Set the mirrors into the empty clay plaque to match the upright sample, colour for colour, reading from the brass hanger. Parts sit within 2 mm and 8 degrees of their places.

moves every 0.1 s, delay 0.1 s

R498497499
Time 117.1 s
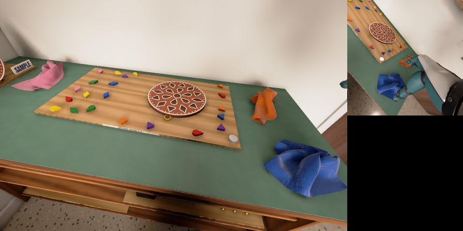C543 R581532288500600500482500598096t515488623i521606624m504606625r487607622l472604602e621530209 E489525

E509496
E533487
E566473
E598459
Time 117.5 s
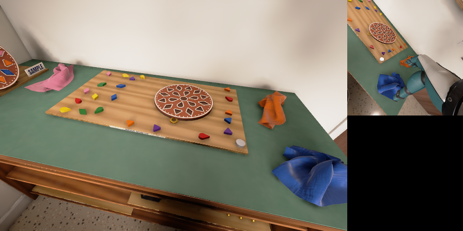C541 R585532282500600500488500599096t515488623i521606624m504606625r487607622l472604602e620531200 E493523

E623449
E634445
E629447
E610454
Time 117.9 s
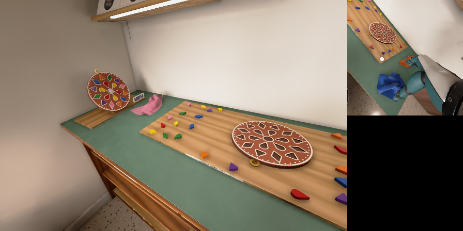C528 R602538233500600500536500593096t515488623i521606624m504606625r487607622l472604602e594536145 E522511

E579467
hold
hold
hold
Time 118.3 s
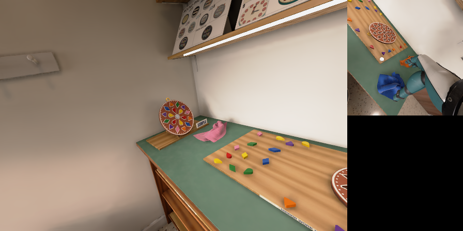C517 R598542200500600500564500577096t515488623i521606624m504606625r487607622l472604602e563541118 E541503

hold
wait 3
R498496500e505503501
R498491500e504499500
R497484499e503492499
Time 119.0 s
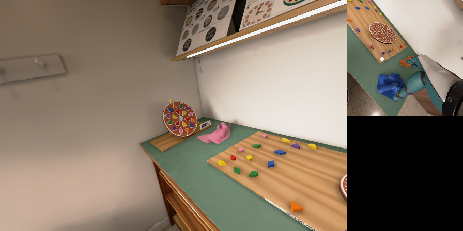C516 R598543199500600500565500576096t515488623i521606624m504606625r487607622l472604602e562541118 E542503

R497478499501500499500e503484498
R497473500e494472495
R498469501e483457494
R498469501e485457495
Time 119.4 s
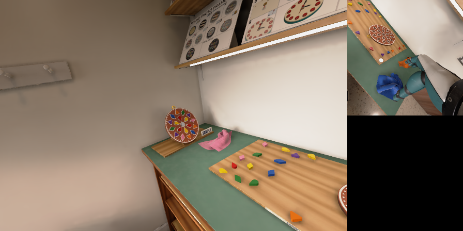C515 R600544201500600501565499576096t515488623i521606624m504606625r487607622l472604602e562541119 E542503

R498472501e496468496
R499476501e503477497
R499476501e500475497
R499477502e500475497
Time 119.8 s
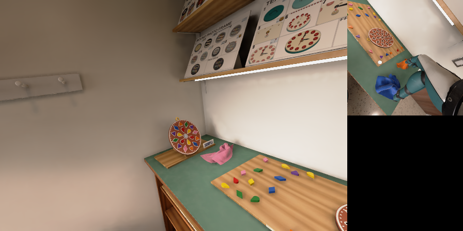C512 R605545206500600501566499575096t515488623i521606624m504606625r487607622l472604602e561537123 E542503

R498475502e498472497
R498476502e502476497
R499475501e501475497
R499476502e500474498
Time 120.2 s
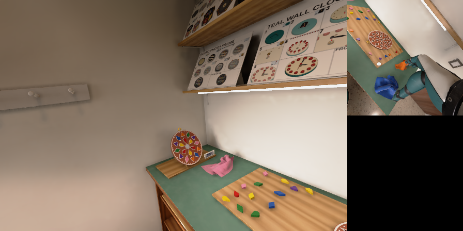C510 R609548211500600501566499575096t515488623i521606624m504606625r487607622l472604602e562536126 E542503

R500476502e498472498
R499476502e498472498
R499477502e500475498
R499477502e499474499
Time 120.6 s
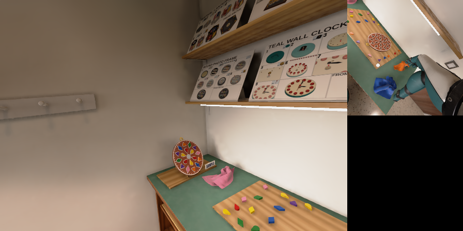C508 R613550215500600501566499575096t515488623i521606624m504606625r487607622l472604602e563534130 E542503

R500478502e499474499
R500478502e500476499
R500479503500500500500e501476499
R500481503e505480499
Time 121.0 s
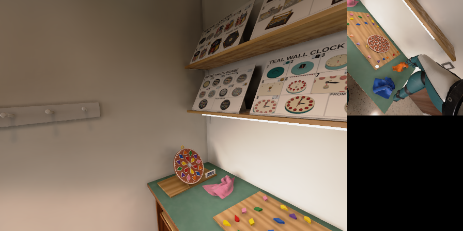C507 R616551218500600501567499575096t515488623i521606624m504606625r487607622l472604602e564532133 E542503

R500485502499500500500e511490497
R500492502e512498497
Re508502499
R500499503
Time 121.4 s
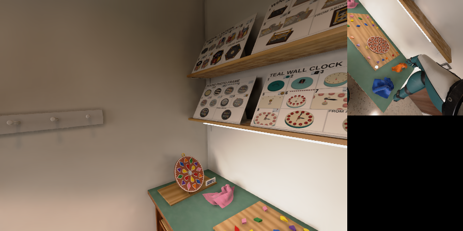C506 R619555221500600500567500575096t515488623i521606624m504606625r487607622l472604602e568534136 E542503

hold
hold
hold
B501501501
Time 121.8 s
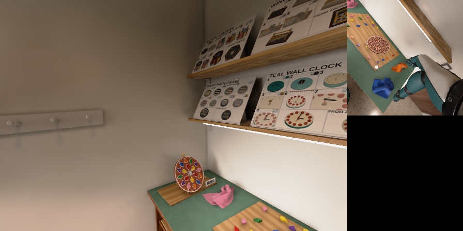C506 R619555222500600500567500575096t515488623i521606624m504606625r487607622l472604602e568533136 E542503

B508505504
B520512510
B530519515
B535521517
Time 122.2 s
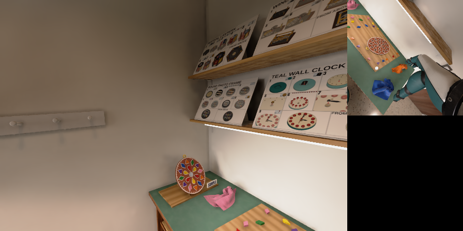C505 R619555222501600501567499575096t515488623i521606624m504606625r487607622l472604602e568533139 E542503

B532519516
B523514512
hold
R496496490
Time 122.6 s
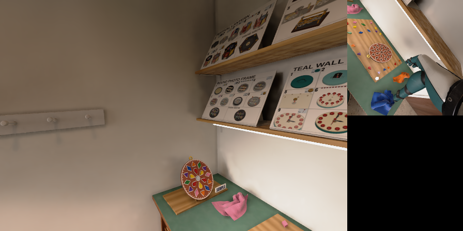C506 R619555221500600499567501575096t515488623i521606624m504606625r487607622l472604602e567533132 E542503

hold
hold
hold
hold
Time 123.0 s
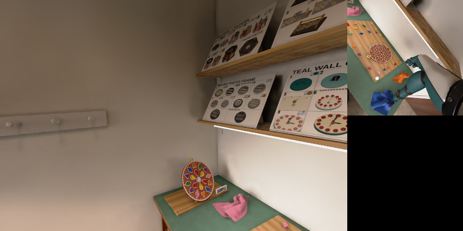C505 R619555222500600501566499575096t515488623i521606624m504606625r487607622l472604602e569534137 E542503

hold
hold
hold
hold
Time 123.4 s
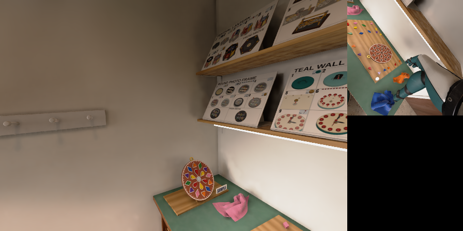C506 R619555221500600500567500575096t515488623i521606624m504606625r487607622l472604602e568533135 E542503

hold
E497502
E482511
E455528
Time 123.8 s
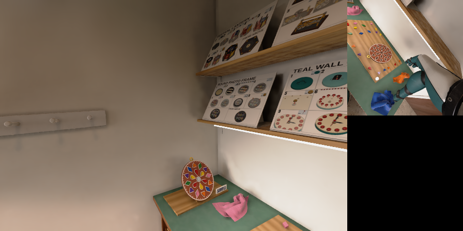C506 R619555222500600500566500575096t515488623i521606624m504606625r487607622l472604602e568533136 E542503

E422549
E390569
E367584
E355591
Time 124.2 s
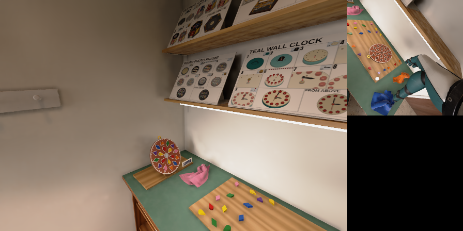C516 R616550253500600500544500590096t515488623i521606624m504606625r487607622l472604602e590529157 E526513

E356591
E369582
E392568
E425547
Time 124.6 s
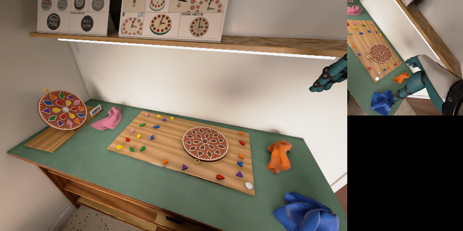C539 R578540316500600500484500599096t515488623i521606624m504606625r487607622l472604602e612519222 E491535

hold
hold
hold
hold
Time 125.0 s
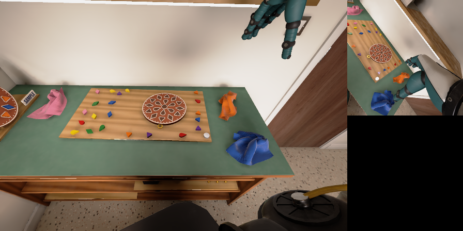C548 R552536335500600500460500592096t515488623i521606624m504606625r487607622l472604602e608515253 E476544

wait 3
Rm500499500
Ri498500500m500488501r500494501l500499500
Ri496500500m500457488r500467498l502482507
Ri495500500m501443464r502439474l505451500
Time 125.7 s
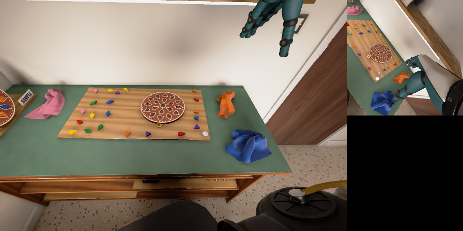C548 R551536335500600500459500591096t515488623i520606624m504597626r487602622l472602603e608515253 E476544

Rm502459455r502447453l507439474
Ri498500500m502483467r504473453l505459452
Rm501496487l503486463
Rm500498493r500499492l500500483
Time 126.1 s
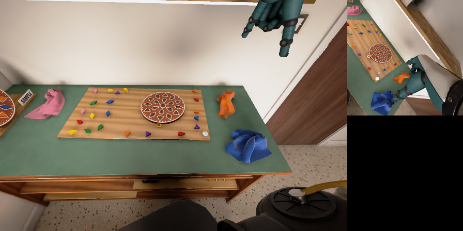C548 R551536335500600500459500591072t515488623i516605624m506545579r490540573l479538569e608515253 E476544

Rr500500498
R498499501t500510501i500490501m500500497r500500496l501501497
R497502501t500512502i500489502
R496503501t500513500i500487499
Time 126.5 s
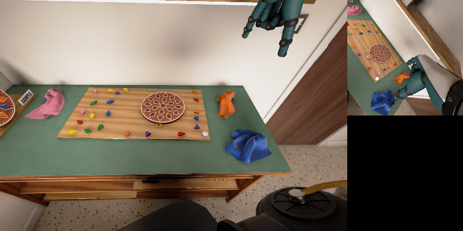C548 R551536335500600500459500591062t515494624i515599625m506544574r490540567l479539560e608515254 E476544

Rt500510496i500487491
Rt500511489i500487485
R498498500t501512483i501489485
Rt501510486i501491491
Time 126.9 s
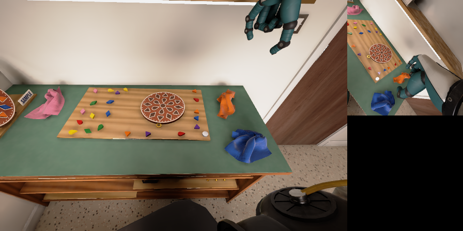C548 R550537335500600500459500591037t516510617i516580613m506544574r490540566l479539560e609517255 E476544

Rt500507493i500497497
Ri500498500
Rt500502499i500499499
R497497500t500505498i501494498m500500498r500501498l500500498
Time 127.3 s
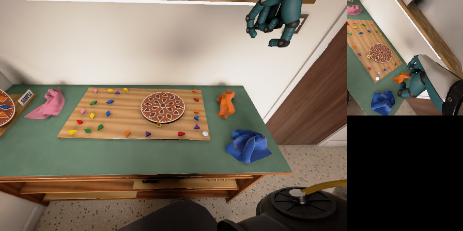C548 R551537336500600500459500591025t516519607i516574608m506544574r490540566l479539560e609517255 E476544

R496496501t500501499i500498499m501500500r500501500l500500499
Rt501505499i501495499m500500498r500500498l500500499
Rt500499501i499503501m500500501r500500501l500500501
hold
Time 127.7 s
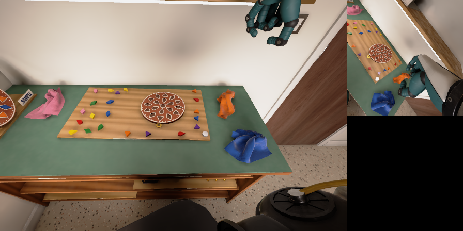C548 R550537336500600500459500591019t517523605i517569606m506544573r490540565l479539558e608514254 E476544

R498498500
hold
hold
R498499501
R498501503500499500500
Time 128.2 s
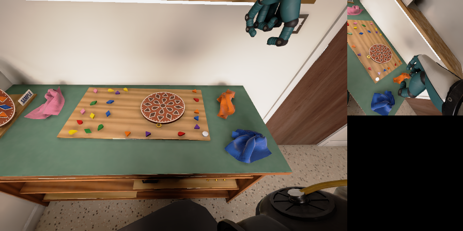C548 R550537336500600500459500591023t516521606i516574607m506544574r490540566l479539559e608514254 E476544

R498503506500498499500
R498505508501498499500
R498507510501497499500
R498510513501497499500
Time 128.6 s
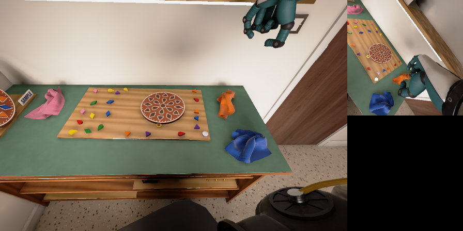C548 R550539338501600501457499590023t516521606i516574607m506544574r490540566l479539559e609516256 E476544

R499513515501496499500
R498515517501496499500
R496517519501495499500
R496520520502495498500
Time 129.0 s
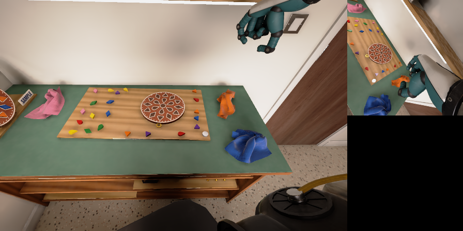C548 R550545344502600502452499588023t516521606i516574607m506544574r490540566l479539559e611525264 E476544

R494523521502495498500
R493525522502495499500
R493527522502496499500
R492530522502496500500e496555532
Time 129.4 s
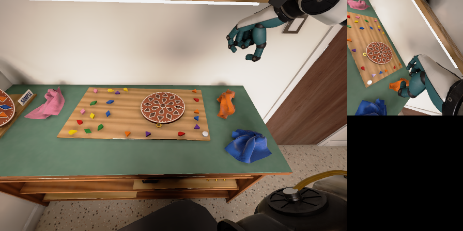C548 R549555352503600504446498584023t516521606i516574607m506544574r490540566l479539559e611535274 E476544

R490533522502496500500e492558530
R488535521502496500500e489554526
R487536519502497500500e486550521
R486537517
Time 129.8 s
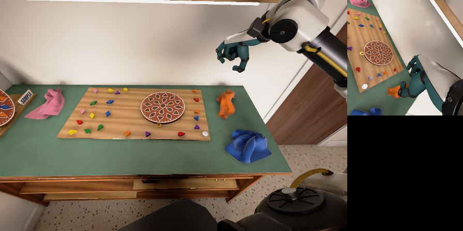C548 R546569361502600507442496581023t516521606i516574607m506544574r490540566l479539559e609556285 E476544

R485539514501498500500
R484539512
R484540510501499500500
R483540507500500501500
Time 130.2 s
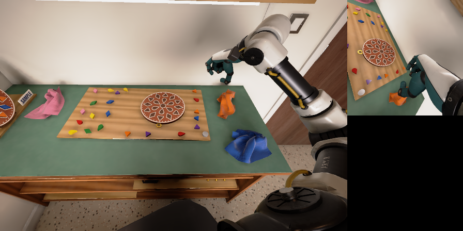C548 R540585367502600508440495580023t516521606i516574607m506544574r490540566l479539559e601577292 E476544

R483540505500501501500
R482539502
R482538499499501500500
R483536497499501500500
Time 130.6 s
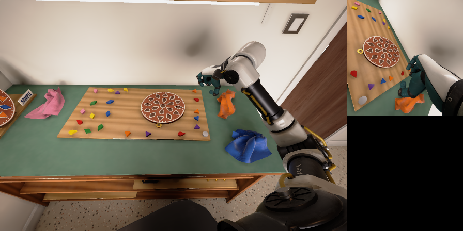C548 R534601369501600508441494580023t516521606i516574607m506544574r490540566l479539559e591596293 E476544

R483534495498502500500
R484530494498502501500
R485528493498502501500
R486526492498502500500
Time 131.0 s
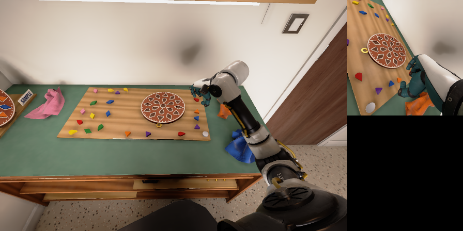C548 R528615367500600504443496582023t516521606i516574607m506544574r490540566l479539559e579611290 E476544

R487523491498502500500
R488519491498502500500
R490516492
R491513493498501499500
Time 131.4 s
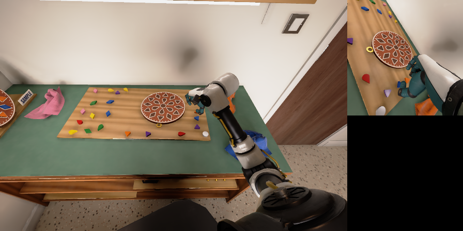C548 R523624364499600502445498584023t516521606i516574607m506544574r490540566l479539559e570619286 E476544

R493510494
R495506495
R497503497
R498500498
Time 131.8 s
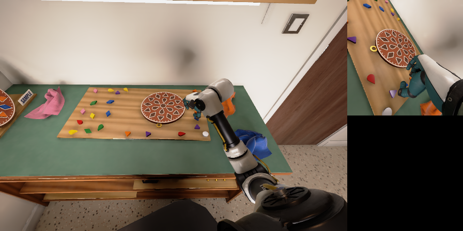C548 R521629362500600500446500584023t516521606i516574607m506544574r490540566l479539559e565624283 E476544

hold
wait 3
R500498498
hold
hold
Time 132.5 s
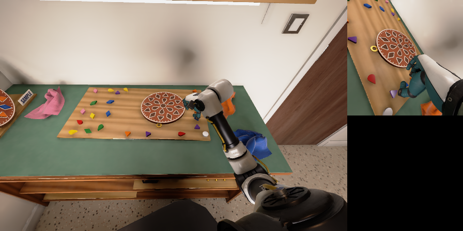C548 R521629362500600500446500584023t516521606i516574607m506544574r490540566l479539559e564624283 E476544

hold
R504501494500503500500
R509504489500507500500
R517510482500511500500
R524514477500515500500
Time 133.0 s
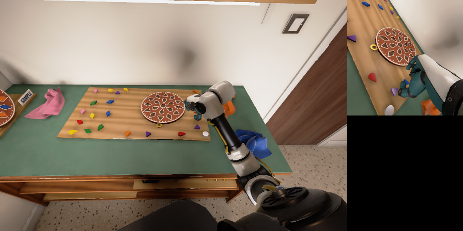C548 R523630360500600500449500586023t516521606i516574607m506544574r490540566l479539559e568624280 E476544

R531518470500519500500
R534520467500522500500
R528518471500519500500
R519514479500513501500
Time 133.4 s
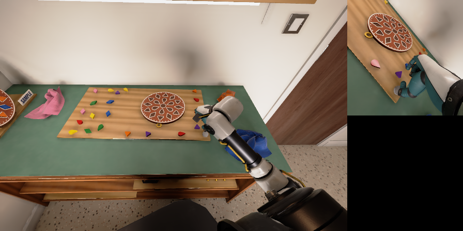C548 R534637350500600500471500596023t516521606i516574607m506544574r490540566l479539559e587618267 E476544

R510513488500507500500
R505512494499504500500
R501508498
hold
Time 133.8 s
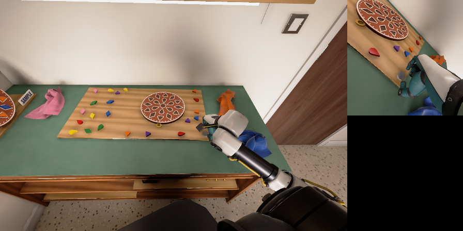C548 R540643344499600500484500599023t516521606i516574607m506544574r490540566l479539559e595613260 E476544

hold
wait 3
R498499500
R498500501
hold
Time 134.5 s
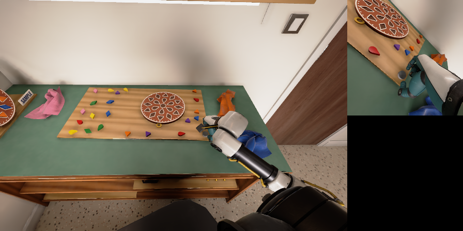C548 R540644344499600499484500599023t516521606i516574607m506544574r490540566l479539559e595613260 E476544

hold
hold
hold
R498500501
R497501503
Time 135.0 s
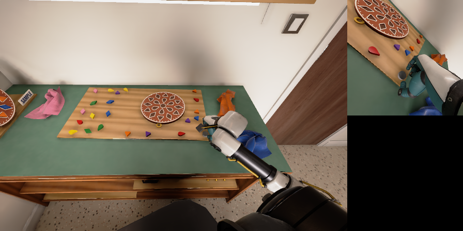C548 R540644344499600499484500599023t516521606i516574607m506544574r490540566l479539559e594614260 E476544

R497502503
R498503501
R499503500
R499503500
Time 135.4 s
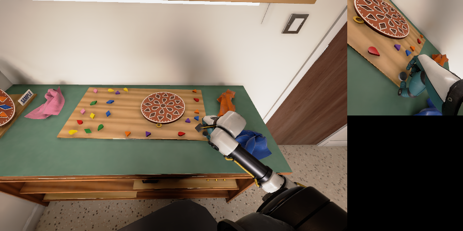C548 R540645345499600499485501599023t516521606i516574607m506544574r490540566l479539559e591617259 E476544

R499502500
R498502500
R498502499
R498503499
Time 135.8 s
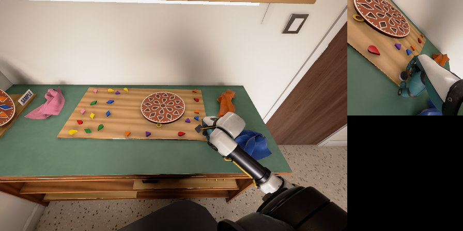C548 R539647345499600499485500599023t516521606i516574607m506544574r490540566l479539559e590618258 E476544

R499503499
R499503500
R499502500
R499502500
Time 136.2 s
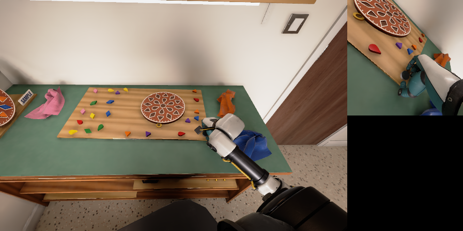C548 R539648345499600499484501599023t516521606i516574607m506544574r490540566l479539559e589619257 E476544

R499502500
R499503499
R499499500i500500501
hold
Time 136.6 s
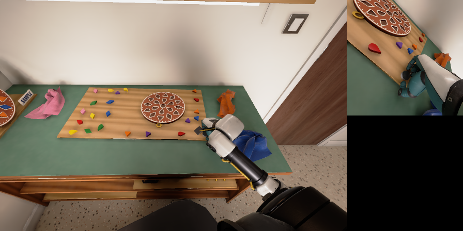C548 R539649346499600500485500599023t516521606i517573607m506544574r490540566l479539559e588620257 E476544

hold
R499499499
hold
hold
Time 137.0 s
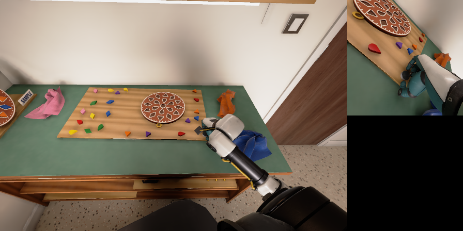C548 R540649345499600500484500599023t516521606i517573608m506544574r490540566l479539559e588620257 E476544

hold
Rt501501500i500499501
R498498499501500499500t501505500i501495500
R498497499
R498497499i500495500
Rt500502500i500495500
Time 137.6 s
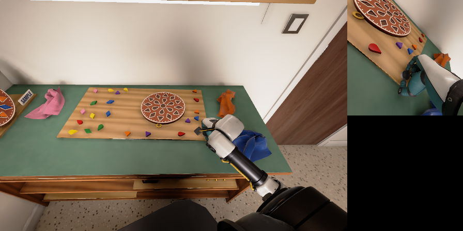C548 R539649345500600500485500599017t517524607i517569608m506544574r490540566l479539559e587621256 E476544

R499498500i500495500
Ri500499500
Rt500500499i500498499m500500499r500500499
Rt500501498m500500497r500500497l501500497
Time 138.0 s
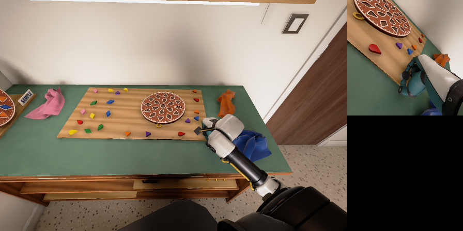C548 R539648345500600500484500599014t517525607i517566608m506544574r490540566l479539559e588620257 E476544

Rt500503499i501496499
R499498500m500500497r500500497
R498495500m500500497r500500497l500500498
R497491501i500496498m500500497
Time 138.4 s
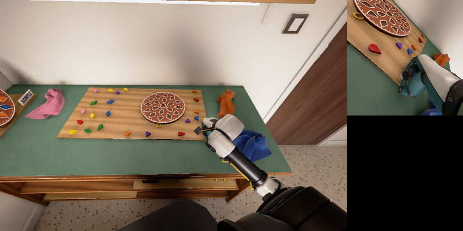C548 R539648345500600500484500599013t517526606i518565608m506544571r490540563l479539557e588620257 E476544

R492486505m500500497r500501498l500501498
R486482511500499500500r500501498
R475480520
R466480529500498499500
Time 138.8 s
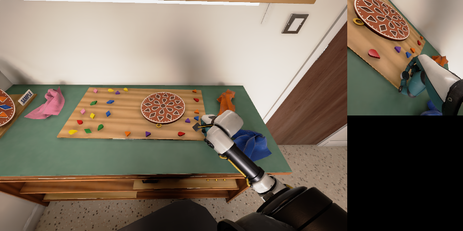C548 R537644347500600501484499599013t517527607i517565608m506544567r490541560l479540554e583623260 E476544

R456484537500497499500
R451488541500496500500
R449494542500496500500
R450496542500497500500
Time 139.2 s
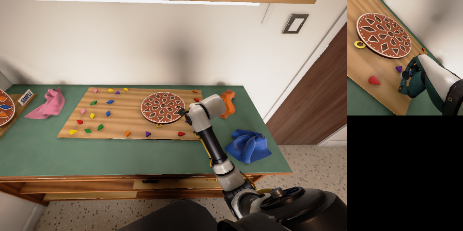C548 R522638361500600500481500598013t517527607i517565608m506544567r490541560l479540554e550632274 E476544

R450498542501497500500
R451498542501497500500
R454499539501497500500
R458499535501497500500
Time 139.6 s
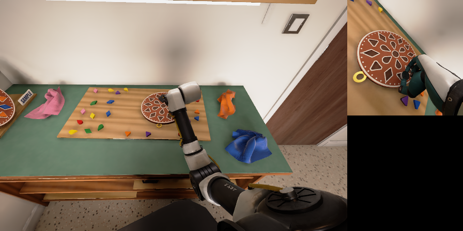C548 R503638378500600499476501597013t517527607i517565608m506544567r490541560l479540554e525626286 E476544

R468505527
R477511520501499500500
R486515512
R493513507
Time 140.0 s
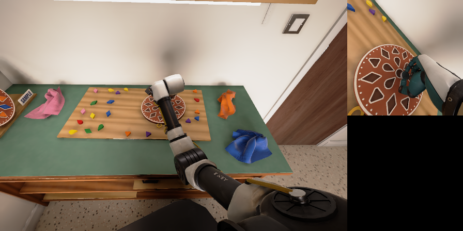C548 R489640389501600499472501596013t517527607i517565608m506544567r490541560l479540554e514618294 E476544

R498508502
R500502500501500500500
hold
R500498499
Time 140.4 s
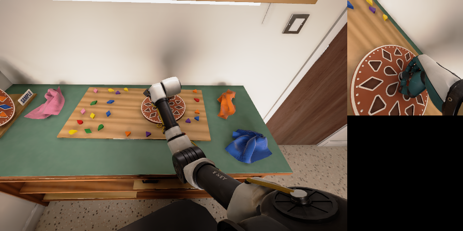C548 R487644391501600500472500596013t517527607i517565608m506544567r490541560l479540554e513617294 E476544

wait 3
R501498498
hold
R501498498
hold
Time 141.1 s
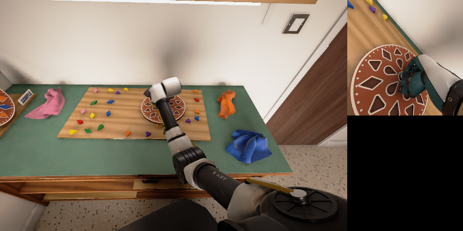C548 R487644391501600500472500596013t517527607i517565608m506544567r490541560l479540554e513617294 E476544

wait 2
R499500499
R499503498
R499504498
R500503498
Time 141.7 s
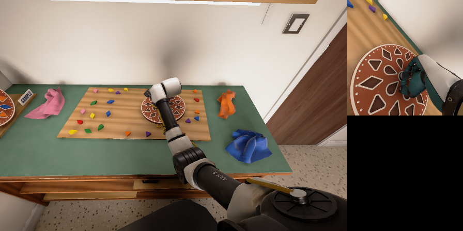C548 R487644391501600500472500596013t517527607i517565608m506544567r490541560l479540554e514618294 E476544

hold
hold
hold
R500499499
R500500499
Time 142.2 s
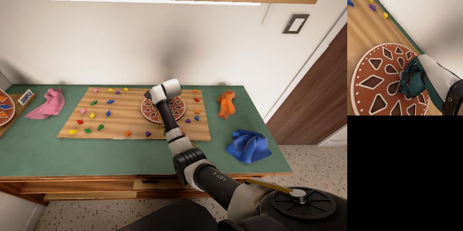C548 R487646391501600500472500596013t517527607i517565608m506544567r490541560l479540554e514618294 E476544

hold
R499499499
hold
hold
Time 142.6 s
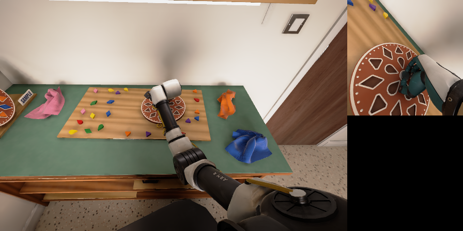C548 R487646391501600500472500596013t517527607i517565608m506544567r490541560l479540554e514618294 E476544

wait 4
Rt500501499i500498499
R499498499t500499500i500499500
R499497499t500498500i500502500
R499496499t499496500i499504500
R500493498t499495500i499505500
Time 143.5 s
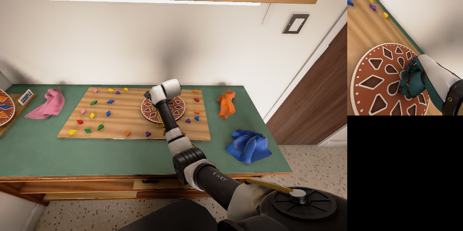C548 R487646391501600500472500596015t517525607i517567608m506544567r490541560l479540554e514618294 E476544

R501490497t500497500m500500501r500500501l500500501
R507485493500503500500i500502500m500500504r500500502l500499502
R514483488500506500500m500500505r500500503l501498503
R525484481500509500500t500501500m500500505r500501503l501499503
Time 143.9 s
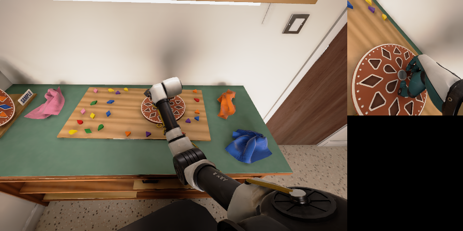C548 R489642390500600500475500597021t517521607i517571608m506544570r490541561l478539556e514618293 E476544

R534488473500512500500r500500502l500500502
R542493467500516500500m500500502r500500502
R545496464500517500500l500500502
R544499466500517500500r500500502
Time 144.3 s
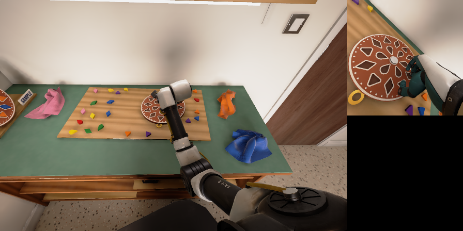C548 R503638379500600501492499600020t517522607i517571608m506544574r490541564l479539558e520625287 E476544

R539501469500515500500
R532507475499512499500r500499501
R524513481499509499500
R515515488499506500500
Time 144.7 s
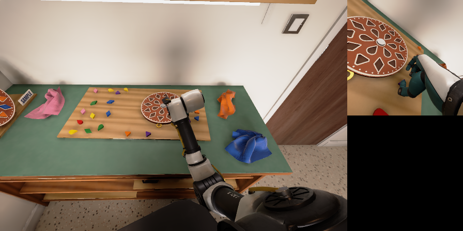C548 R517640369500600501511499599020t517522607i517571608m506544574r490540566l479539560e530632278 E476544

R508514492500503500500
R503507496
hold
hold
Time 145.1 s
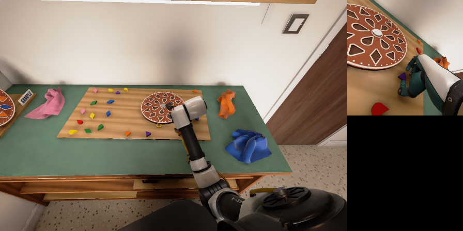C548 R520645366500600500515500599020t517522607i517571608m506544574r490540566l479539560e535634273 E476544

R499505499t500505500i500495500
R499509499
R499508498i500495500
R500502499i500495500
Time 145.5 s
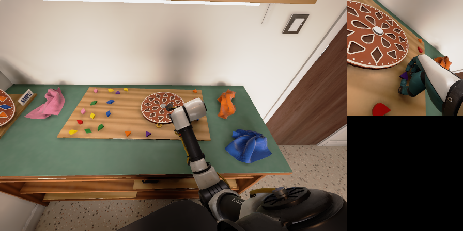C548 R520648366500600500515500599014t517527607i517567608m506544574r490540566l479539560e535634272 E476544

Rt500501500i500495500
Rt500502500i500497500
Rt500500499i500499499l500500499
Rt500501498i500498498m500500497r500500497l500500498
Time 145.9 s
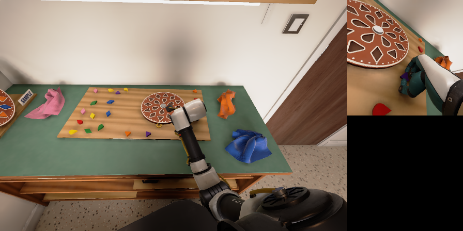C548 R520648366500600500515500599011t517528607i518564608m506544574r490540566l479539560e535634272 E476544

Rl501500497
Rt501503499i501496499m500500497r500500497
Rm500500497r500500497l501501497
R499497499m500500497
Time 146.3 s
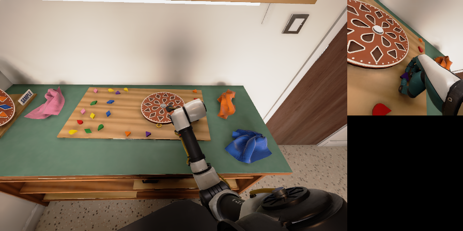C548 R520649366500600500515500599010t518528606i518563608m506544570r491540563l479539557e535634272 E476544

R499494499m500500497r499501498
R497491500r499501498l500501499
R493486504
R486481510
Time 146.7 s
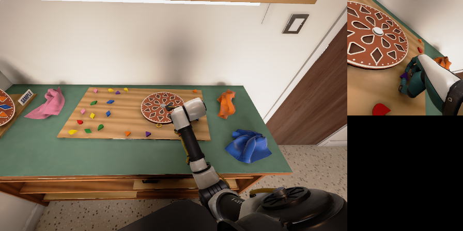C548 R520647366500600500515500599010t518529606i518564608m506544567r490541560l479540554e535634272 E476544

R476479518500499500500
R469480523500498500500
R470490522
R476500517500498500500
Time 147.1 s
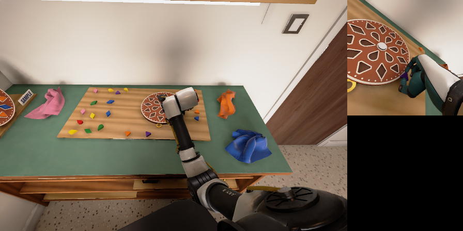C548 R511640374500600500513500599010t518529606i518564608m506544567r490541559l479541554e525630280 E476544

R486508510
R493509505501499500500
R497506501
R498502499
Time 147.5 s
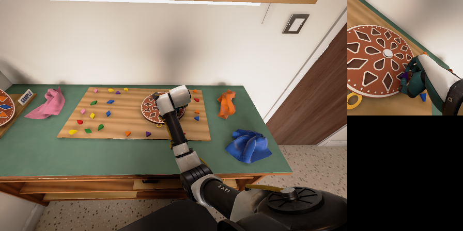C548 R506643378501600500511500599010t518529606i518564608m506544567r490541559l479541554e520627283 E476544

R499499499
hold
hold
R500501499
R499504500500501500500
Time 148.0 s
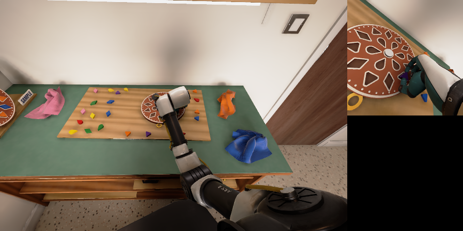C548 R505644378500600500511500599010t518529606i518564608m506544567r490541559l479541554e520627283 E476544

R499505500
R499503499
hold
hold
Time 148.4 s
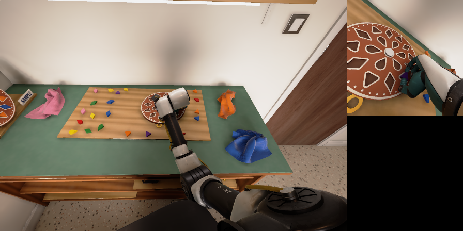C548 R505646379500600500512500599010t518529606i518564608m506544567r490541559l479541554e520627282 E476544

R500499499
hold
hold
Rt499501500i500498499
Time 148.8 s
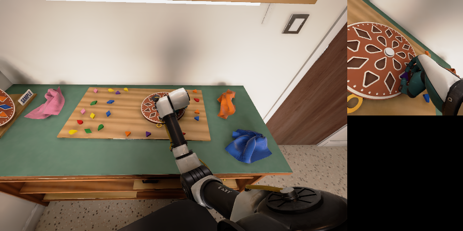C548 R505646379500600500512500599010t518529606i518564608m506544567r490541559l479541554e520628282 E476544

R499497499t499500500i500499500
Rt500498500i500502500
R499496499t500495500i500504500
R500493499t500494501i499507499m500500502r500500502l500499501
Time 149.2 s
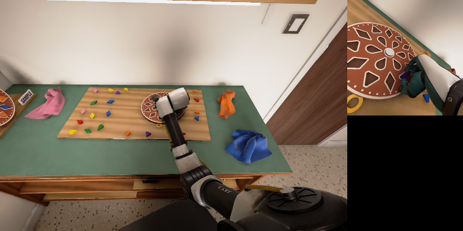C548 R505646379500600500512500599012t518527606i518565608m506544567r490541559l479541554e520627282 E476544

R501490500t499497500i499505500m500500504r500500503l500499503
R507485504500502500500i499502500m500500505r500500503l501498503
R513482510500503500500m500500504r500500503l501499503
R523483520500505500500m500500503l500500502
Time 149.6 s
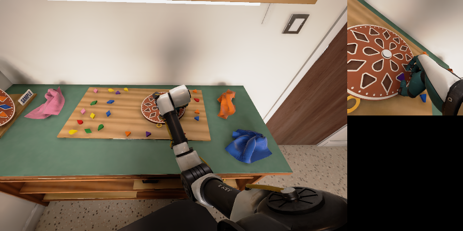C548 R507642380500600500514500599019t517523607i517571608m506543572r490541563l479539557e520627284 E476544

R532489527500507500500r500500502
R540493533501509500500r500500502l500500501
R544496536501510500500
R542497534500509500500
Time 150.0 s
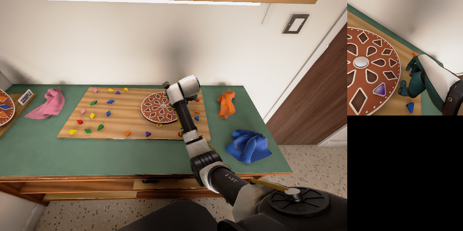C548 R520639391500600500523500597019t517523606i517570608m506543574r490540565l478539559e528622293 E476544

R537499531500508500500
R530505524501507500500
R522512518501506499500
R514515510
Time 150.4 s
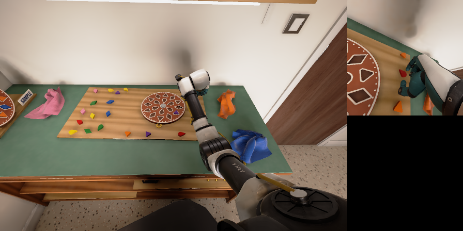C548 R534640403500600500534500594019t517523606i517570608m506543574r490540566l479539559e535615302 E476544

R507513505
R503507501
hold
hold
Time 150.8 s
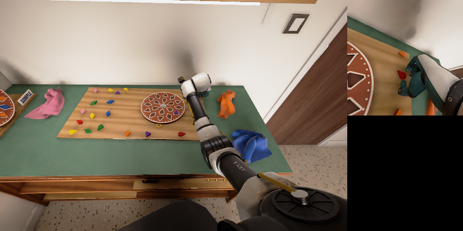C548 R537645405501600500535500594019t517523606i517570608m506543574r490540566l479539559e536613303 E476544

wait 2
R500505499500501500500t501505500i501495500
R500510500
R500509500i501495500
R500502499t500502500i500495500
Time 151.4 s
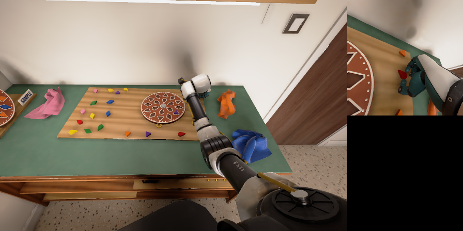C548 R537647405501600500536500593013t517527607i518567608m506543574r490540566l479539559e536614303 E476544

Ri500495500
Rt500502500i500495500
Rt500499499i500499499
Rt500502499i500498498m500500498r500500498l500501498
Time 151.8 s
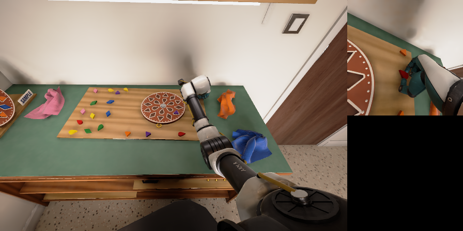C548 R537648405501600500536500593009t517528607i518562609m507543574r490540566l479539559e536614303 E476544

Rm500500497r500500497l501500497
Rt500503499i500497499m500500497r500500497l501500497
Ri500496499m500500497r500500497l501501498
Rt500502499i501496499m500500497r500500497l500501498
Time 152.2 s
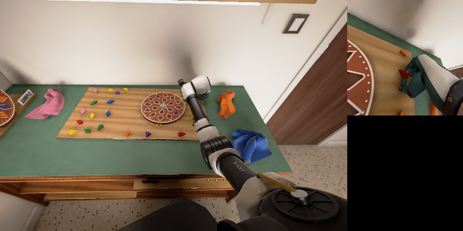C548 R537648405501600500536500593008t517530606i518562608m507544571r490540563l479539557e536614303 E476544

R499494499m500500497
R498490498500499500500m500500497r500501498l500501498
R493485497500495500500
R487482495500490500500
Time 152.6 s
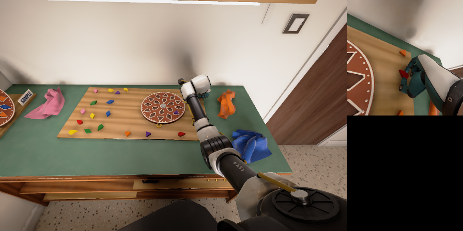C548 R537647405501600500536500593008t518530606i518562608m507544567r490541560l479540554e536614303 E476544

R477478494500483500500
R469477491500476500500
R461483490500470500500
R457492488500467500500
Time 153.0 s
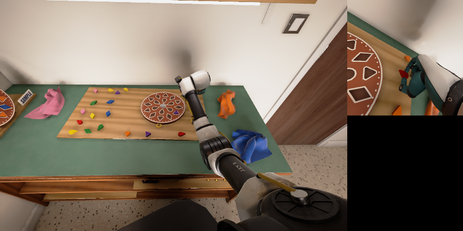C548 R529640404501600500516500599008t518530606i518562608m507544566r490541559l479541553e535614303 E476544

R456498488500466500500
R456499489500467501500
R459498490500469501500
R464498491500472500500
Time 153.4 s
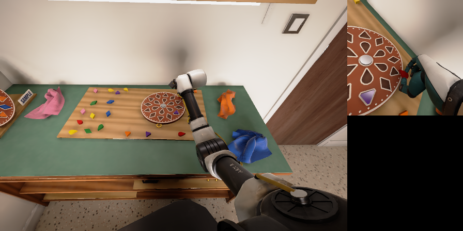C548 R512639400501600500471500596008t518530606i518562608m507544566r490541559l479541553e532615302 E476544

R471502492500477500500
R478506493500483500500
R486510495500490500500
R492511496500494500500
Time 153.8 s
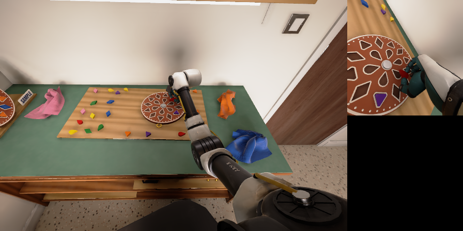C548 R501640397501600501442500581008t518530606i518562608m507544566r490541559l479541553e528613303 E476544

R497507498
hold
R500499499
hold
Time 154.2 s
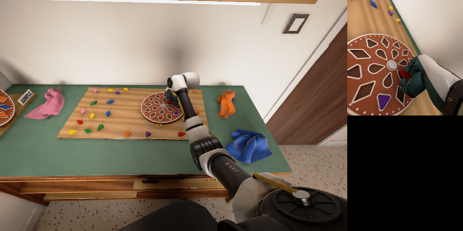C548 R499643396501600500438500578008t518530606i518562608m507544566r490541559l479541553e528614302 E476544

hold
R500501499501502501500
R500504499501503502500
R500505499501503501500
R500502499
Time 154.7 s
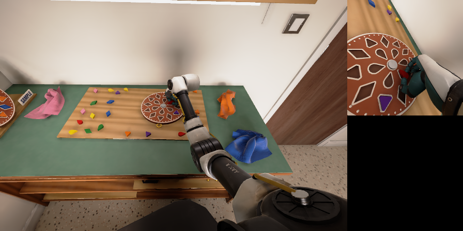C548 R499645396499600501440499580008t518530606i518562608m507544566r490541559l479541553e528615302 E476544

R500501499
hold
hold
hold
Rt500501500i500498499
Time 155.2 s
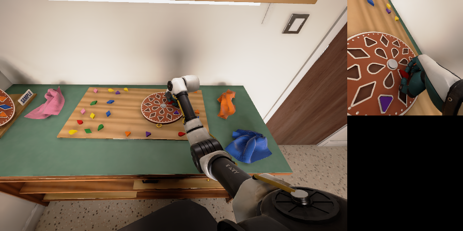C548 R499646397499600502440498580008t518530606i518562608m507544566r490541559l479541553e528615301 E476544

R500497498t500501500i500499500
Rt500498500i500502500
R499496499t500495501i500504500
R499493499t499492499i499510499m500500502r500500502l500499501
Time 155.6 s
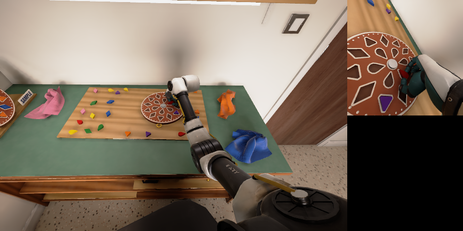C548 R499646396499600502440498580010t518529607i518564609m507544566r490541559l479541553e528615301 E476544

R501490498i499508499m500500505r500500503l500499504
R507485495500499500500t499497499i499504499m500500506r500500503l500499504
R515482492500498500500m500500505l500499504
R526484488500496500500r500500502
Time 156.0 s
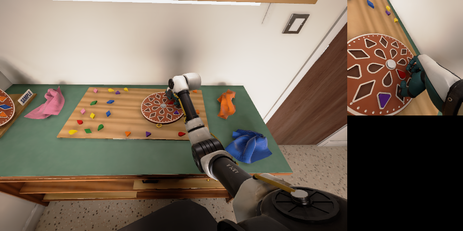C548 R501642396499600502440498580021t517522606i517572607m507543572r490541563l478540557e529615301 E476544

R536489484499495499500r500500502
R545494481499494499500m500500501r500500502l501500501
R549496479499494499500
R548498479499494500500r500499501
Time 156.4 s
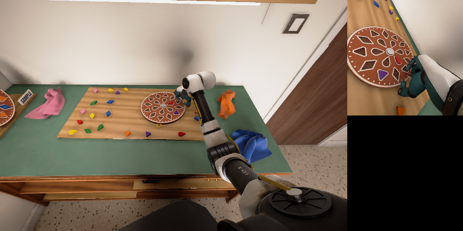C548 R515639390500600501434500576021t516522606i517572607m507543574r490541565l479539559e542617299 E476544

R542499481499495500500
R533506485500496500500r500499501
R524512489500497500500
R515515492
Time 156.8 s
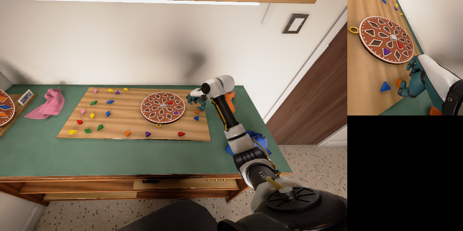C548 R530640383501600501430500571021t516522606i517572607m507543574r490540566l479539559e563617294 E476544

R509513495500499500500
R504508497
R501502499
hold
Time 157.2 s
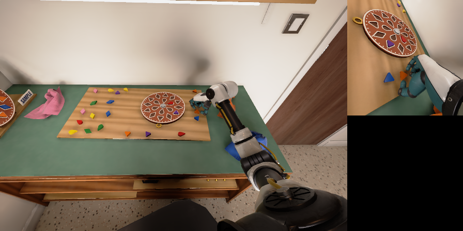C548 R534645382501600501429500570021t516522606i517572607m507543574r490540566l479539559e569616291 E476544

hold
hold
R499504499t501505500i501495500
R499509499500499500500
R499508499i500495500
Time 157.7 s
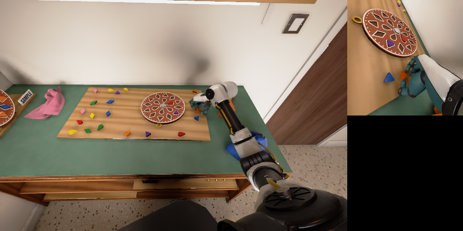C548 R534646382500600501429500570017t517524606i517569607m507543574r490540566l479539559e569617291 E476544

Ri500495500
Rt500501500i500495500
Rt500502500i500495500
Rt500499500i500499500
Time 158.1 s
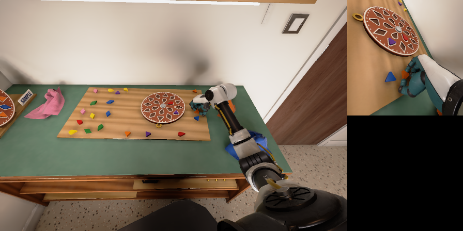C548 R534648382500600500428500570012t517527606i518564608m507543574r490540566l479539559e568617290 E476544

Rt500502499i500498499m500500498r500501498l500500499
Rm500500497r500500497l500500497
Rt500504499i500497499m500500497r500500497
Rm500500497r500500497l501500497
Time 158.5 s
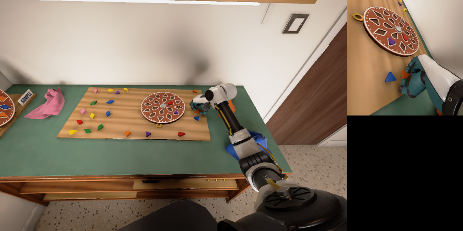C548 R534648382501600500428500570010t517528606i518563608m507543572r490540564l479539557e568617290 E476544

Ri501496498m500500497r500500497
R499495498m500500497l500501498
R498491498500499500500m500500497r499501498
R491485497500495500500
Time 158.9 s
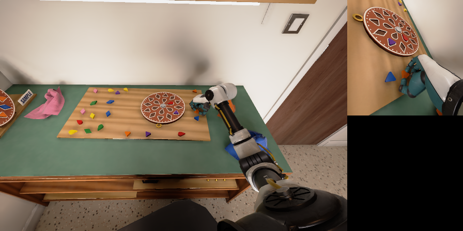C548 R534647382501600500428500570010t518529606i518564608m507543568r490540561l479540555e568617290 E476544

R483481495500489500500
R470478491500480500500
R460477489500473500500
R450483487500467500500
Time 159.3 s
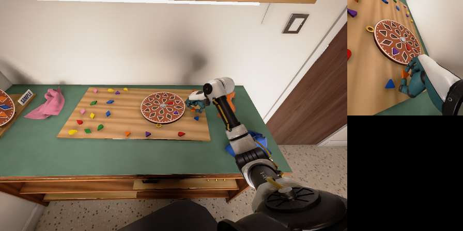C548 R526641380501600501416500555010t518529606i518564608m507543566r490541560l479540554e565616293 E476544

R445492485499464500500
R442498484499461500500
R443498484500461500500
R448498486500464500500
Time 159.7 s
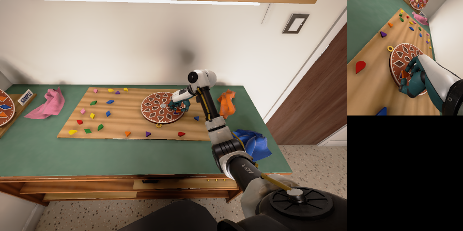C548 R505638375501600500400500508010t518529606i518564608m507543566r490541560l479540554e546615301 E476544

R453499487500468500500
R463503489500475500500
R472507491500481500500
R483511494500488500500
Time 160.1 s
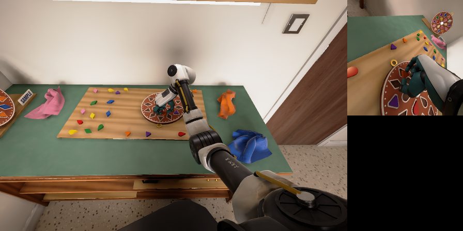C548 R488639370500600500405500468010t518529606i518564608m507543566r490541560l479540554e527610306 E476544

R491511496500494500500
R497507498
R499502499
R499499499501500500500
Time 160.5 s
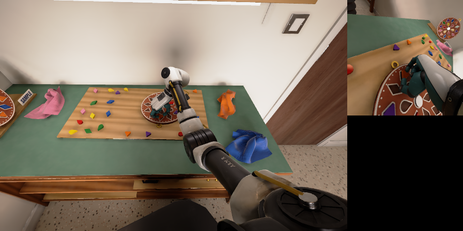C548 R485643369500600500408500460010t518529606i518564608m507543566r490541560l479540554e522608306 E476544

hold
hold
R500500499500499500500
R500503499
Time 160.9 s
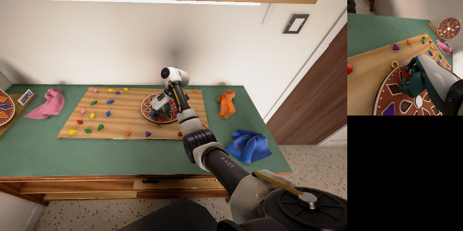C548 R484644369500600501408501460010t518529606i518564608m507543566r490541560l479540554e521608306 E476544

R500504499
R499503499
R499501499
hold
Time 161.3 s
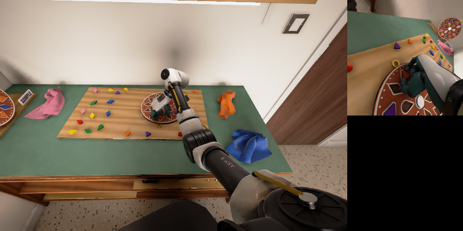C548 R484646369500600500409501459010t518529607i518564608m507543566r490541560l479540554e521608306 E476544

hold
Rt500501499i500498499
R500498499t499500500i500499500
Rt500498500i500502500
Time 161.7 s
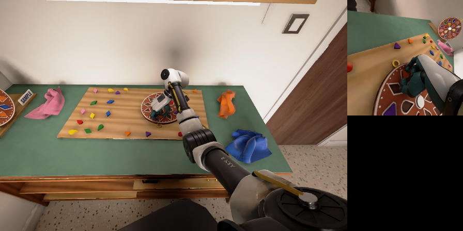C548 R484646370500600500409500459010t518529606i518564608m507543566r490541560l479540554e521608306 E476544

R499496498t500495501i500504500
R499494498t499492501i499508500m500500502r500500502l500500501
R499490497t499495500m500500505l500499502
R496485491500502500500i499503500m500500506r500500502l500499504
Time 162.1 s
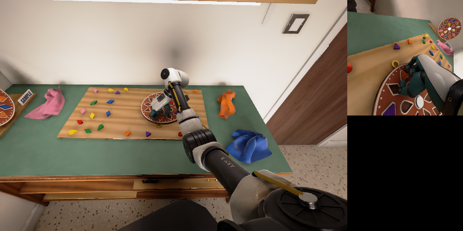C548 R484645369500600500409501459020t517522608i517570608m507543568r490541561l478540555e521608306 E476544

R492482484500504500500t500501499r500500502l501499503
R485486472500507500500m500500503r500500502
R481491464500510500500r500500502l501500502
R478496458500512500500r500500502
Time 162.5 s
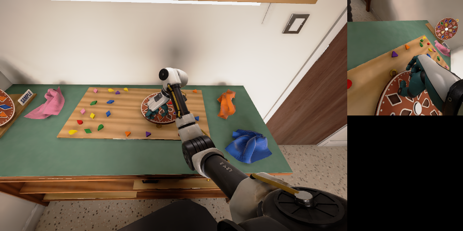C548 R480639362500600501406501466020t517522607i517572608m507543573r490541563l479539558e521612302 E476544

R478499459500511500500r500500502l500500501
R482506466500509500500
R486513474499507500500
R492515483499505500500
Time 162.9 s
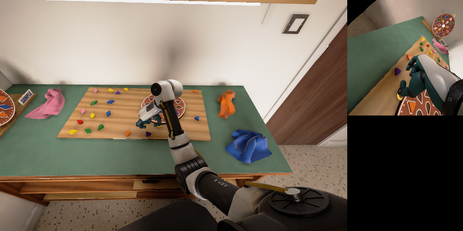C548 R473641348500600501402500479020t517522606i517572608m507543574r490541566l479539560e515623288 E476544

R495513490
R498508496
hold
hold
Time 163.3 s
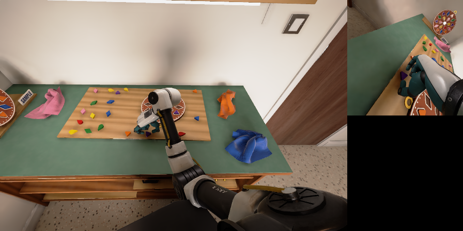C548 R471646345500600500402500482020t517522606i517572608m507543574r490541566l479539560e513626282 E476544

hold
R499503499t500505500i501495500
R499508499
R500507499i500495500
Ri500495500
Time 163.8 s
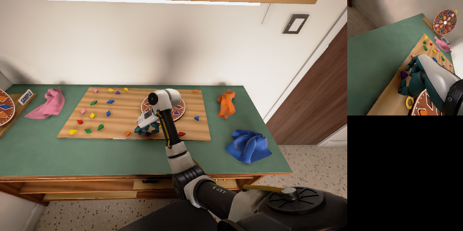C548 R471647345500600500402500482015t517526606i517568608m507543574r490541566l479539560e514626282 E476544

Rt500501500i500495500
Rt501502500i501495500
Rt500500499i500499499
Rt500501499i501498498m500500497r500500498l501500498
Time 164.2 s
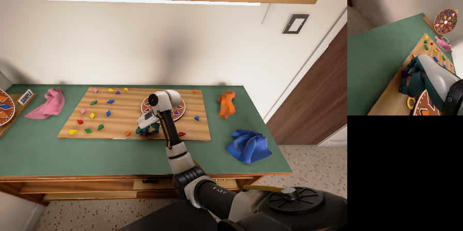C548 R471648345500600500402500482011t517527607i518563609m507543574r490541566l479539560e514626281 E476544

Rr500500497l501500497
Rt500504499i500496499m500500497r500500497
Ri500496499m500500497r500500497l500500497
R499498499t500503499m500500497r500500497
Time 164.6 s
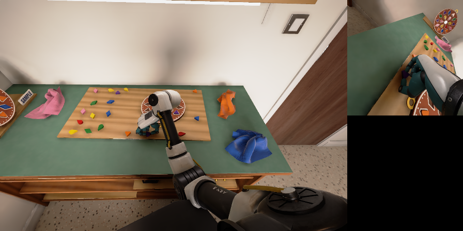C548 R471648345500600500402500482010t517528606i518563608m507543571r490541563l479539557e514626281 E476544

R499495499t500502499m500500497l500501498
R499491501500501500500r500501498
R499486507501505500500
R498482515501510500500
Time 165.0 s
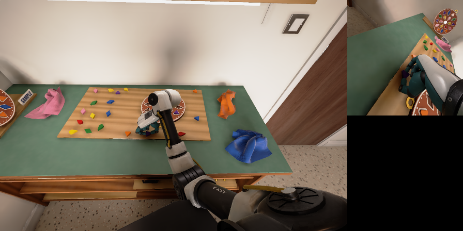C548 R471647345500600500401500483010t518529607i518563608m507543567r490541560l479540555e514626282 E476544

R496479526500518500500
R495479537500524500500
R494486545500529500500
R494493550501532500500
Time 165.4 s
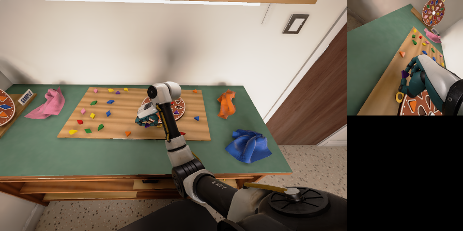C548 R470640355500600500400500504010t518529607i518563608m507543567r490541559l479540554e513622287 E476544

R494498548501531500500
R495499544501529500500
R496502535501523500500
R496505526501517500500
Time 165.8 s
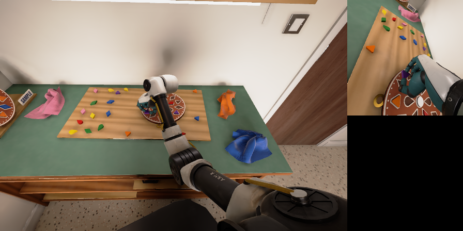C548 R468639374500600499410500544010t518529607i518563608m507543567r490541559l479540554e510616294 E476544

R497509515501511500500
R498510507501506500500
R499507502501503500500
hold
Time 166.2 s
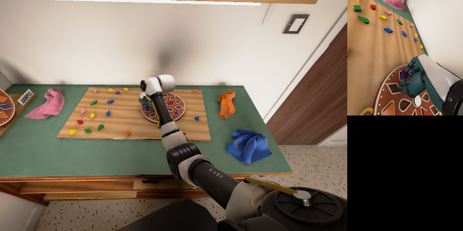C548 R467642382500600500419500559010t518529607i518563608m507543567r490541559l479540554e509614296 E476544

hold
hold
R500501499500499499500
R500504499
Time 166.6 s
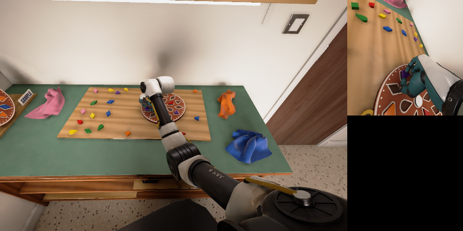C548 R467643382500600500420500560010t518529607i518563608m507543567r490541559l479540554e508614296 E476544

R500505500500499500500
R500504499
hold
hold
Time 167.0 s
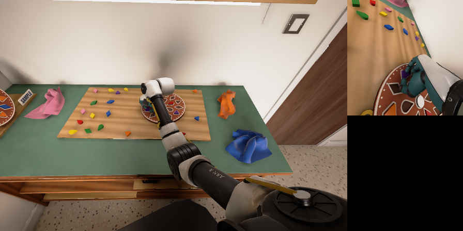C548 R467646382500600500419500559010t518529607i518564608m507543567r490541559l479540554e509614296 E476544

R499499499
hold
hold
R499498499t499501499i500498499
Rt499500500i500499500
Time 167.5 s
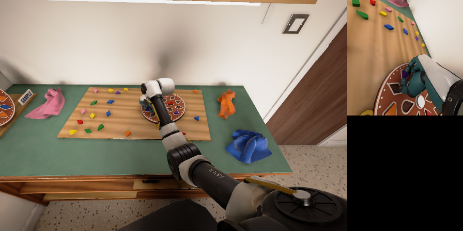C548 R467646382500600500419500559010t518529607i518563608m507543567r490541559l479540554e509614296 E476544

R500497499t500498500i500502500
R500496498t500495502i500504500
R500493498t500493501i499507500m500500502r500500502l500500501
R501490497t499496499i499505499m500500504r500500503l500500502
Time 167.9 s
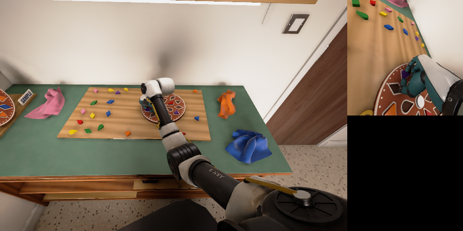C548 R467645382500600500419500559013t517526607i518566608m507543567r490541559l479540554e509614296 E476544

R507485493501502500500t499499498m500500505r500500503l500500503
R514483486500505500500t500501499m499500504
R525484477500510500500t500501500m499500503r500500502l500500502
R534487469500513500500r500500502
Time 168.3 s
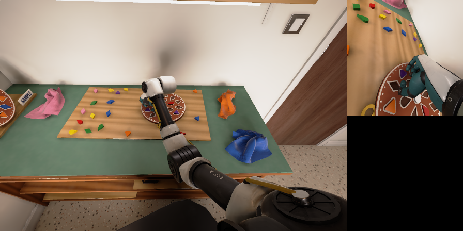C548 R470641380500600500421500561019t517523606i517571607m506543572r490541563l478540557e510616294 E476544

R541493463500516499500r500500502
R546497459500518499500l501500501
R548499457499519500500r500499501
R548499457499519500500r500499501
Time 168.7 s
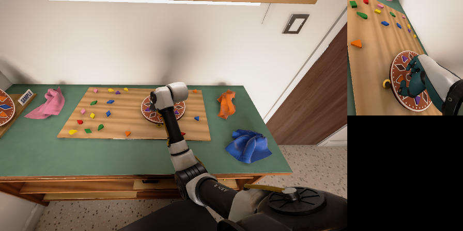C548 R485638367500600501435499576019t517523606i517571607m506543574r490541565l478540559e517627282 E476544

R545499460499517500500l500499501
R540502464500515499500
R532508470500512499500
R524514478500510499500
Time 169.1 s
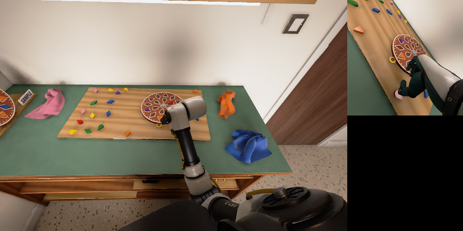C548 R502638351500600501455499589019t517523606i517571607m506543574r490540566l479539560e528635267 E476544

R515516486499506500500
R508514492499503500500
R503508496
hold
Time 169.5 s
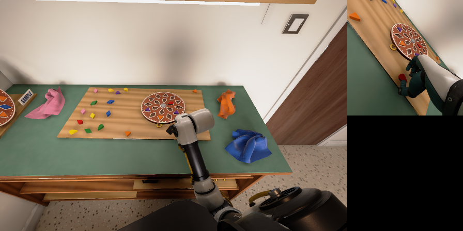C548 R509644345500600500463500593019t517523606i517571607m506543574r490540566l479539560e535638258 E476544

hold
hold
R499505500t501505500i501495500
R499510500
R499509500i500495500
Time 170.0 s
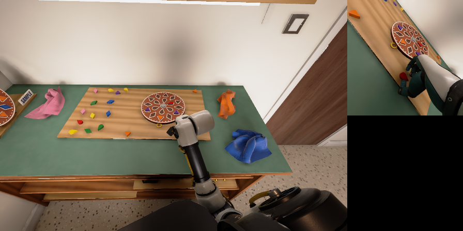C548 R510646345500600500463500593017t517524607i517570607m506543574r490540566l479539560e536638257 E476544

Rt500502500i500495500
R499499499
Rt500502500i501495500
R499498499t500503500i500499500
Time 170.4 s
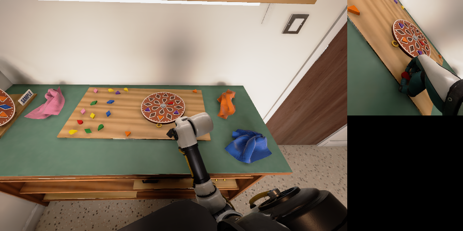C548 R510649345500600500463500593010t517529607i518564608m506543574r490540566l479539560e536638256 E476544

Rt500500499i500499499l500500499
Rt500501498i500497498m500500498r500500497l501500497
Rm501500497
Rt500503499m501500497r500500497l501500497
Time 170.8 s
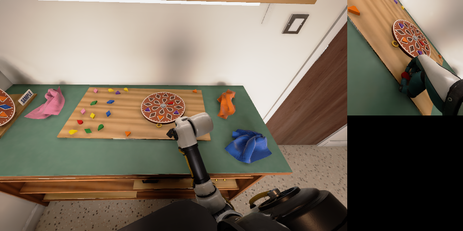C548 R510648345500600500463500593009t517529606i518563607m506543573r490540565l479539559e536638256 E476544

R499498499m500500497r500500497l500500498
R499495500i500497499m500500497l500501498
R498491501500501500500m500500497r500501498
R495486507500503500500m500501498l500501499
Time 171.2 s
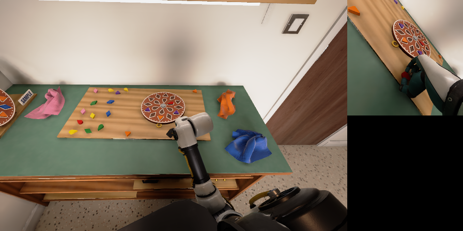C548 R510648345500600500463500593008t517530606i518563608m506543569r490540561l479539555e536638256 E476544

R490482514500506500500
R483477525500511500500m500501499r499501499l500501499
R476476535501515500500
R471483544501518499500
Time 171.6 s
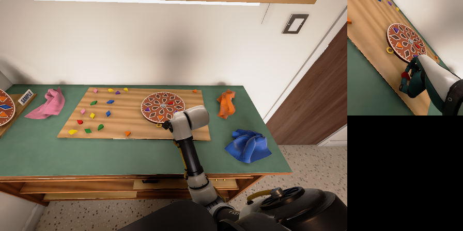C548 R506642351500600500471500596008t517531606i518563608m506544567r490541560l478540554e528636263 E476544

R469492548500520499500
R468497550500520500500
R468498550501521500500
R469498549501521500500
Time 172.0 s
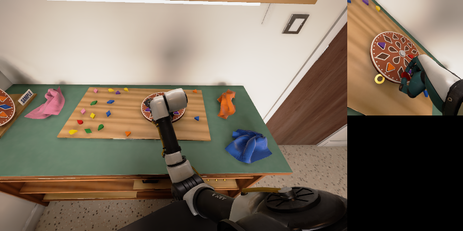C548 R495638369500600499496501600008t517531606i518563608m507544566r490541559l478541554e511627277 E476544

R470498548501520500500
R472499544501518500500
R475500539501516500500
R481504529501513500500
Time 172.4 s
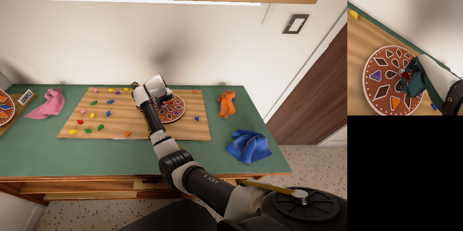C548 R484638388501600499523501597008t517531606i518563608m507544566r490541559l478541554e502613292 E476544

R487508520501509500500
R493512511501505500500
R497512505501503500500
R499508501
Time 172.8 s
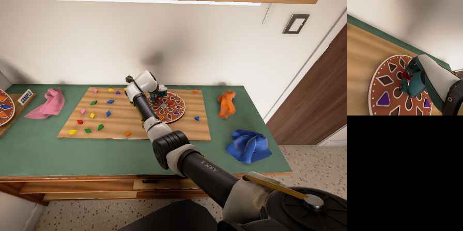C548 R478641398501600500536500593008t517531606i518563608m507544566r490541559l478541554e498602300 E476544

hold
hold
hold
R499502499
R499505499
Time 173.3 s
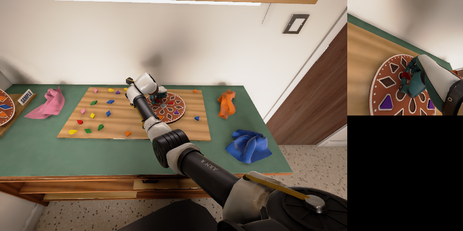C548 R478643398501600500537500593008t517531606i518563608m507544566r490541559l478541554e498602300 E476544

R499505499500501500500
R500503499
hold
hold
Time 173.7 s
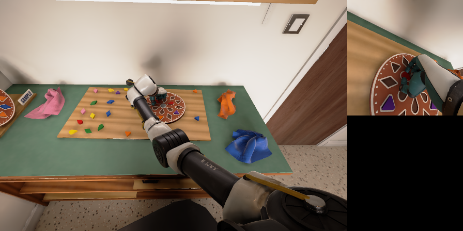C548 R477646398501600500538500593008t517531606i518563608m507544566r490541559l478541554e498602301 E476544

hold
Rt500501500i500498499
R499497499t499500500i500499500
Rt500498500i500502500
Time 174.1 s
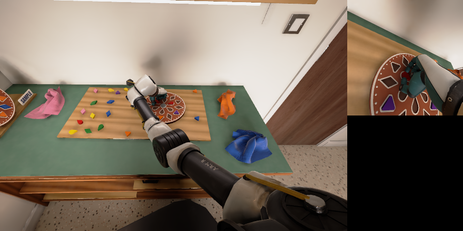C548 R477646398501600500538500593008t517531606i518563608m507544566r490541559l478541554e498602301 E476544

R499496498t500495501i500504500
R500494498t500493501i499507500m500500502r500500502l500499501
R500490498500498500500t500495500i499506500m500499505r500498503l501498503
R499485496500494500500m500499505r500498503l501499504
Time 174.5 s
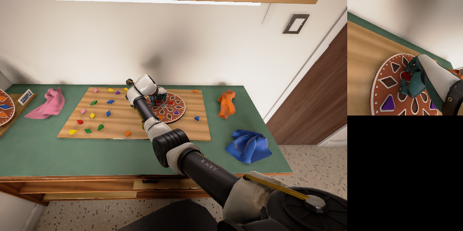C548 R477645398501600500538500593015t517525607i517567608m507544567r490541560l478541554e498602301 E476544

R498481493500489500500m500500505r500499503l501499504
R497481488500481500500l500500502
R496482485500474500500i500499500r500500502l500500502
R496489482500468500500
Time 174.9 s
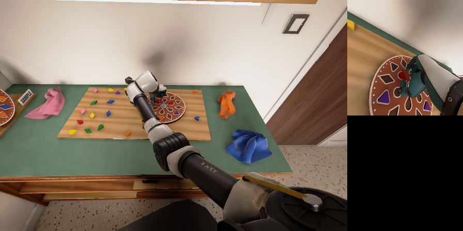C548 R477639396501600500524500597019t517523607i517571608m507544573r490540564l479539559e499605298 E476544

R495494481500464500500r500501502
R495498480500462500500
R495498480500462500500
R496498480500461500500m500500501
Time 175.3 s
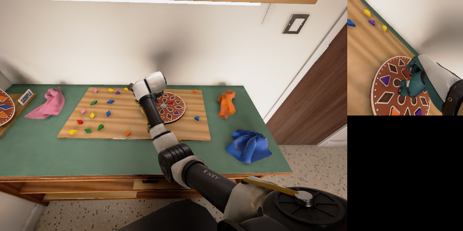C548 R475637390500600500478500598019t517523607i517570608m507544574r490540566l478539560e503613294 E476544

R495498480500461500500
R495499480500462500500
R495498480499462500500
R496498481499464500500
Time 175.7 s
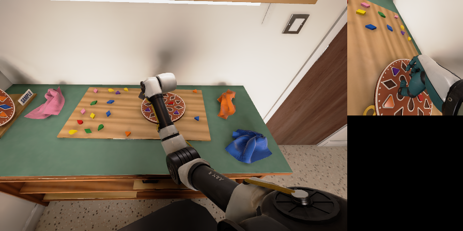C548 R473637382500600501432500574019t517523607i517570608m506544575r490540566l479539560e509616294 E476544

R496498483499468500500
R497499487500475500500
R497498490500481500500
R498498493500488500500
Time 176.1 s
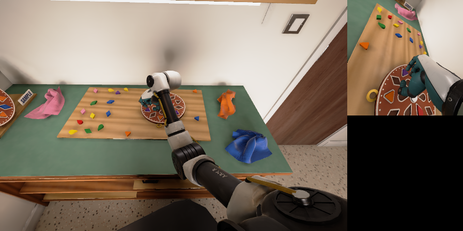C548 R471637376501600501407500538019t517523607i517570608m506544575r490540566l479539560e513615297 E476544

R499498495499493500500
hold
hold
hold
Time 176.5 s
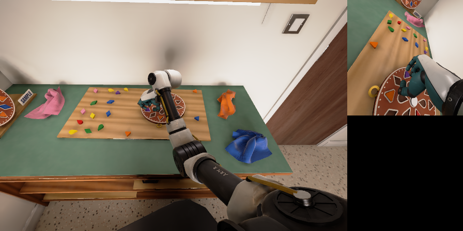C548 R471637374500600500404500526019t517523607i517570608m506544575r490540566l479539560e513614298 E476544

B501502500
B504509500
B509518500
B515527500
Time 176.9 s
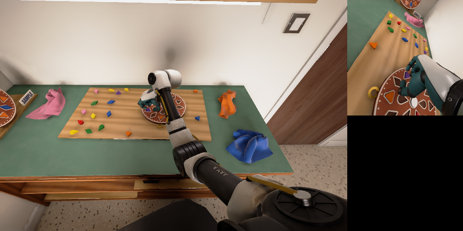C548 R470636374500600500404500527019t517523607i517570608m506544575r490540566l479539560e513614298 E476544

B519536500
B523544500
R498499499 B526550500
B529555501
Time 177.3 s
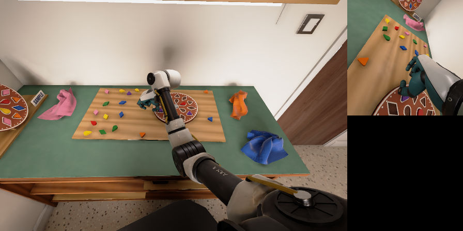C548 R470637374500600500404500527019t517523607i517570608m506544575r490540566l479539560e515614298 E476544

B530558501
B531560500
B532561500
B531559500
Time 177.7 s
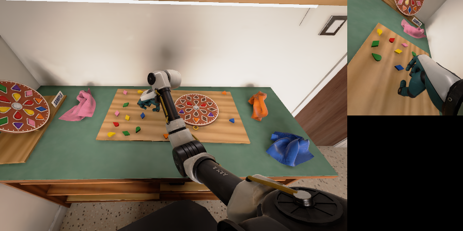C548 R471637374500600500404500527019t517523607i517570608m506544575r490540566l479539560e517614298 E476544

B530556500
B527551500
B524546501
B520539500
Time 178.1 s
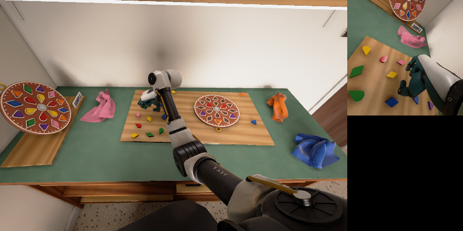C548 R472637374501600500404501527019t517523607i517570608m506544575r490540566l479539560e517614298 E476544

B516531500
B511522500
B506512500
hold
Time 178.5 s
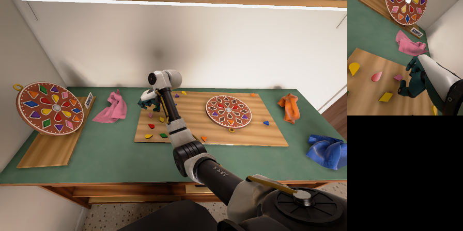C548 R472637374501600500404501527019t517523607i517570608m506544575r490540566l479539560e516614298 E476544

hold
hold
hold
hold
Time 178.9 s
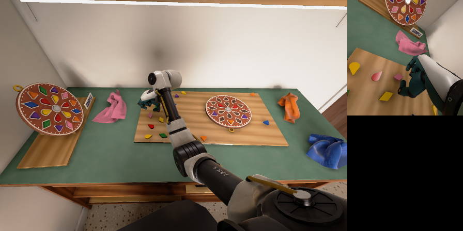C548 R471637374500600500404500527019t517523607i517570608m506544575r490540566l479539560e513614298 E476544

hold
hold
hold
hold
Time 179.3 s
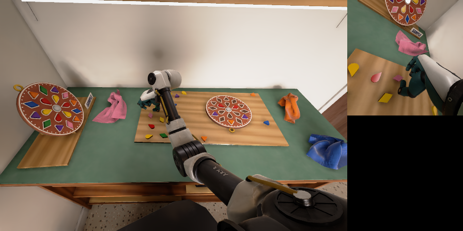C548 R471637374500600500404500527019t517523607i517570608m506544575r490540566l479539560e514614298 E476544

hold
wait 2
R499499499
R499502499
R499506500
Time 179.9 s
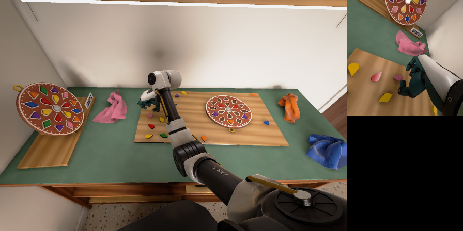C548 R471637374500600500404500527019t517523607i517570608m506544575r490540566l479539560e513614298 E476544

R499512499
R499515499
R499516499
R499513499
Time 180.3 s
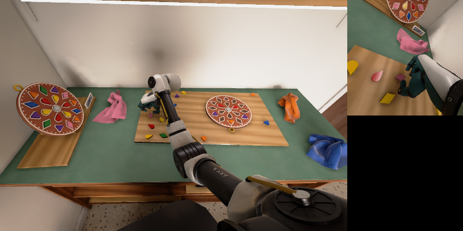C548 R471642374500600500404500527019t517523607i517570608m506544575r490540566l479539560e514615297 E476544

R499507499
hold
hold
hold
R500504499t500505500i501495500
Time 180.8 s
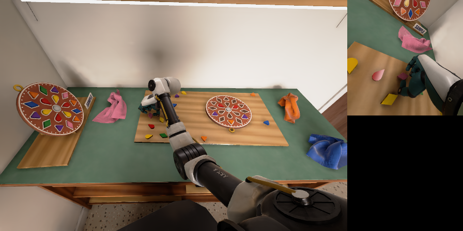C548 R470645374500600500404500527019t517523607i517570608m506544575r490540566l479539560e514616297 E476544

R500508499
R500508498i500495500
Rt500502500i500495500
Rt500502500i500495500
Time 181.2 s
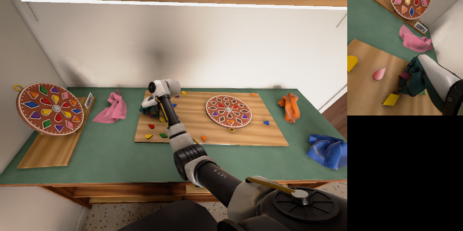C548 R471648374500600500404500527011t517528607i517565608m507544575r490540566l479539560e514616296 E476544

Rt500502500i501495500
R500498499t500499499i500499499
Rt500502498i500498498m500500497r500500498l500500498
Rr500500497l501500497
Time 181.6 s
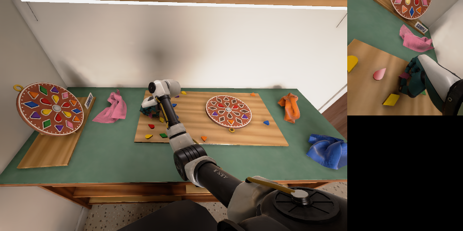C548 R471648374500600500404500527010t517528606i518561608m507544574r490540566l478539560e514616296 E476544

Rt501503499i501497499m500500497r500500497
Rm500500497r500500497l501500497
Ri501496499m500500497r500500497
R500495499500501500500m500500497r500500497l500500498
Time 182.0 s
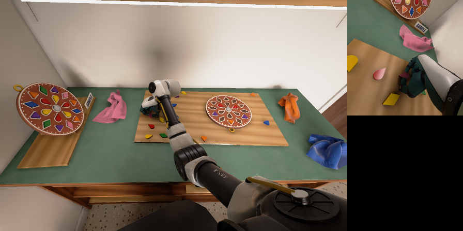C548 R471648374500600500404500527008t518530606i518562608m507544570r490540562l479539556e514616296 E476544

R501491499500502500500
R508485500500506500500
R517481501500511500500t499501499m500500498r500501499l500501499
R530477503500519500500
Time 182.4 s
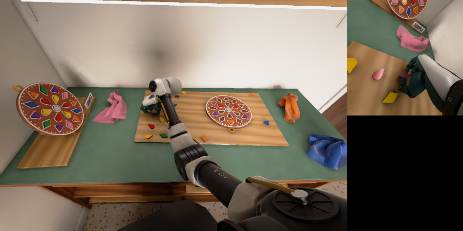C548 R473645375500600500405500532008t518530606i518562608m507544568r490540560l479539554e515616296 E476544

R541476505500526500500
R549481507500532500500
R555489508500535500500
R557495508500537500500
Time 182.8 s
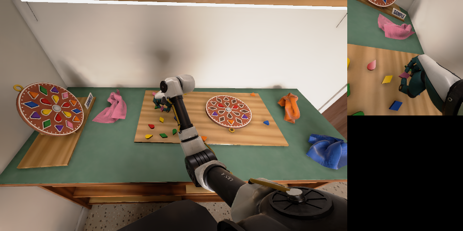C548 R489637377500600500423500564008t518530606i518562608m507544566r490541559l478540554e524621294 E476544

R558497508500538500500
R557498508500538500500
R557499508500538499500
R557499508500538499500
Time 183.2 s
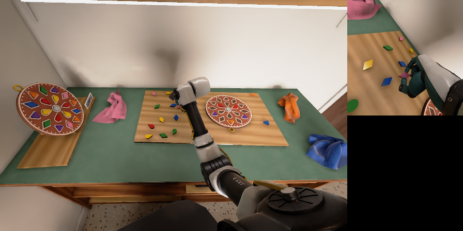C548 R512637381499600500464500593008t518530606i518562608m507544566r490541559l478540554e537625290 E476544

R557498508500538499500
R558498508500538500500
R557498508500537500500
R553499507500535499500
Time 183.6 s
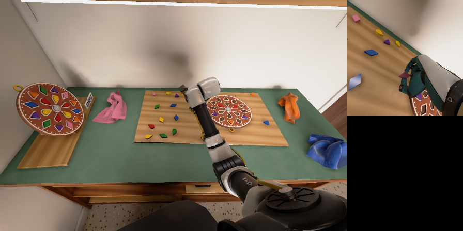C548 R535637384499600500515500599008t518530606i518562608m507544566r490541559l478540554e547624290 E476544

R547500507500531499500
R537506505500525499500
R529512503500519499500
R517514501500512500500
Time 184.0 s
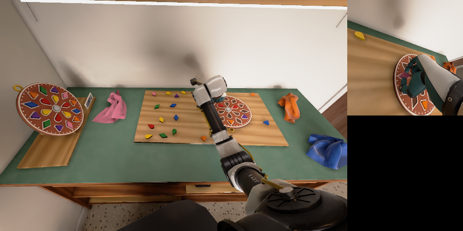C548 R552639387500600500552500585008t518530606i518562608m507544566r490541559l478540554e554621292 E476544

R509512500500507500500
R503507500
hold
hold
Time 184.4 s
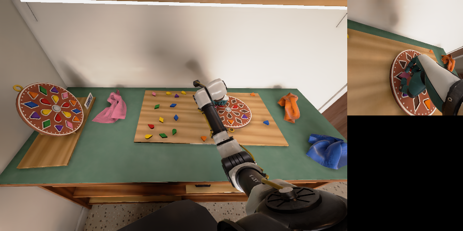C548 R556643388500600500559501580008t518530606i518562608m507544566r490541559l478540554e554621292 E476544

hold
R499501499501501499500
R499504499501502499500
R499505499500502500500
R499503499
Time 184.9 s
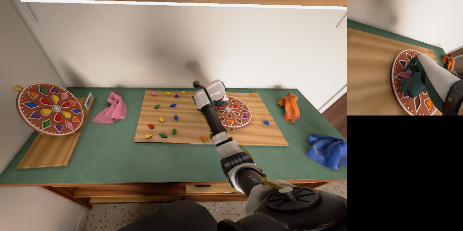C548 R556644388500600500560499580008t518530606i518562608m507544566r490541559l478540554e554622292 E476544

hold
hold
hold
Rt500501500
Ri500499499
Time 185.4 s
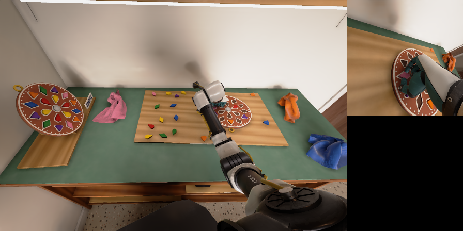C548 R556646388500600500561500579008t518530606i518562608m507544566r490541559l478540554e553622292 E476544

R500497498t500499500i500501500
R499496498t500497500i500503500
R499493499t499494500i499505500
R497490499t499492501i499508499m500500504r500500502l500500502
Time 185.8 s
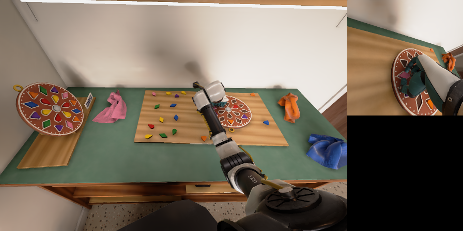C548 R556645388500600500561500579010t518528607i518563608m507544566r490541559l478540554e553622292 E476544

R491485496500502500500t499497500m500500506
R483482493500504500500i499503500m500500506
R470482489500506500500m500500504r500500502l500500502
R458486485500508500500
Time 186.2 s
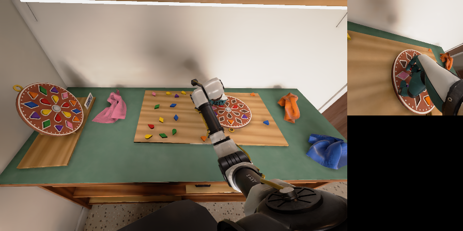C548 R553641387500600500563500578020t517523607i517571608m507544572r490541561l478540556e550621293 E476544

R449492481500510500500r500500502l500500502
R445496479500512500500r500500502
R442498479500512500500r500500502
R443498479500512500500m500500501r500500502l501500501
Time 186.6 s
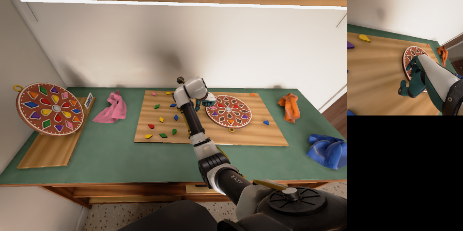C548 R535638380500600500573500569019t516523607i517571608m507544574r490541564l478540558e532624292 E476544

R446500480500511500500
R452503482500510500500r500499501l500499501
R462509486500508500500l500499501
R471514489500506500500
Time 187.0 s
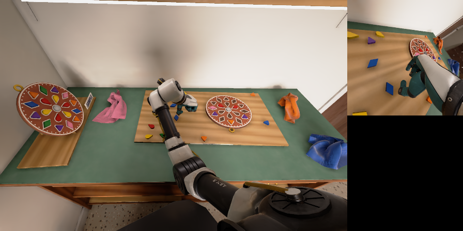C548 R514638373500600500582500557019t516523607i517571608m507544574r490541566l479540559e512622287 E476544

R482516493500504500500
R490514495
R496508497500501500500
hold
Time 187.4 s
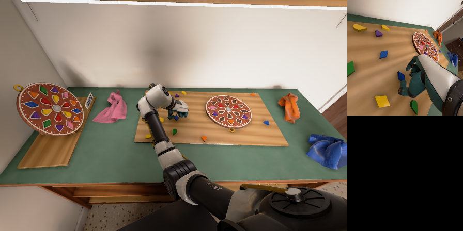C548 R506644370500600500586500552019t516523607i517571608m507544574r490540566l478539560e506622284 E476544

hold
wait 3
R500497500
hold
hold
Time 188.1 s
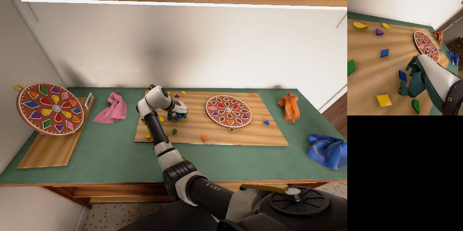C548 R505645370500600500586500551019t516523607i517571608m507544574r490540566l478539560e506622284 E476544

hold
R500504499t501505500i501495500
R500509500
R501508499i501495500
Ri500495500
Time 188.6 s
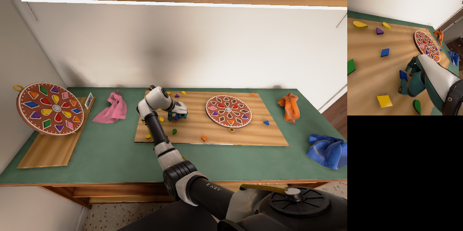C548 R505647370500600500586500551014t517527607i517567608m507544574r490540566l478539560e506622284 E476544

R500499499t500501500i500495500
Rt500502500i500495500
Ri500499500
Rt500501499i500498499m500500499r500500499l500500499
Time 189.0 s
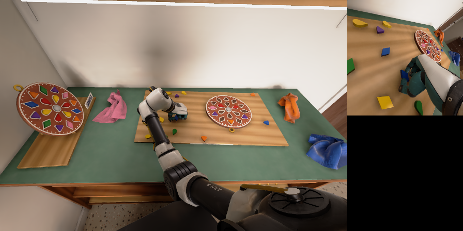C548 R506648371500600500586500551009t517529607i518562609m507544574r490540566l478539560e507622284 E476544

Rt500502498i500497498m500500497r500500497l501500497
Rt501503498i501495498
Rm500500497r500500497l501500497
Rt500502499m500500497r500500497
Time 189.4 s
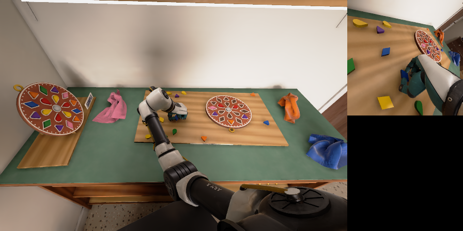C548 R506648371500600500586500551008t518530606i518562608m507544572r490540563l479539557e507622284 E476544

R500495499m500500497l500501498
R502491500m500500497r500501498
R508485504500499500500
R517481508500497500500
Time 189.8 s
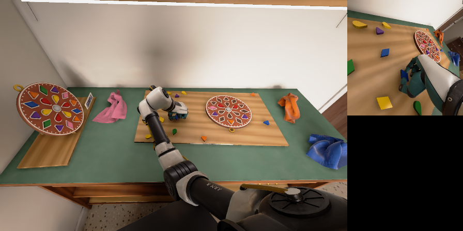C548 R506646371500600500586500551008t518530606i518562608m507544568r490540560l479540554e507622284 E476544

R529476515500495500500m500500499r499501499l500500499
R541475521500493500500
R551481527500491500500
R555490530500490500500
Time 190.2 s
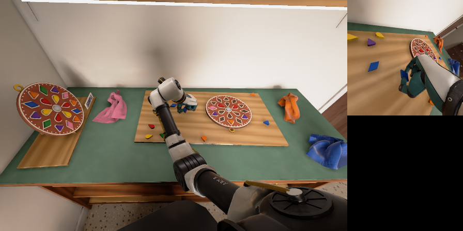C548 R519638378500600500582500558008t518530606i518562608m507544567r490541560l478540554e514621290 E476544

R557495531501490500500
R558496531501490500500
R558497530501489500500
R557497530500489500500
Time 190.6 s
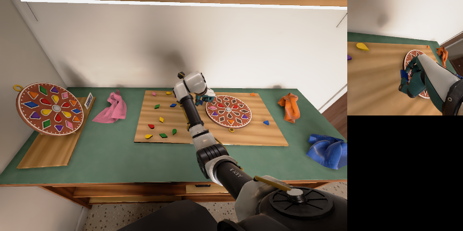C548 R542637390500600500573500569008t518530606i518562608m507544567r490541559l478540554e533619298 E476544

R553498528500490500500
R548499525501492500500
R538505519501494500500
R528511514501495499500
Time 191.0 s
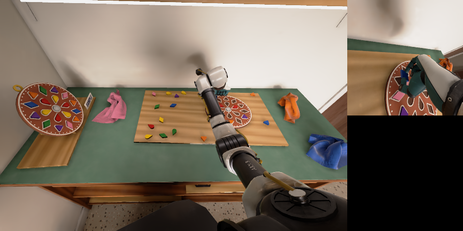C548 R562637401499600500563501577008t518530606i518562608m507544567r490541559l478540554e549612304 E476544

R517514508
R509512504501498500500
R504506501
hold
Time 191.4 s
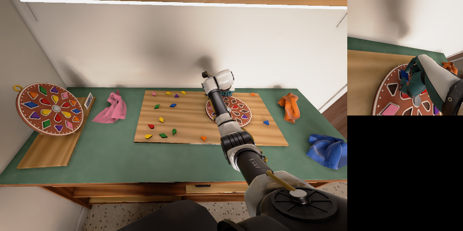C548 R569643405500600500560500580008t518530606i518562608m507544567r490541559l478540554e553609305 E476544

hold
hold
R499501498
R499504498
R499505498
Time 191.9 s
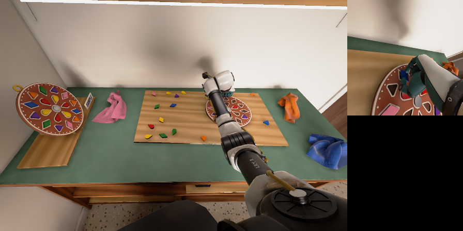C548 R569644405500600500560500580008t518530606i518562608m507544567r490541559l478540554e553610305 E476544

R499503499
R500501499
hold
hold
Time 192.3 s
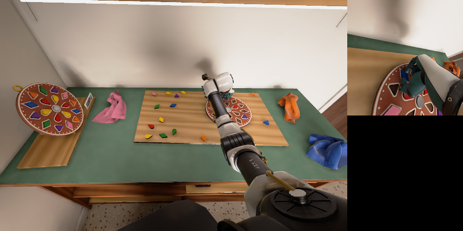C548 R569646405500600500560500580008t518530606i518562608m507544567r490541559l478540554e553610305 E476544

hold
R499497498t499501500i500497499
Rt500500499i500499500
R499496498t500498500i500502500
R500496499t500495501i500504500
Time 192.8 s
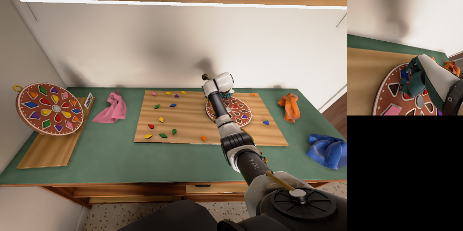C548 R569646405500600500560500580008t518530606i518562609m507544567r490541559l478540554e553610305 E476544

R499493499t499492501i499509499m500500502r500500502l500500501
R498490498500499500500t499495500i499507499m500500505l501499503
R490485497500494500500t499499499m500500506l501498503
R482482496500488500500r500500502l501499503
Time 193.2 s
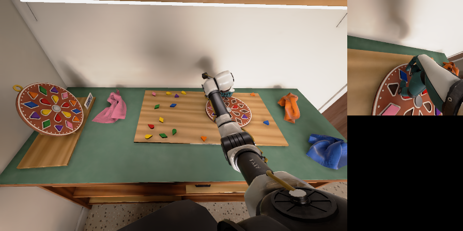C548 R568643405500600500559500581020t517523607i517570608m507544570r490541561l479540556e553610305 E476544

R468480494500480500500m499500503r500500502l500500502
R456482492500473500500r500500502l500500502
R445488490500465500500m500500501r500500502
R441494490500462500500r500500502l500500501
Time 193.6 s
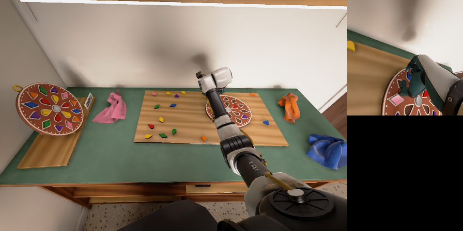C548 R555637403500600500533500594019t517524606i517571608m506544574r490541564l478539558e553612303 E476544

R438498490500460500500
R438498490500459500500r500499501
R437498490500459501500
R437497490500459501500
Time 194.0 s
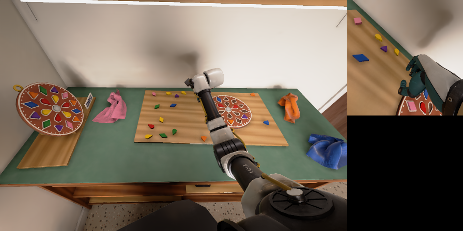C548 R531637399501600500479500598019t517524606i517571608m506544574r490540566l478539559e547615301 E476544

R438497490500460501500
R438498489500460500500
R437499489500459500500
R439499490500460501500
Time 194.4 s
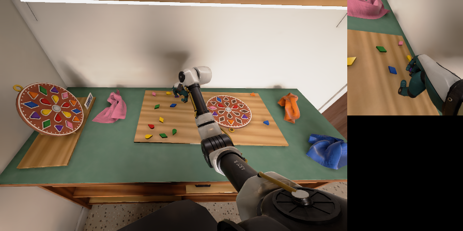C548 R506637396501600500431501572019t517524606i517571608m506544574r490540566l478539559e537613304 E476544

R443501490500463501500
R449506491500467501500
R459512492501473500500
R469515494501480500500
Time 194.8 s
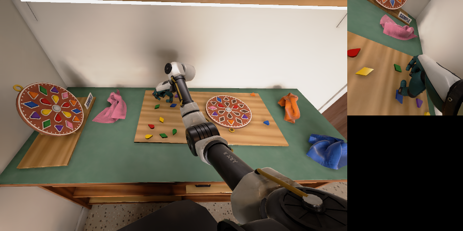C548 R485639393500600499405500532019t517524606i517571608m506544574r490540566l478539559e523604310 E476544

R481515495501488500500
R490512497500493500500
R496507498
hold
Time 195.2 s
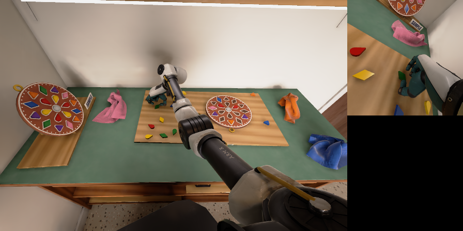C548 R478645391500600500401500516019t517524606i517571608m506544574r490540566l478539559e517597313 E476544

hold
R500498498
hold
R500501498t501505500i501495500
R500506498
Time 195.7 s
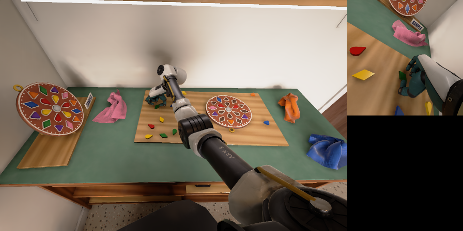C548 R478645391500600500401500516019t517524606i517571608m506544574r490540566l478539559e517597313 E476544

R501508498i501495500
R500505499i500495500
Rt500501500i500495500
Rt500502500i500495500
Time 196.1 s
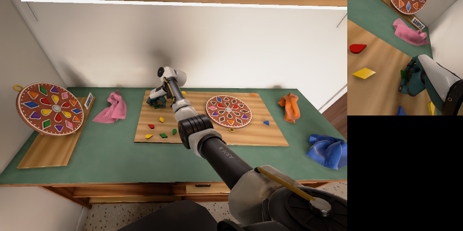C548 R478648391500600500401500516011t518529606i518564608m506544574r490540566l478539559e517597313 E476544

R500497498t500499500i500499500
Rt500501499i500498499m500500498r500500499l501500499
Rt500502498m500500497r500500497l501501497
Rt500504499i500497499m500500497
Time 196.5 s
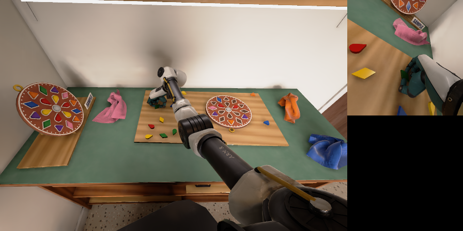C548 R478648391500600500401500516010t517528607i518562608m506544574r490540566l478539559e517597313 E476544

Rm500500497r500500497l500500497
Ri500496498m500500497r500500497l500500498
R500496498i501496498m500500497l500501498
R500493498m500500497r500501498
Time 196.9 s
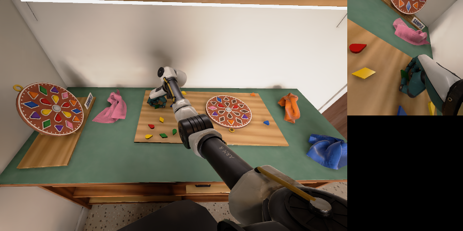C548 R478648391500600500401500516008t517530606i518562608m507544569r490540561l479539555e517597313 E476544

R505488497
R514484495
R527479491
R541476487500499500500
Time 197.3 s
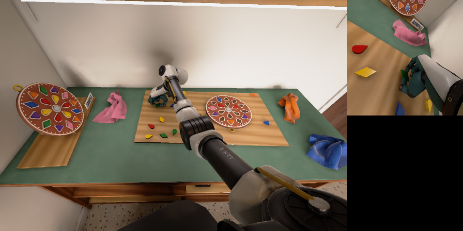C548 R481645391500600500401500516008t518530607i518562608m507544567r490541560l478541554e519599312 E476544

R553478485
R561484483
R565491481
R567496480499499500500
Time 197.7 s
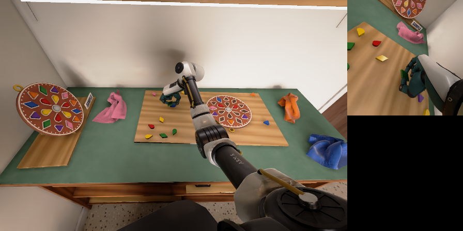C548 R499637386500600501401500515008t518530607i518562608m507544566r490541560l478541554e534607309 E476544

R567498481
R567498481500499500500
R567498481500499500500
R567498481
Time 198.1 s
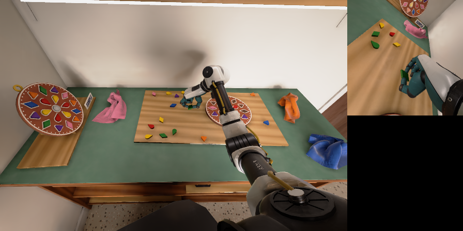C548 R526636379500600500401500514008t518530607i518562608m507544566r490541560l478541554e560610302 E476544

R564498482499499500500
R558499483
R549503486
R539510489500499500500
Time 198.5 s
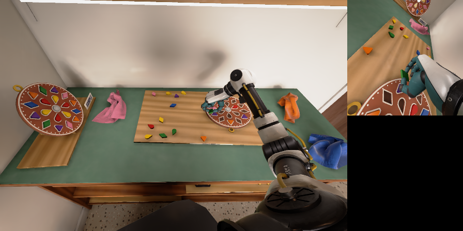C548 R550637372500600500401500513008t518530607i518562608m507544566r490541560l478541554e585601294 E476544

R526514492
R515515494
R507511496
hold
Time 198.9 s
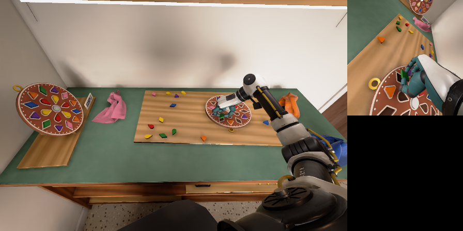C548 R562642369500600500401500512008t518530607i518562608m507544566r490541560l478541554e593596290 E476544

hold
hold
R500501499500501500500
R500504500
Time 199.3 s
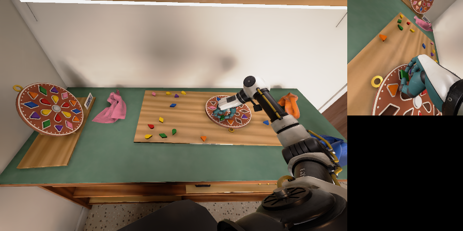C548 R563643368500600500401500512008t518530607i518562608m507544566r490541560l478541554e593596289 E476544

R500505499500501500500
R499503499
hold
hold
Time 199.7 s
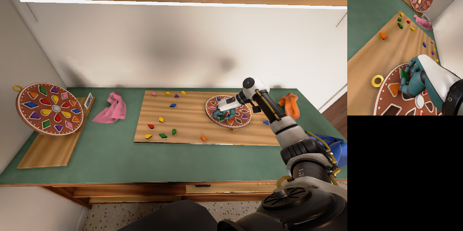C548 R563646368500600500401500513008t518530607i518562608m507544566r490541560l478541554e593597289 E476544

hold
Rt500501499i500497498r500501499
R500497499i500499500r500500499
R500496499t500499500i500501500r500499500
R500495499t500496501i500503500r500500501
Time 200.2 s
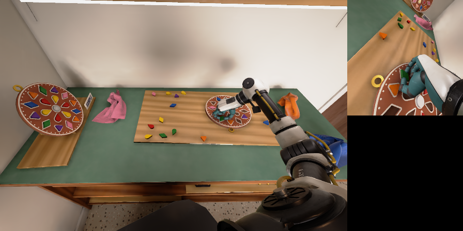C548 R563646369500600500401500513008t518530606i518562608m507544566r490541559l478541554e592597289 E476544

R499493499t500494501i500505500
R497491499500502500500t499493500i499508499m500500504r500500502l500500502
R490486502500506500500t499497499i499505499m500500505r500499503
R482482505500512500500m500500506r500498503
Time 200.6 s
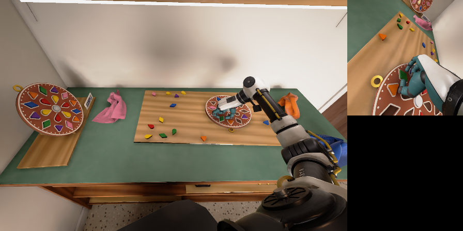C548 R563644369500600500401500514017t517524607i518568608m507544567r490541561l478541555e593596289 E476544

R470482511501520500500r500499503l500500502
R459485515500528500500
R449491518500534500500m500500501l500500502
R444495521500538500500r500501502l501499502
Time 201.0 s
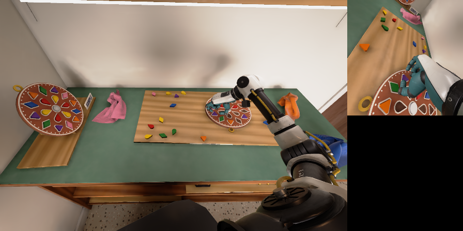C548 R553638373500600500407500537019t517523606i517571607m507544573r490539564l478540557e591599289 E476544

R442498522501539500500
R443498522501539500500
R444498521501539500500
R446499520500538500500
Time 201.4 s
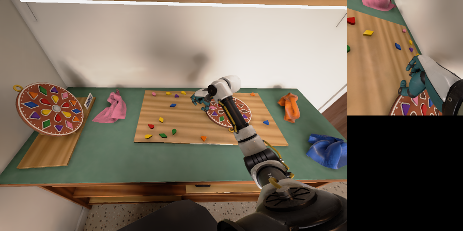C548 R531637382500600500438500578019t517523606i517571607m507544574r490540566l479540559e567617292 E476544

R448501518500536499500
R450504517500534499500
R457509514500529499500
R466515511500522499500
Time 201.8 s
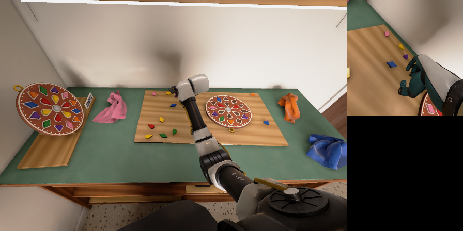C548 R512638390499600500482500598019t517523606i517571607m507544574r490540566l479540559e532621295 E476544

R478517507500515498500
R487515504501508499500
R494509501501504500500
hold
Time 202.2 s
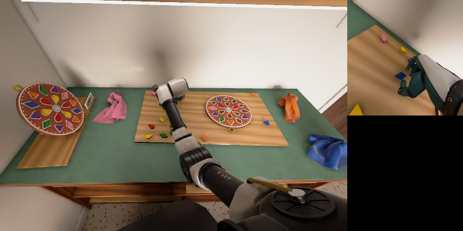C548 R502644394500600500506500600019t517523606i517571607m507544574r490540566l479540559e519619295 E476544

hold
hold
R499504499t501505500i501495500
R500508499
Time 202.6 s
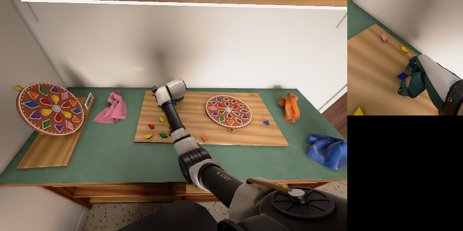C548 R502645394500600500507500600018t517524606i517570607m507544574r490540566l479540559e518619294 E476544

R500508499i500495500
Rt500502500i500496500
Ri500496500
Rt500502500i501495500
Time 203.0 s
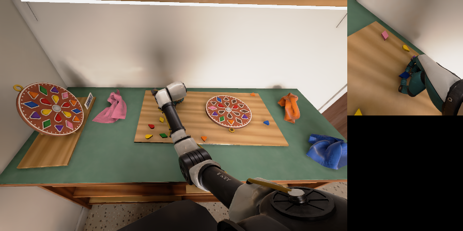C548 R502648394500600500507500600010t518529606i518564607m507544574r490540566l479540559e518619294 E476544

Rt500503500i500500501
Rt500501499i500499499r500500499
Rt500501498i500498498m500500497r500500497l500500498
Rt500501499
Rt500503499i500496499m500500497r500500497l500500497
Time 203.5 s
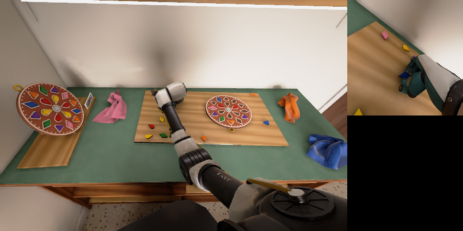C548 R502648394500600500507500600009t517529606i518562607m507544573r490540565l479540559e518619294 E476544

R500497499m500500497r500500497
R500494499m500500497r500500497l500500498
R502491498500499500500m500500497l500501498
R508485496500496500500
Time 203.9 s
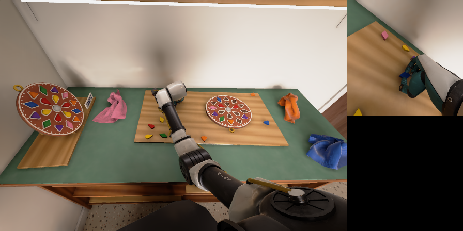C548 R502648394500600500507500600008t517530606i518562608m507544569r490540561l479540555e518619294 E476544

R517481493500491500500i501496498r499501499
R530477489500484500500
R541476485500479500500
R551480483500474500500
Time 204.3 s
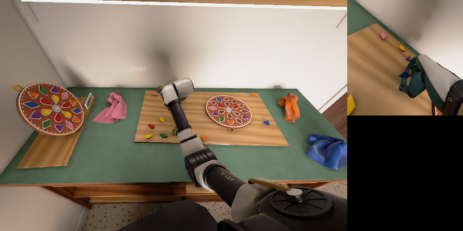C548 R508642392500600500495500600008t518531606i518562608m507544567r490541560l478541554e526621294 E476544

R556487481500471500500
R558493480500469500500
R556496479500469500500
R555498479499470500500
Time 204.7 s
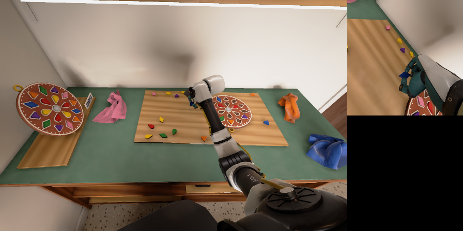C548 R529637385500600501459500591008t518531606i518562608m507544567r490541560l478541554e557620292 E476544

R555498480499471500500
R556497480499471501500
R556497481500471501500
R557497481500471501500
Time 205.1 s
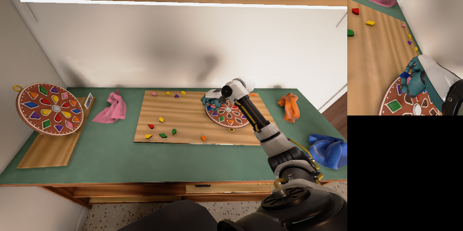C548 R550637377501600500427501568008t518531606i518562608m507544567r490541560l478541554e590603287 E476544

R556497481500471501500
R553497482500473501500
R547499484500475500500
R538505486500479500500
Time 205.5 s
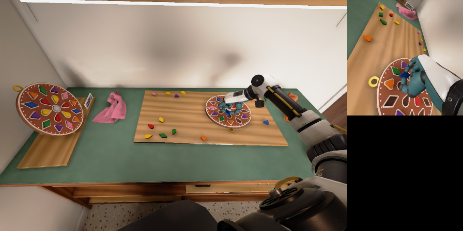C548 R571637370500600500406500535008t518531606i518562608m507544567r490541560l478541554e603584285 E476544

R528513489500484500500
R517516492499490500500
R510513495499495499500
R504507497500498499500
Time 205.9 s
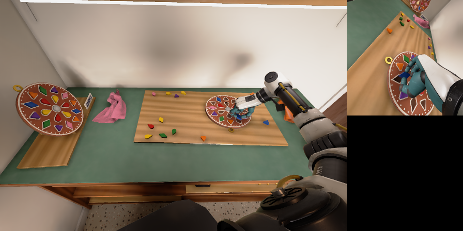C548 R583641366499600500401499513008t518531606i518562608m507544567r490541560l478541554e600586288 E476544

hold
hold
R499498498500500500500
hold
R499499498t500501499m500500499r500501499
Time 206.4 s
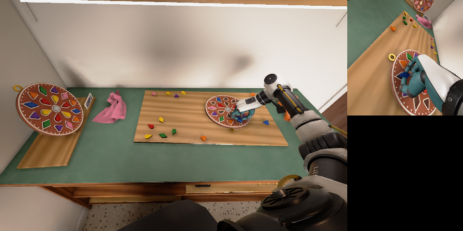C548 R585643366500600500401500511008t518531606i518562608m507544567r490541560l478541554e599587288 E476544

R499502498500501500500
R499504498500502500500
R499504498
R499502498
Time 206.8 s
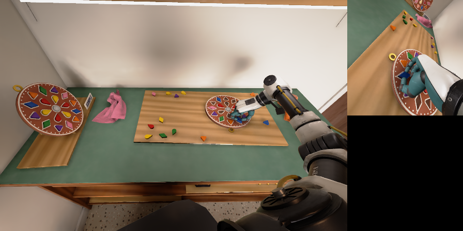C548 R585645366500600500401500513008t518531606i518562608m507544566r490542559l478541554e599588288 E476544

hold
hold
hold
hold
hold
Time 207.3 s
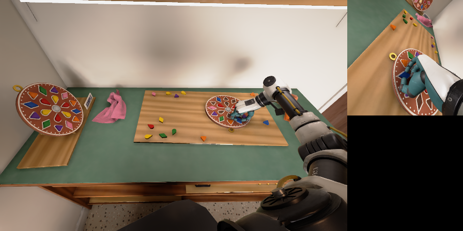C548 R585646366500600500401500513008t518530606i518562608m507544566r490542559l478541554e599588287 E476544

hold
R499498498
hold
R499498498
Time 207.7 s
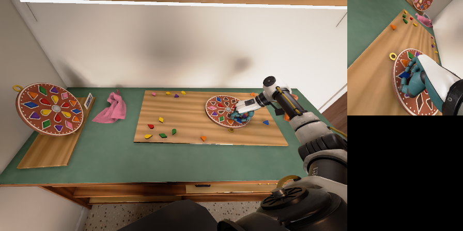C548 R585646366500600500401500513008t518530606i518562608m507544566r490542559l478541554e599588287 E476544

hold
hold
Rt500501500i500498499
R499497498t501500500i500499500
R499496498t500498500i500502500
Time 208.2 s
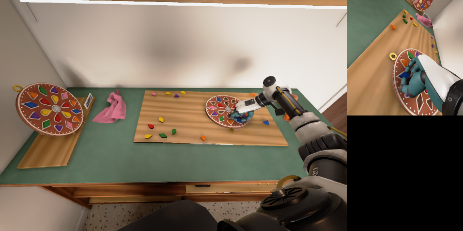C548 R585646366500600500401500513008t518530606i518562608m507544566r490542559l478541554e599588287 E476544

Rt500495501i500504500
R499494499t499492499i499509499m500500502r500500502l500500501
R498490500500501500500t499494500m500500505r500500503l500500502
R492485503500504500500i499504500m500500506r500501503
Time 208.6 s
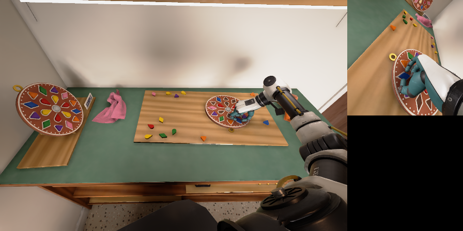C548 R584645366500600500401500513016t518525607i518567608m507544566r490542559l478541554e600588287 E476544

R484482507500509500500m500500505r500500502l500500502
R472483514500516500500r500500502
R462486519500521500500r500500502l500500502
R454492520500526500500m499500501r500500502
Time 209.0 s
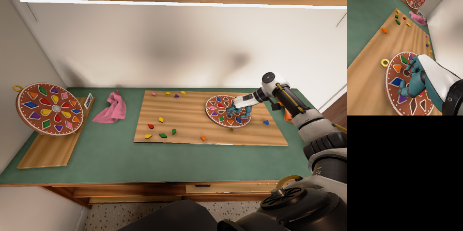C548 R579639369500600500403500524021t517522607i517571608m507543573r490542563l478541557e601586287 E476544

R451496517500529499500
R453498510501530500500m500500501r500499501l501499501
R456498502501530500500
R463498492501529500500r500499501
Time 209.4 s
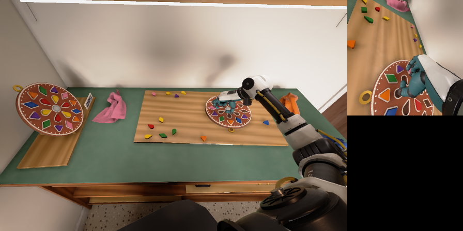C548 R561638376501600499418501558021t517522607i517571608m506543574r490541565l478540558e597594286 E476544

R467498483500528500500l500499501
R471499473500527500500
R473499464500528500500
R477500454501528500500
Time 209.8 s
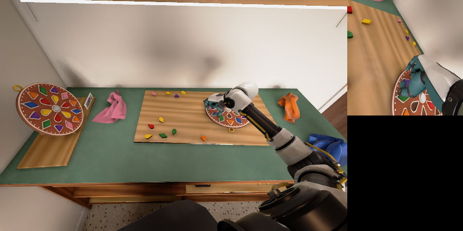C548 R548638371501600499446501584021t517522607i517571608m506543574r490540566l478539560e596602280 E476544

R480500447501529500500
R484500446500526500500
R487501450500523501500
R490507460499518500500
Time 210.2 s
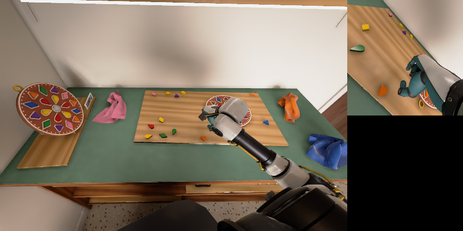C548 R540638352500600501480499598021t517522607i517571608m506543574r490540566l478539560e593612267 E476544

R493514470499514500500
R495517481499508499500
R497516489499504499500
R498509495
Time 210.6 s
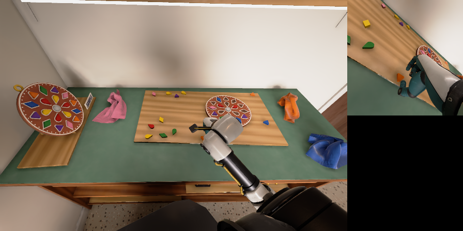C548 R537642339499600501500499600021t517522607i517571608m506543574r490540566l478539560e578628253 E476544

hold
hold
hold
hold
R499499500
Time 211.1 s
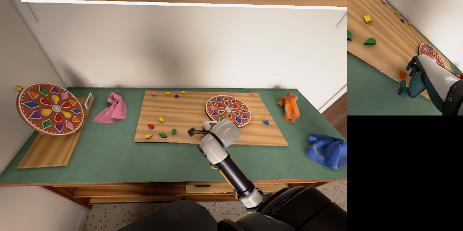C548 R537645338500600500501500600021t517522607i517571608m506543574r490540566l478539560e575630251 E476544

R498500502
hold
hold
R499498500
hold
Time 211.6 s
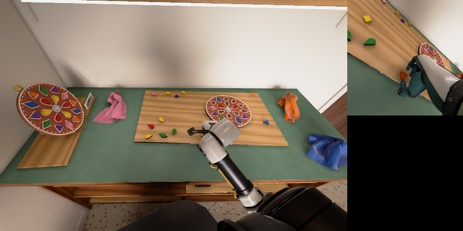C548 R537645338500600500501500600021t517522607i517571608m506543574r490540566l478539560e574630251 E476544

hold
R499504500t501505500i501495500
R499509500
R499508499t500504500i500495500
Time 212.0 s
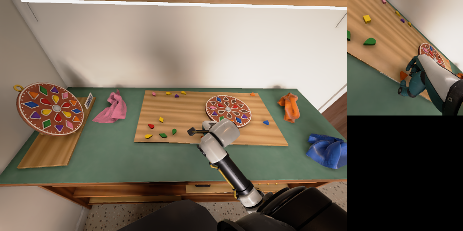C548 R537646339500600500501500600017t517524607i517569608m506543574r490540566l478539560e574630251 E476544

Rt500502500i500495500
Ri501495500
R499499500t500502500i501495500
Rt500499499i500499499
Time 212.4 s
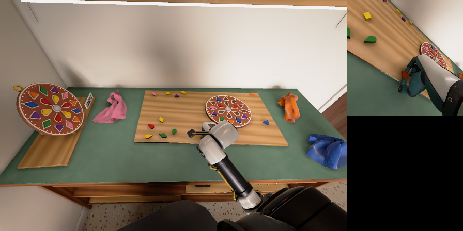C548 R537648339500600500501500600011t517527607i518563608m506543574r490540566l478539560e573630249 E476544

Rt500502498i500498498m500500498r500500498l501501498
Rm500500497r500500497
Rt500503499i500497499m500500497r500500497l501500497
Rm500500497r500500497l500500498
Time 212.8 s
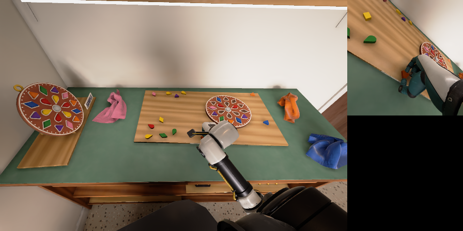C548 R537648339500600500501500600010t518528606i518563607m506544572r490541564l479540558e573630249 E476544

R499498500m500500497r500500497l500500498
R499495500m500500497l500501498
R500491502
R502486508500501500500m500501498r500501498l500501498
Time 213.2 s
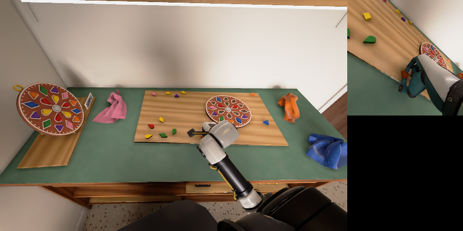C548 R537647339500600500501500600010t518528606i518563608m506544568r490540561l479540555e574630250 E476544

R505482516
R509479528500502500500
R512478538
R516483547500502500500
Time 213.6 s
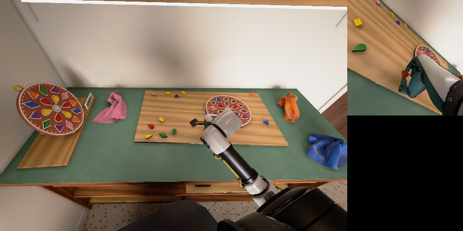C548 R540641347500600500503500600011t518528606i518563608m506545567r490541559l478541553e579626259 E476544

R518490552500503500500
R519495554501503500500
R518497554501503500500
R519498555
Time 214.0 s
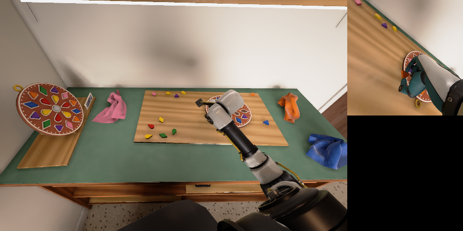C548 R547637367500600499506501600011t518528606i518563608m506545567r490541559l478541553e581619274 E476544

R518499554501502499500
R517499550501503499500
R515500545
R512505535501502500500
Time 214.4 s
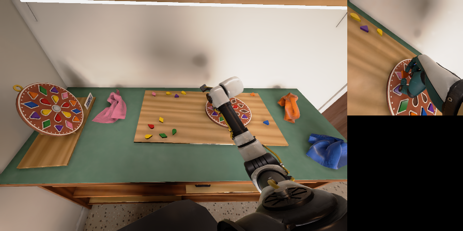C548 R555637388500600499510501600011t518528606i518563608m506545567r490541559l478541553e572617288 E476544

R509510526
R505513515
R503512508
R501507502
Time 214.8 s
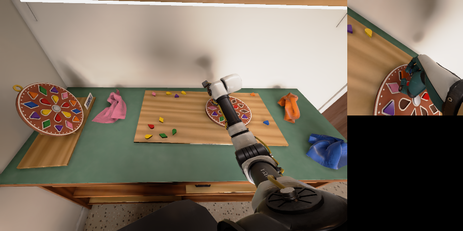C548 R559641397499600500511500599011t518528606i518563608m506545567r490541559l478541553e565614296 E476544

R499502500
hold
hold
hold
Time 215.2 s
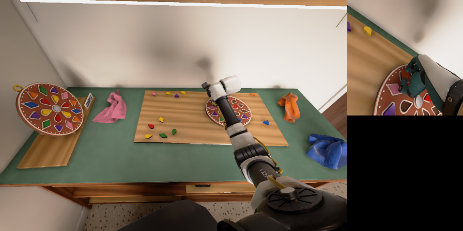C548 R559643398500600500511500599011t518528606i518563608m506545567r490541559l478541553e564614296 E476544

hold
R500498498
R501497497
hold
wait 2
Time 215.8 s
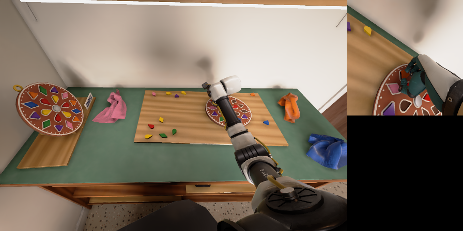C548 R559643398500600500511500599011t518528606i518563608m506545567r490541559l478541553e565614296 E476544

R500501499500501500500
R500504499
R499504499
R499503499
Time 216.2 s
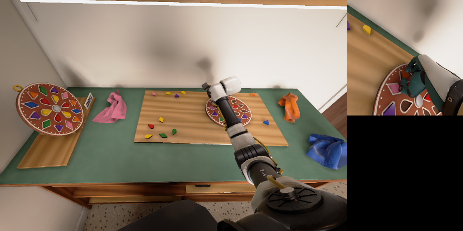C548 R559644398500600500512500599011t518528606i518563608m506545567r490541559l478541553e564615295 E476544

hold
hold
hold
Rt500501500
R500497499t500501500i500499500
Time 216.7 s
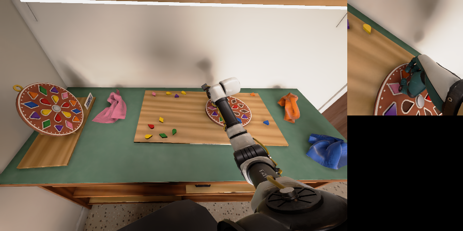C548 R559645398500600500512500599011t518528606i518563608m506545567r490541559l478541553e564615295 E476544

R500496499t500499500i500501500
R500495499t500496500i500503500
R499493499t499494500i499506500
R497490499t499495500i499507500m500499503r500500502l500500502
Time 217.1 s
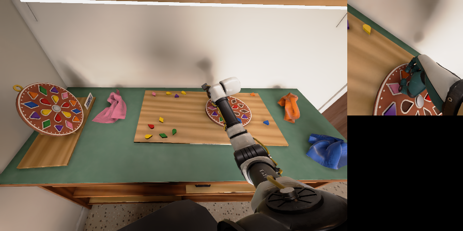C548 R559645398500600500512500599013t518527607i518565608m506545567r490541559l478541553e564615295 E476544

R490485501500499499500m500499505
R482482504500497499500m500500505
R468483509500495500500m500500504r500500502l500500502
R457488513500493500500
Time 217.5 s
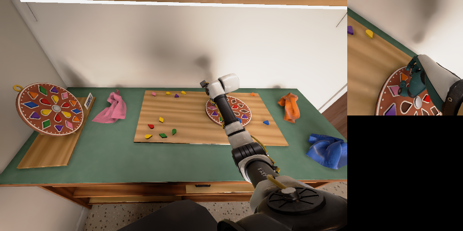C548 R556640399500600500510500599020t517522607i517571608m506544571r490541561l478541555e561614298 E476544

R447493516500491500500r500500502
R443496517500491500500m500500501r500500502l500500502
R440497518500491500500r500500502
R440498518501490500500r500500502
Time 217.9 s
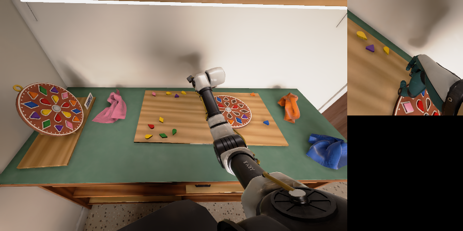C548 R537638405500600500500500600021t517522607i517572608m506544574r490541563l478541557e545612304 E476544

R444500517501491500500l501499501
R450503514501492500500r500499502l501498501
R460508511501494500500r500499501l501499500
R470513508501495500500l500499501
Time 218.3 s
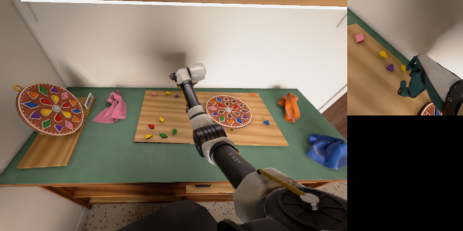C548 R516638412500600500487500599021t517522607i517572608m506544574r490541565l478540559e528604310 E476544

R482515505500497500500
R490513502
R496507500
hold
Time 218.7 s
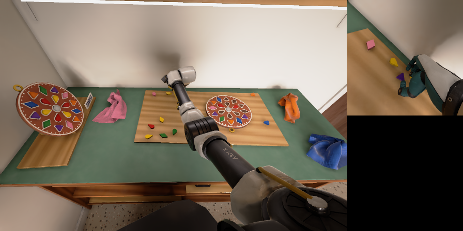C548 R507644415500600500483500598021t517522607i517572608m506544574r490540566l478539560e522599312 E476544

hold
hold
R500504498t501505500i501495500
R500508498
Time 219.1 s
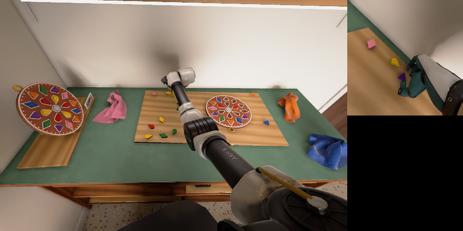C548 R507645416500600500483500598020t517522607i517571608m506544574r490540566l478539560e521600312 E476544

R500508498t500504500i500495500
Rt500502500i500495500
Ri501495500
Rt500502500i501495500
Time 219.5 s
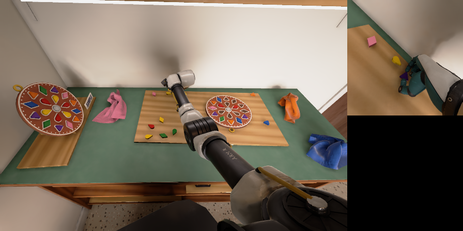C548 R507648415500600500483500598012t517527607i517565608m506544574r490540566l478539560e521600312 E476544

Rt500500499i500499499l501501499
Rt500502498i500498498m500500497r500500497l501501498
Rl501500497
Rt500503499i500496499m500500497r500500497l500500497
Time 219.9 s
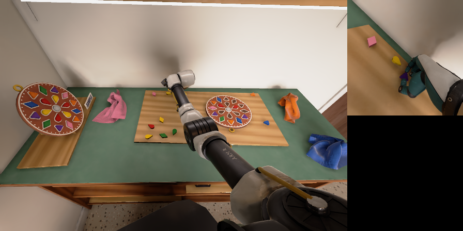C548 R507648415500600500483500598011t517528606i518563607m507544572r490540564l479539558e521600312 E476544

Rm500500497r500500497
R500497498m500500497r500500497l500500498
R500494498m500500497r500501498l500501498
R502490498
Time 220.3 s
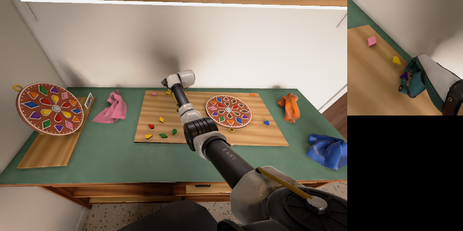C548 R507648415500600500483500598010t517529606i518563608m507544569r490540561l479539555e521600312 E476544

R509485497500503500500
R518481494500508500500i501496498m500500499r499501499l500500499
R532477491500514500500
R543475489500518500500
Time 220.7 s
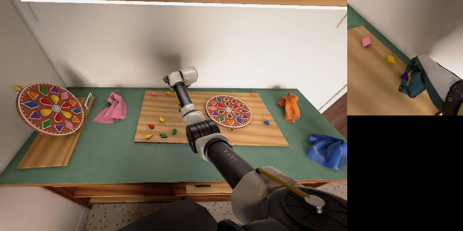C548 R511643414500600500489500599010t518529606i518563608m507544567r490541560l478540554e523602311 E476544

R553480487500522500500
R559486485500525500500
R563493484500526500500
R562496484500526500500
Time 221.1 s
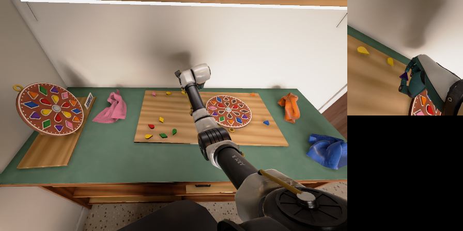C548 R533636409500600500520500598010t518529606i518563608m507544567r490541559l478540554e534608308 E476544

R561498484500526499500
R562498484500526499500
R561498485500526500500
R562498484499526500500
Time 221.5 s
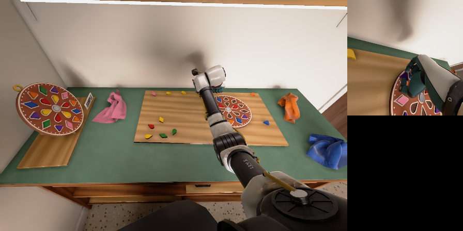C548 R557636403500600501553500585010t518529606i518563608m507544567r490541559l478540554e547611305 E476544

R562498484499526500500
R561498484500526499500
R558498486500524499500
R551500487500521499500
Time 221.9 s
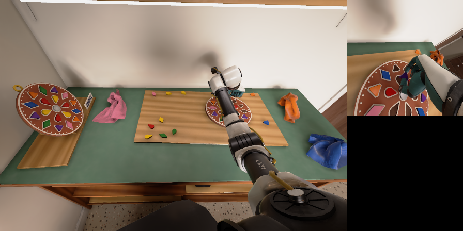C548 R581636398500600500579500561010t518529606i518563608m507544567r490541559l478540554e559609304 E476544

R541506489500517500500
R530513491500513500500
R518515494500508500500
R510513496500505499500
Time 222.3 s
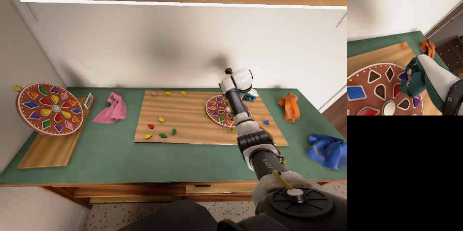C548 R597640394499600500591500542010t518529606i518563608m507544567r490541559l478540554e565606303 E476544

R503507497
R500501498
R499498499500500500500
hold
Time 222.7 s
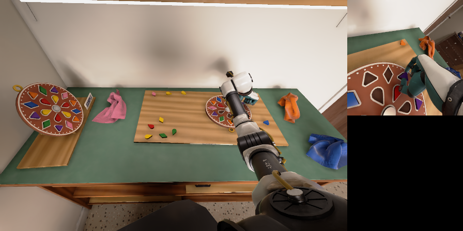C548 R598643394500600500592500540010t518529606i518563608m507544567r490541559l478540554e565606303 E476544

hold
R500501499499501503500
R500503499497503506500
R501503499498502506500
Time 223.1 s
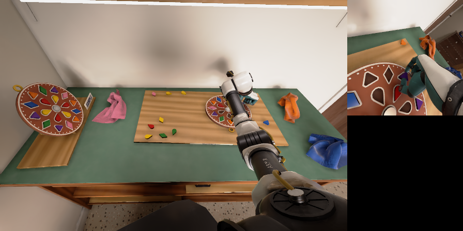C548 R598644394498600499592503539010t518529606i518563608m507544567r490541559l478540554e565606304 E476544

R500502499499501503500
hold
hold
hold
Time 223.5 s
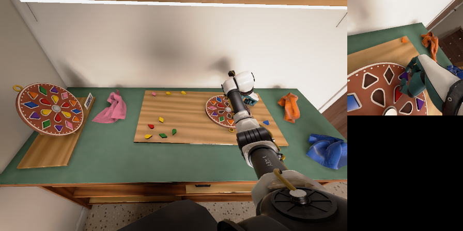C548 R598645394494600497593507537010t518529606i518563608m507544567r490541559l478540554e565604306 E476544

hold
R499497498
hold
R499497497
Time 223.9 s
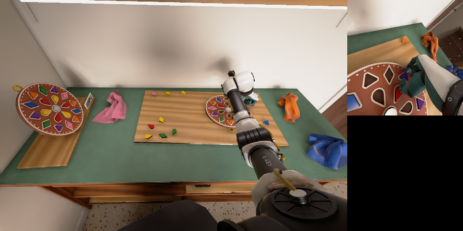C548 R598645394494600497593507537010t518529606i518563608m507544567r490541559l478540554e565604305 E476544

hold
R499499497
R499500498
hold
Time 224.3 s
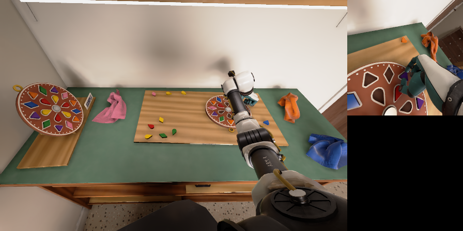C548 R598645393494600497593507537010t518529606i518563608m507544567r490541559l478540554e565604305 E476544

hold
hold
Rt500501500i500498500
Rt501500500i500499500
R499497498t500498500i500502500
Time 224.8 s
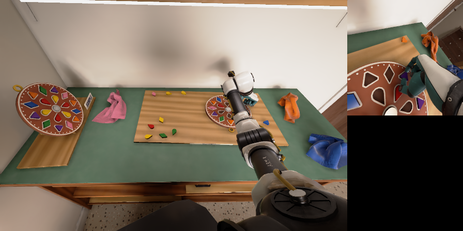C548 R598646394494600497593507537010t518529607i518564608m507544567r490541559l478540554e565604305 E476544

R499496498t499495500i500504500
R499493499500499500500t499494501i499506499m500500502r500500502l500500501
R498490499t499497500m500500505r500498503l501499504
R491485501501496499500m500500506r500498503
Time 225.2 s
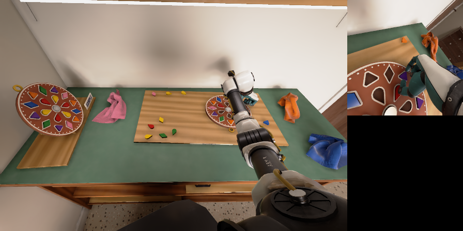C548 R598644394494600497592507538018t517523607i517569608m507544568r490541560l478540554e565604305 E476544

R481481504502492499500r500499503l501499504
R466479510502486498500m500500503l500500502
R455480513502481497500r500500502l500500502
R448486516502478496500r500500502
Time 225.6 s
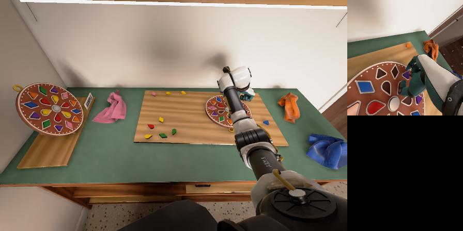C548 R589638397496600498587504550019t517523607i517571607m507544574r490540564l478539559e563605305 E476544

R450493515502479496500
R457497513501482498500
R469498509501486500500
R480498506501491500500
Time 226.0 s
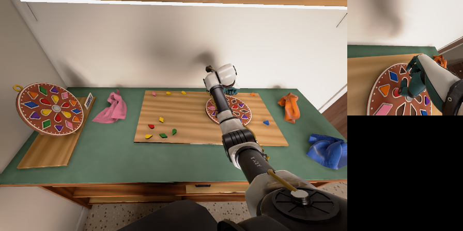C548 R571636403500600500570500571019t517523607i517571607m507543574r490540566l478539560e554608306 E476544

R489498503501495500500
R495498500500498500500
hold
hold
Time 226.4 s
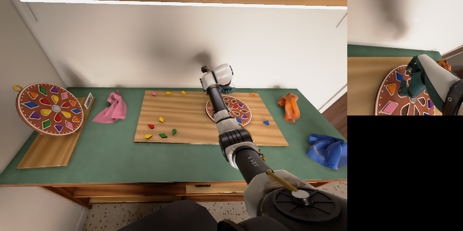C548 R567636404500600500565500576019t517523607i517571607m507543574r490540566l478539560e551608307 E476544

hold
B501500505
B503498518
B506497536
B509496551
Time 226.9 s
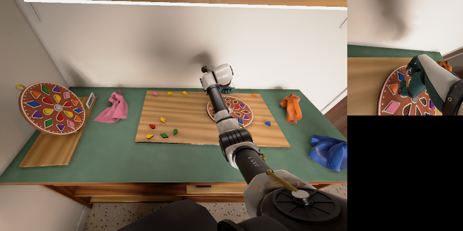C548 R567636405500600500565500576019t517523607i517571607m507543574r490540566l478539560e551608307 E476544

B511495559
R498498500 B511495559
B509496552
B506497539
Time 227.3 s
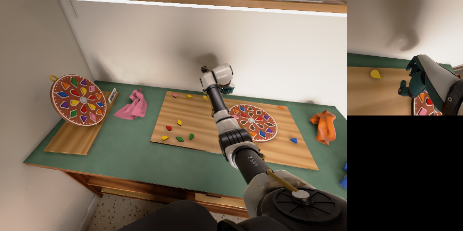C548 R567636404500600500565500576019t517523607i517571607m507543574r490540566l478539560e551608307 E476544

B503498520
hold
hold
hold
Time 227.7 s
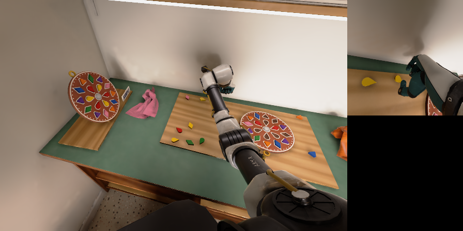C548 R567636404500600500565500576019t517523607i517571607m507543574r490540566l478539560e551608306 E476544

hold
R494499500500496500500
R487500501500491500500
R478501502500484500500
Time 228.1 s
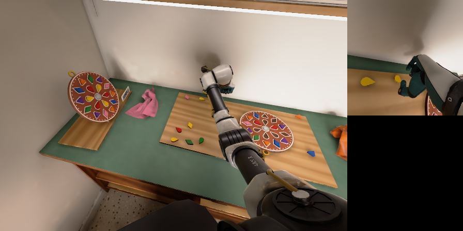C548 R567636404500600500564500577019t517523607i517571607m507543574r490540566l478539560e551608307 E476544

R470501503500478500500
R461503505500472500500
R456506506500469500500
R462511505500473500500
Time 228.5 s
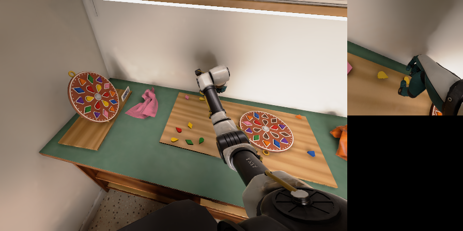C548 R556637406500600500541500591019t517523607i517571607m507543574r490540566l478539560e549610306 E476544

R473515503501480501500
R485515501501489501500
R492513499500494501500
R496507499
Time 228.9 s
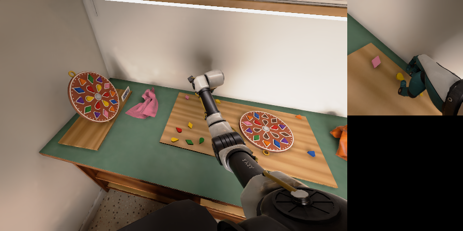C548 R544643408500600500513500599019t517523607i517571607m507543574r490540566l478539560e546611305 E476544

R498502499500499500500
hold
hold
R500503498t501505500i501495501
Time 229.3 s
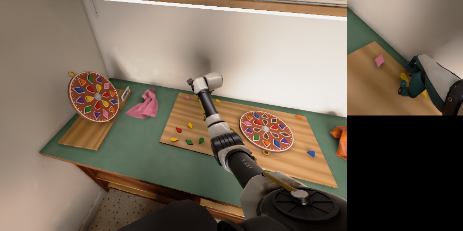C548 R543645408500600500510500599019t517523607i517571607m507543574r490540566l478539560e545611305 E476544

R499507498
R499507498i501495500
Rt500502500i500494500
Ri500495500
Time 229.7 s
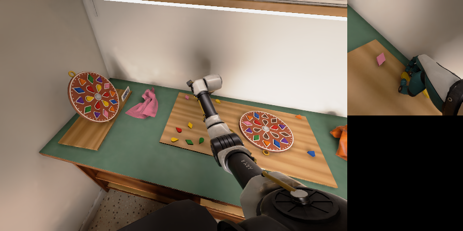C548 R543648408500600500510500599012t517528607i518566608m507543574r490540566l478539560e544612305 E476544

Rt500502500i500495500
Rt500499499i500499499
Rt500502498i500497498m500500497r500501498l501500498
Rr500500497l501500497
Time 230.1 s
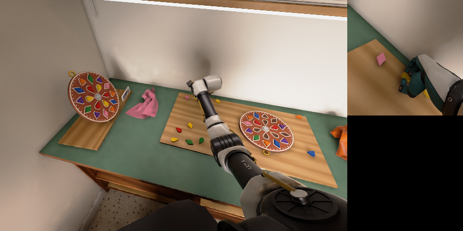C548 R543648408500600500510500599010t517528607i518562609m507543574r490540566l478539560e545612305 E476544

Rt501503499i501497499m500500497r500500497
Rm500500497r500500497l500500497
Ri501496499m500500497
R500494498t499502499i500496498m500500497r500501498l500501498
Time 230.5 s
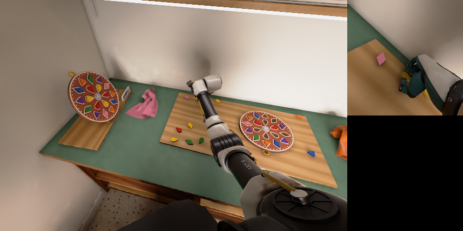C548 R543648408500600500511500599008t518530606i518562608m507544570r490540562l479539556e545612305 E476544

R502490497500501500500
R508485494500505500500
R517482489500510500500t500501499m500501499r500501499l500501499
R530477481501518500500
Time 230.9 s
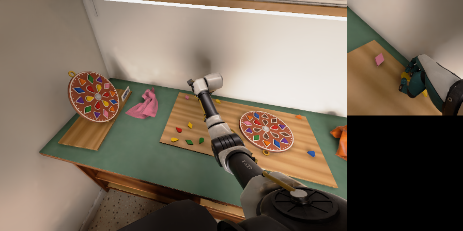C548 R544646407500600500513500599008t518530606i518562608m507544567r490541560l478540555e546612304 E476544

R542475474500525500500
R552480469500531500500
R557488466500534500500
R560495464500535499500
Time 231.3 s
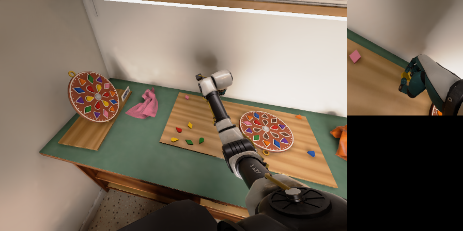C548 R559638399500600500542500591009t518530606i518562608m507545567r490541559l478541554e556614300 E476544

R561497464499536500500
R561498464499536500500
R561498464499536500500
R561498463499536499500
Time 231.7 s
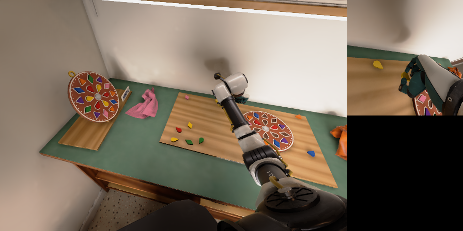C548 R583637385499600500579500561009t518530606i518562608m507545567r490541559l478541554e573613293 E476544

R560498464500535499500
R556498466500533500500
R550499469500530500500
R540504475499524500500
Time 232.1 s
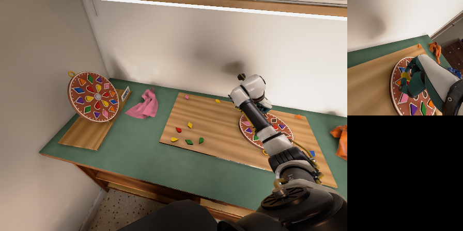C548 R606637372500600500598500518009t518530606i518562608m507545567r490541559l478541554e589604287 E476544

R529511481499518500500
R518514488500512500500
R510513493500507499500
R504507497
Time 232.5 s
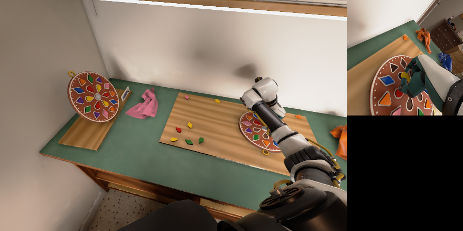C548 R619641364500600500600500491009t518530606i518562608m507545567r490541559l478541554e594600284 E476544

hold
hold
R499498498
hold
hold
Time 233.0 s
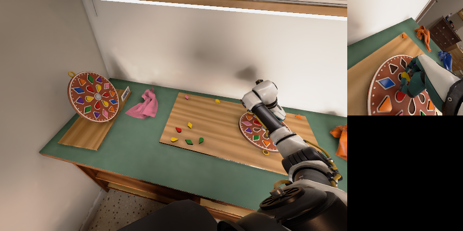C548 R620643363500600500599500489009t518530606i518562608m507545567r490541559l478541554e593601284 E476544

R498501500500499500500
R497504500500497500500
R497505500
R498503499
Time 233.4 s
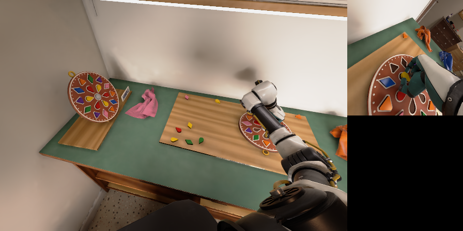C548 R620644364500600500600500490009t518530606i518562608m507545567r490541559l478541554e593601284 E476544

R499501499
hold
hold
hold
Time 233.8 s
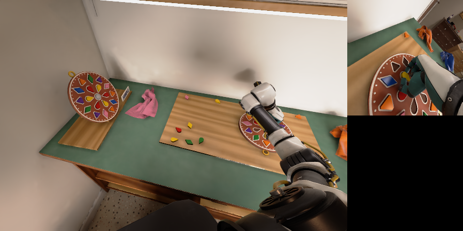C548 R619646364500600500600500491009t518530606i518562608m507545567r490541559l478541554e593602284 E476544

Rt499501500
R499497499i500499500
R499496499t500499500i500501500
R499495499t500496500i500503500
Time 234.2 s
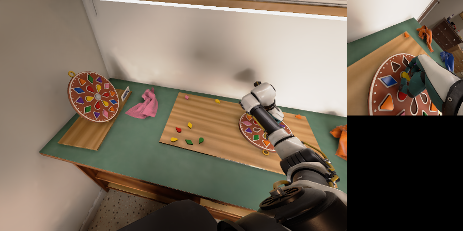C548 R619646364500600500600500491009t518530607i518562608m507545567r490541559l478541554e593602284 E476544

R499493499t500494500i500505500
R498491500t499494500i499508499m500499503r500500502l500500502
R491486503500498500500t499497499i499505499m500499505r500499505
R482482507500495500500m500500505
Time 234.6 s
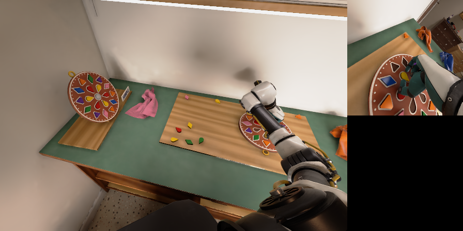C548 R619644364500600500600500491017t517524607i517568608m507544567r490541560l478541554e593601284 E476544

R469480513500492500500t500501500m500500504r500499503l500500502
R458481518500490500500r500500502
R448487523500488500500m500500502
R444494526500487500500r500500501l501498502
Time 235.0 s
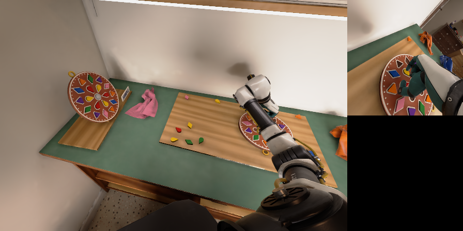C548 R608637369500600500600500501019t517523606i517570607m507544573r490540565l478541557e586605289 E476544

R441499527500486500500l501498502
R440499528501485500500l500499501
R441499527501485500500l500500501
R441498527500485500500
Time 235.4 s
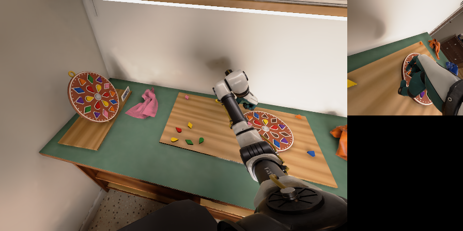C548 R587636380500600500598500519018t517524606i517570607m507544574r490540566l479539559e566612297 E476544

R442498526500486500500
R441498526501486500500
R441499527501486500500
R442499527500486500500
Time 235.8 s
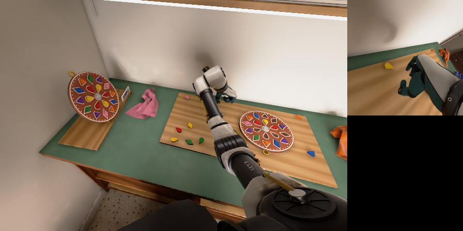C548 R564636391500600500592500538018t517524606i517570607m507544574r490540566l478539560e545612304 E476544

R442498527500485500500
R442499526501485500500
R445502524501486501500
R451507521501488501500
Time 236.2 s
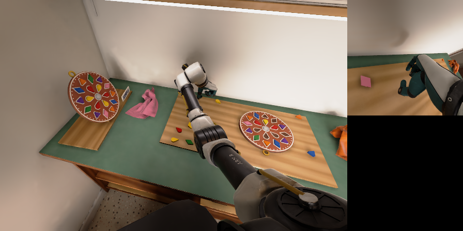C548 R541636402501600499583500556018t517524606i517570607m507544574r490540566l478539560e528606310 E476544

R461513517501491500500
R472516512501493500500
R482516507
R490513503500498501500
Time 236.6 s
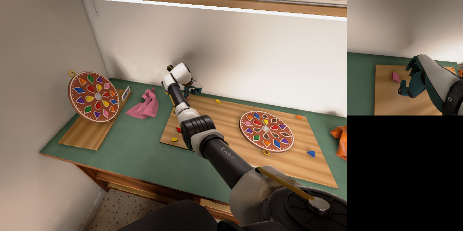C548 R525641410501600500575500567018t517524606i517570607m507544574r490540566l478539560e518597313 E476544

R495507500500499500500
hold
hold
hold
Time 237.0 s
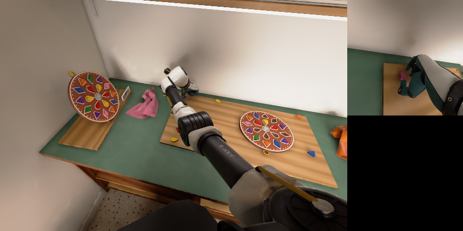C548 R522645411500600499573500568018t517524606i517570607m507544574r490540566l478539560e516595314 E476544

hold
hold
R501498498
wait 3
R499503498t501505500i501495500
R499507498
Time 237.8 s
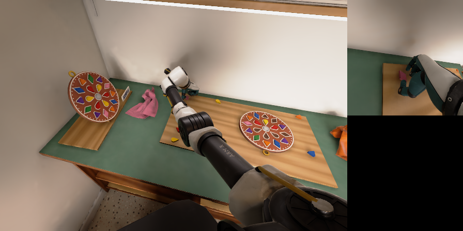C548 R523645411500600500573500568018t517524606i517570607m507544574r490540566l478539560e517595314 E476544

R499506498500501500500i500495500
R499501498t500502500i500495500
hold
Rt500502500i501495500
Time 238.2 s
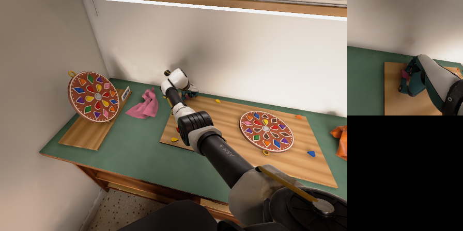C548 R522648411500600499574500568010t518529606i518564608m507544574r490540566l478539560e516595314 E476544

Rt500499499i500499499
Rt500501499i500498499m500500497r500500498l501500498
Rr500500497
Rt500503499i500497499m500500497r500500497l501500497
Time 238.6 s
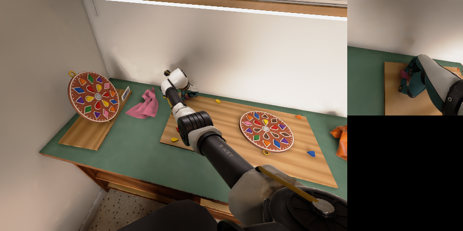C548 R522648411500600499574500568010t517528606i518562607m507544573r490540565l479539559e516595314 E476544

Rt500503499m500500497r500500497
R500497498m500500497r500500497l500500498
R501494498i501496499m500500497l500500498
R502491498m500500497r500501498l500501498
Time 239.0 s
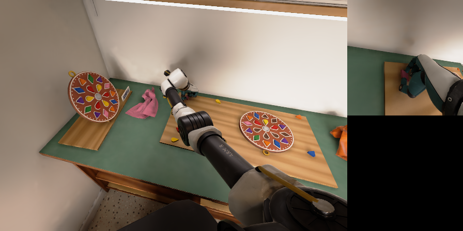C548 R522648411500600499574500568008t518530606i518562608m507544569r490540562l479539556e516595314 E476544

R509485495501502500500
R517481491500505500500
R530477486500509500500
R540475482500512500500
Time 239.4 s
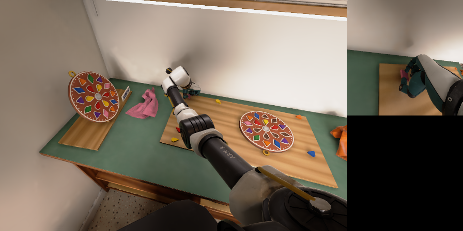C548 R526644410500600500576500565008t518530606i518562608m507544566r490541560l479540554e519598313 E476544

R551479477500515500500
R555486475500517500500
R559492474500518500500
R558496475500517500500
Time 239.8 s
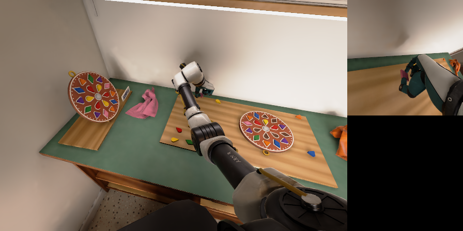C548 R544636402500600500587500550008t518530606i518562608m507544566r490541560l479540554e530605310 E476544

R558497475499517500500i500496498r499501499l500500499
R559498475499517500500
R559497475500517500500
R558498475500517499500
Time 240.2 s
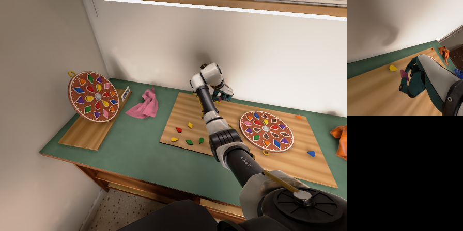C548 R567636392500600500596500528008t518530606i518562608m507544566r490541559l478540553e545609307 E476544

R557497474500517499500
R558498474500518500500
R558498475500518500500
R559498475499518500500
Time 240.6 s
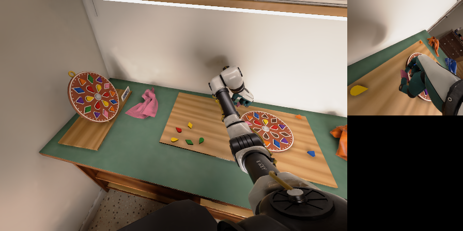C548 R590636383500600500600500505008t518530606i518562608m507544566r490541559l478540553e562609302 E476544

R558497475499517500500
R557497475500517500500
R554499476500516499500
R548502478500514499500
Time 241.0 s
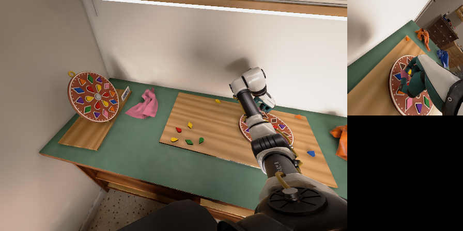C548 R613636373500600500598500481008t518530606i518562608m507544566r490541559l478540553e577603298 E476544

R538508482500511500500
R528513486500508500500
R517515491500505500500
R509512494500503499500
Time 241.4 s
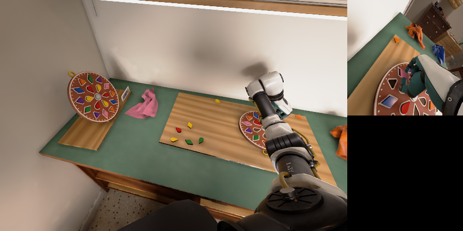C548 R629639367500600500594500466008t518530606i518562608m507544566r490541559l478540553e584599296 E476544

R503506497
hold
hold
R499498498
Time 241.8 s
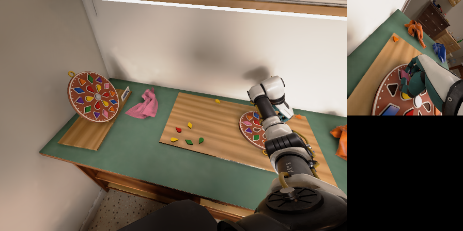C548 R632643366500600500593500463008t518530606i518562608m507544566r490541559l478540553e584600296 E476544

hold
hold
hold
R498498498
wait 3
R500500498
R500503498
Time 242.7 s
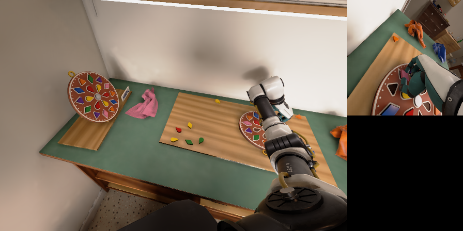C548 R631643366500600500593500463008t518530606i518562608m507544566r490541559l478540553e584600296 E476544

R500504498
R499503498
hold
hold
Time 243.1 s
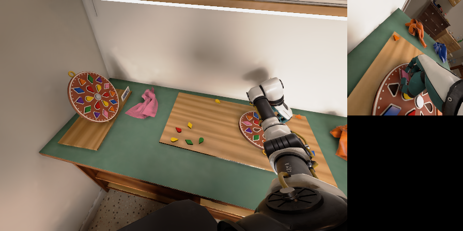C548 R631645365500600500593500463008t518530606i518562608m507544566r490541559l478540553e583600296 E476544

hold
Rt500501500
R499497498t500501500i500499499
R499496498t500499500i500501500
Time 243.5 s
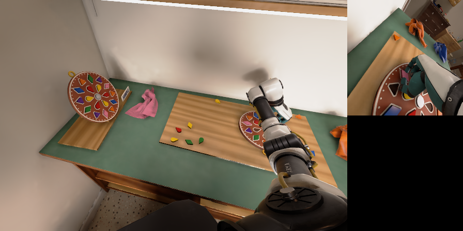C548 R631646365500600500593500463008t518530607i518562608m507544566r490541559l478540553e583600296 E476544

R499495498t500496501i500503500
R499493499t499494501i499505500
R497490500t499493500i499508500m500500504r500500502l500499502
R491485503500498500500t499497499i499505500m500500506r500500503l501498503
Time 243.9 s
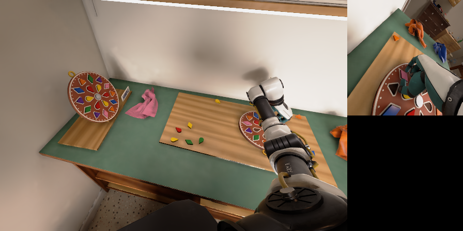C548 R631644366500600500593500463015t517525608i517567608m507544566r490541559l478540553e583600296 E476544

R482482508500494500500m500500506r500500504l501498503
R468482516500490500500l501499503
R456485523500487500500m499500502r500500502
R446490530500484500500r500500502
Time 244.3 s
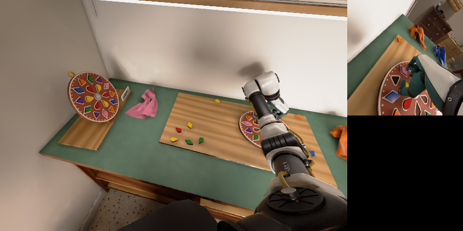C548 R623639371500600500596500472019t517523607i517570608m507544573r490541563l479538557e581600298 E476544

R442495533500482500500l500501501
R439498534500480500500
R439499534501480500500r500499501l500501501
R438498534501481501500
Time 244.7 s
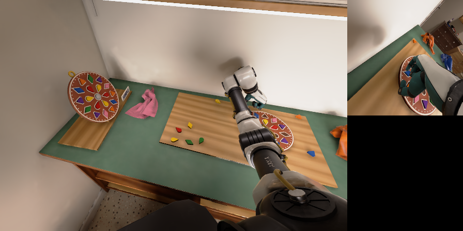C548 R600637384501600499600499497019t517523607i517570608m506544574r490541565l479539559e566604304 E476544

R439499534500481501500r500499501
R444500531500483500500
R450504528501484500500
R460510522501487500500
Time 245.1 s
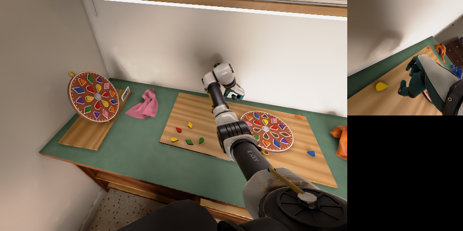C548 R578638397500600499598500521019t517523607i517570608m506544574r490540566l478539559e549603311 E476544

R470515516501490500500
R481516509501494500500
R489513504
R496507501500499500500
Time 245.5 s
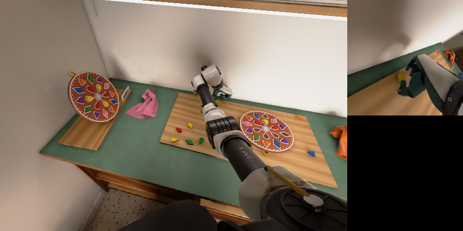C548 R567644404500600500594500533019t517523607i517570608m506544574r490540566l479539559e540600314 E476544

R498501499
hold
hold
hold
hold
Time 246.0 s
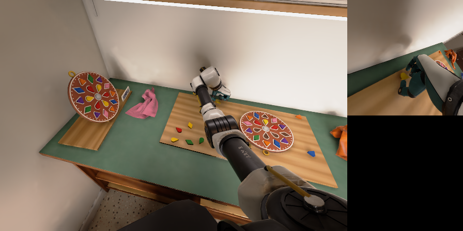C548 R566645404500600500594500533019t517523607i517570608m506544574r490540566l478539559e538599314 E476544

hold
R501498498
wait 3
R499503499t501505500i501494500
R499508499
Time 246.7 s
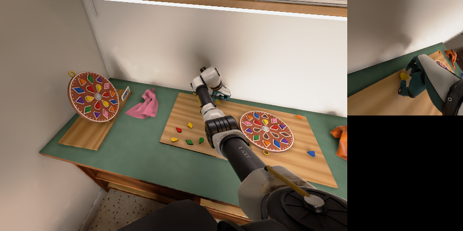C548 R567645404500600499594500533019t517523607i517570608m506544574r490540566l478539559e539600314 E476544

R499507499i501494500
Ri501494500
Rt500501500i501494500
Rt500502499i500497499
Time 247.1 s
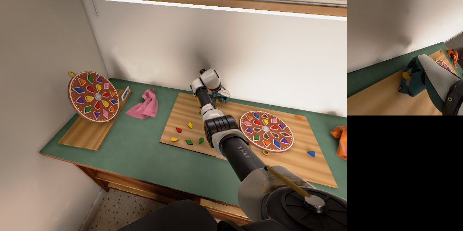C548 R567648404500600499594500533010t518528607i518563609m506544574r490540566l479539559e538599314 E476544

Rt500500499i500498498
Rt500502499i500498498m500500497r500500497l500500498
Rt500501499
Rt500503499i500496499m500500497r500500497l501500497
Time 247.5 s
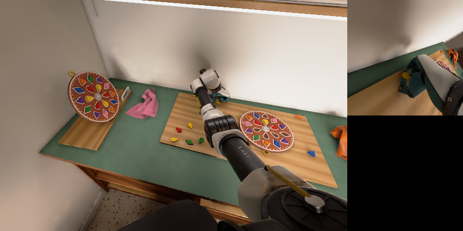C548 R567648404500600499594500533009t518528606i518561608m506544573r490540565l478539559e538599314 E476544

Rm501500497r500500497
Rm501500497l501501498
R500494498501499500500
R500490497501498500500i501495498m500500498r500501498l500501498
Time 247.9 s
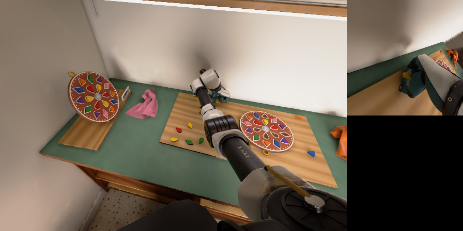C548 R567648404500600499594500533008t518530607i518562609m507544569r490540561l479540556e538599314 E476544

R500485495500494500500
R499481493500489500500
R499478489500481500500
R499476485500474500500
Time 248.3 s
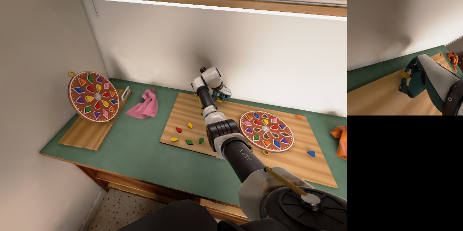C548 R567644403500600500591500541008t518530607i518562609m507544567r490541560l479541554e541603312 E476544

R499481482500468500500
R498489479500463500500
R498496478500460500500
R498498478500458500500
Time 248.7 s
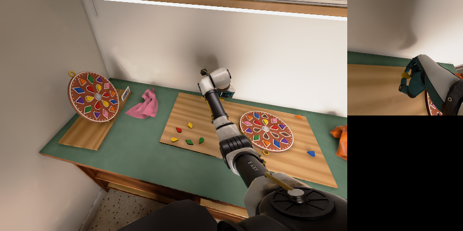C548 R566638397500600500568500573008t518530607i518562609m507544567r490541559l479541554e554613301 E476544

R498498479500459501500
R498498479500459501500
R498497479500459501500
R498497478500459501500
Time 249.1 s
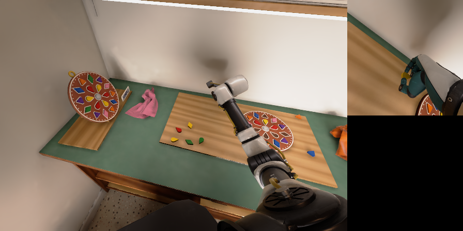C548 R565638389501600500518500598008t518530607i518562609m507544567r490541559l479541554e577613289 E476544

R498497478499459501500
R499498478499459501500
R499497480500459501500
R499497480500460501500
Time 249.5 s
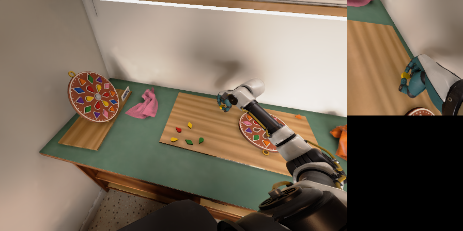C548 R564638381501600499463501593008t518530607i518562609m507544567r490541559l479541554e597598282 E476544

R499497480500460501500
R499497480500460501500
R500497481500460501500
R500497481500460501500
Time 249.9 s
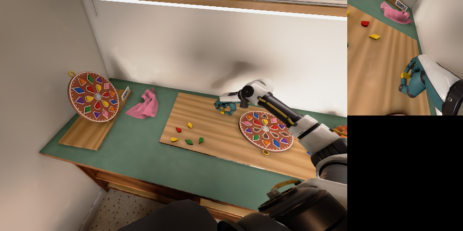C548 R564638372501600500419501559008t518530607i518562609m507544567r490541559l479541554e604586283 E476544

R499497480499460501500
R499498479499459501500
R498498480499461501500
R499498481500465500500
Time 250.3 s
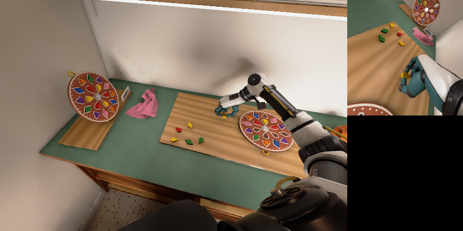C548 R563637365500600500400500508008t518530607i518562609m507544567r490541559l479541554e599590287 E476544

R499498485500472500500
R499498488500478500500
R499498492499486500500
R500498495499492499500
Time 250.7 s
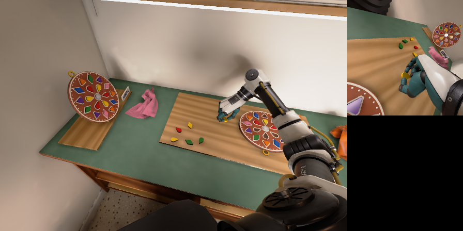C548 R563637359499600501405500468008t518530607i518562609m507544567r490541559l479541554e593595291 E476544

R500498497
hold
R499498498500500500500
hold
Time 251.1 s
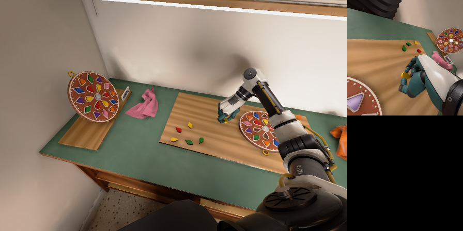C548 R563637358500600500408500461008t518530607i518562609m507544567r490541559l479541554e591596292 E476544

hold
B499499500
R500498499 B497496500
B494492500
B490487500
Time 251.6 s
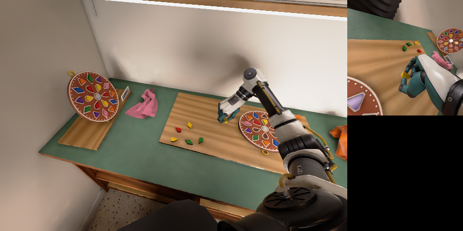C548 R564637358500600500408500461008t518530607i518562609m507544567r490541559l479541554e591596292 E476544

B485481501
B482477501
B479473500
B477470500
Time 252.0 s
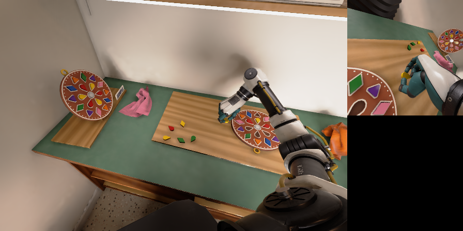C548 R564637358500600500408500461008t518530607i518562609m507544567r490541559l479541554e590595293 E476544

B475468501
B474467501
B474466500
B474466500
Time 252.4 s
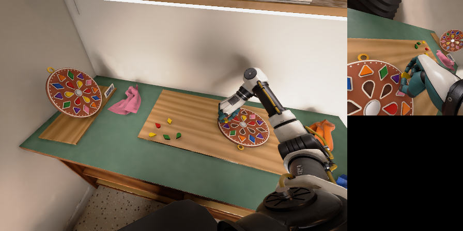C548 R563637358500600500408500461008t518530607i518562609m507544567r490541559l479541554e589596293 E476544

B474467501
B475468501
B477470500
B479473500
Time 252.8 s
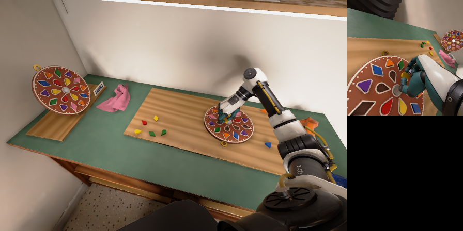C548 R563637358500600500408500461008t518530607i518562609m507544567r490541559l479541554e589596293 E476544

B482477501
B485481501
B489485500
B493490500
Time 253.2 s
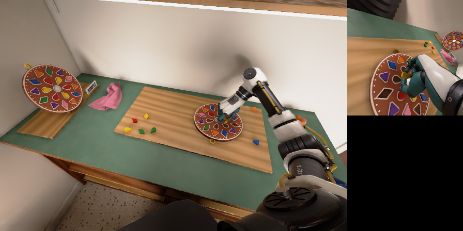C548 R563637358500600500408500461008t518530607i518562609m507544567r490541559l479541554e589596293 E476544

hold
hold
hold
hold
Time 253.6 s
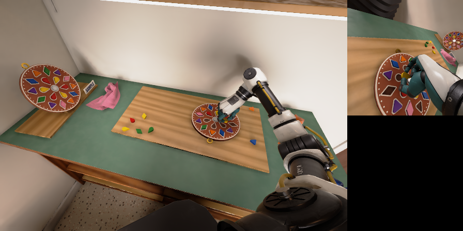C548 R563637358500600500408500461008t518530607i518562609m507544567r490541559l479541554e591596292 E476544

hold
hold
hold
hold
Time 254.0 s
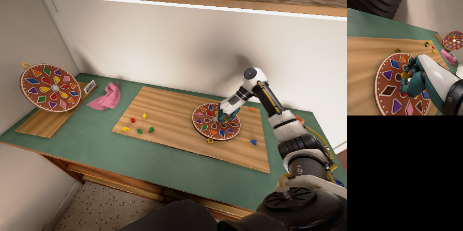C548 R563637358500600500408500461008t518530607i518562609m507544567r490541559l479541554e591596292 E476544

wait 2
R500498498
hold
R500499497
R500504497
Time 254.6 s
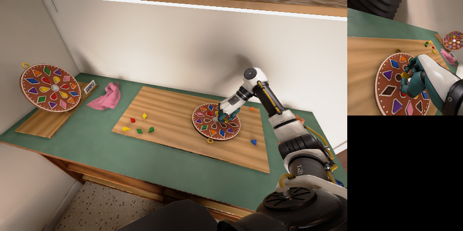C548 R563637358500600500408500461008t518530607i518562609m507544567r490541559l479541554e591596292 E476544

R500510497t499501499i501495497r500501499
R499513498
R499512498
R500507499
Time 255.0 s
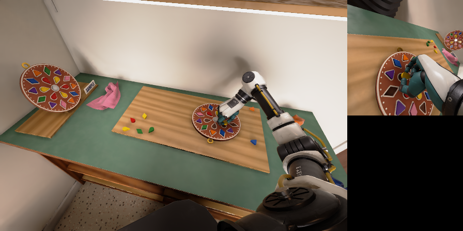C548 R563642357500600500408500461008t518529607i518561608m507544567r490542559l479541554e591597292 E476544

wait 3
R499498498
hold
R499501498
R499504499
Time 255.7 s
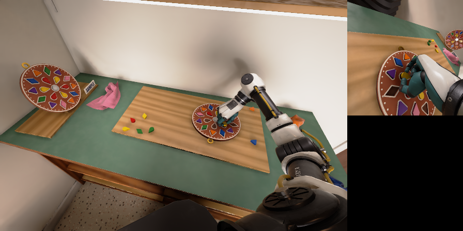C548 R563643357500600500408500461008t517529607i518561608m507544567r490542559l479541554e590598291 E476544

R499505499
R499503499
hold
R500499498
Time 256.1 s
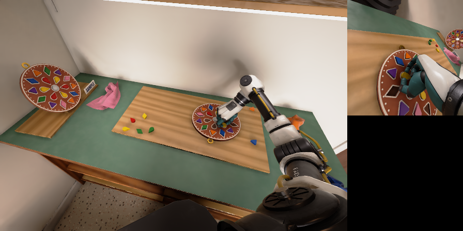C548 R563646357500600500408500461008t517529607i518561608m507544567r490542559l479541554e589599291 E476544

hold
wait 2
Ri500497499
R499497499t501500500i500499500
Rt500498500i500502500
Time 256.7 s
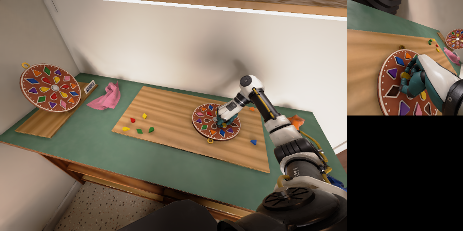C548 R563646357500600500408500461008t517529607i518562608m507544567r490542559l479541554e589599291 E476544

R499496499t500495501i500504500
R500493499t499492499i499510499m500500502r500500502l500500501
R501490500501501500500m500500505r500500503
R505485505501505500500t499498499i499505499m500500505r500500504l500500502
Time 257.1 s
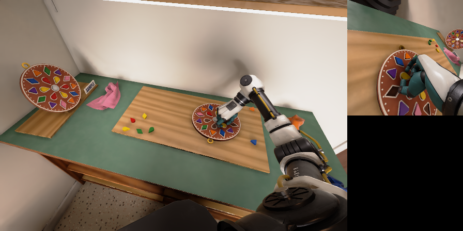C548 R563645357500600500408500461016t517524607i518567608m507544567r490541559l478541554e589599291 E476544

R510482511500510500500m500500504
R519483520500518500500m500500503r500500502l500500502
R526486527500526500500r500500502
R532492533500532500500l500500502
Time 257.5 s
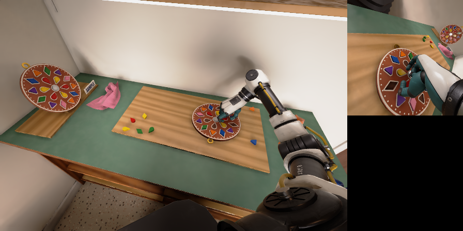C548 R567639362500600500404500473021t517522606i517572607m507544573r490541563l478541556e591595293 E476544

R535495535500535500500
R537498533501536499500r500499501
R537498529501537499500l500499501
R539498525501537499500r500499501
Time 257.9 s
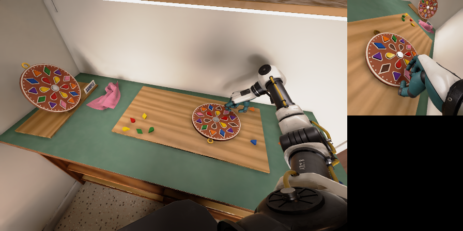C548 R581638375500600499402500518021t517522606i517572607m507544574r490541565l478541558e591591296 E476544

R539498521501537500500l501499501
R540498517501537499500l501499501
R539498513501537499500
R537499509501534499500
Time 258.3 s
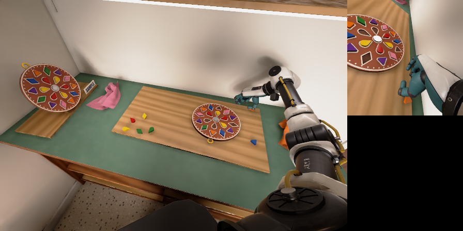C548 R596637384499600500423500563021t517522606i517572607m507544574r490540566l479539559e594587295 E476544

R533502506501531500500
R526508504500525500500
R519514502500519499500
R511516500500512499500
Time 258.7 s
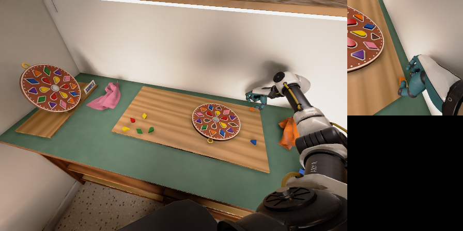C548 R610639388499600500455500589021t517522606i517572607m507544574r490540566l479539560e597586291 E476544

R505514499501506499500
hold
R500502498
R499498498500500500500
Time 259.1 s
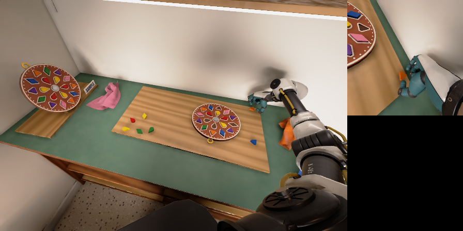C548 R613645389500600500466500594021t517522606i517572607m507544574r490540566l479539560e596589291 E476544

hold
hold
R498503498t501505500i501495500
R497508497
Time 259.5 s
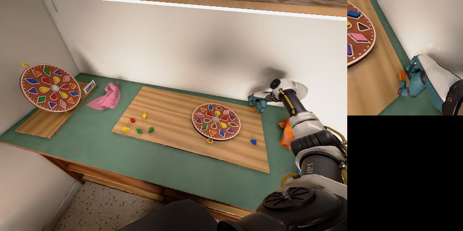C548 R613645389500600500466500594021t517522606i517572607m507544574r490540566l479539560e596589291 E476544

R497507497i500495500
Ri500495500
R500498498t500501500i500495500
Rt500502500i501495500
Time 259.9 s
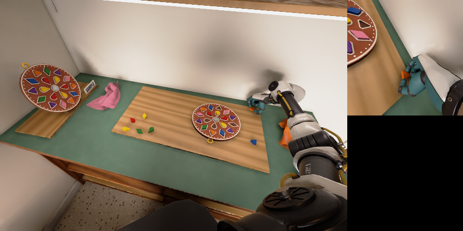C548 R613648388500600500466500594013t517527606i517565607m507544574r490540566l479539560e595590291 E476544

Rt500499500i500499500
Rt500501499i500498499m500500499r500500499l500500499
Rt500502499m500500497r500500497l500500497
Rt500503499i500497499
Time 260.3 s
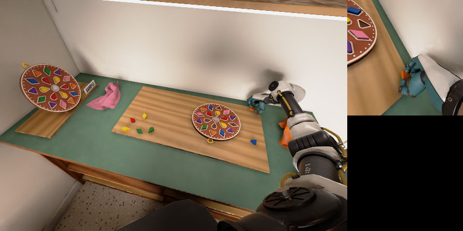C548 R613648388500600500466500594011t517527606i518563608m507544573r490540565l479539559e595590292 E476544

Rt500503500m500500497r500500497l501500497
R498497498m500500497r500500497
R498495498m500500497l500501498
R497491498i501496498m500500497r500501498
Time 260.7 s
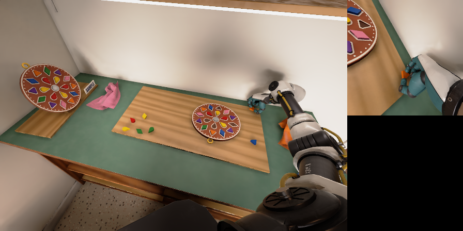C548 R613648388500600500466500594010t518529607i518563608m507544569r490540561l479539555e595590292 E476544

R490485498500498500500
R479480498500496500500
R463477497500493500500t500502498r499501499l500501499
R450477497500491500500
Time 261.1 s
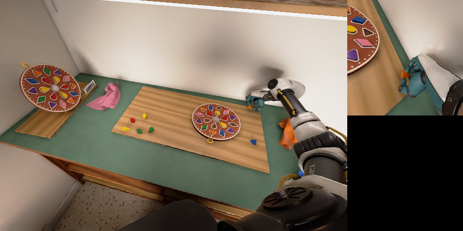C548 R608643388500600500463500593010t518529607i518563608m507544567r490541560l479540554e597589290 E476544

R439484496500489500500
R434492496500487500500
R435497497500487500500
R441499498500489500500
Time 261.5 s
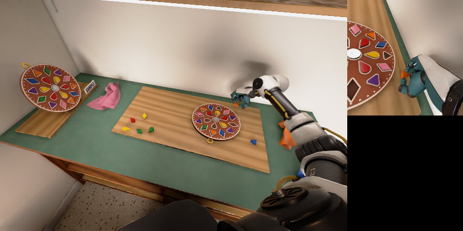C548 R584638388501600500448500586010t518529607i518563608m507544567r490541559l478541554e598590287 E476544

R453503498500491501500
R464507498500493501500
R478511498
R488511498500498500500
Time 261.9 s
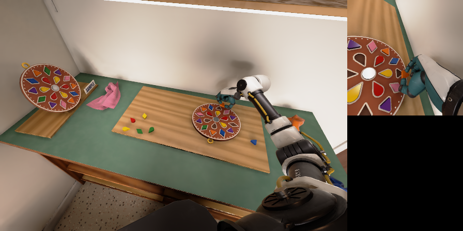C548 R567640388500600500439500579010t518529607i518563608m507544567r490541559l478541554e590599290 E476544

R495507498
hold
hold
hold
R500501500496497498500
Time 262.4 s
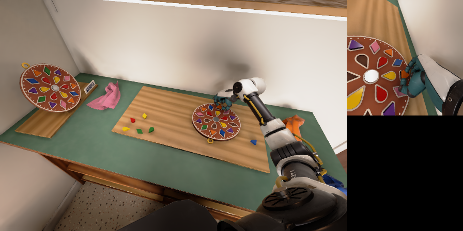C548 R565643387500600500438500579010t518529607i518563608m507544567r490541559l478541554e588602290 E476544

R499504501492495497500
R497505501493496497500
R498504500
hold
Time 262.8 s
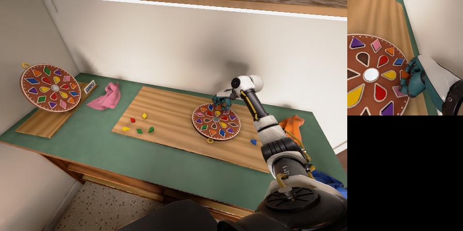C548 R565645388503600493435507576010t518529607i518563608m507544567r490541559l478541554e581603295 E476544

R500500498
hold
hold
R500498499t499501499i500497499
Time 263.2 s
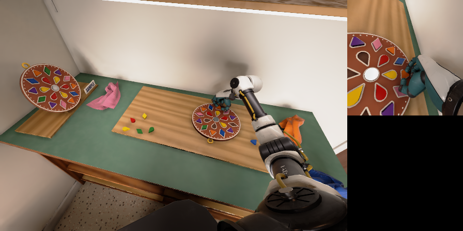C548 R565645388504600492435508575010t518529607i518563608m507544567r490541559l478541554e581604295 E476544

R500497499t500501500i500499500
Rt500499500i500501500
R499496499t500496501i500503500
R499493498t500494500i500505500
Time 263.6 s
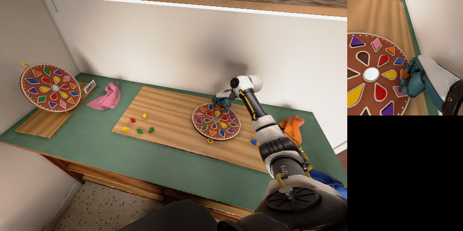C548 R565645388504600492435508575010t518528607i518564608m507544567r490541559l478541554e581604295 E476544

R497490497501499500500t499496500i499506500m500500503r500500502l500500502
R491485494501497501500m500500505
R481482491501493501500m500500506l501498503
R467479487501489501500r500500502l501498503
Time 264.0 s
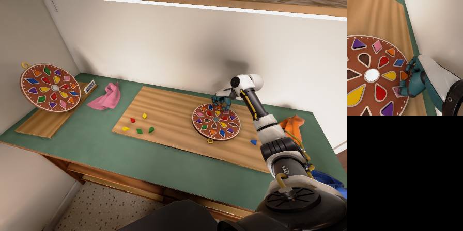C548 R564642387503600493434507574019t517523607i517570608m507543570r490541561l478541555e582603295 E476544

R454481482501484502500r500500502l501499503
R444487478501481502500m499500501r500500502
R439494475502479502500r500500502l500500502
R437497475502478502500r500500502
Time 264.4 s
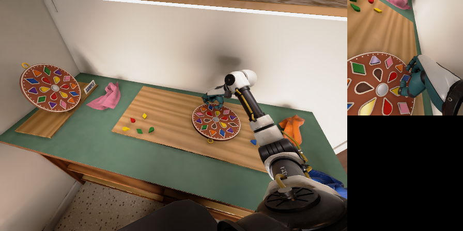C548 R548636381503600495420505560019t517523607i517571608m506544573r490541563l479539558e580606295 E476544

R437498475502478502500
R436498475502477502500r500499501
R436499474502477502500
R437498475501478501500r500499501
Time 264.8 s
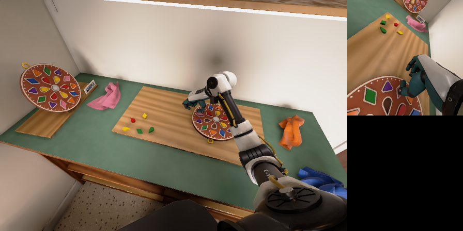C548 R523636372501600499406502534019t517523607i517571608m506543574r490541565l478539560e565615295 E476544

R437498475500478501500
R436498475500478500500
R436500475500478500500
R437503475500478500500
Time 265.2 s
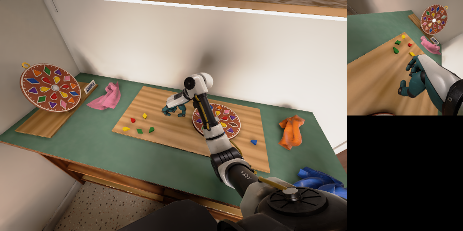C548 R498636363500600500400500504019t517523607i517571608m506543574r490540566l478539560e541621296 E476544

R437505475500478500500
R442505477500479500500
R448505479500482500500
R458509483500485500500
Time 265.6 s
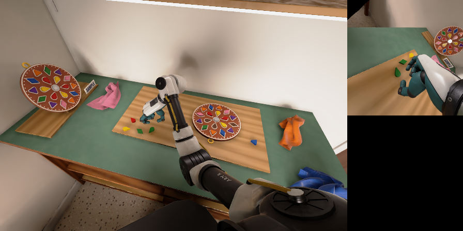C548 R474638354500600500403500474019t517523607i517571608m506543574r490540566l478539560e516619293 E476544

R469513487500489500500
R481514492500493500500
R489513495
R495507497
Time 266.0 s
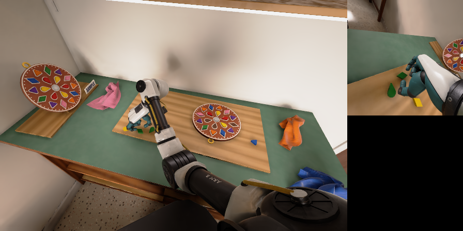C548 R461643349500600500409500459019t517523607i517571608m506543574r490540566l478539560e505616290 E476544

hold
hold
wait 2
R500499500
hold
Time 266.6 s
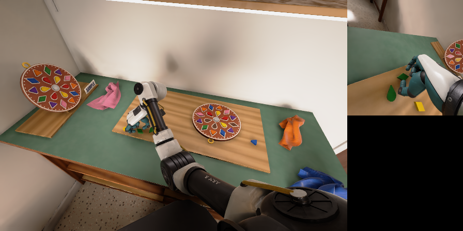C548 R460645348500600500409500458019t517523607i517571608m506543574r490540566l478539560e504617290 E476544

R499499500
hold
R499498499500499500500
hold
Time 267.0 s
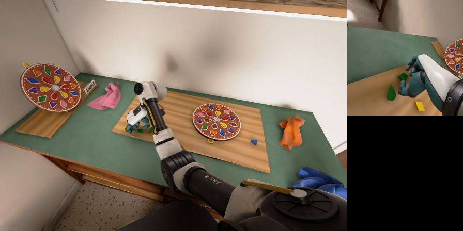C548 R460646349500600500409500458019t517523607i517571608m506543574r490540566l478539560e504616290 E476544

R500499499t500505500i500495500
R501504499
R501508499i501495500
R500507499i501495500
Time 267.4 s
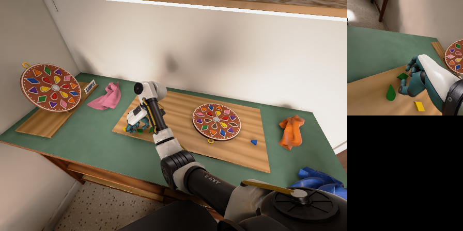C548 R460646349500600500410500457014t517527607i517567608m506543574r490540566l478539560e504616290 E476544

R500502499t501501500i501495500
Rt500502500i500495500
Rt500503500
Rt500501499i500498499r500500499l501500499
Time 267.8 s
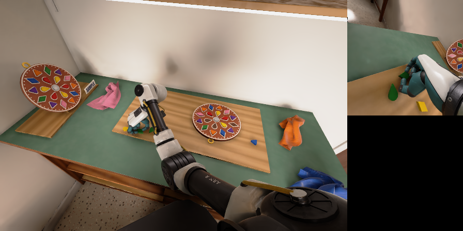C548 R460648349500600500409500457009t517529607i518562609m506543574r490540566l478539560e505617290 E476544

Rt500502498i501497498m500500497r500500497l501500497
hold
Rt501503498i501496498m501500497r500500497l500500497
Rt500503499m501500497r500500497
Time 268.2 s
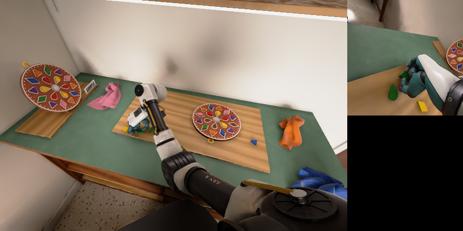C548 R460648349500600500409500457008t517530606i518562608m506543571r490540563l479539557e505617290 E476544

Rt500502499m500500497l500501498
R500495499i500495498m500500497r500501498l500501498
R501491499501502500500
R507485500501506500500
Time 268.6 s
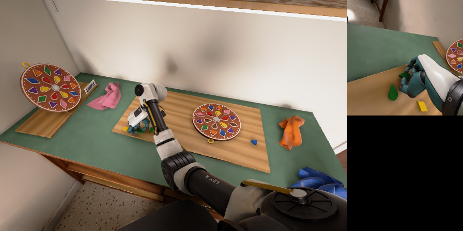C548 R460648349500600500409500458008t518530607i518562608m506543567r490540560l478540554e505617290 E476544

R516482500500512500500m500501499r500501499
R529480501500520500500
R540481502500528500500
R549484503500535500500
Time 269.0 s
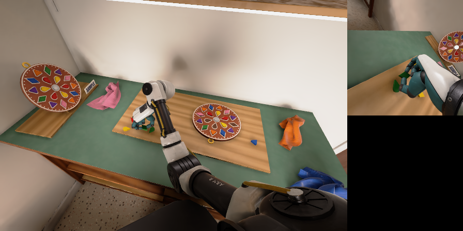C548 R468641349500600500403500477008t518530607i518562608m507544566r490541559l478540554e510620288 E476544

R554488504499539500500
R556490504500540500500
R555491503500540500500
R555494503500540500500
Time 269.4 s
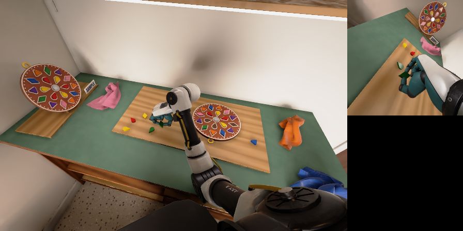C548 R489637351500600500404500528008t518530607i518562608m507544566r490541559l478540554e529629283 E476544

R556497504500541500500
R556498504500541500500
R556498504500541500500
R555499504500540500500
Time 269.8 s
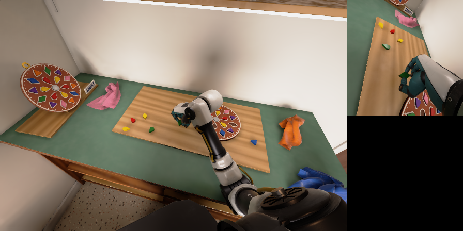C548 R511636353500600500433500574008t518530607i518562608m507544566r490541559l478540554e552631276 E476544

R556499504500541499500
R556498504500541499500
R556498504500541500500
R556498504500540500500
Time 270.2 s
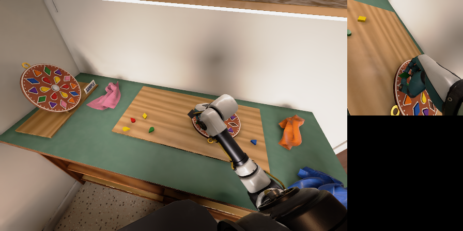C548 R534636355500600500482500598008t518530607i518562608m507544566r490541559l478540554e573626271 E476544

R556499504500541500500
R556499504500541499500
R555499504500541499500
R551500504500538500500
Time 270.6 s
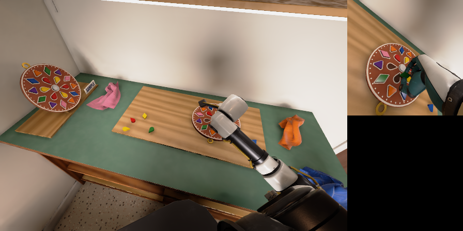C548 R556636357500600500536500593008t518530607i518562608m507544566r490541559l478540554e589615270 E476544

R546503504500534500500
R537509503500527500500
R528514502500521499500
R516515500500513499500
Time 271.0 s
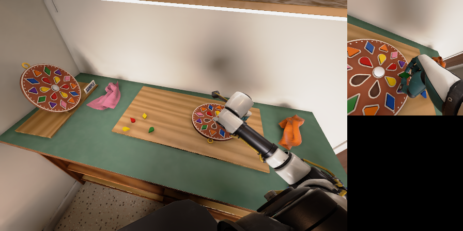C548 R573639358500600500572500570008t518530607i518562608m507544566r490541559l478540554e596607272 E476544

R508513500500507499500
R503507500500503500500
hold
hold
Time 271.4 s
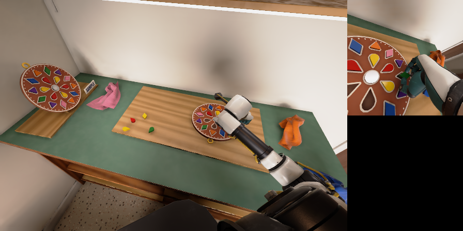C548 R577643359500600500578500562008t518530607i518562608m507544566r490541559l478540554e593611271 E476544

hold
R499501500499498500500
R499504500499497501500
R499505500t498502499
R499503500
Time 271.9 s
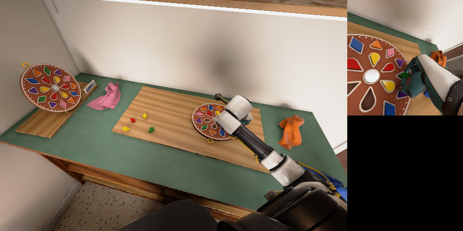C548 R577645359499600499577501564008t518530607i518562608m507544566r490541559l478540554e593610271 E476544

hold
hold
R499497500
R499496500
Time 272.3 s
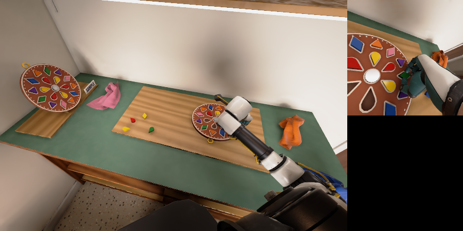C548 R577646359499600499577501564008t517530607i518562608m507544566r490541559l478540554e593611271 E476544

R498497500500501500500
R498498500500502500500
R498500500500502500500
R499501499
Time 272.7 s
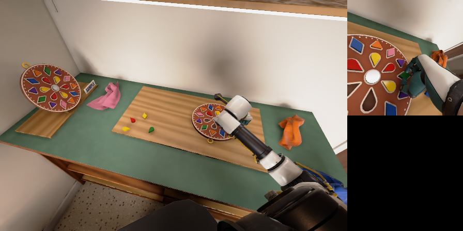C548 R576645359499600499578502563008t516530607i518562608m507544566r490541559l478540554e592611271 E476544

hold
hold
hold
Rt501501499i501496498
R499498500t500501500i500498500
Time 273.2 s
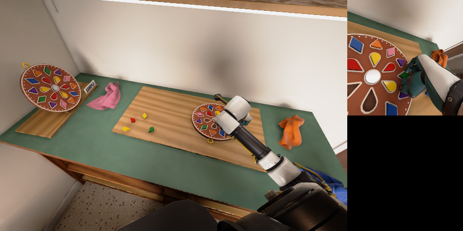C548 R576646359499600499578502563008t516530607i518562608m507544566r490541559l478540554e592612271 E476544

R499497500t500499500i500501500
R499496500t499496501i499503500
R499494499t499495500i499505499
R497491500t499493500i499508499m500499504r500500502l500500502
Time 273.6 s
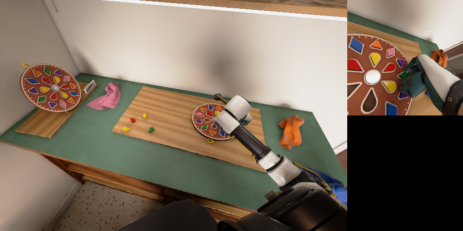C548 R576645359499600499578502563011t516529607i517564609m507544566r490541559l478540554e592612271 E476544

R490486501500497500500t500496499i499506499m500499505r500499505l501498503
R480482504500494500500t501499499i500503500m500500506
R467479507500489500500r500499503l501499502
R456481509500486500500i500499500m500500503r500500502l500500502
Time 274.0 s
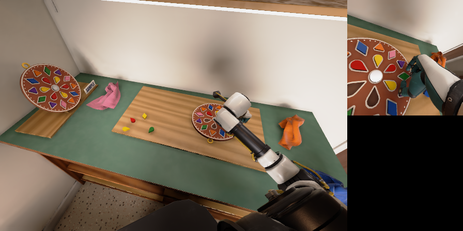C548 R573641360499600499576502566020t516523607i517571608m507543571r490540564l479538557e589613273 E476544

R446487511501482499500
R440494513501480499500
R437498514501479499500r500500501l500501501
R437499513501479500500
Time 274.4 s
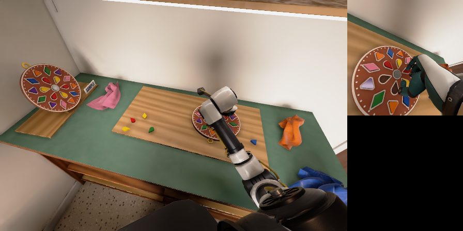C548 R554636364499600499559501581019t517523606i517570608m507543574r490540565l479538559e566626278 E476544

R438499513501479500500
R438499513500479500500
R438498513500479500500
R437498513501479500500
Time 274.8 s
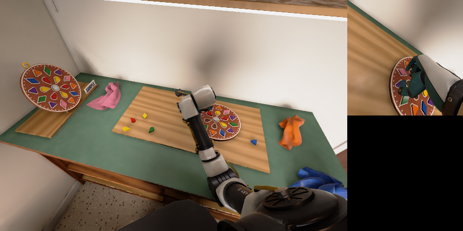C548 R530636370500600500534500594018t517523606i517570608m507543574r490540566l479539560e540630281 E476544

R438498512501479500500
R438499512500479500500
R438499513500479500500
R439499513501480501500
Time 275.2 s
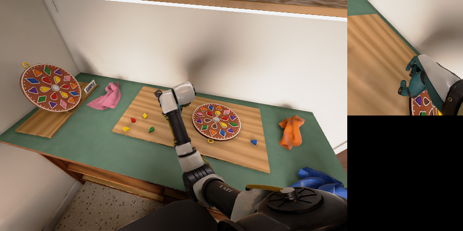C548 R505636376501600500506500600018t517523606i517570608m507543574r490540566l479539560e520627284 E476544

R443498511501481501500
R449498510500482501500
R459498508500486500500
R469498506500490500500
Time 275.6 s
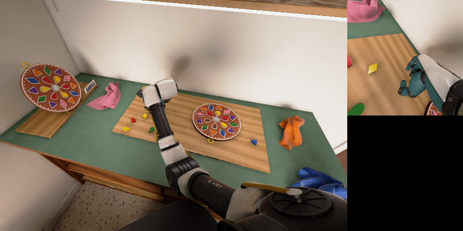C548 R483636381500600500479500598018t517523606i517570608m507543574r490540566l479539560e507620287 E476544

R481498503501494501500
R490498501501496501500
R496498499
hold
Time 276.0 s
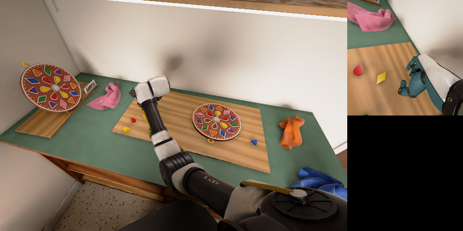C548 R474636383500600500469500595018t517523606i517570608m507543574r490540566l479539560e503616289 E476544

hold
hold
B499503500
B496511500
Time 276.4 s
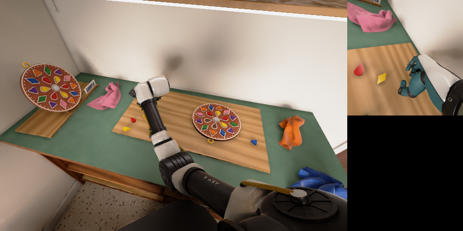C548 R474636383500600500468500595018t517523606i517570608m507543574r490540566l479539560e503616289 E476544

B492522499
B488533499
B485541499
B482547499
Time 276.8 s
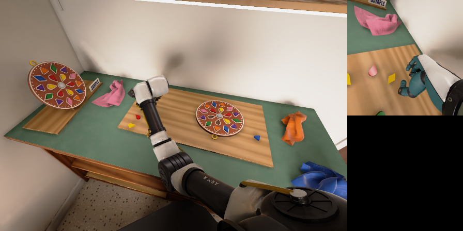C548 R473636382500600500468500595018t517523606i517570608m507543574r490540566l479539560e503616289 E476544

B481549499
B482549499
B484544499
B486538499
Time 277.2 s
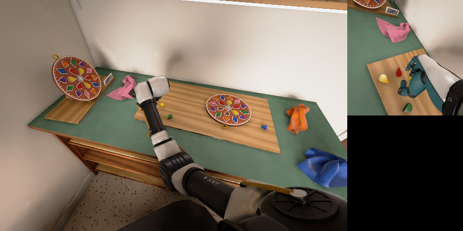C548 R474636383500600500469500595018t517523606i517570608m507543574r490540566l479539560e505617291 E476544

B489529499
B493518500
hold
hold
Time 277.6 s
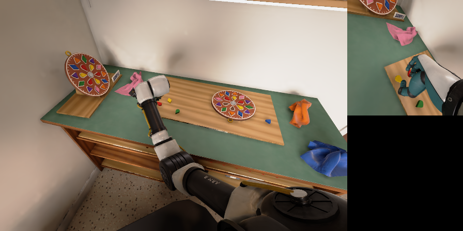C548 R475636384500600500469500595018t517523606i517570608m507543574r490540566l479539560e505616291 E476544

hold
hold
hold
hold
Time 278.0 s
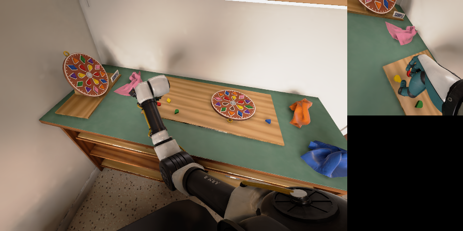C548 R474636383500600500469500595018t517523606i517570608m507543574r490540566l479539560e503616289 E476544

hold
hold
R500499500
hold
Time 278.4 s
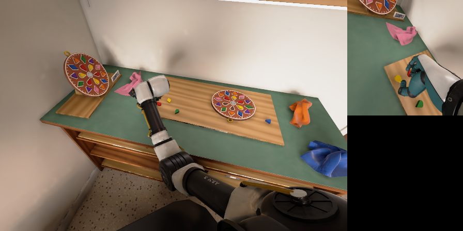C548 R474636383500600500469500595018t517523606i517570608m507543574r490540566l479539560e503616289 E476544

hold
hold
R499499499
R500503499
R500507499
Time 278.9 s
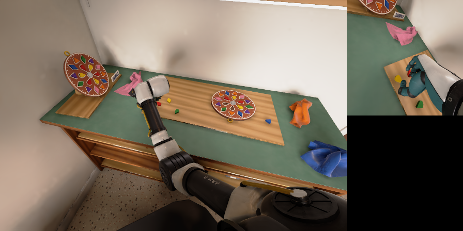C548 R474636383500600500469500595018t517523606i517570608m507543574r490540566l479539560e503616289 E476544

R500513499
R499516499
R499516498
R499513499
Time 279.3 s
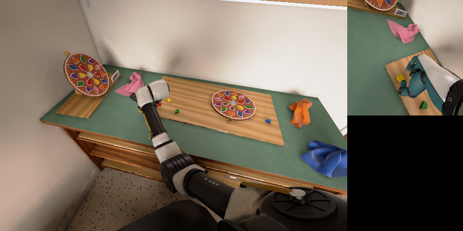C548 R474642383500600500469500595018t517523606i517570608m507543574r490540566l479539560e504618288 E476544

R500507499
hold
hold
hold
R500504498t501505500i501495500
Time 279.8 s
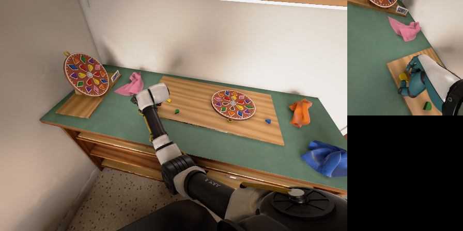C548 R474645383500600500469500595018t517523606i517570608m507543574r490540566l479539560e504619287 E476544

R500509498500501500500
R500508498i501495500
Rt500502500i500495500
Ri500495500
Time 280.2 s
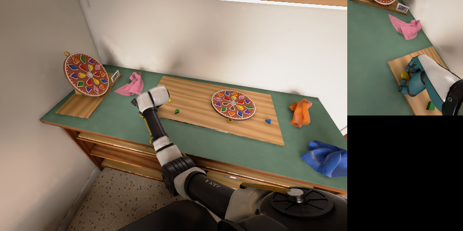C548 R474648383500600500469500595011t518528606i518565608m507543574r490540566l479539560e505619286 E476544

Rt500502500i500495500
Rt500500499i500499499
Rt500501499i500498498m500500497r500500497l500500498
hold
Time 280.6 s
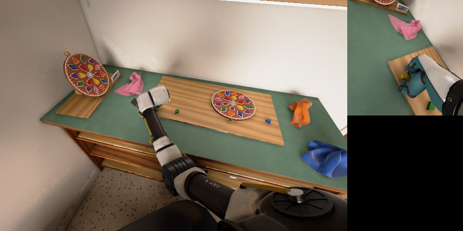C548 R474648383500600500469500595009t517528606i518562608m507543574r490540566l479539559e505619286 E476544

Rt500503499i500496499m500500497r500500497l501500497
Rm500500497r500500497
Rm500500497r500500497l501500498
R500495499i501496498m500500497l500500498
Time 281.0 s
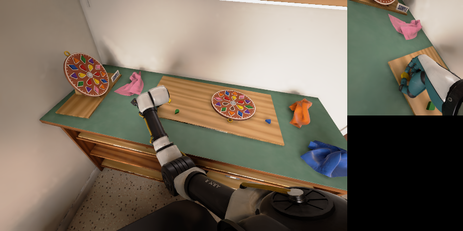C548 R474648383500600500469500595008t518530606i518562608m507544569r490540562l479539556e505619286 E476544

R502491499r500501498l500501498
R509485501
R520481502500499500500
R535477504
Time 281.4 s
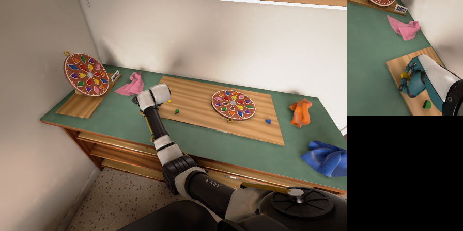C548 R476645383500600500469500595008t518530606i518562608m507544567r491541560l479540554e505619287 E476544

R548476506500499500500
R559480508500498500500
R565486509
R568493509500498500500
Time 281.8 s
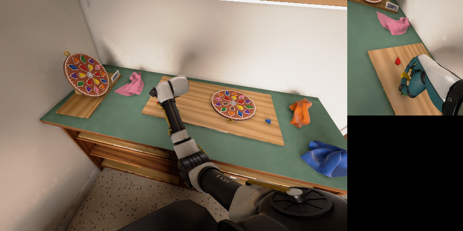C548 R496637386500600500467500594008t518530606i518562608m507543567r491541560l479540554e518621292 E476544

R568496508500498500500
R568498508500498500500
R568497509500498500500
R569498509500498500500
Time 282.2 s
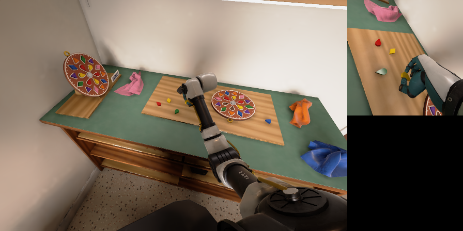C548 R523636390500600500465500594008t518530606i518562608m507543567r491541560l479540554e543620296 E476544

R568498509500498500500
R569498509500498500500
R567497509500498500500
R562498508
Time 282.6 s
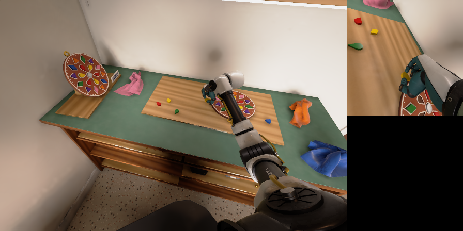C548 R550636394500600500462500592008t518530606i518562608m507543567r491541560l479540554e568612296 E476544

R555500507501499500500
R544506505501499500500
R533513503
R521515502500499499500
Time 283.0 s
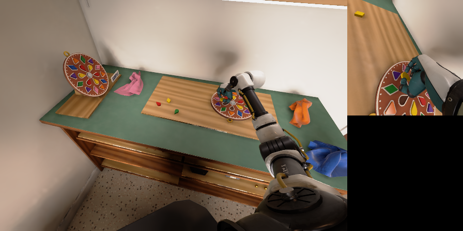C548 R570638397499600500460500592008t518530606i518562608m507543567r491541560l479540554e581603296 E476544

R511513500
R504507499
hold
hold
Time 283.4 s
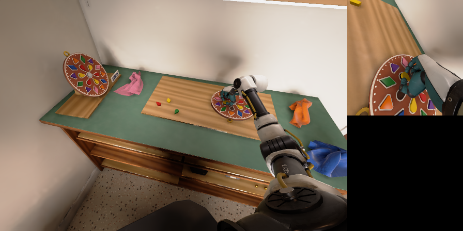C548 R575643397500600500460500592008t518530606i518562608m507543567r491541560l479540554e581602296 E476544

hold
hold
hold
R498497499
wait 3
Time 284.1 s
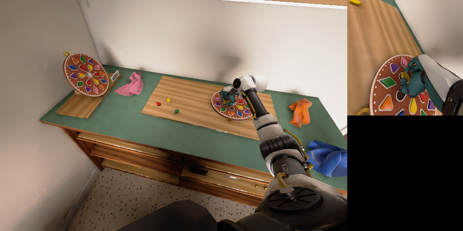C548 R575643397500600500460500592008t518530606i518562608m507543567r491541560l479540554e581603296 E476544

R500501498500501500500
R500503498500502500500
R500504498
R500502498
hold
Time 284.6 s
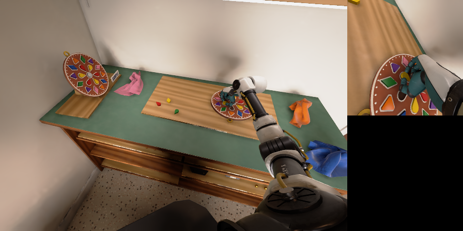C548 R575645397500600500461500592008t518530606i518562608m507543567r491541560l479540554e581603296 E476544

hold
hold
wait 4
R500497498
R500496498
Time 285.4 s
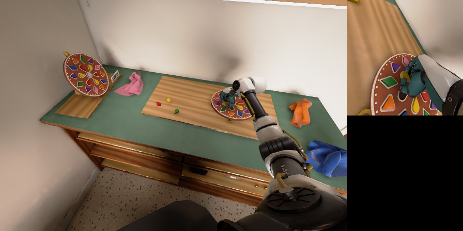C548 R575645397500600500461500592008t518530606i518562608m507543567r491541560l479540554e581603296 E476544

R500496499501500501500
R500497499502500501500
R500500499
R499501499
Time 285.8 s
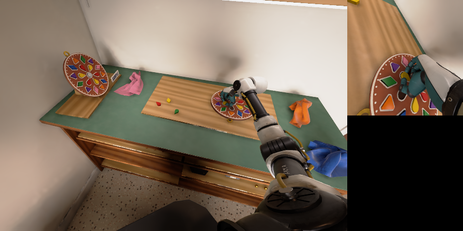C548 R575645397500600501461499592008t518530606i518562608m507543567r491541560l479540554e582603295 E476544

hold
R499499498
hold
hold
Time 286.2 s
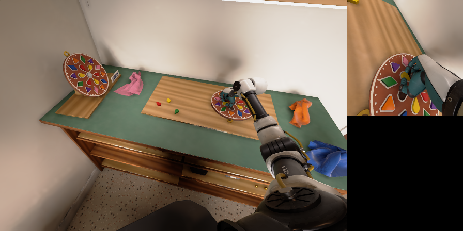C548 R575645397499600501461499592008t518530606i518562608m507543567r491541560l479540554e582603295 E476544

hold
Rt500501500i500498499
R500497498t500499500i500499500
Rt500498500i500502500
R499496499t500495501i500504500
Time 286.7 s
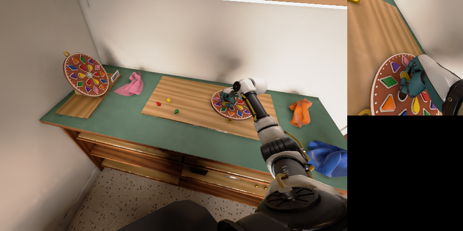C548 R575645397499600501461499592008t518530607i518563608m507543567r491541560l479540554e582603295 E476544

R499493499t499494501i499508500m500500502r500500502l500500501
R497490499500501500500t499496500m500500504r500500503
R490485498500503500500m500500505r499500503l500499502
R481482498500505500500i500501499m500500504r499500503
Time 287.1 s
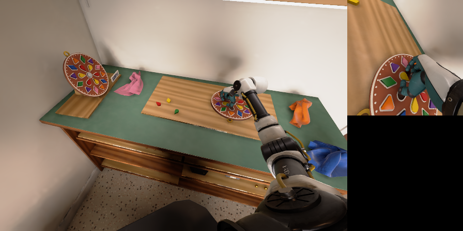C548 R575644397499600501462499592018t517524607i517570608m507543569r491541561l479540555e582603295 E476544

R466480498500509500500l500500502
R454482498500512500500m500500502r500500502l500500502
R444488498500515500500r500500502
R439494498499517500500l500500502
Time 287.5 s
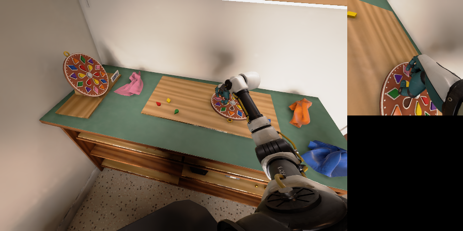C548 R563637397499600501472499596019t517523607i517571607m507543573r490541564l478540557e577607295 E476544

R436498498499517500500r500499501
R435498497499517499500
R435498497500517499500l501499501
R436498497500518499500
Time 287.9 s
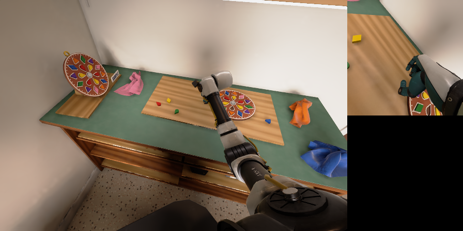C548 R539636396499600500495500600019t517523607i517571607m507543574r490540566l478540559e553617298 E476544

R436498497500518499500
R436498497500518499500
R437498498500517500500
R438499498500517500500
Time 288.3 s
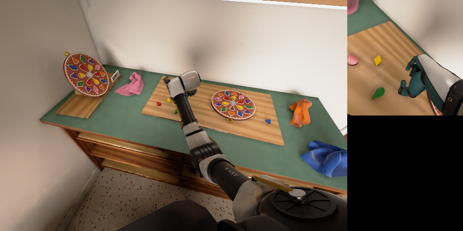C548 R514636396500600500519500598019t517523607i517571607m507543574r490540566l479539560e524617299 E476544

R441502498500516500500
R447506497501514499500
R458512497501512499500
R469516498500509500500
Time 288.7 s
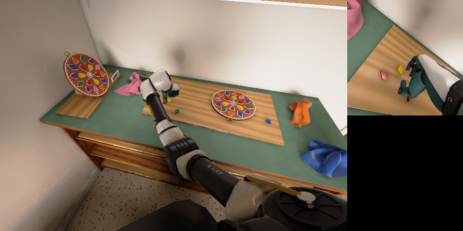C548 R491638396500600500540500592019t517524607i517571607m507543574r490540566l479539560e505609299 E476544

R481516499500505500500
R489513499500503500500
R496507498
hold
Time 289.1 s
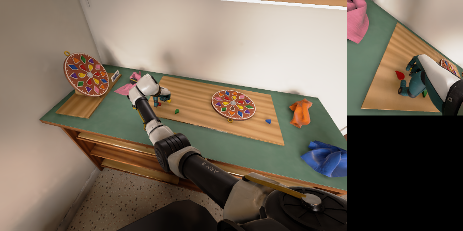C548 R482644395501600500548500588019t517524607i517571607m507543574r490540566l479539560e499605299 E476544

hold
R499498499
hold
hold
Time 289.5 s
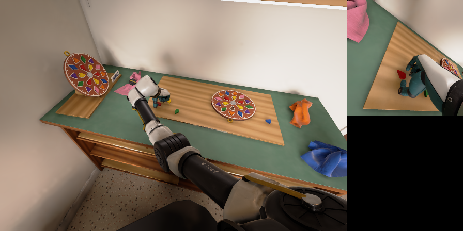C548 R482645395500600500549500587019t517524607i517571607m507543574r490540566l479539560e499605299 E476544

R500504499t501505500i500495501
R500508500
R501508500i501495500
Ri501494500
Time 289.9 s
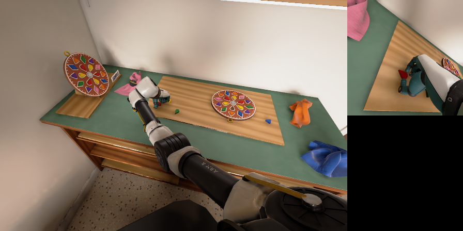C548 R482648396500600499549500587012t517528607i517566608m507543574r490540566l479539560e499605299 E476544

Rt500501500i501495500
Rt500502500i500495500
Rt500499499i500499499
Rt500501498i500497498m500500497r500501498l500501498
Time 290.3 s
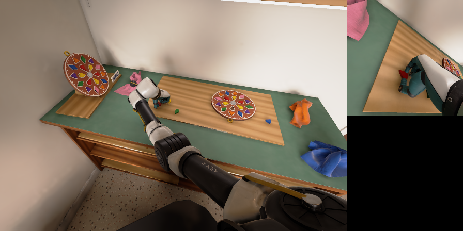C548 R482648396500600500549500587009t517529607i518562609m507543574r490540566l479539560e499605299 E476544

Rr500500497l501500497
Rt500504499m500500497r500500497l501500497
Rm500500497r500500497l500500498
R500497498i500497499m500500497r500500497l500500498
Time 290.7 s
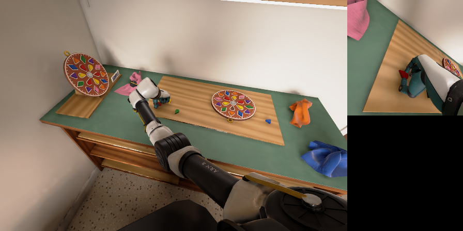C548 R482648396500600500549500587008t517529606i518562608m507543571r490540563l479539557e499605299 E476544

R500494498t500501499m500500497l500501498
R502491498500501500500i501496498r500501498
R509485498500504500500
R520481497500507500500
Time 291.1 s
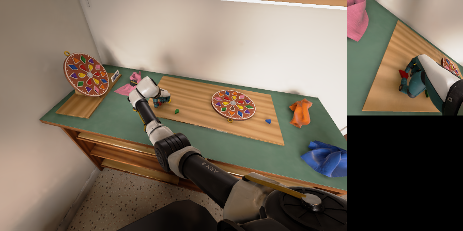C548 R482646396500600500549500587008t518530606i518562608m507543567r490540560l479540555e499605299 E476544

R535477496501511500500m500501499r500501499l500500499
R548476495500516500500
R559480493500520500500
R566486493500522500500
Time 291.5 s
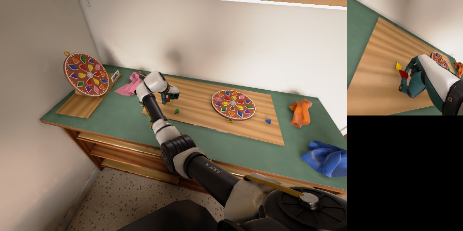C548 R497638394500600500564500577009t518530606i518562608m507544567r490541559l478540554e504608299 E476544

R569493492500522500500
R568496493500523499500
R567497492499523499500
R567498492499523499500
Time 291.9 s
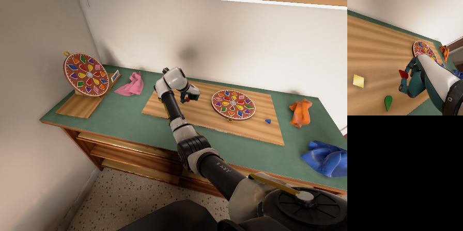C548 R524636392500600500584500554009t518530606i518562608m507544566r490541559l478540554e517612302 E476544

R568498492500523500500
R568498492500523500500
R569497493500523500500
R567497493500522499500
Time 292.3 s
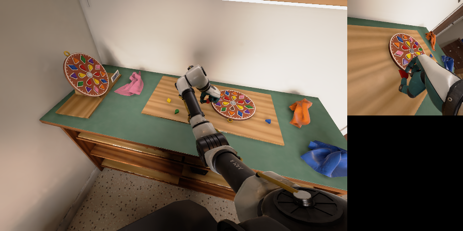C548 R551636389499600500597501526009t518530606i518562608m507544566r490541559l478540554e532612305 E476544

R563498493500521499500
R555500493500518500500
R545506494500515500500
R533512495500511500500
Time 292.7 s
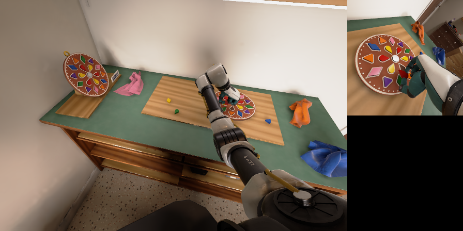C548 R575637387499600500600501499009t518530606i518562608m507544566r490541559l478540554e547608308 E476544

R520515497500507499500
R511512498500504499500
R504507498
hold
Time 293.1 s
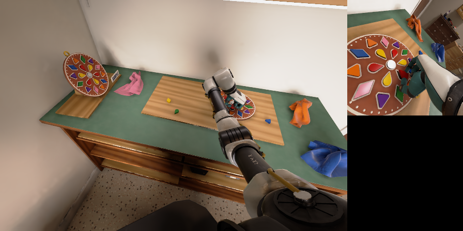C548 R583643386500600500599500489009t518530606i518562608m507544566r490541559l478540554e551606308 E476544

hold
hold
R500501499501501503500
R500504500501502505500
R501504500500502505500
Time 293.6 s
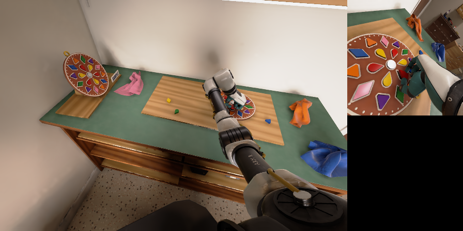C548 R583644386499600500599501489009t518530606i518562608m507544566r490541559l478540554e551606308 E476544

R500503499
hold
hold
hold
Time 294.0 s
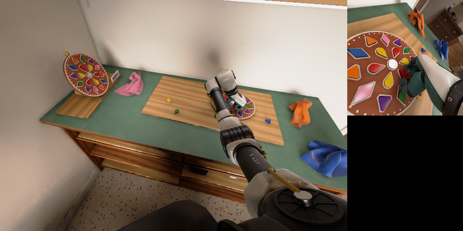C548 R583646386494600500599506487009t518530606i518562608m507544566r490541559l478540554e552605309 E476544

Rt500501500i500498499
R499497499t500499500i500499500
R499496499t500498500i500502500
R499495498t500495501i500504500
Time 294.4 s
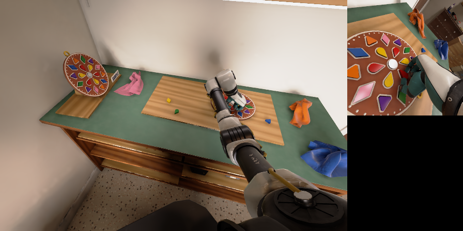C548 R583646386494600500599506487009t518529606i518562608m507544566r490541559l478540554e552605309 E476544

R499493498t499490500i499512499m500500502r500500502l500500501
R497491498501499499500t498489501i498514500m500499505r500499504l501499503
R489485498501497499500t498492500m500499505r500499505l501498503
R479482498500493499500t499497500m500500504r500499503l501499503
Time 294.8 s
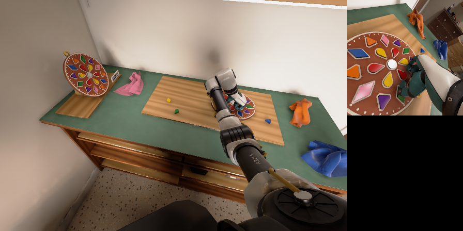C548 R582644386495600501599505487024t517519607i517574608m507544569r490541561l478540555e552605309 E476544

R463476498500488498500m499500503r500500502l500500502
R450473497500484497500r500500502
R438469496500481497500l500500501
R433466496500479497500l500500501
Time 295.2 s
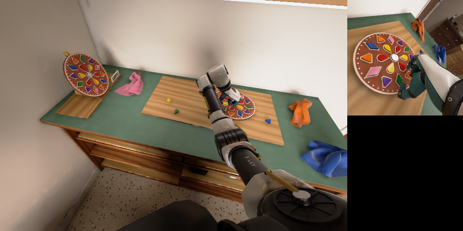C548 R570636386497600500600503502030t516516607i516578608m506543574r490540565l479539558e546609307 E476544

R434463496500479498500l500500501
R441464496500482499500
R454475497500485500500
R465487497500489501500
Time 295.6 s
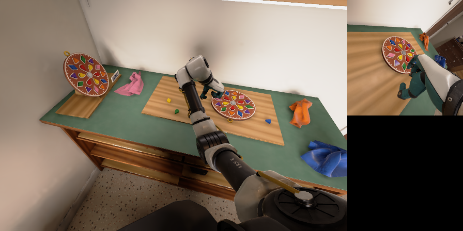C548 R545623385501600500596499529030t516516607i516578608m506543574r490540566l479539559e531610306 E476544

R478496498500493501500
R488497499500496500500
R495498499
hold
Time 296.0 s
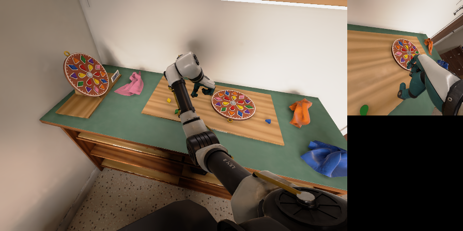C548 R535620385500600500592500539030t516516607i516578608m506543574r490540566l479539559e524610305 E476544

hold
hold
hold
hold
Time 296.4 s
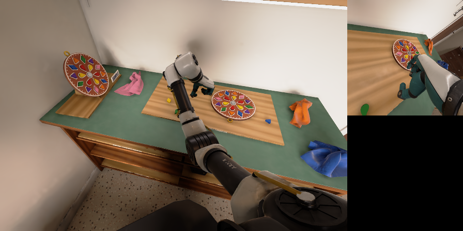C548 R535620385500600500592500540030t516516607i516578608m506543574r490540566l479539559e523610305 E476544

hold
hold
hold
hold
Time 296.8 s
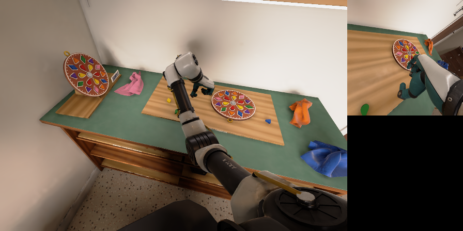C548 R535620385500600500592500540030t516516607i516578608m506543574r490540566l479539559e523610305 E476544

done
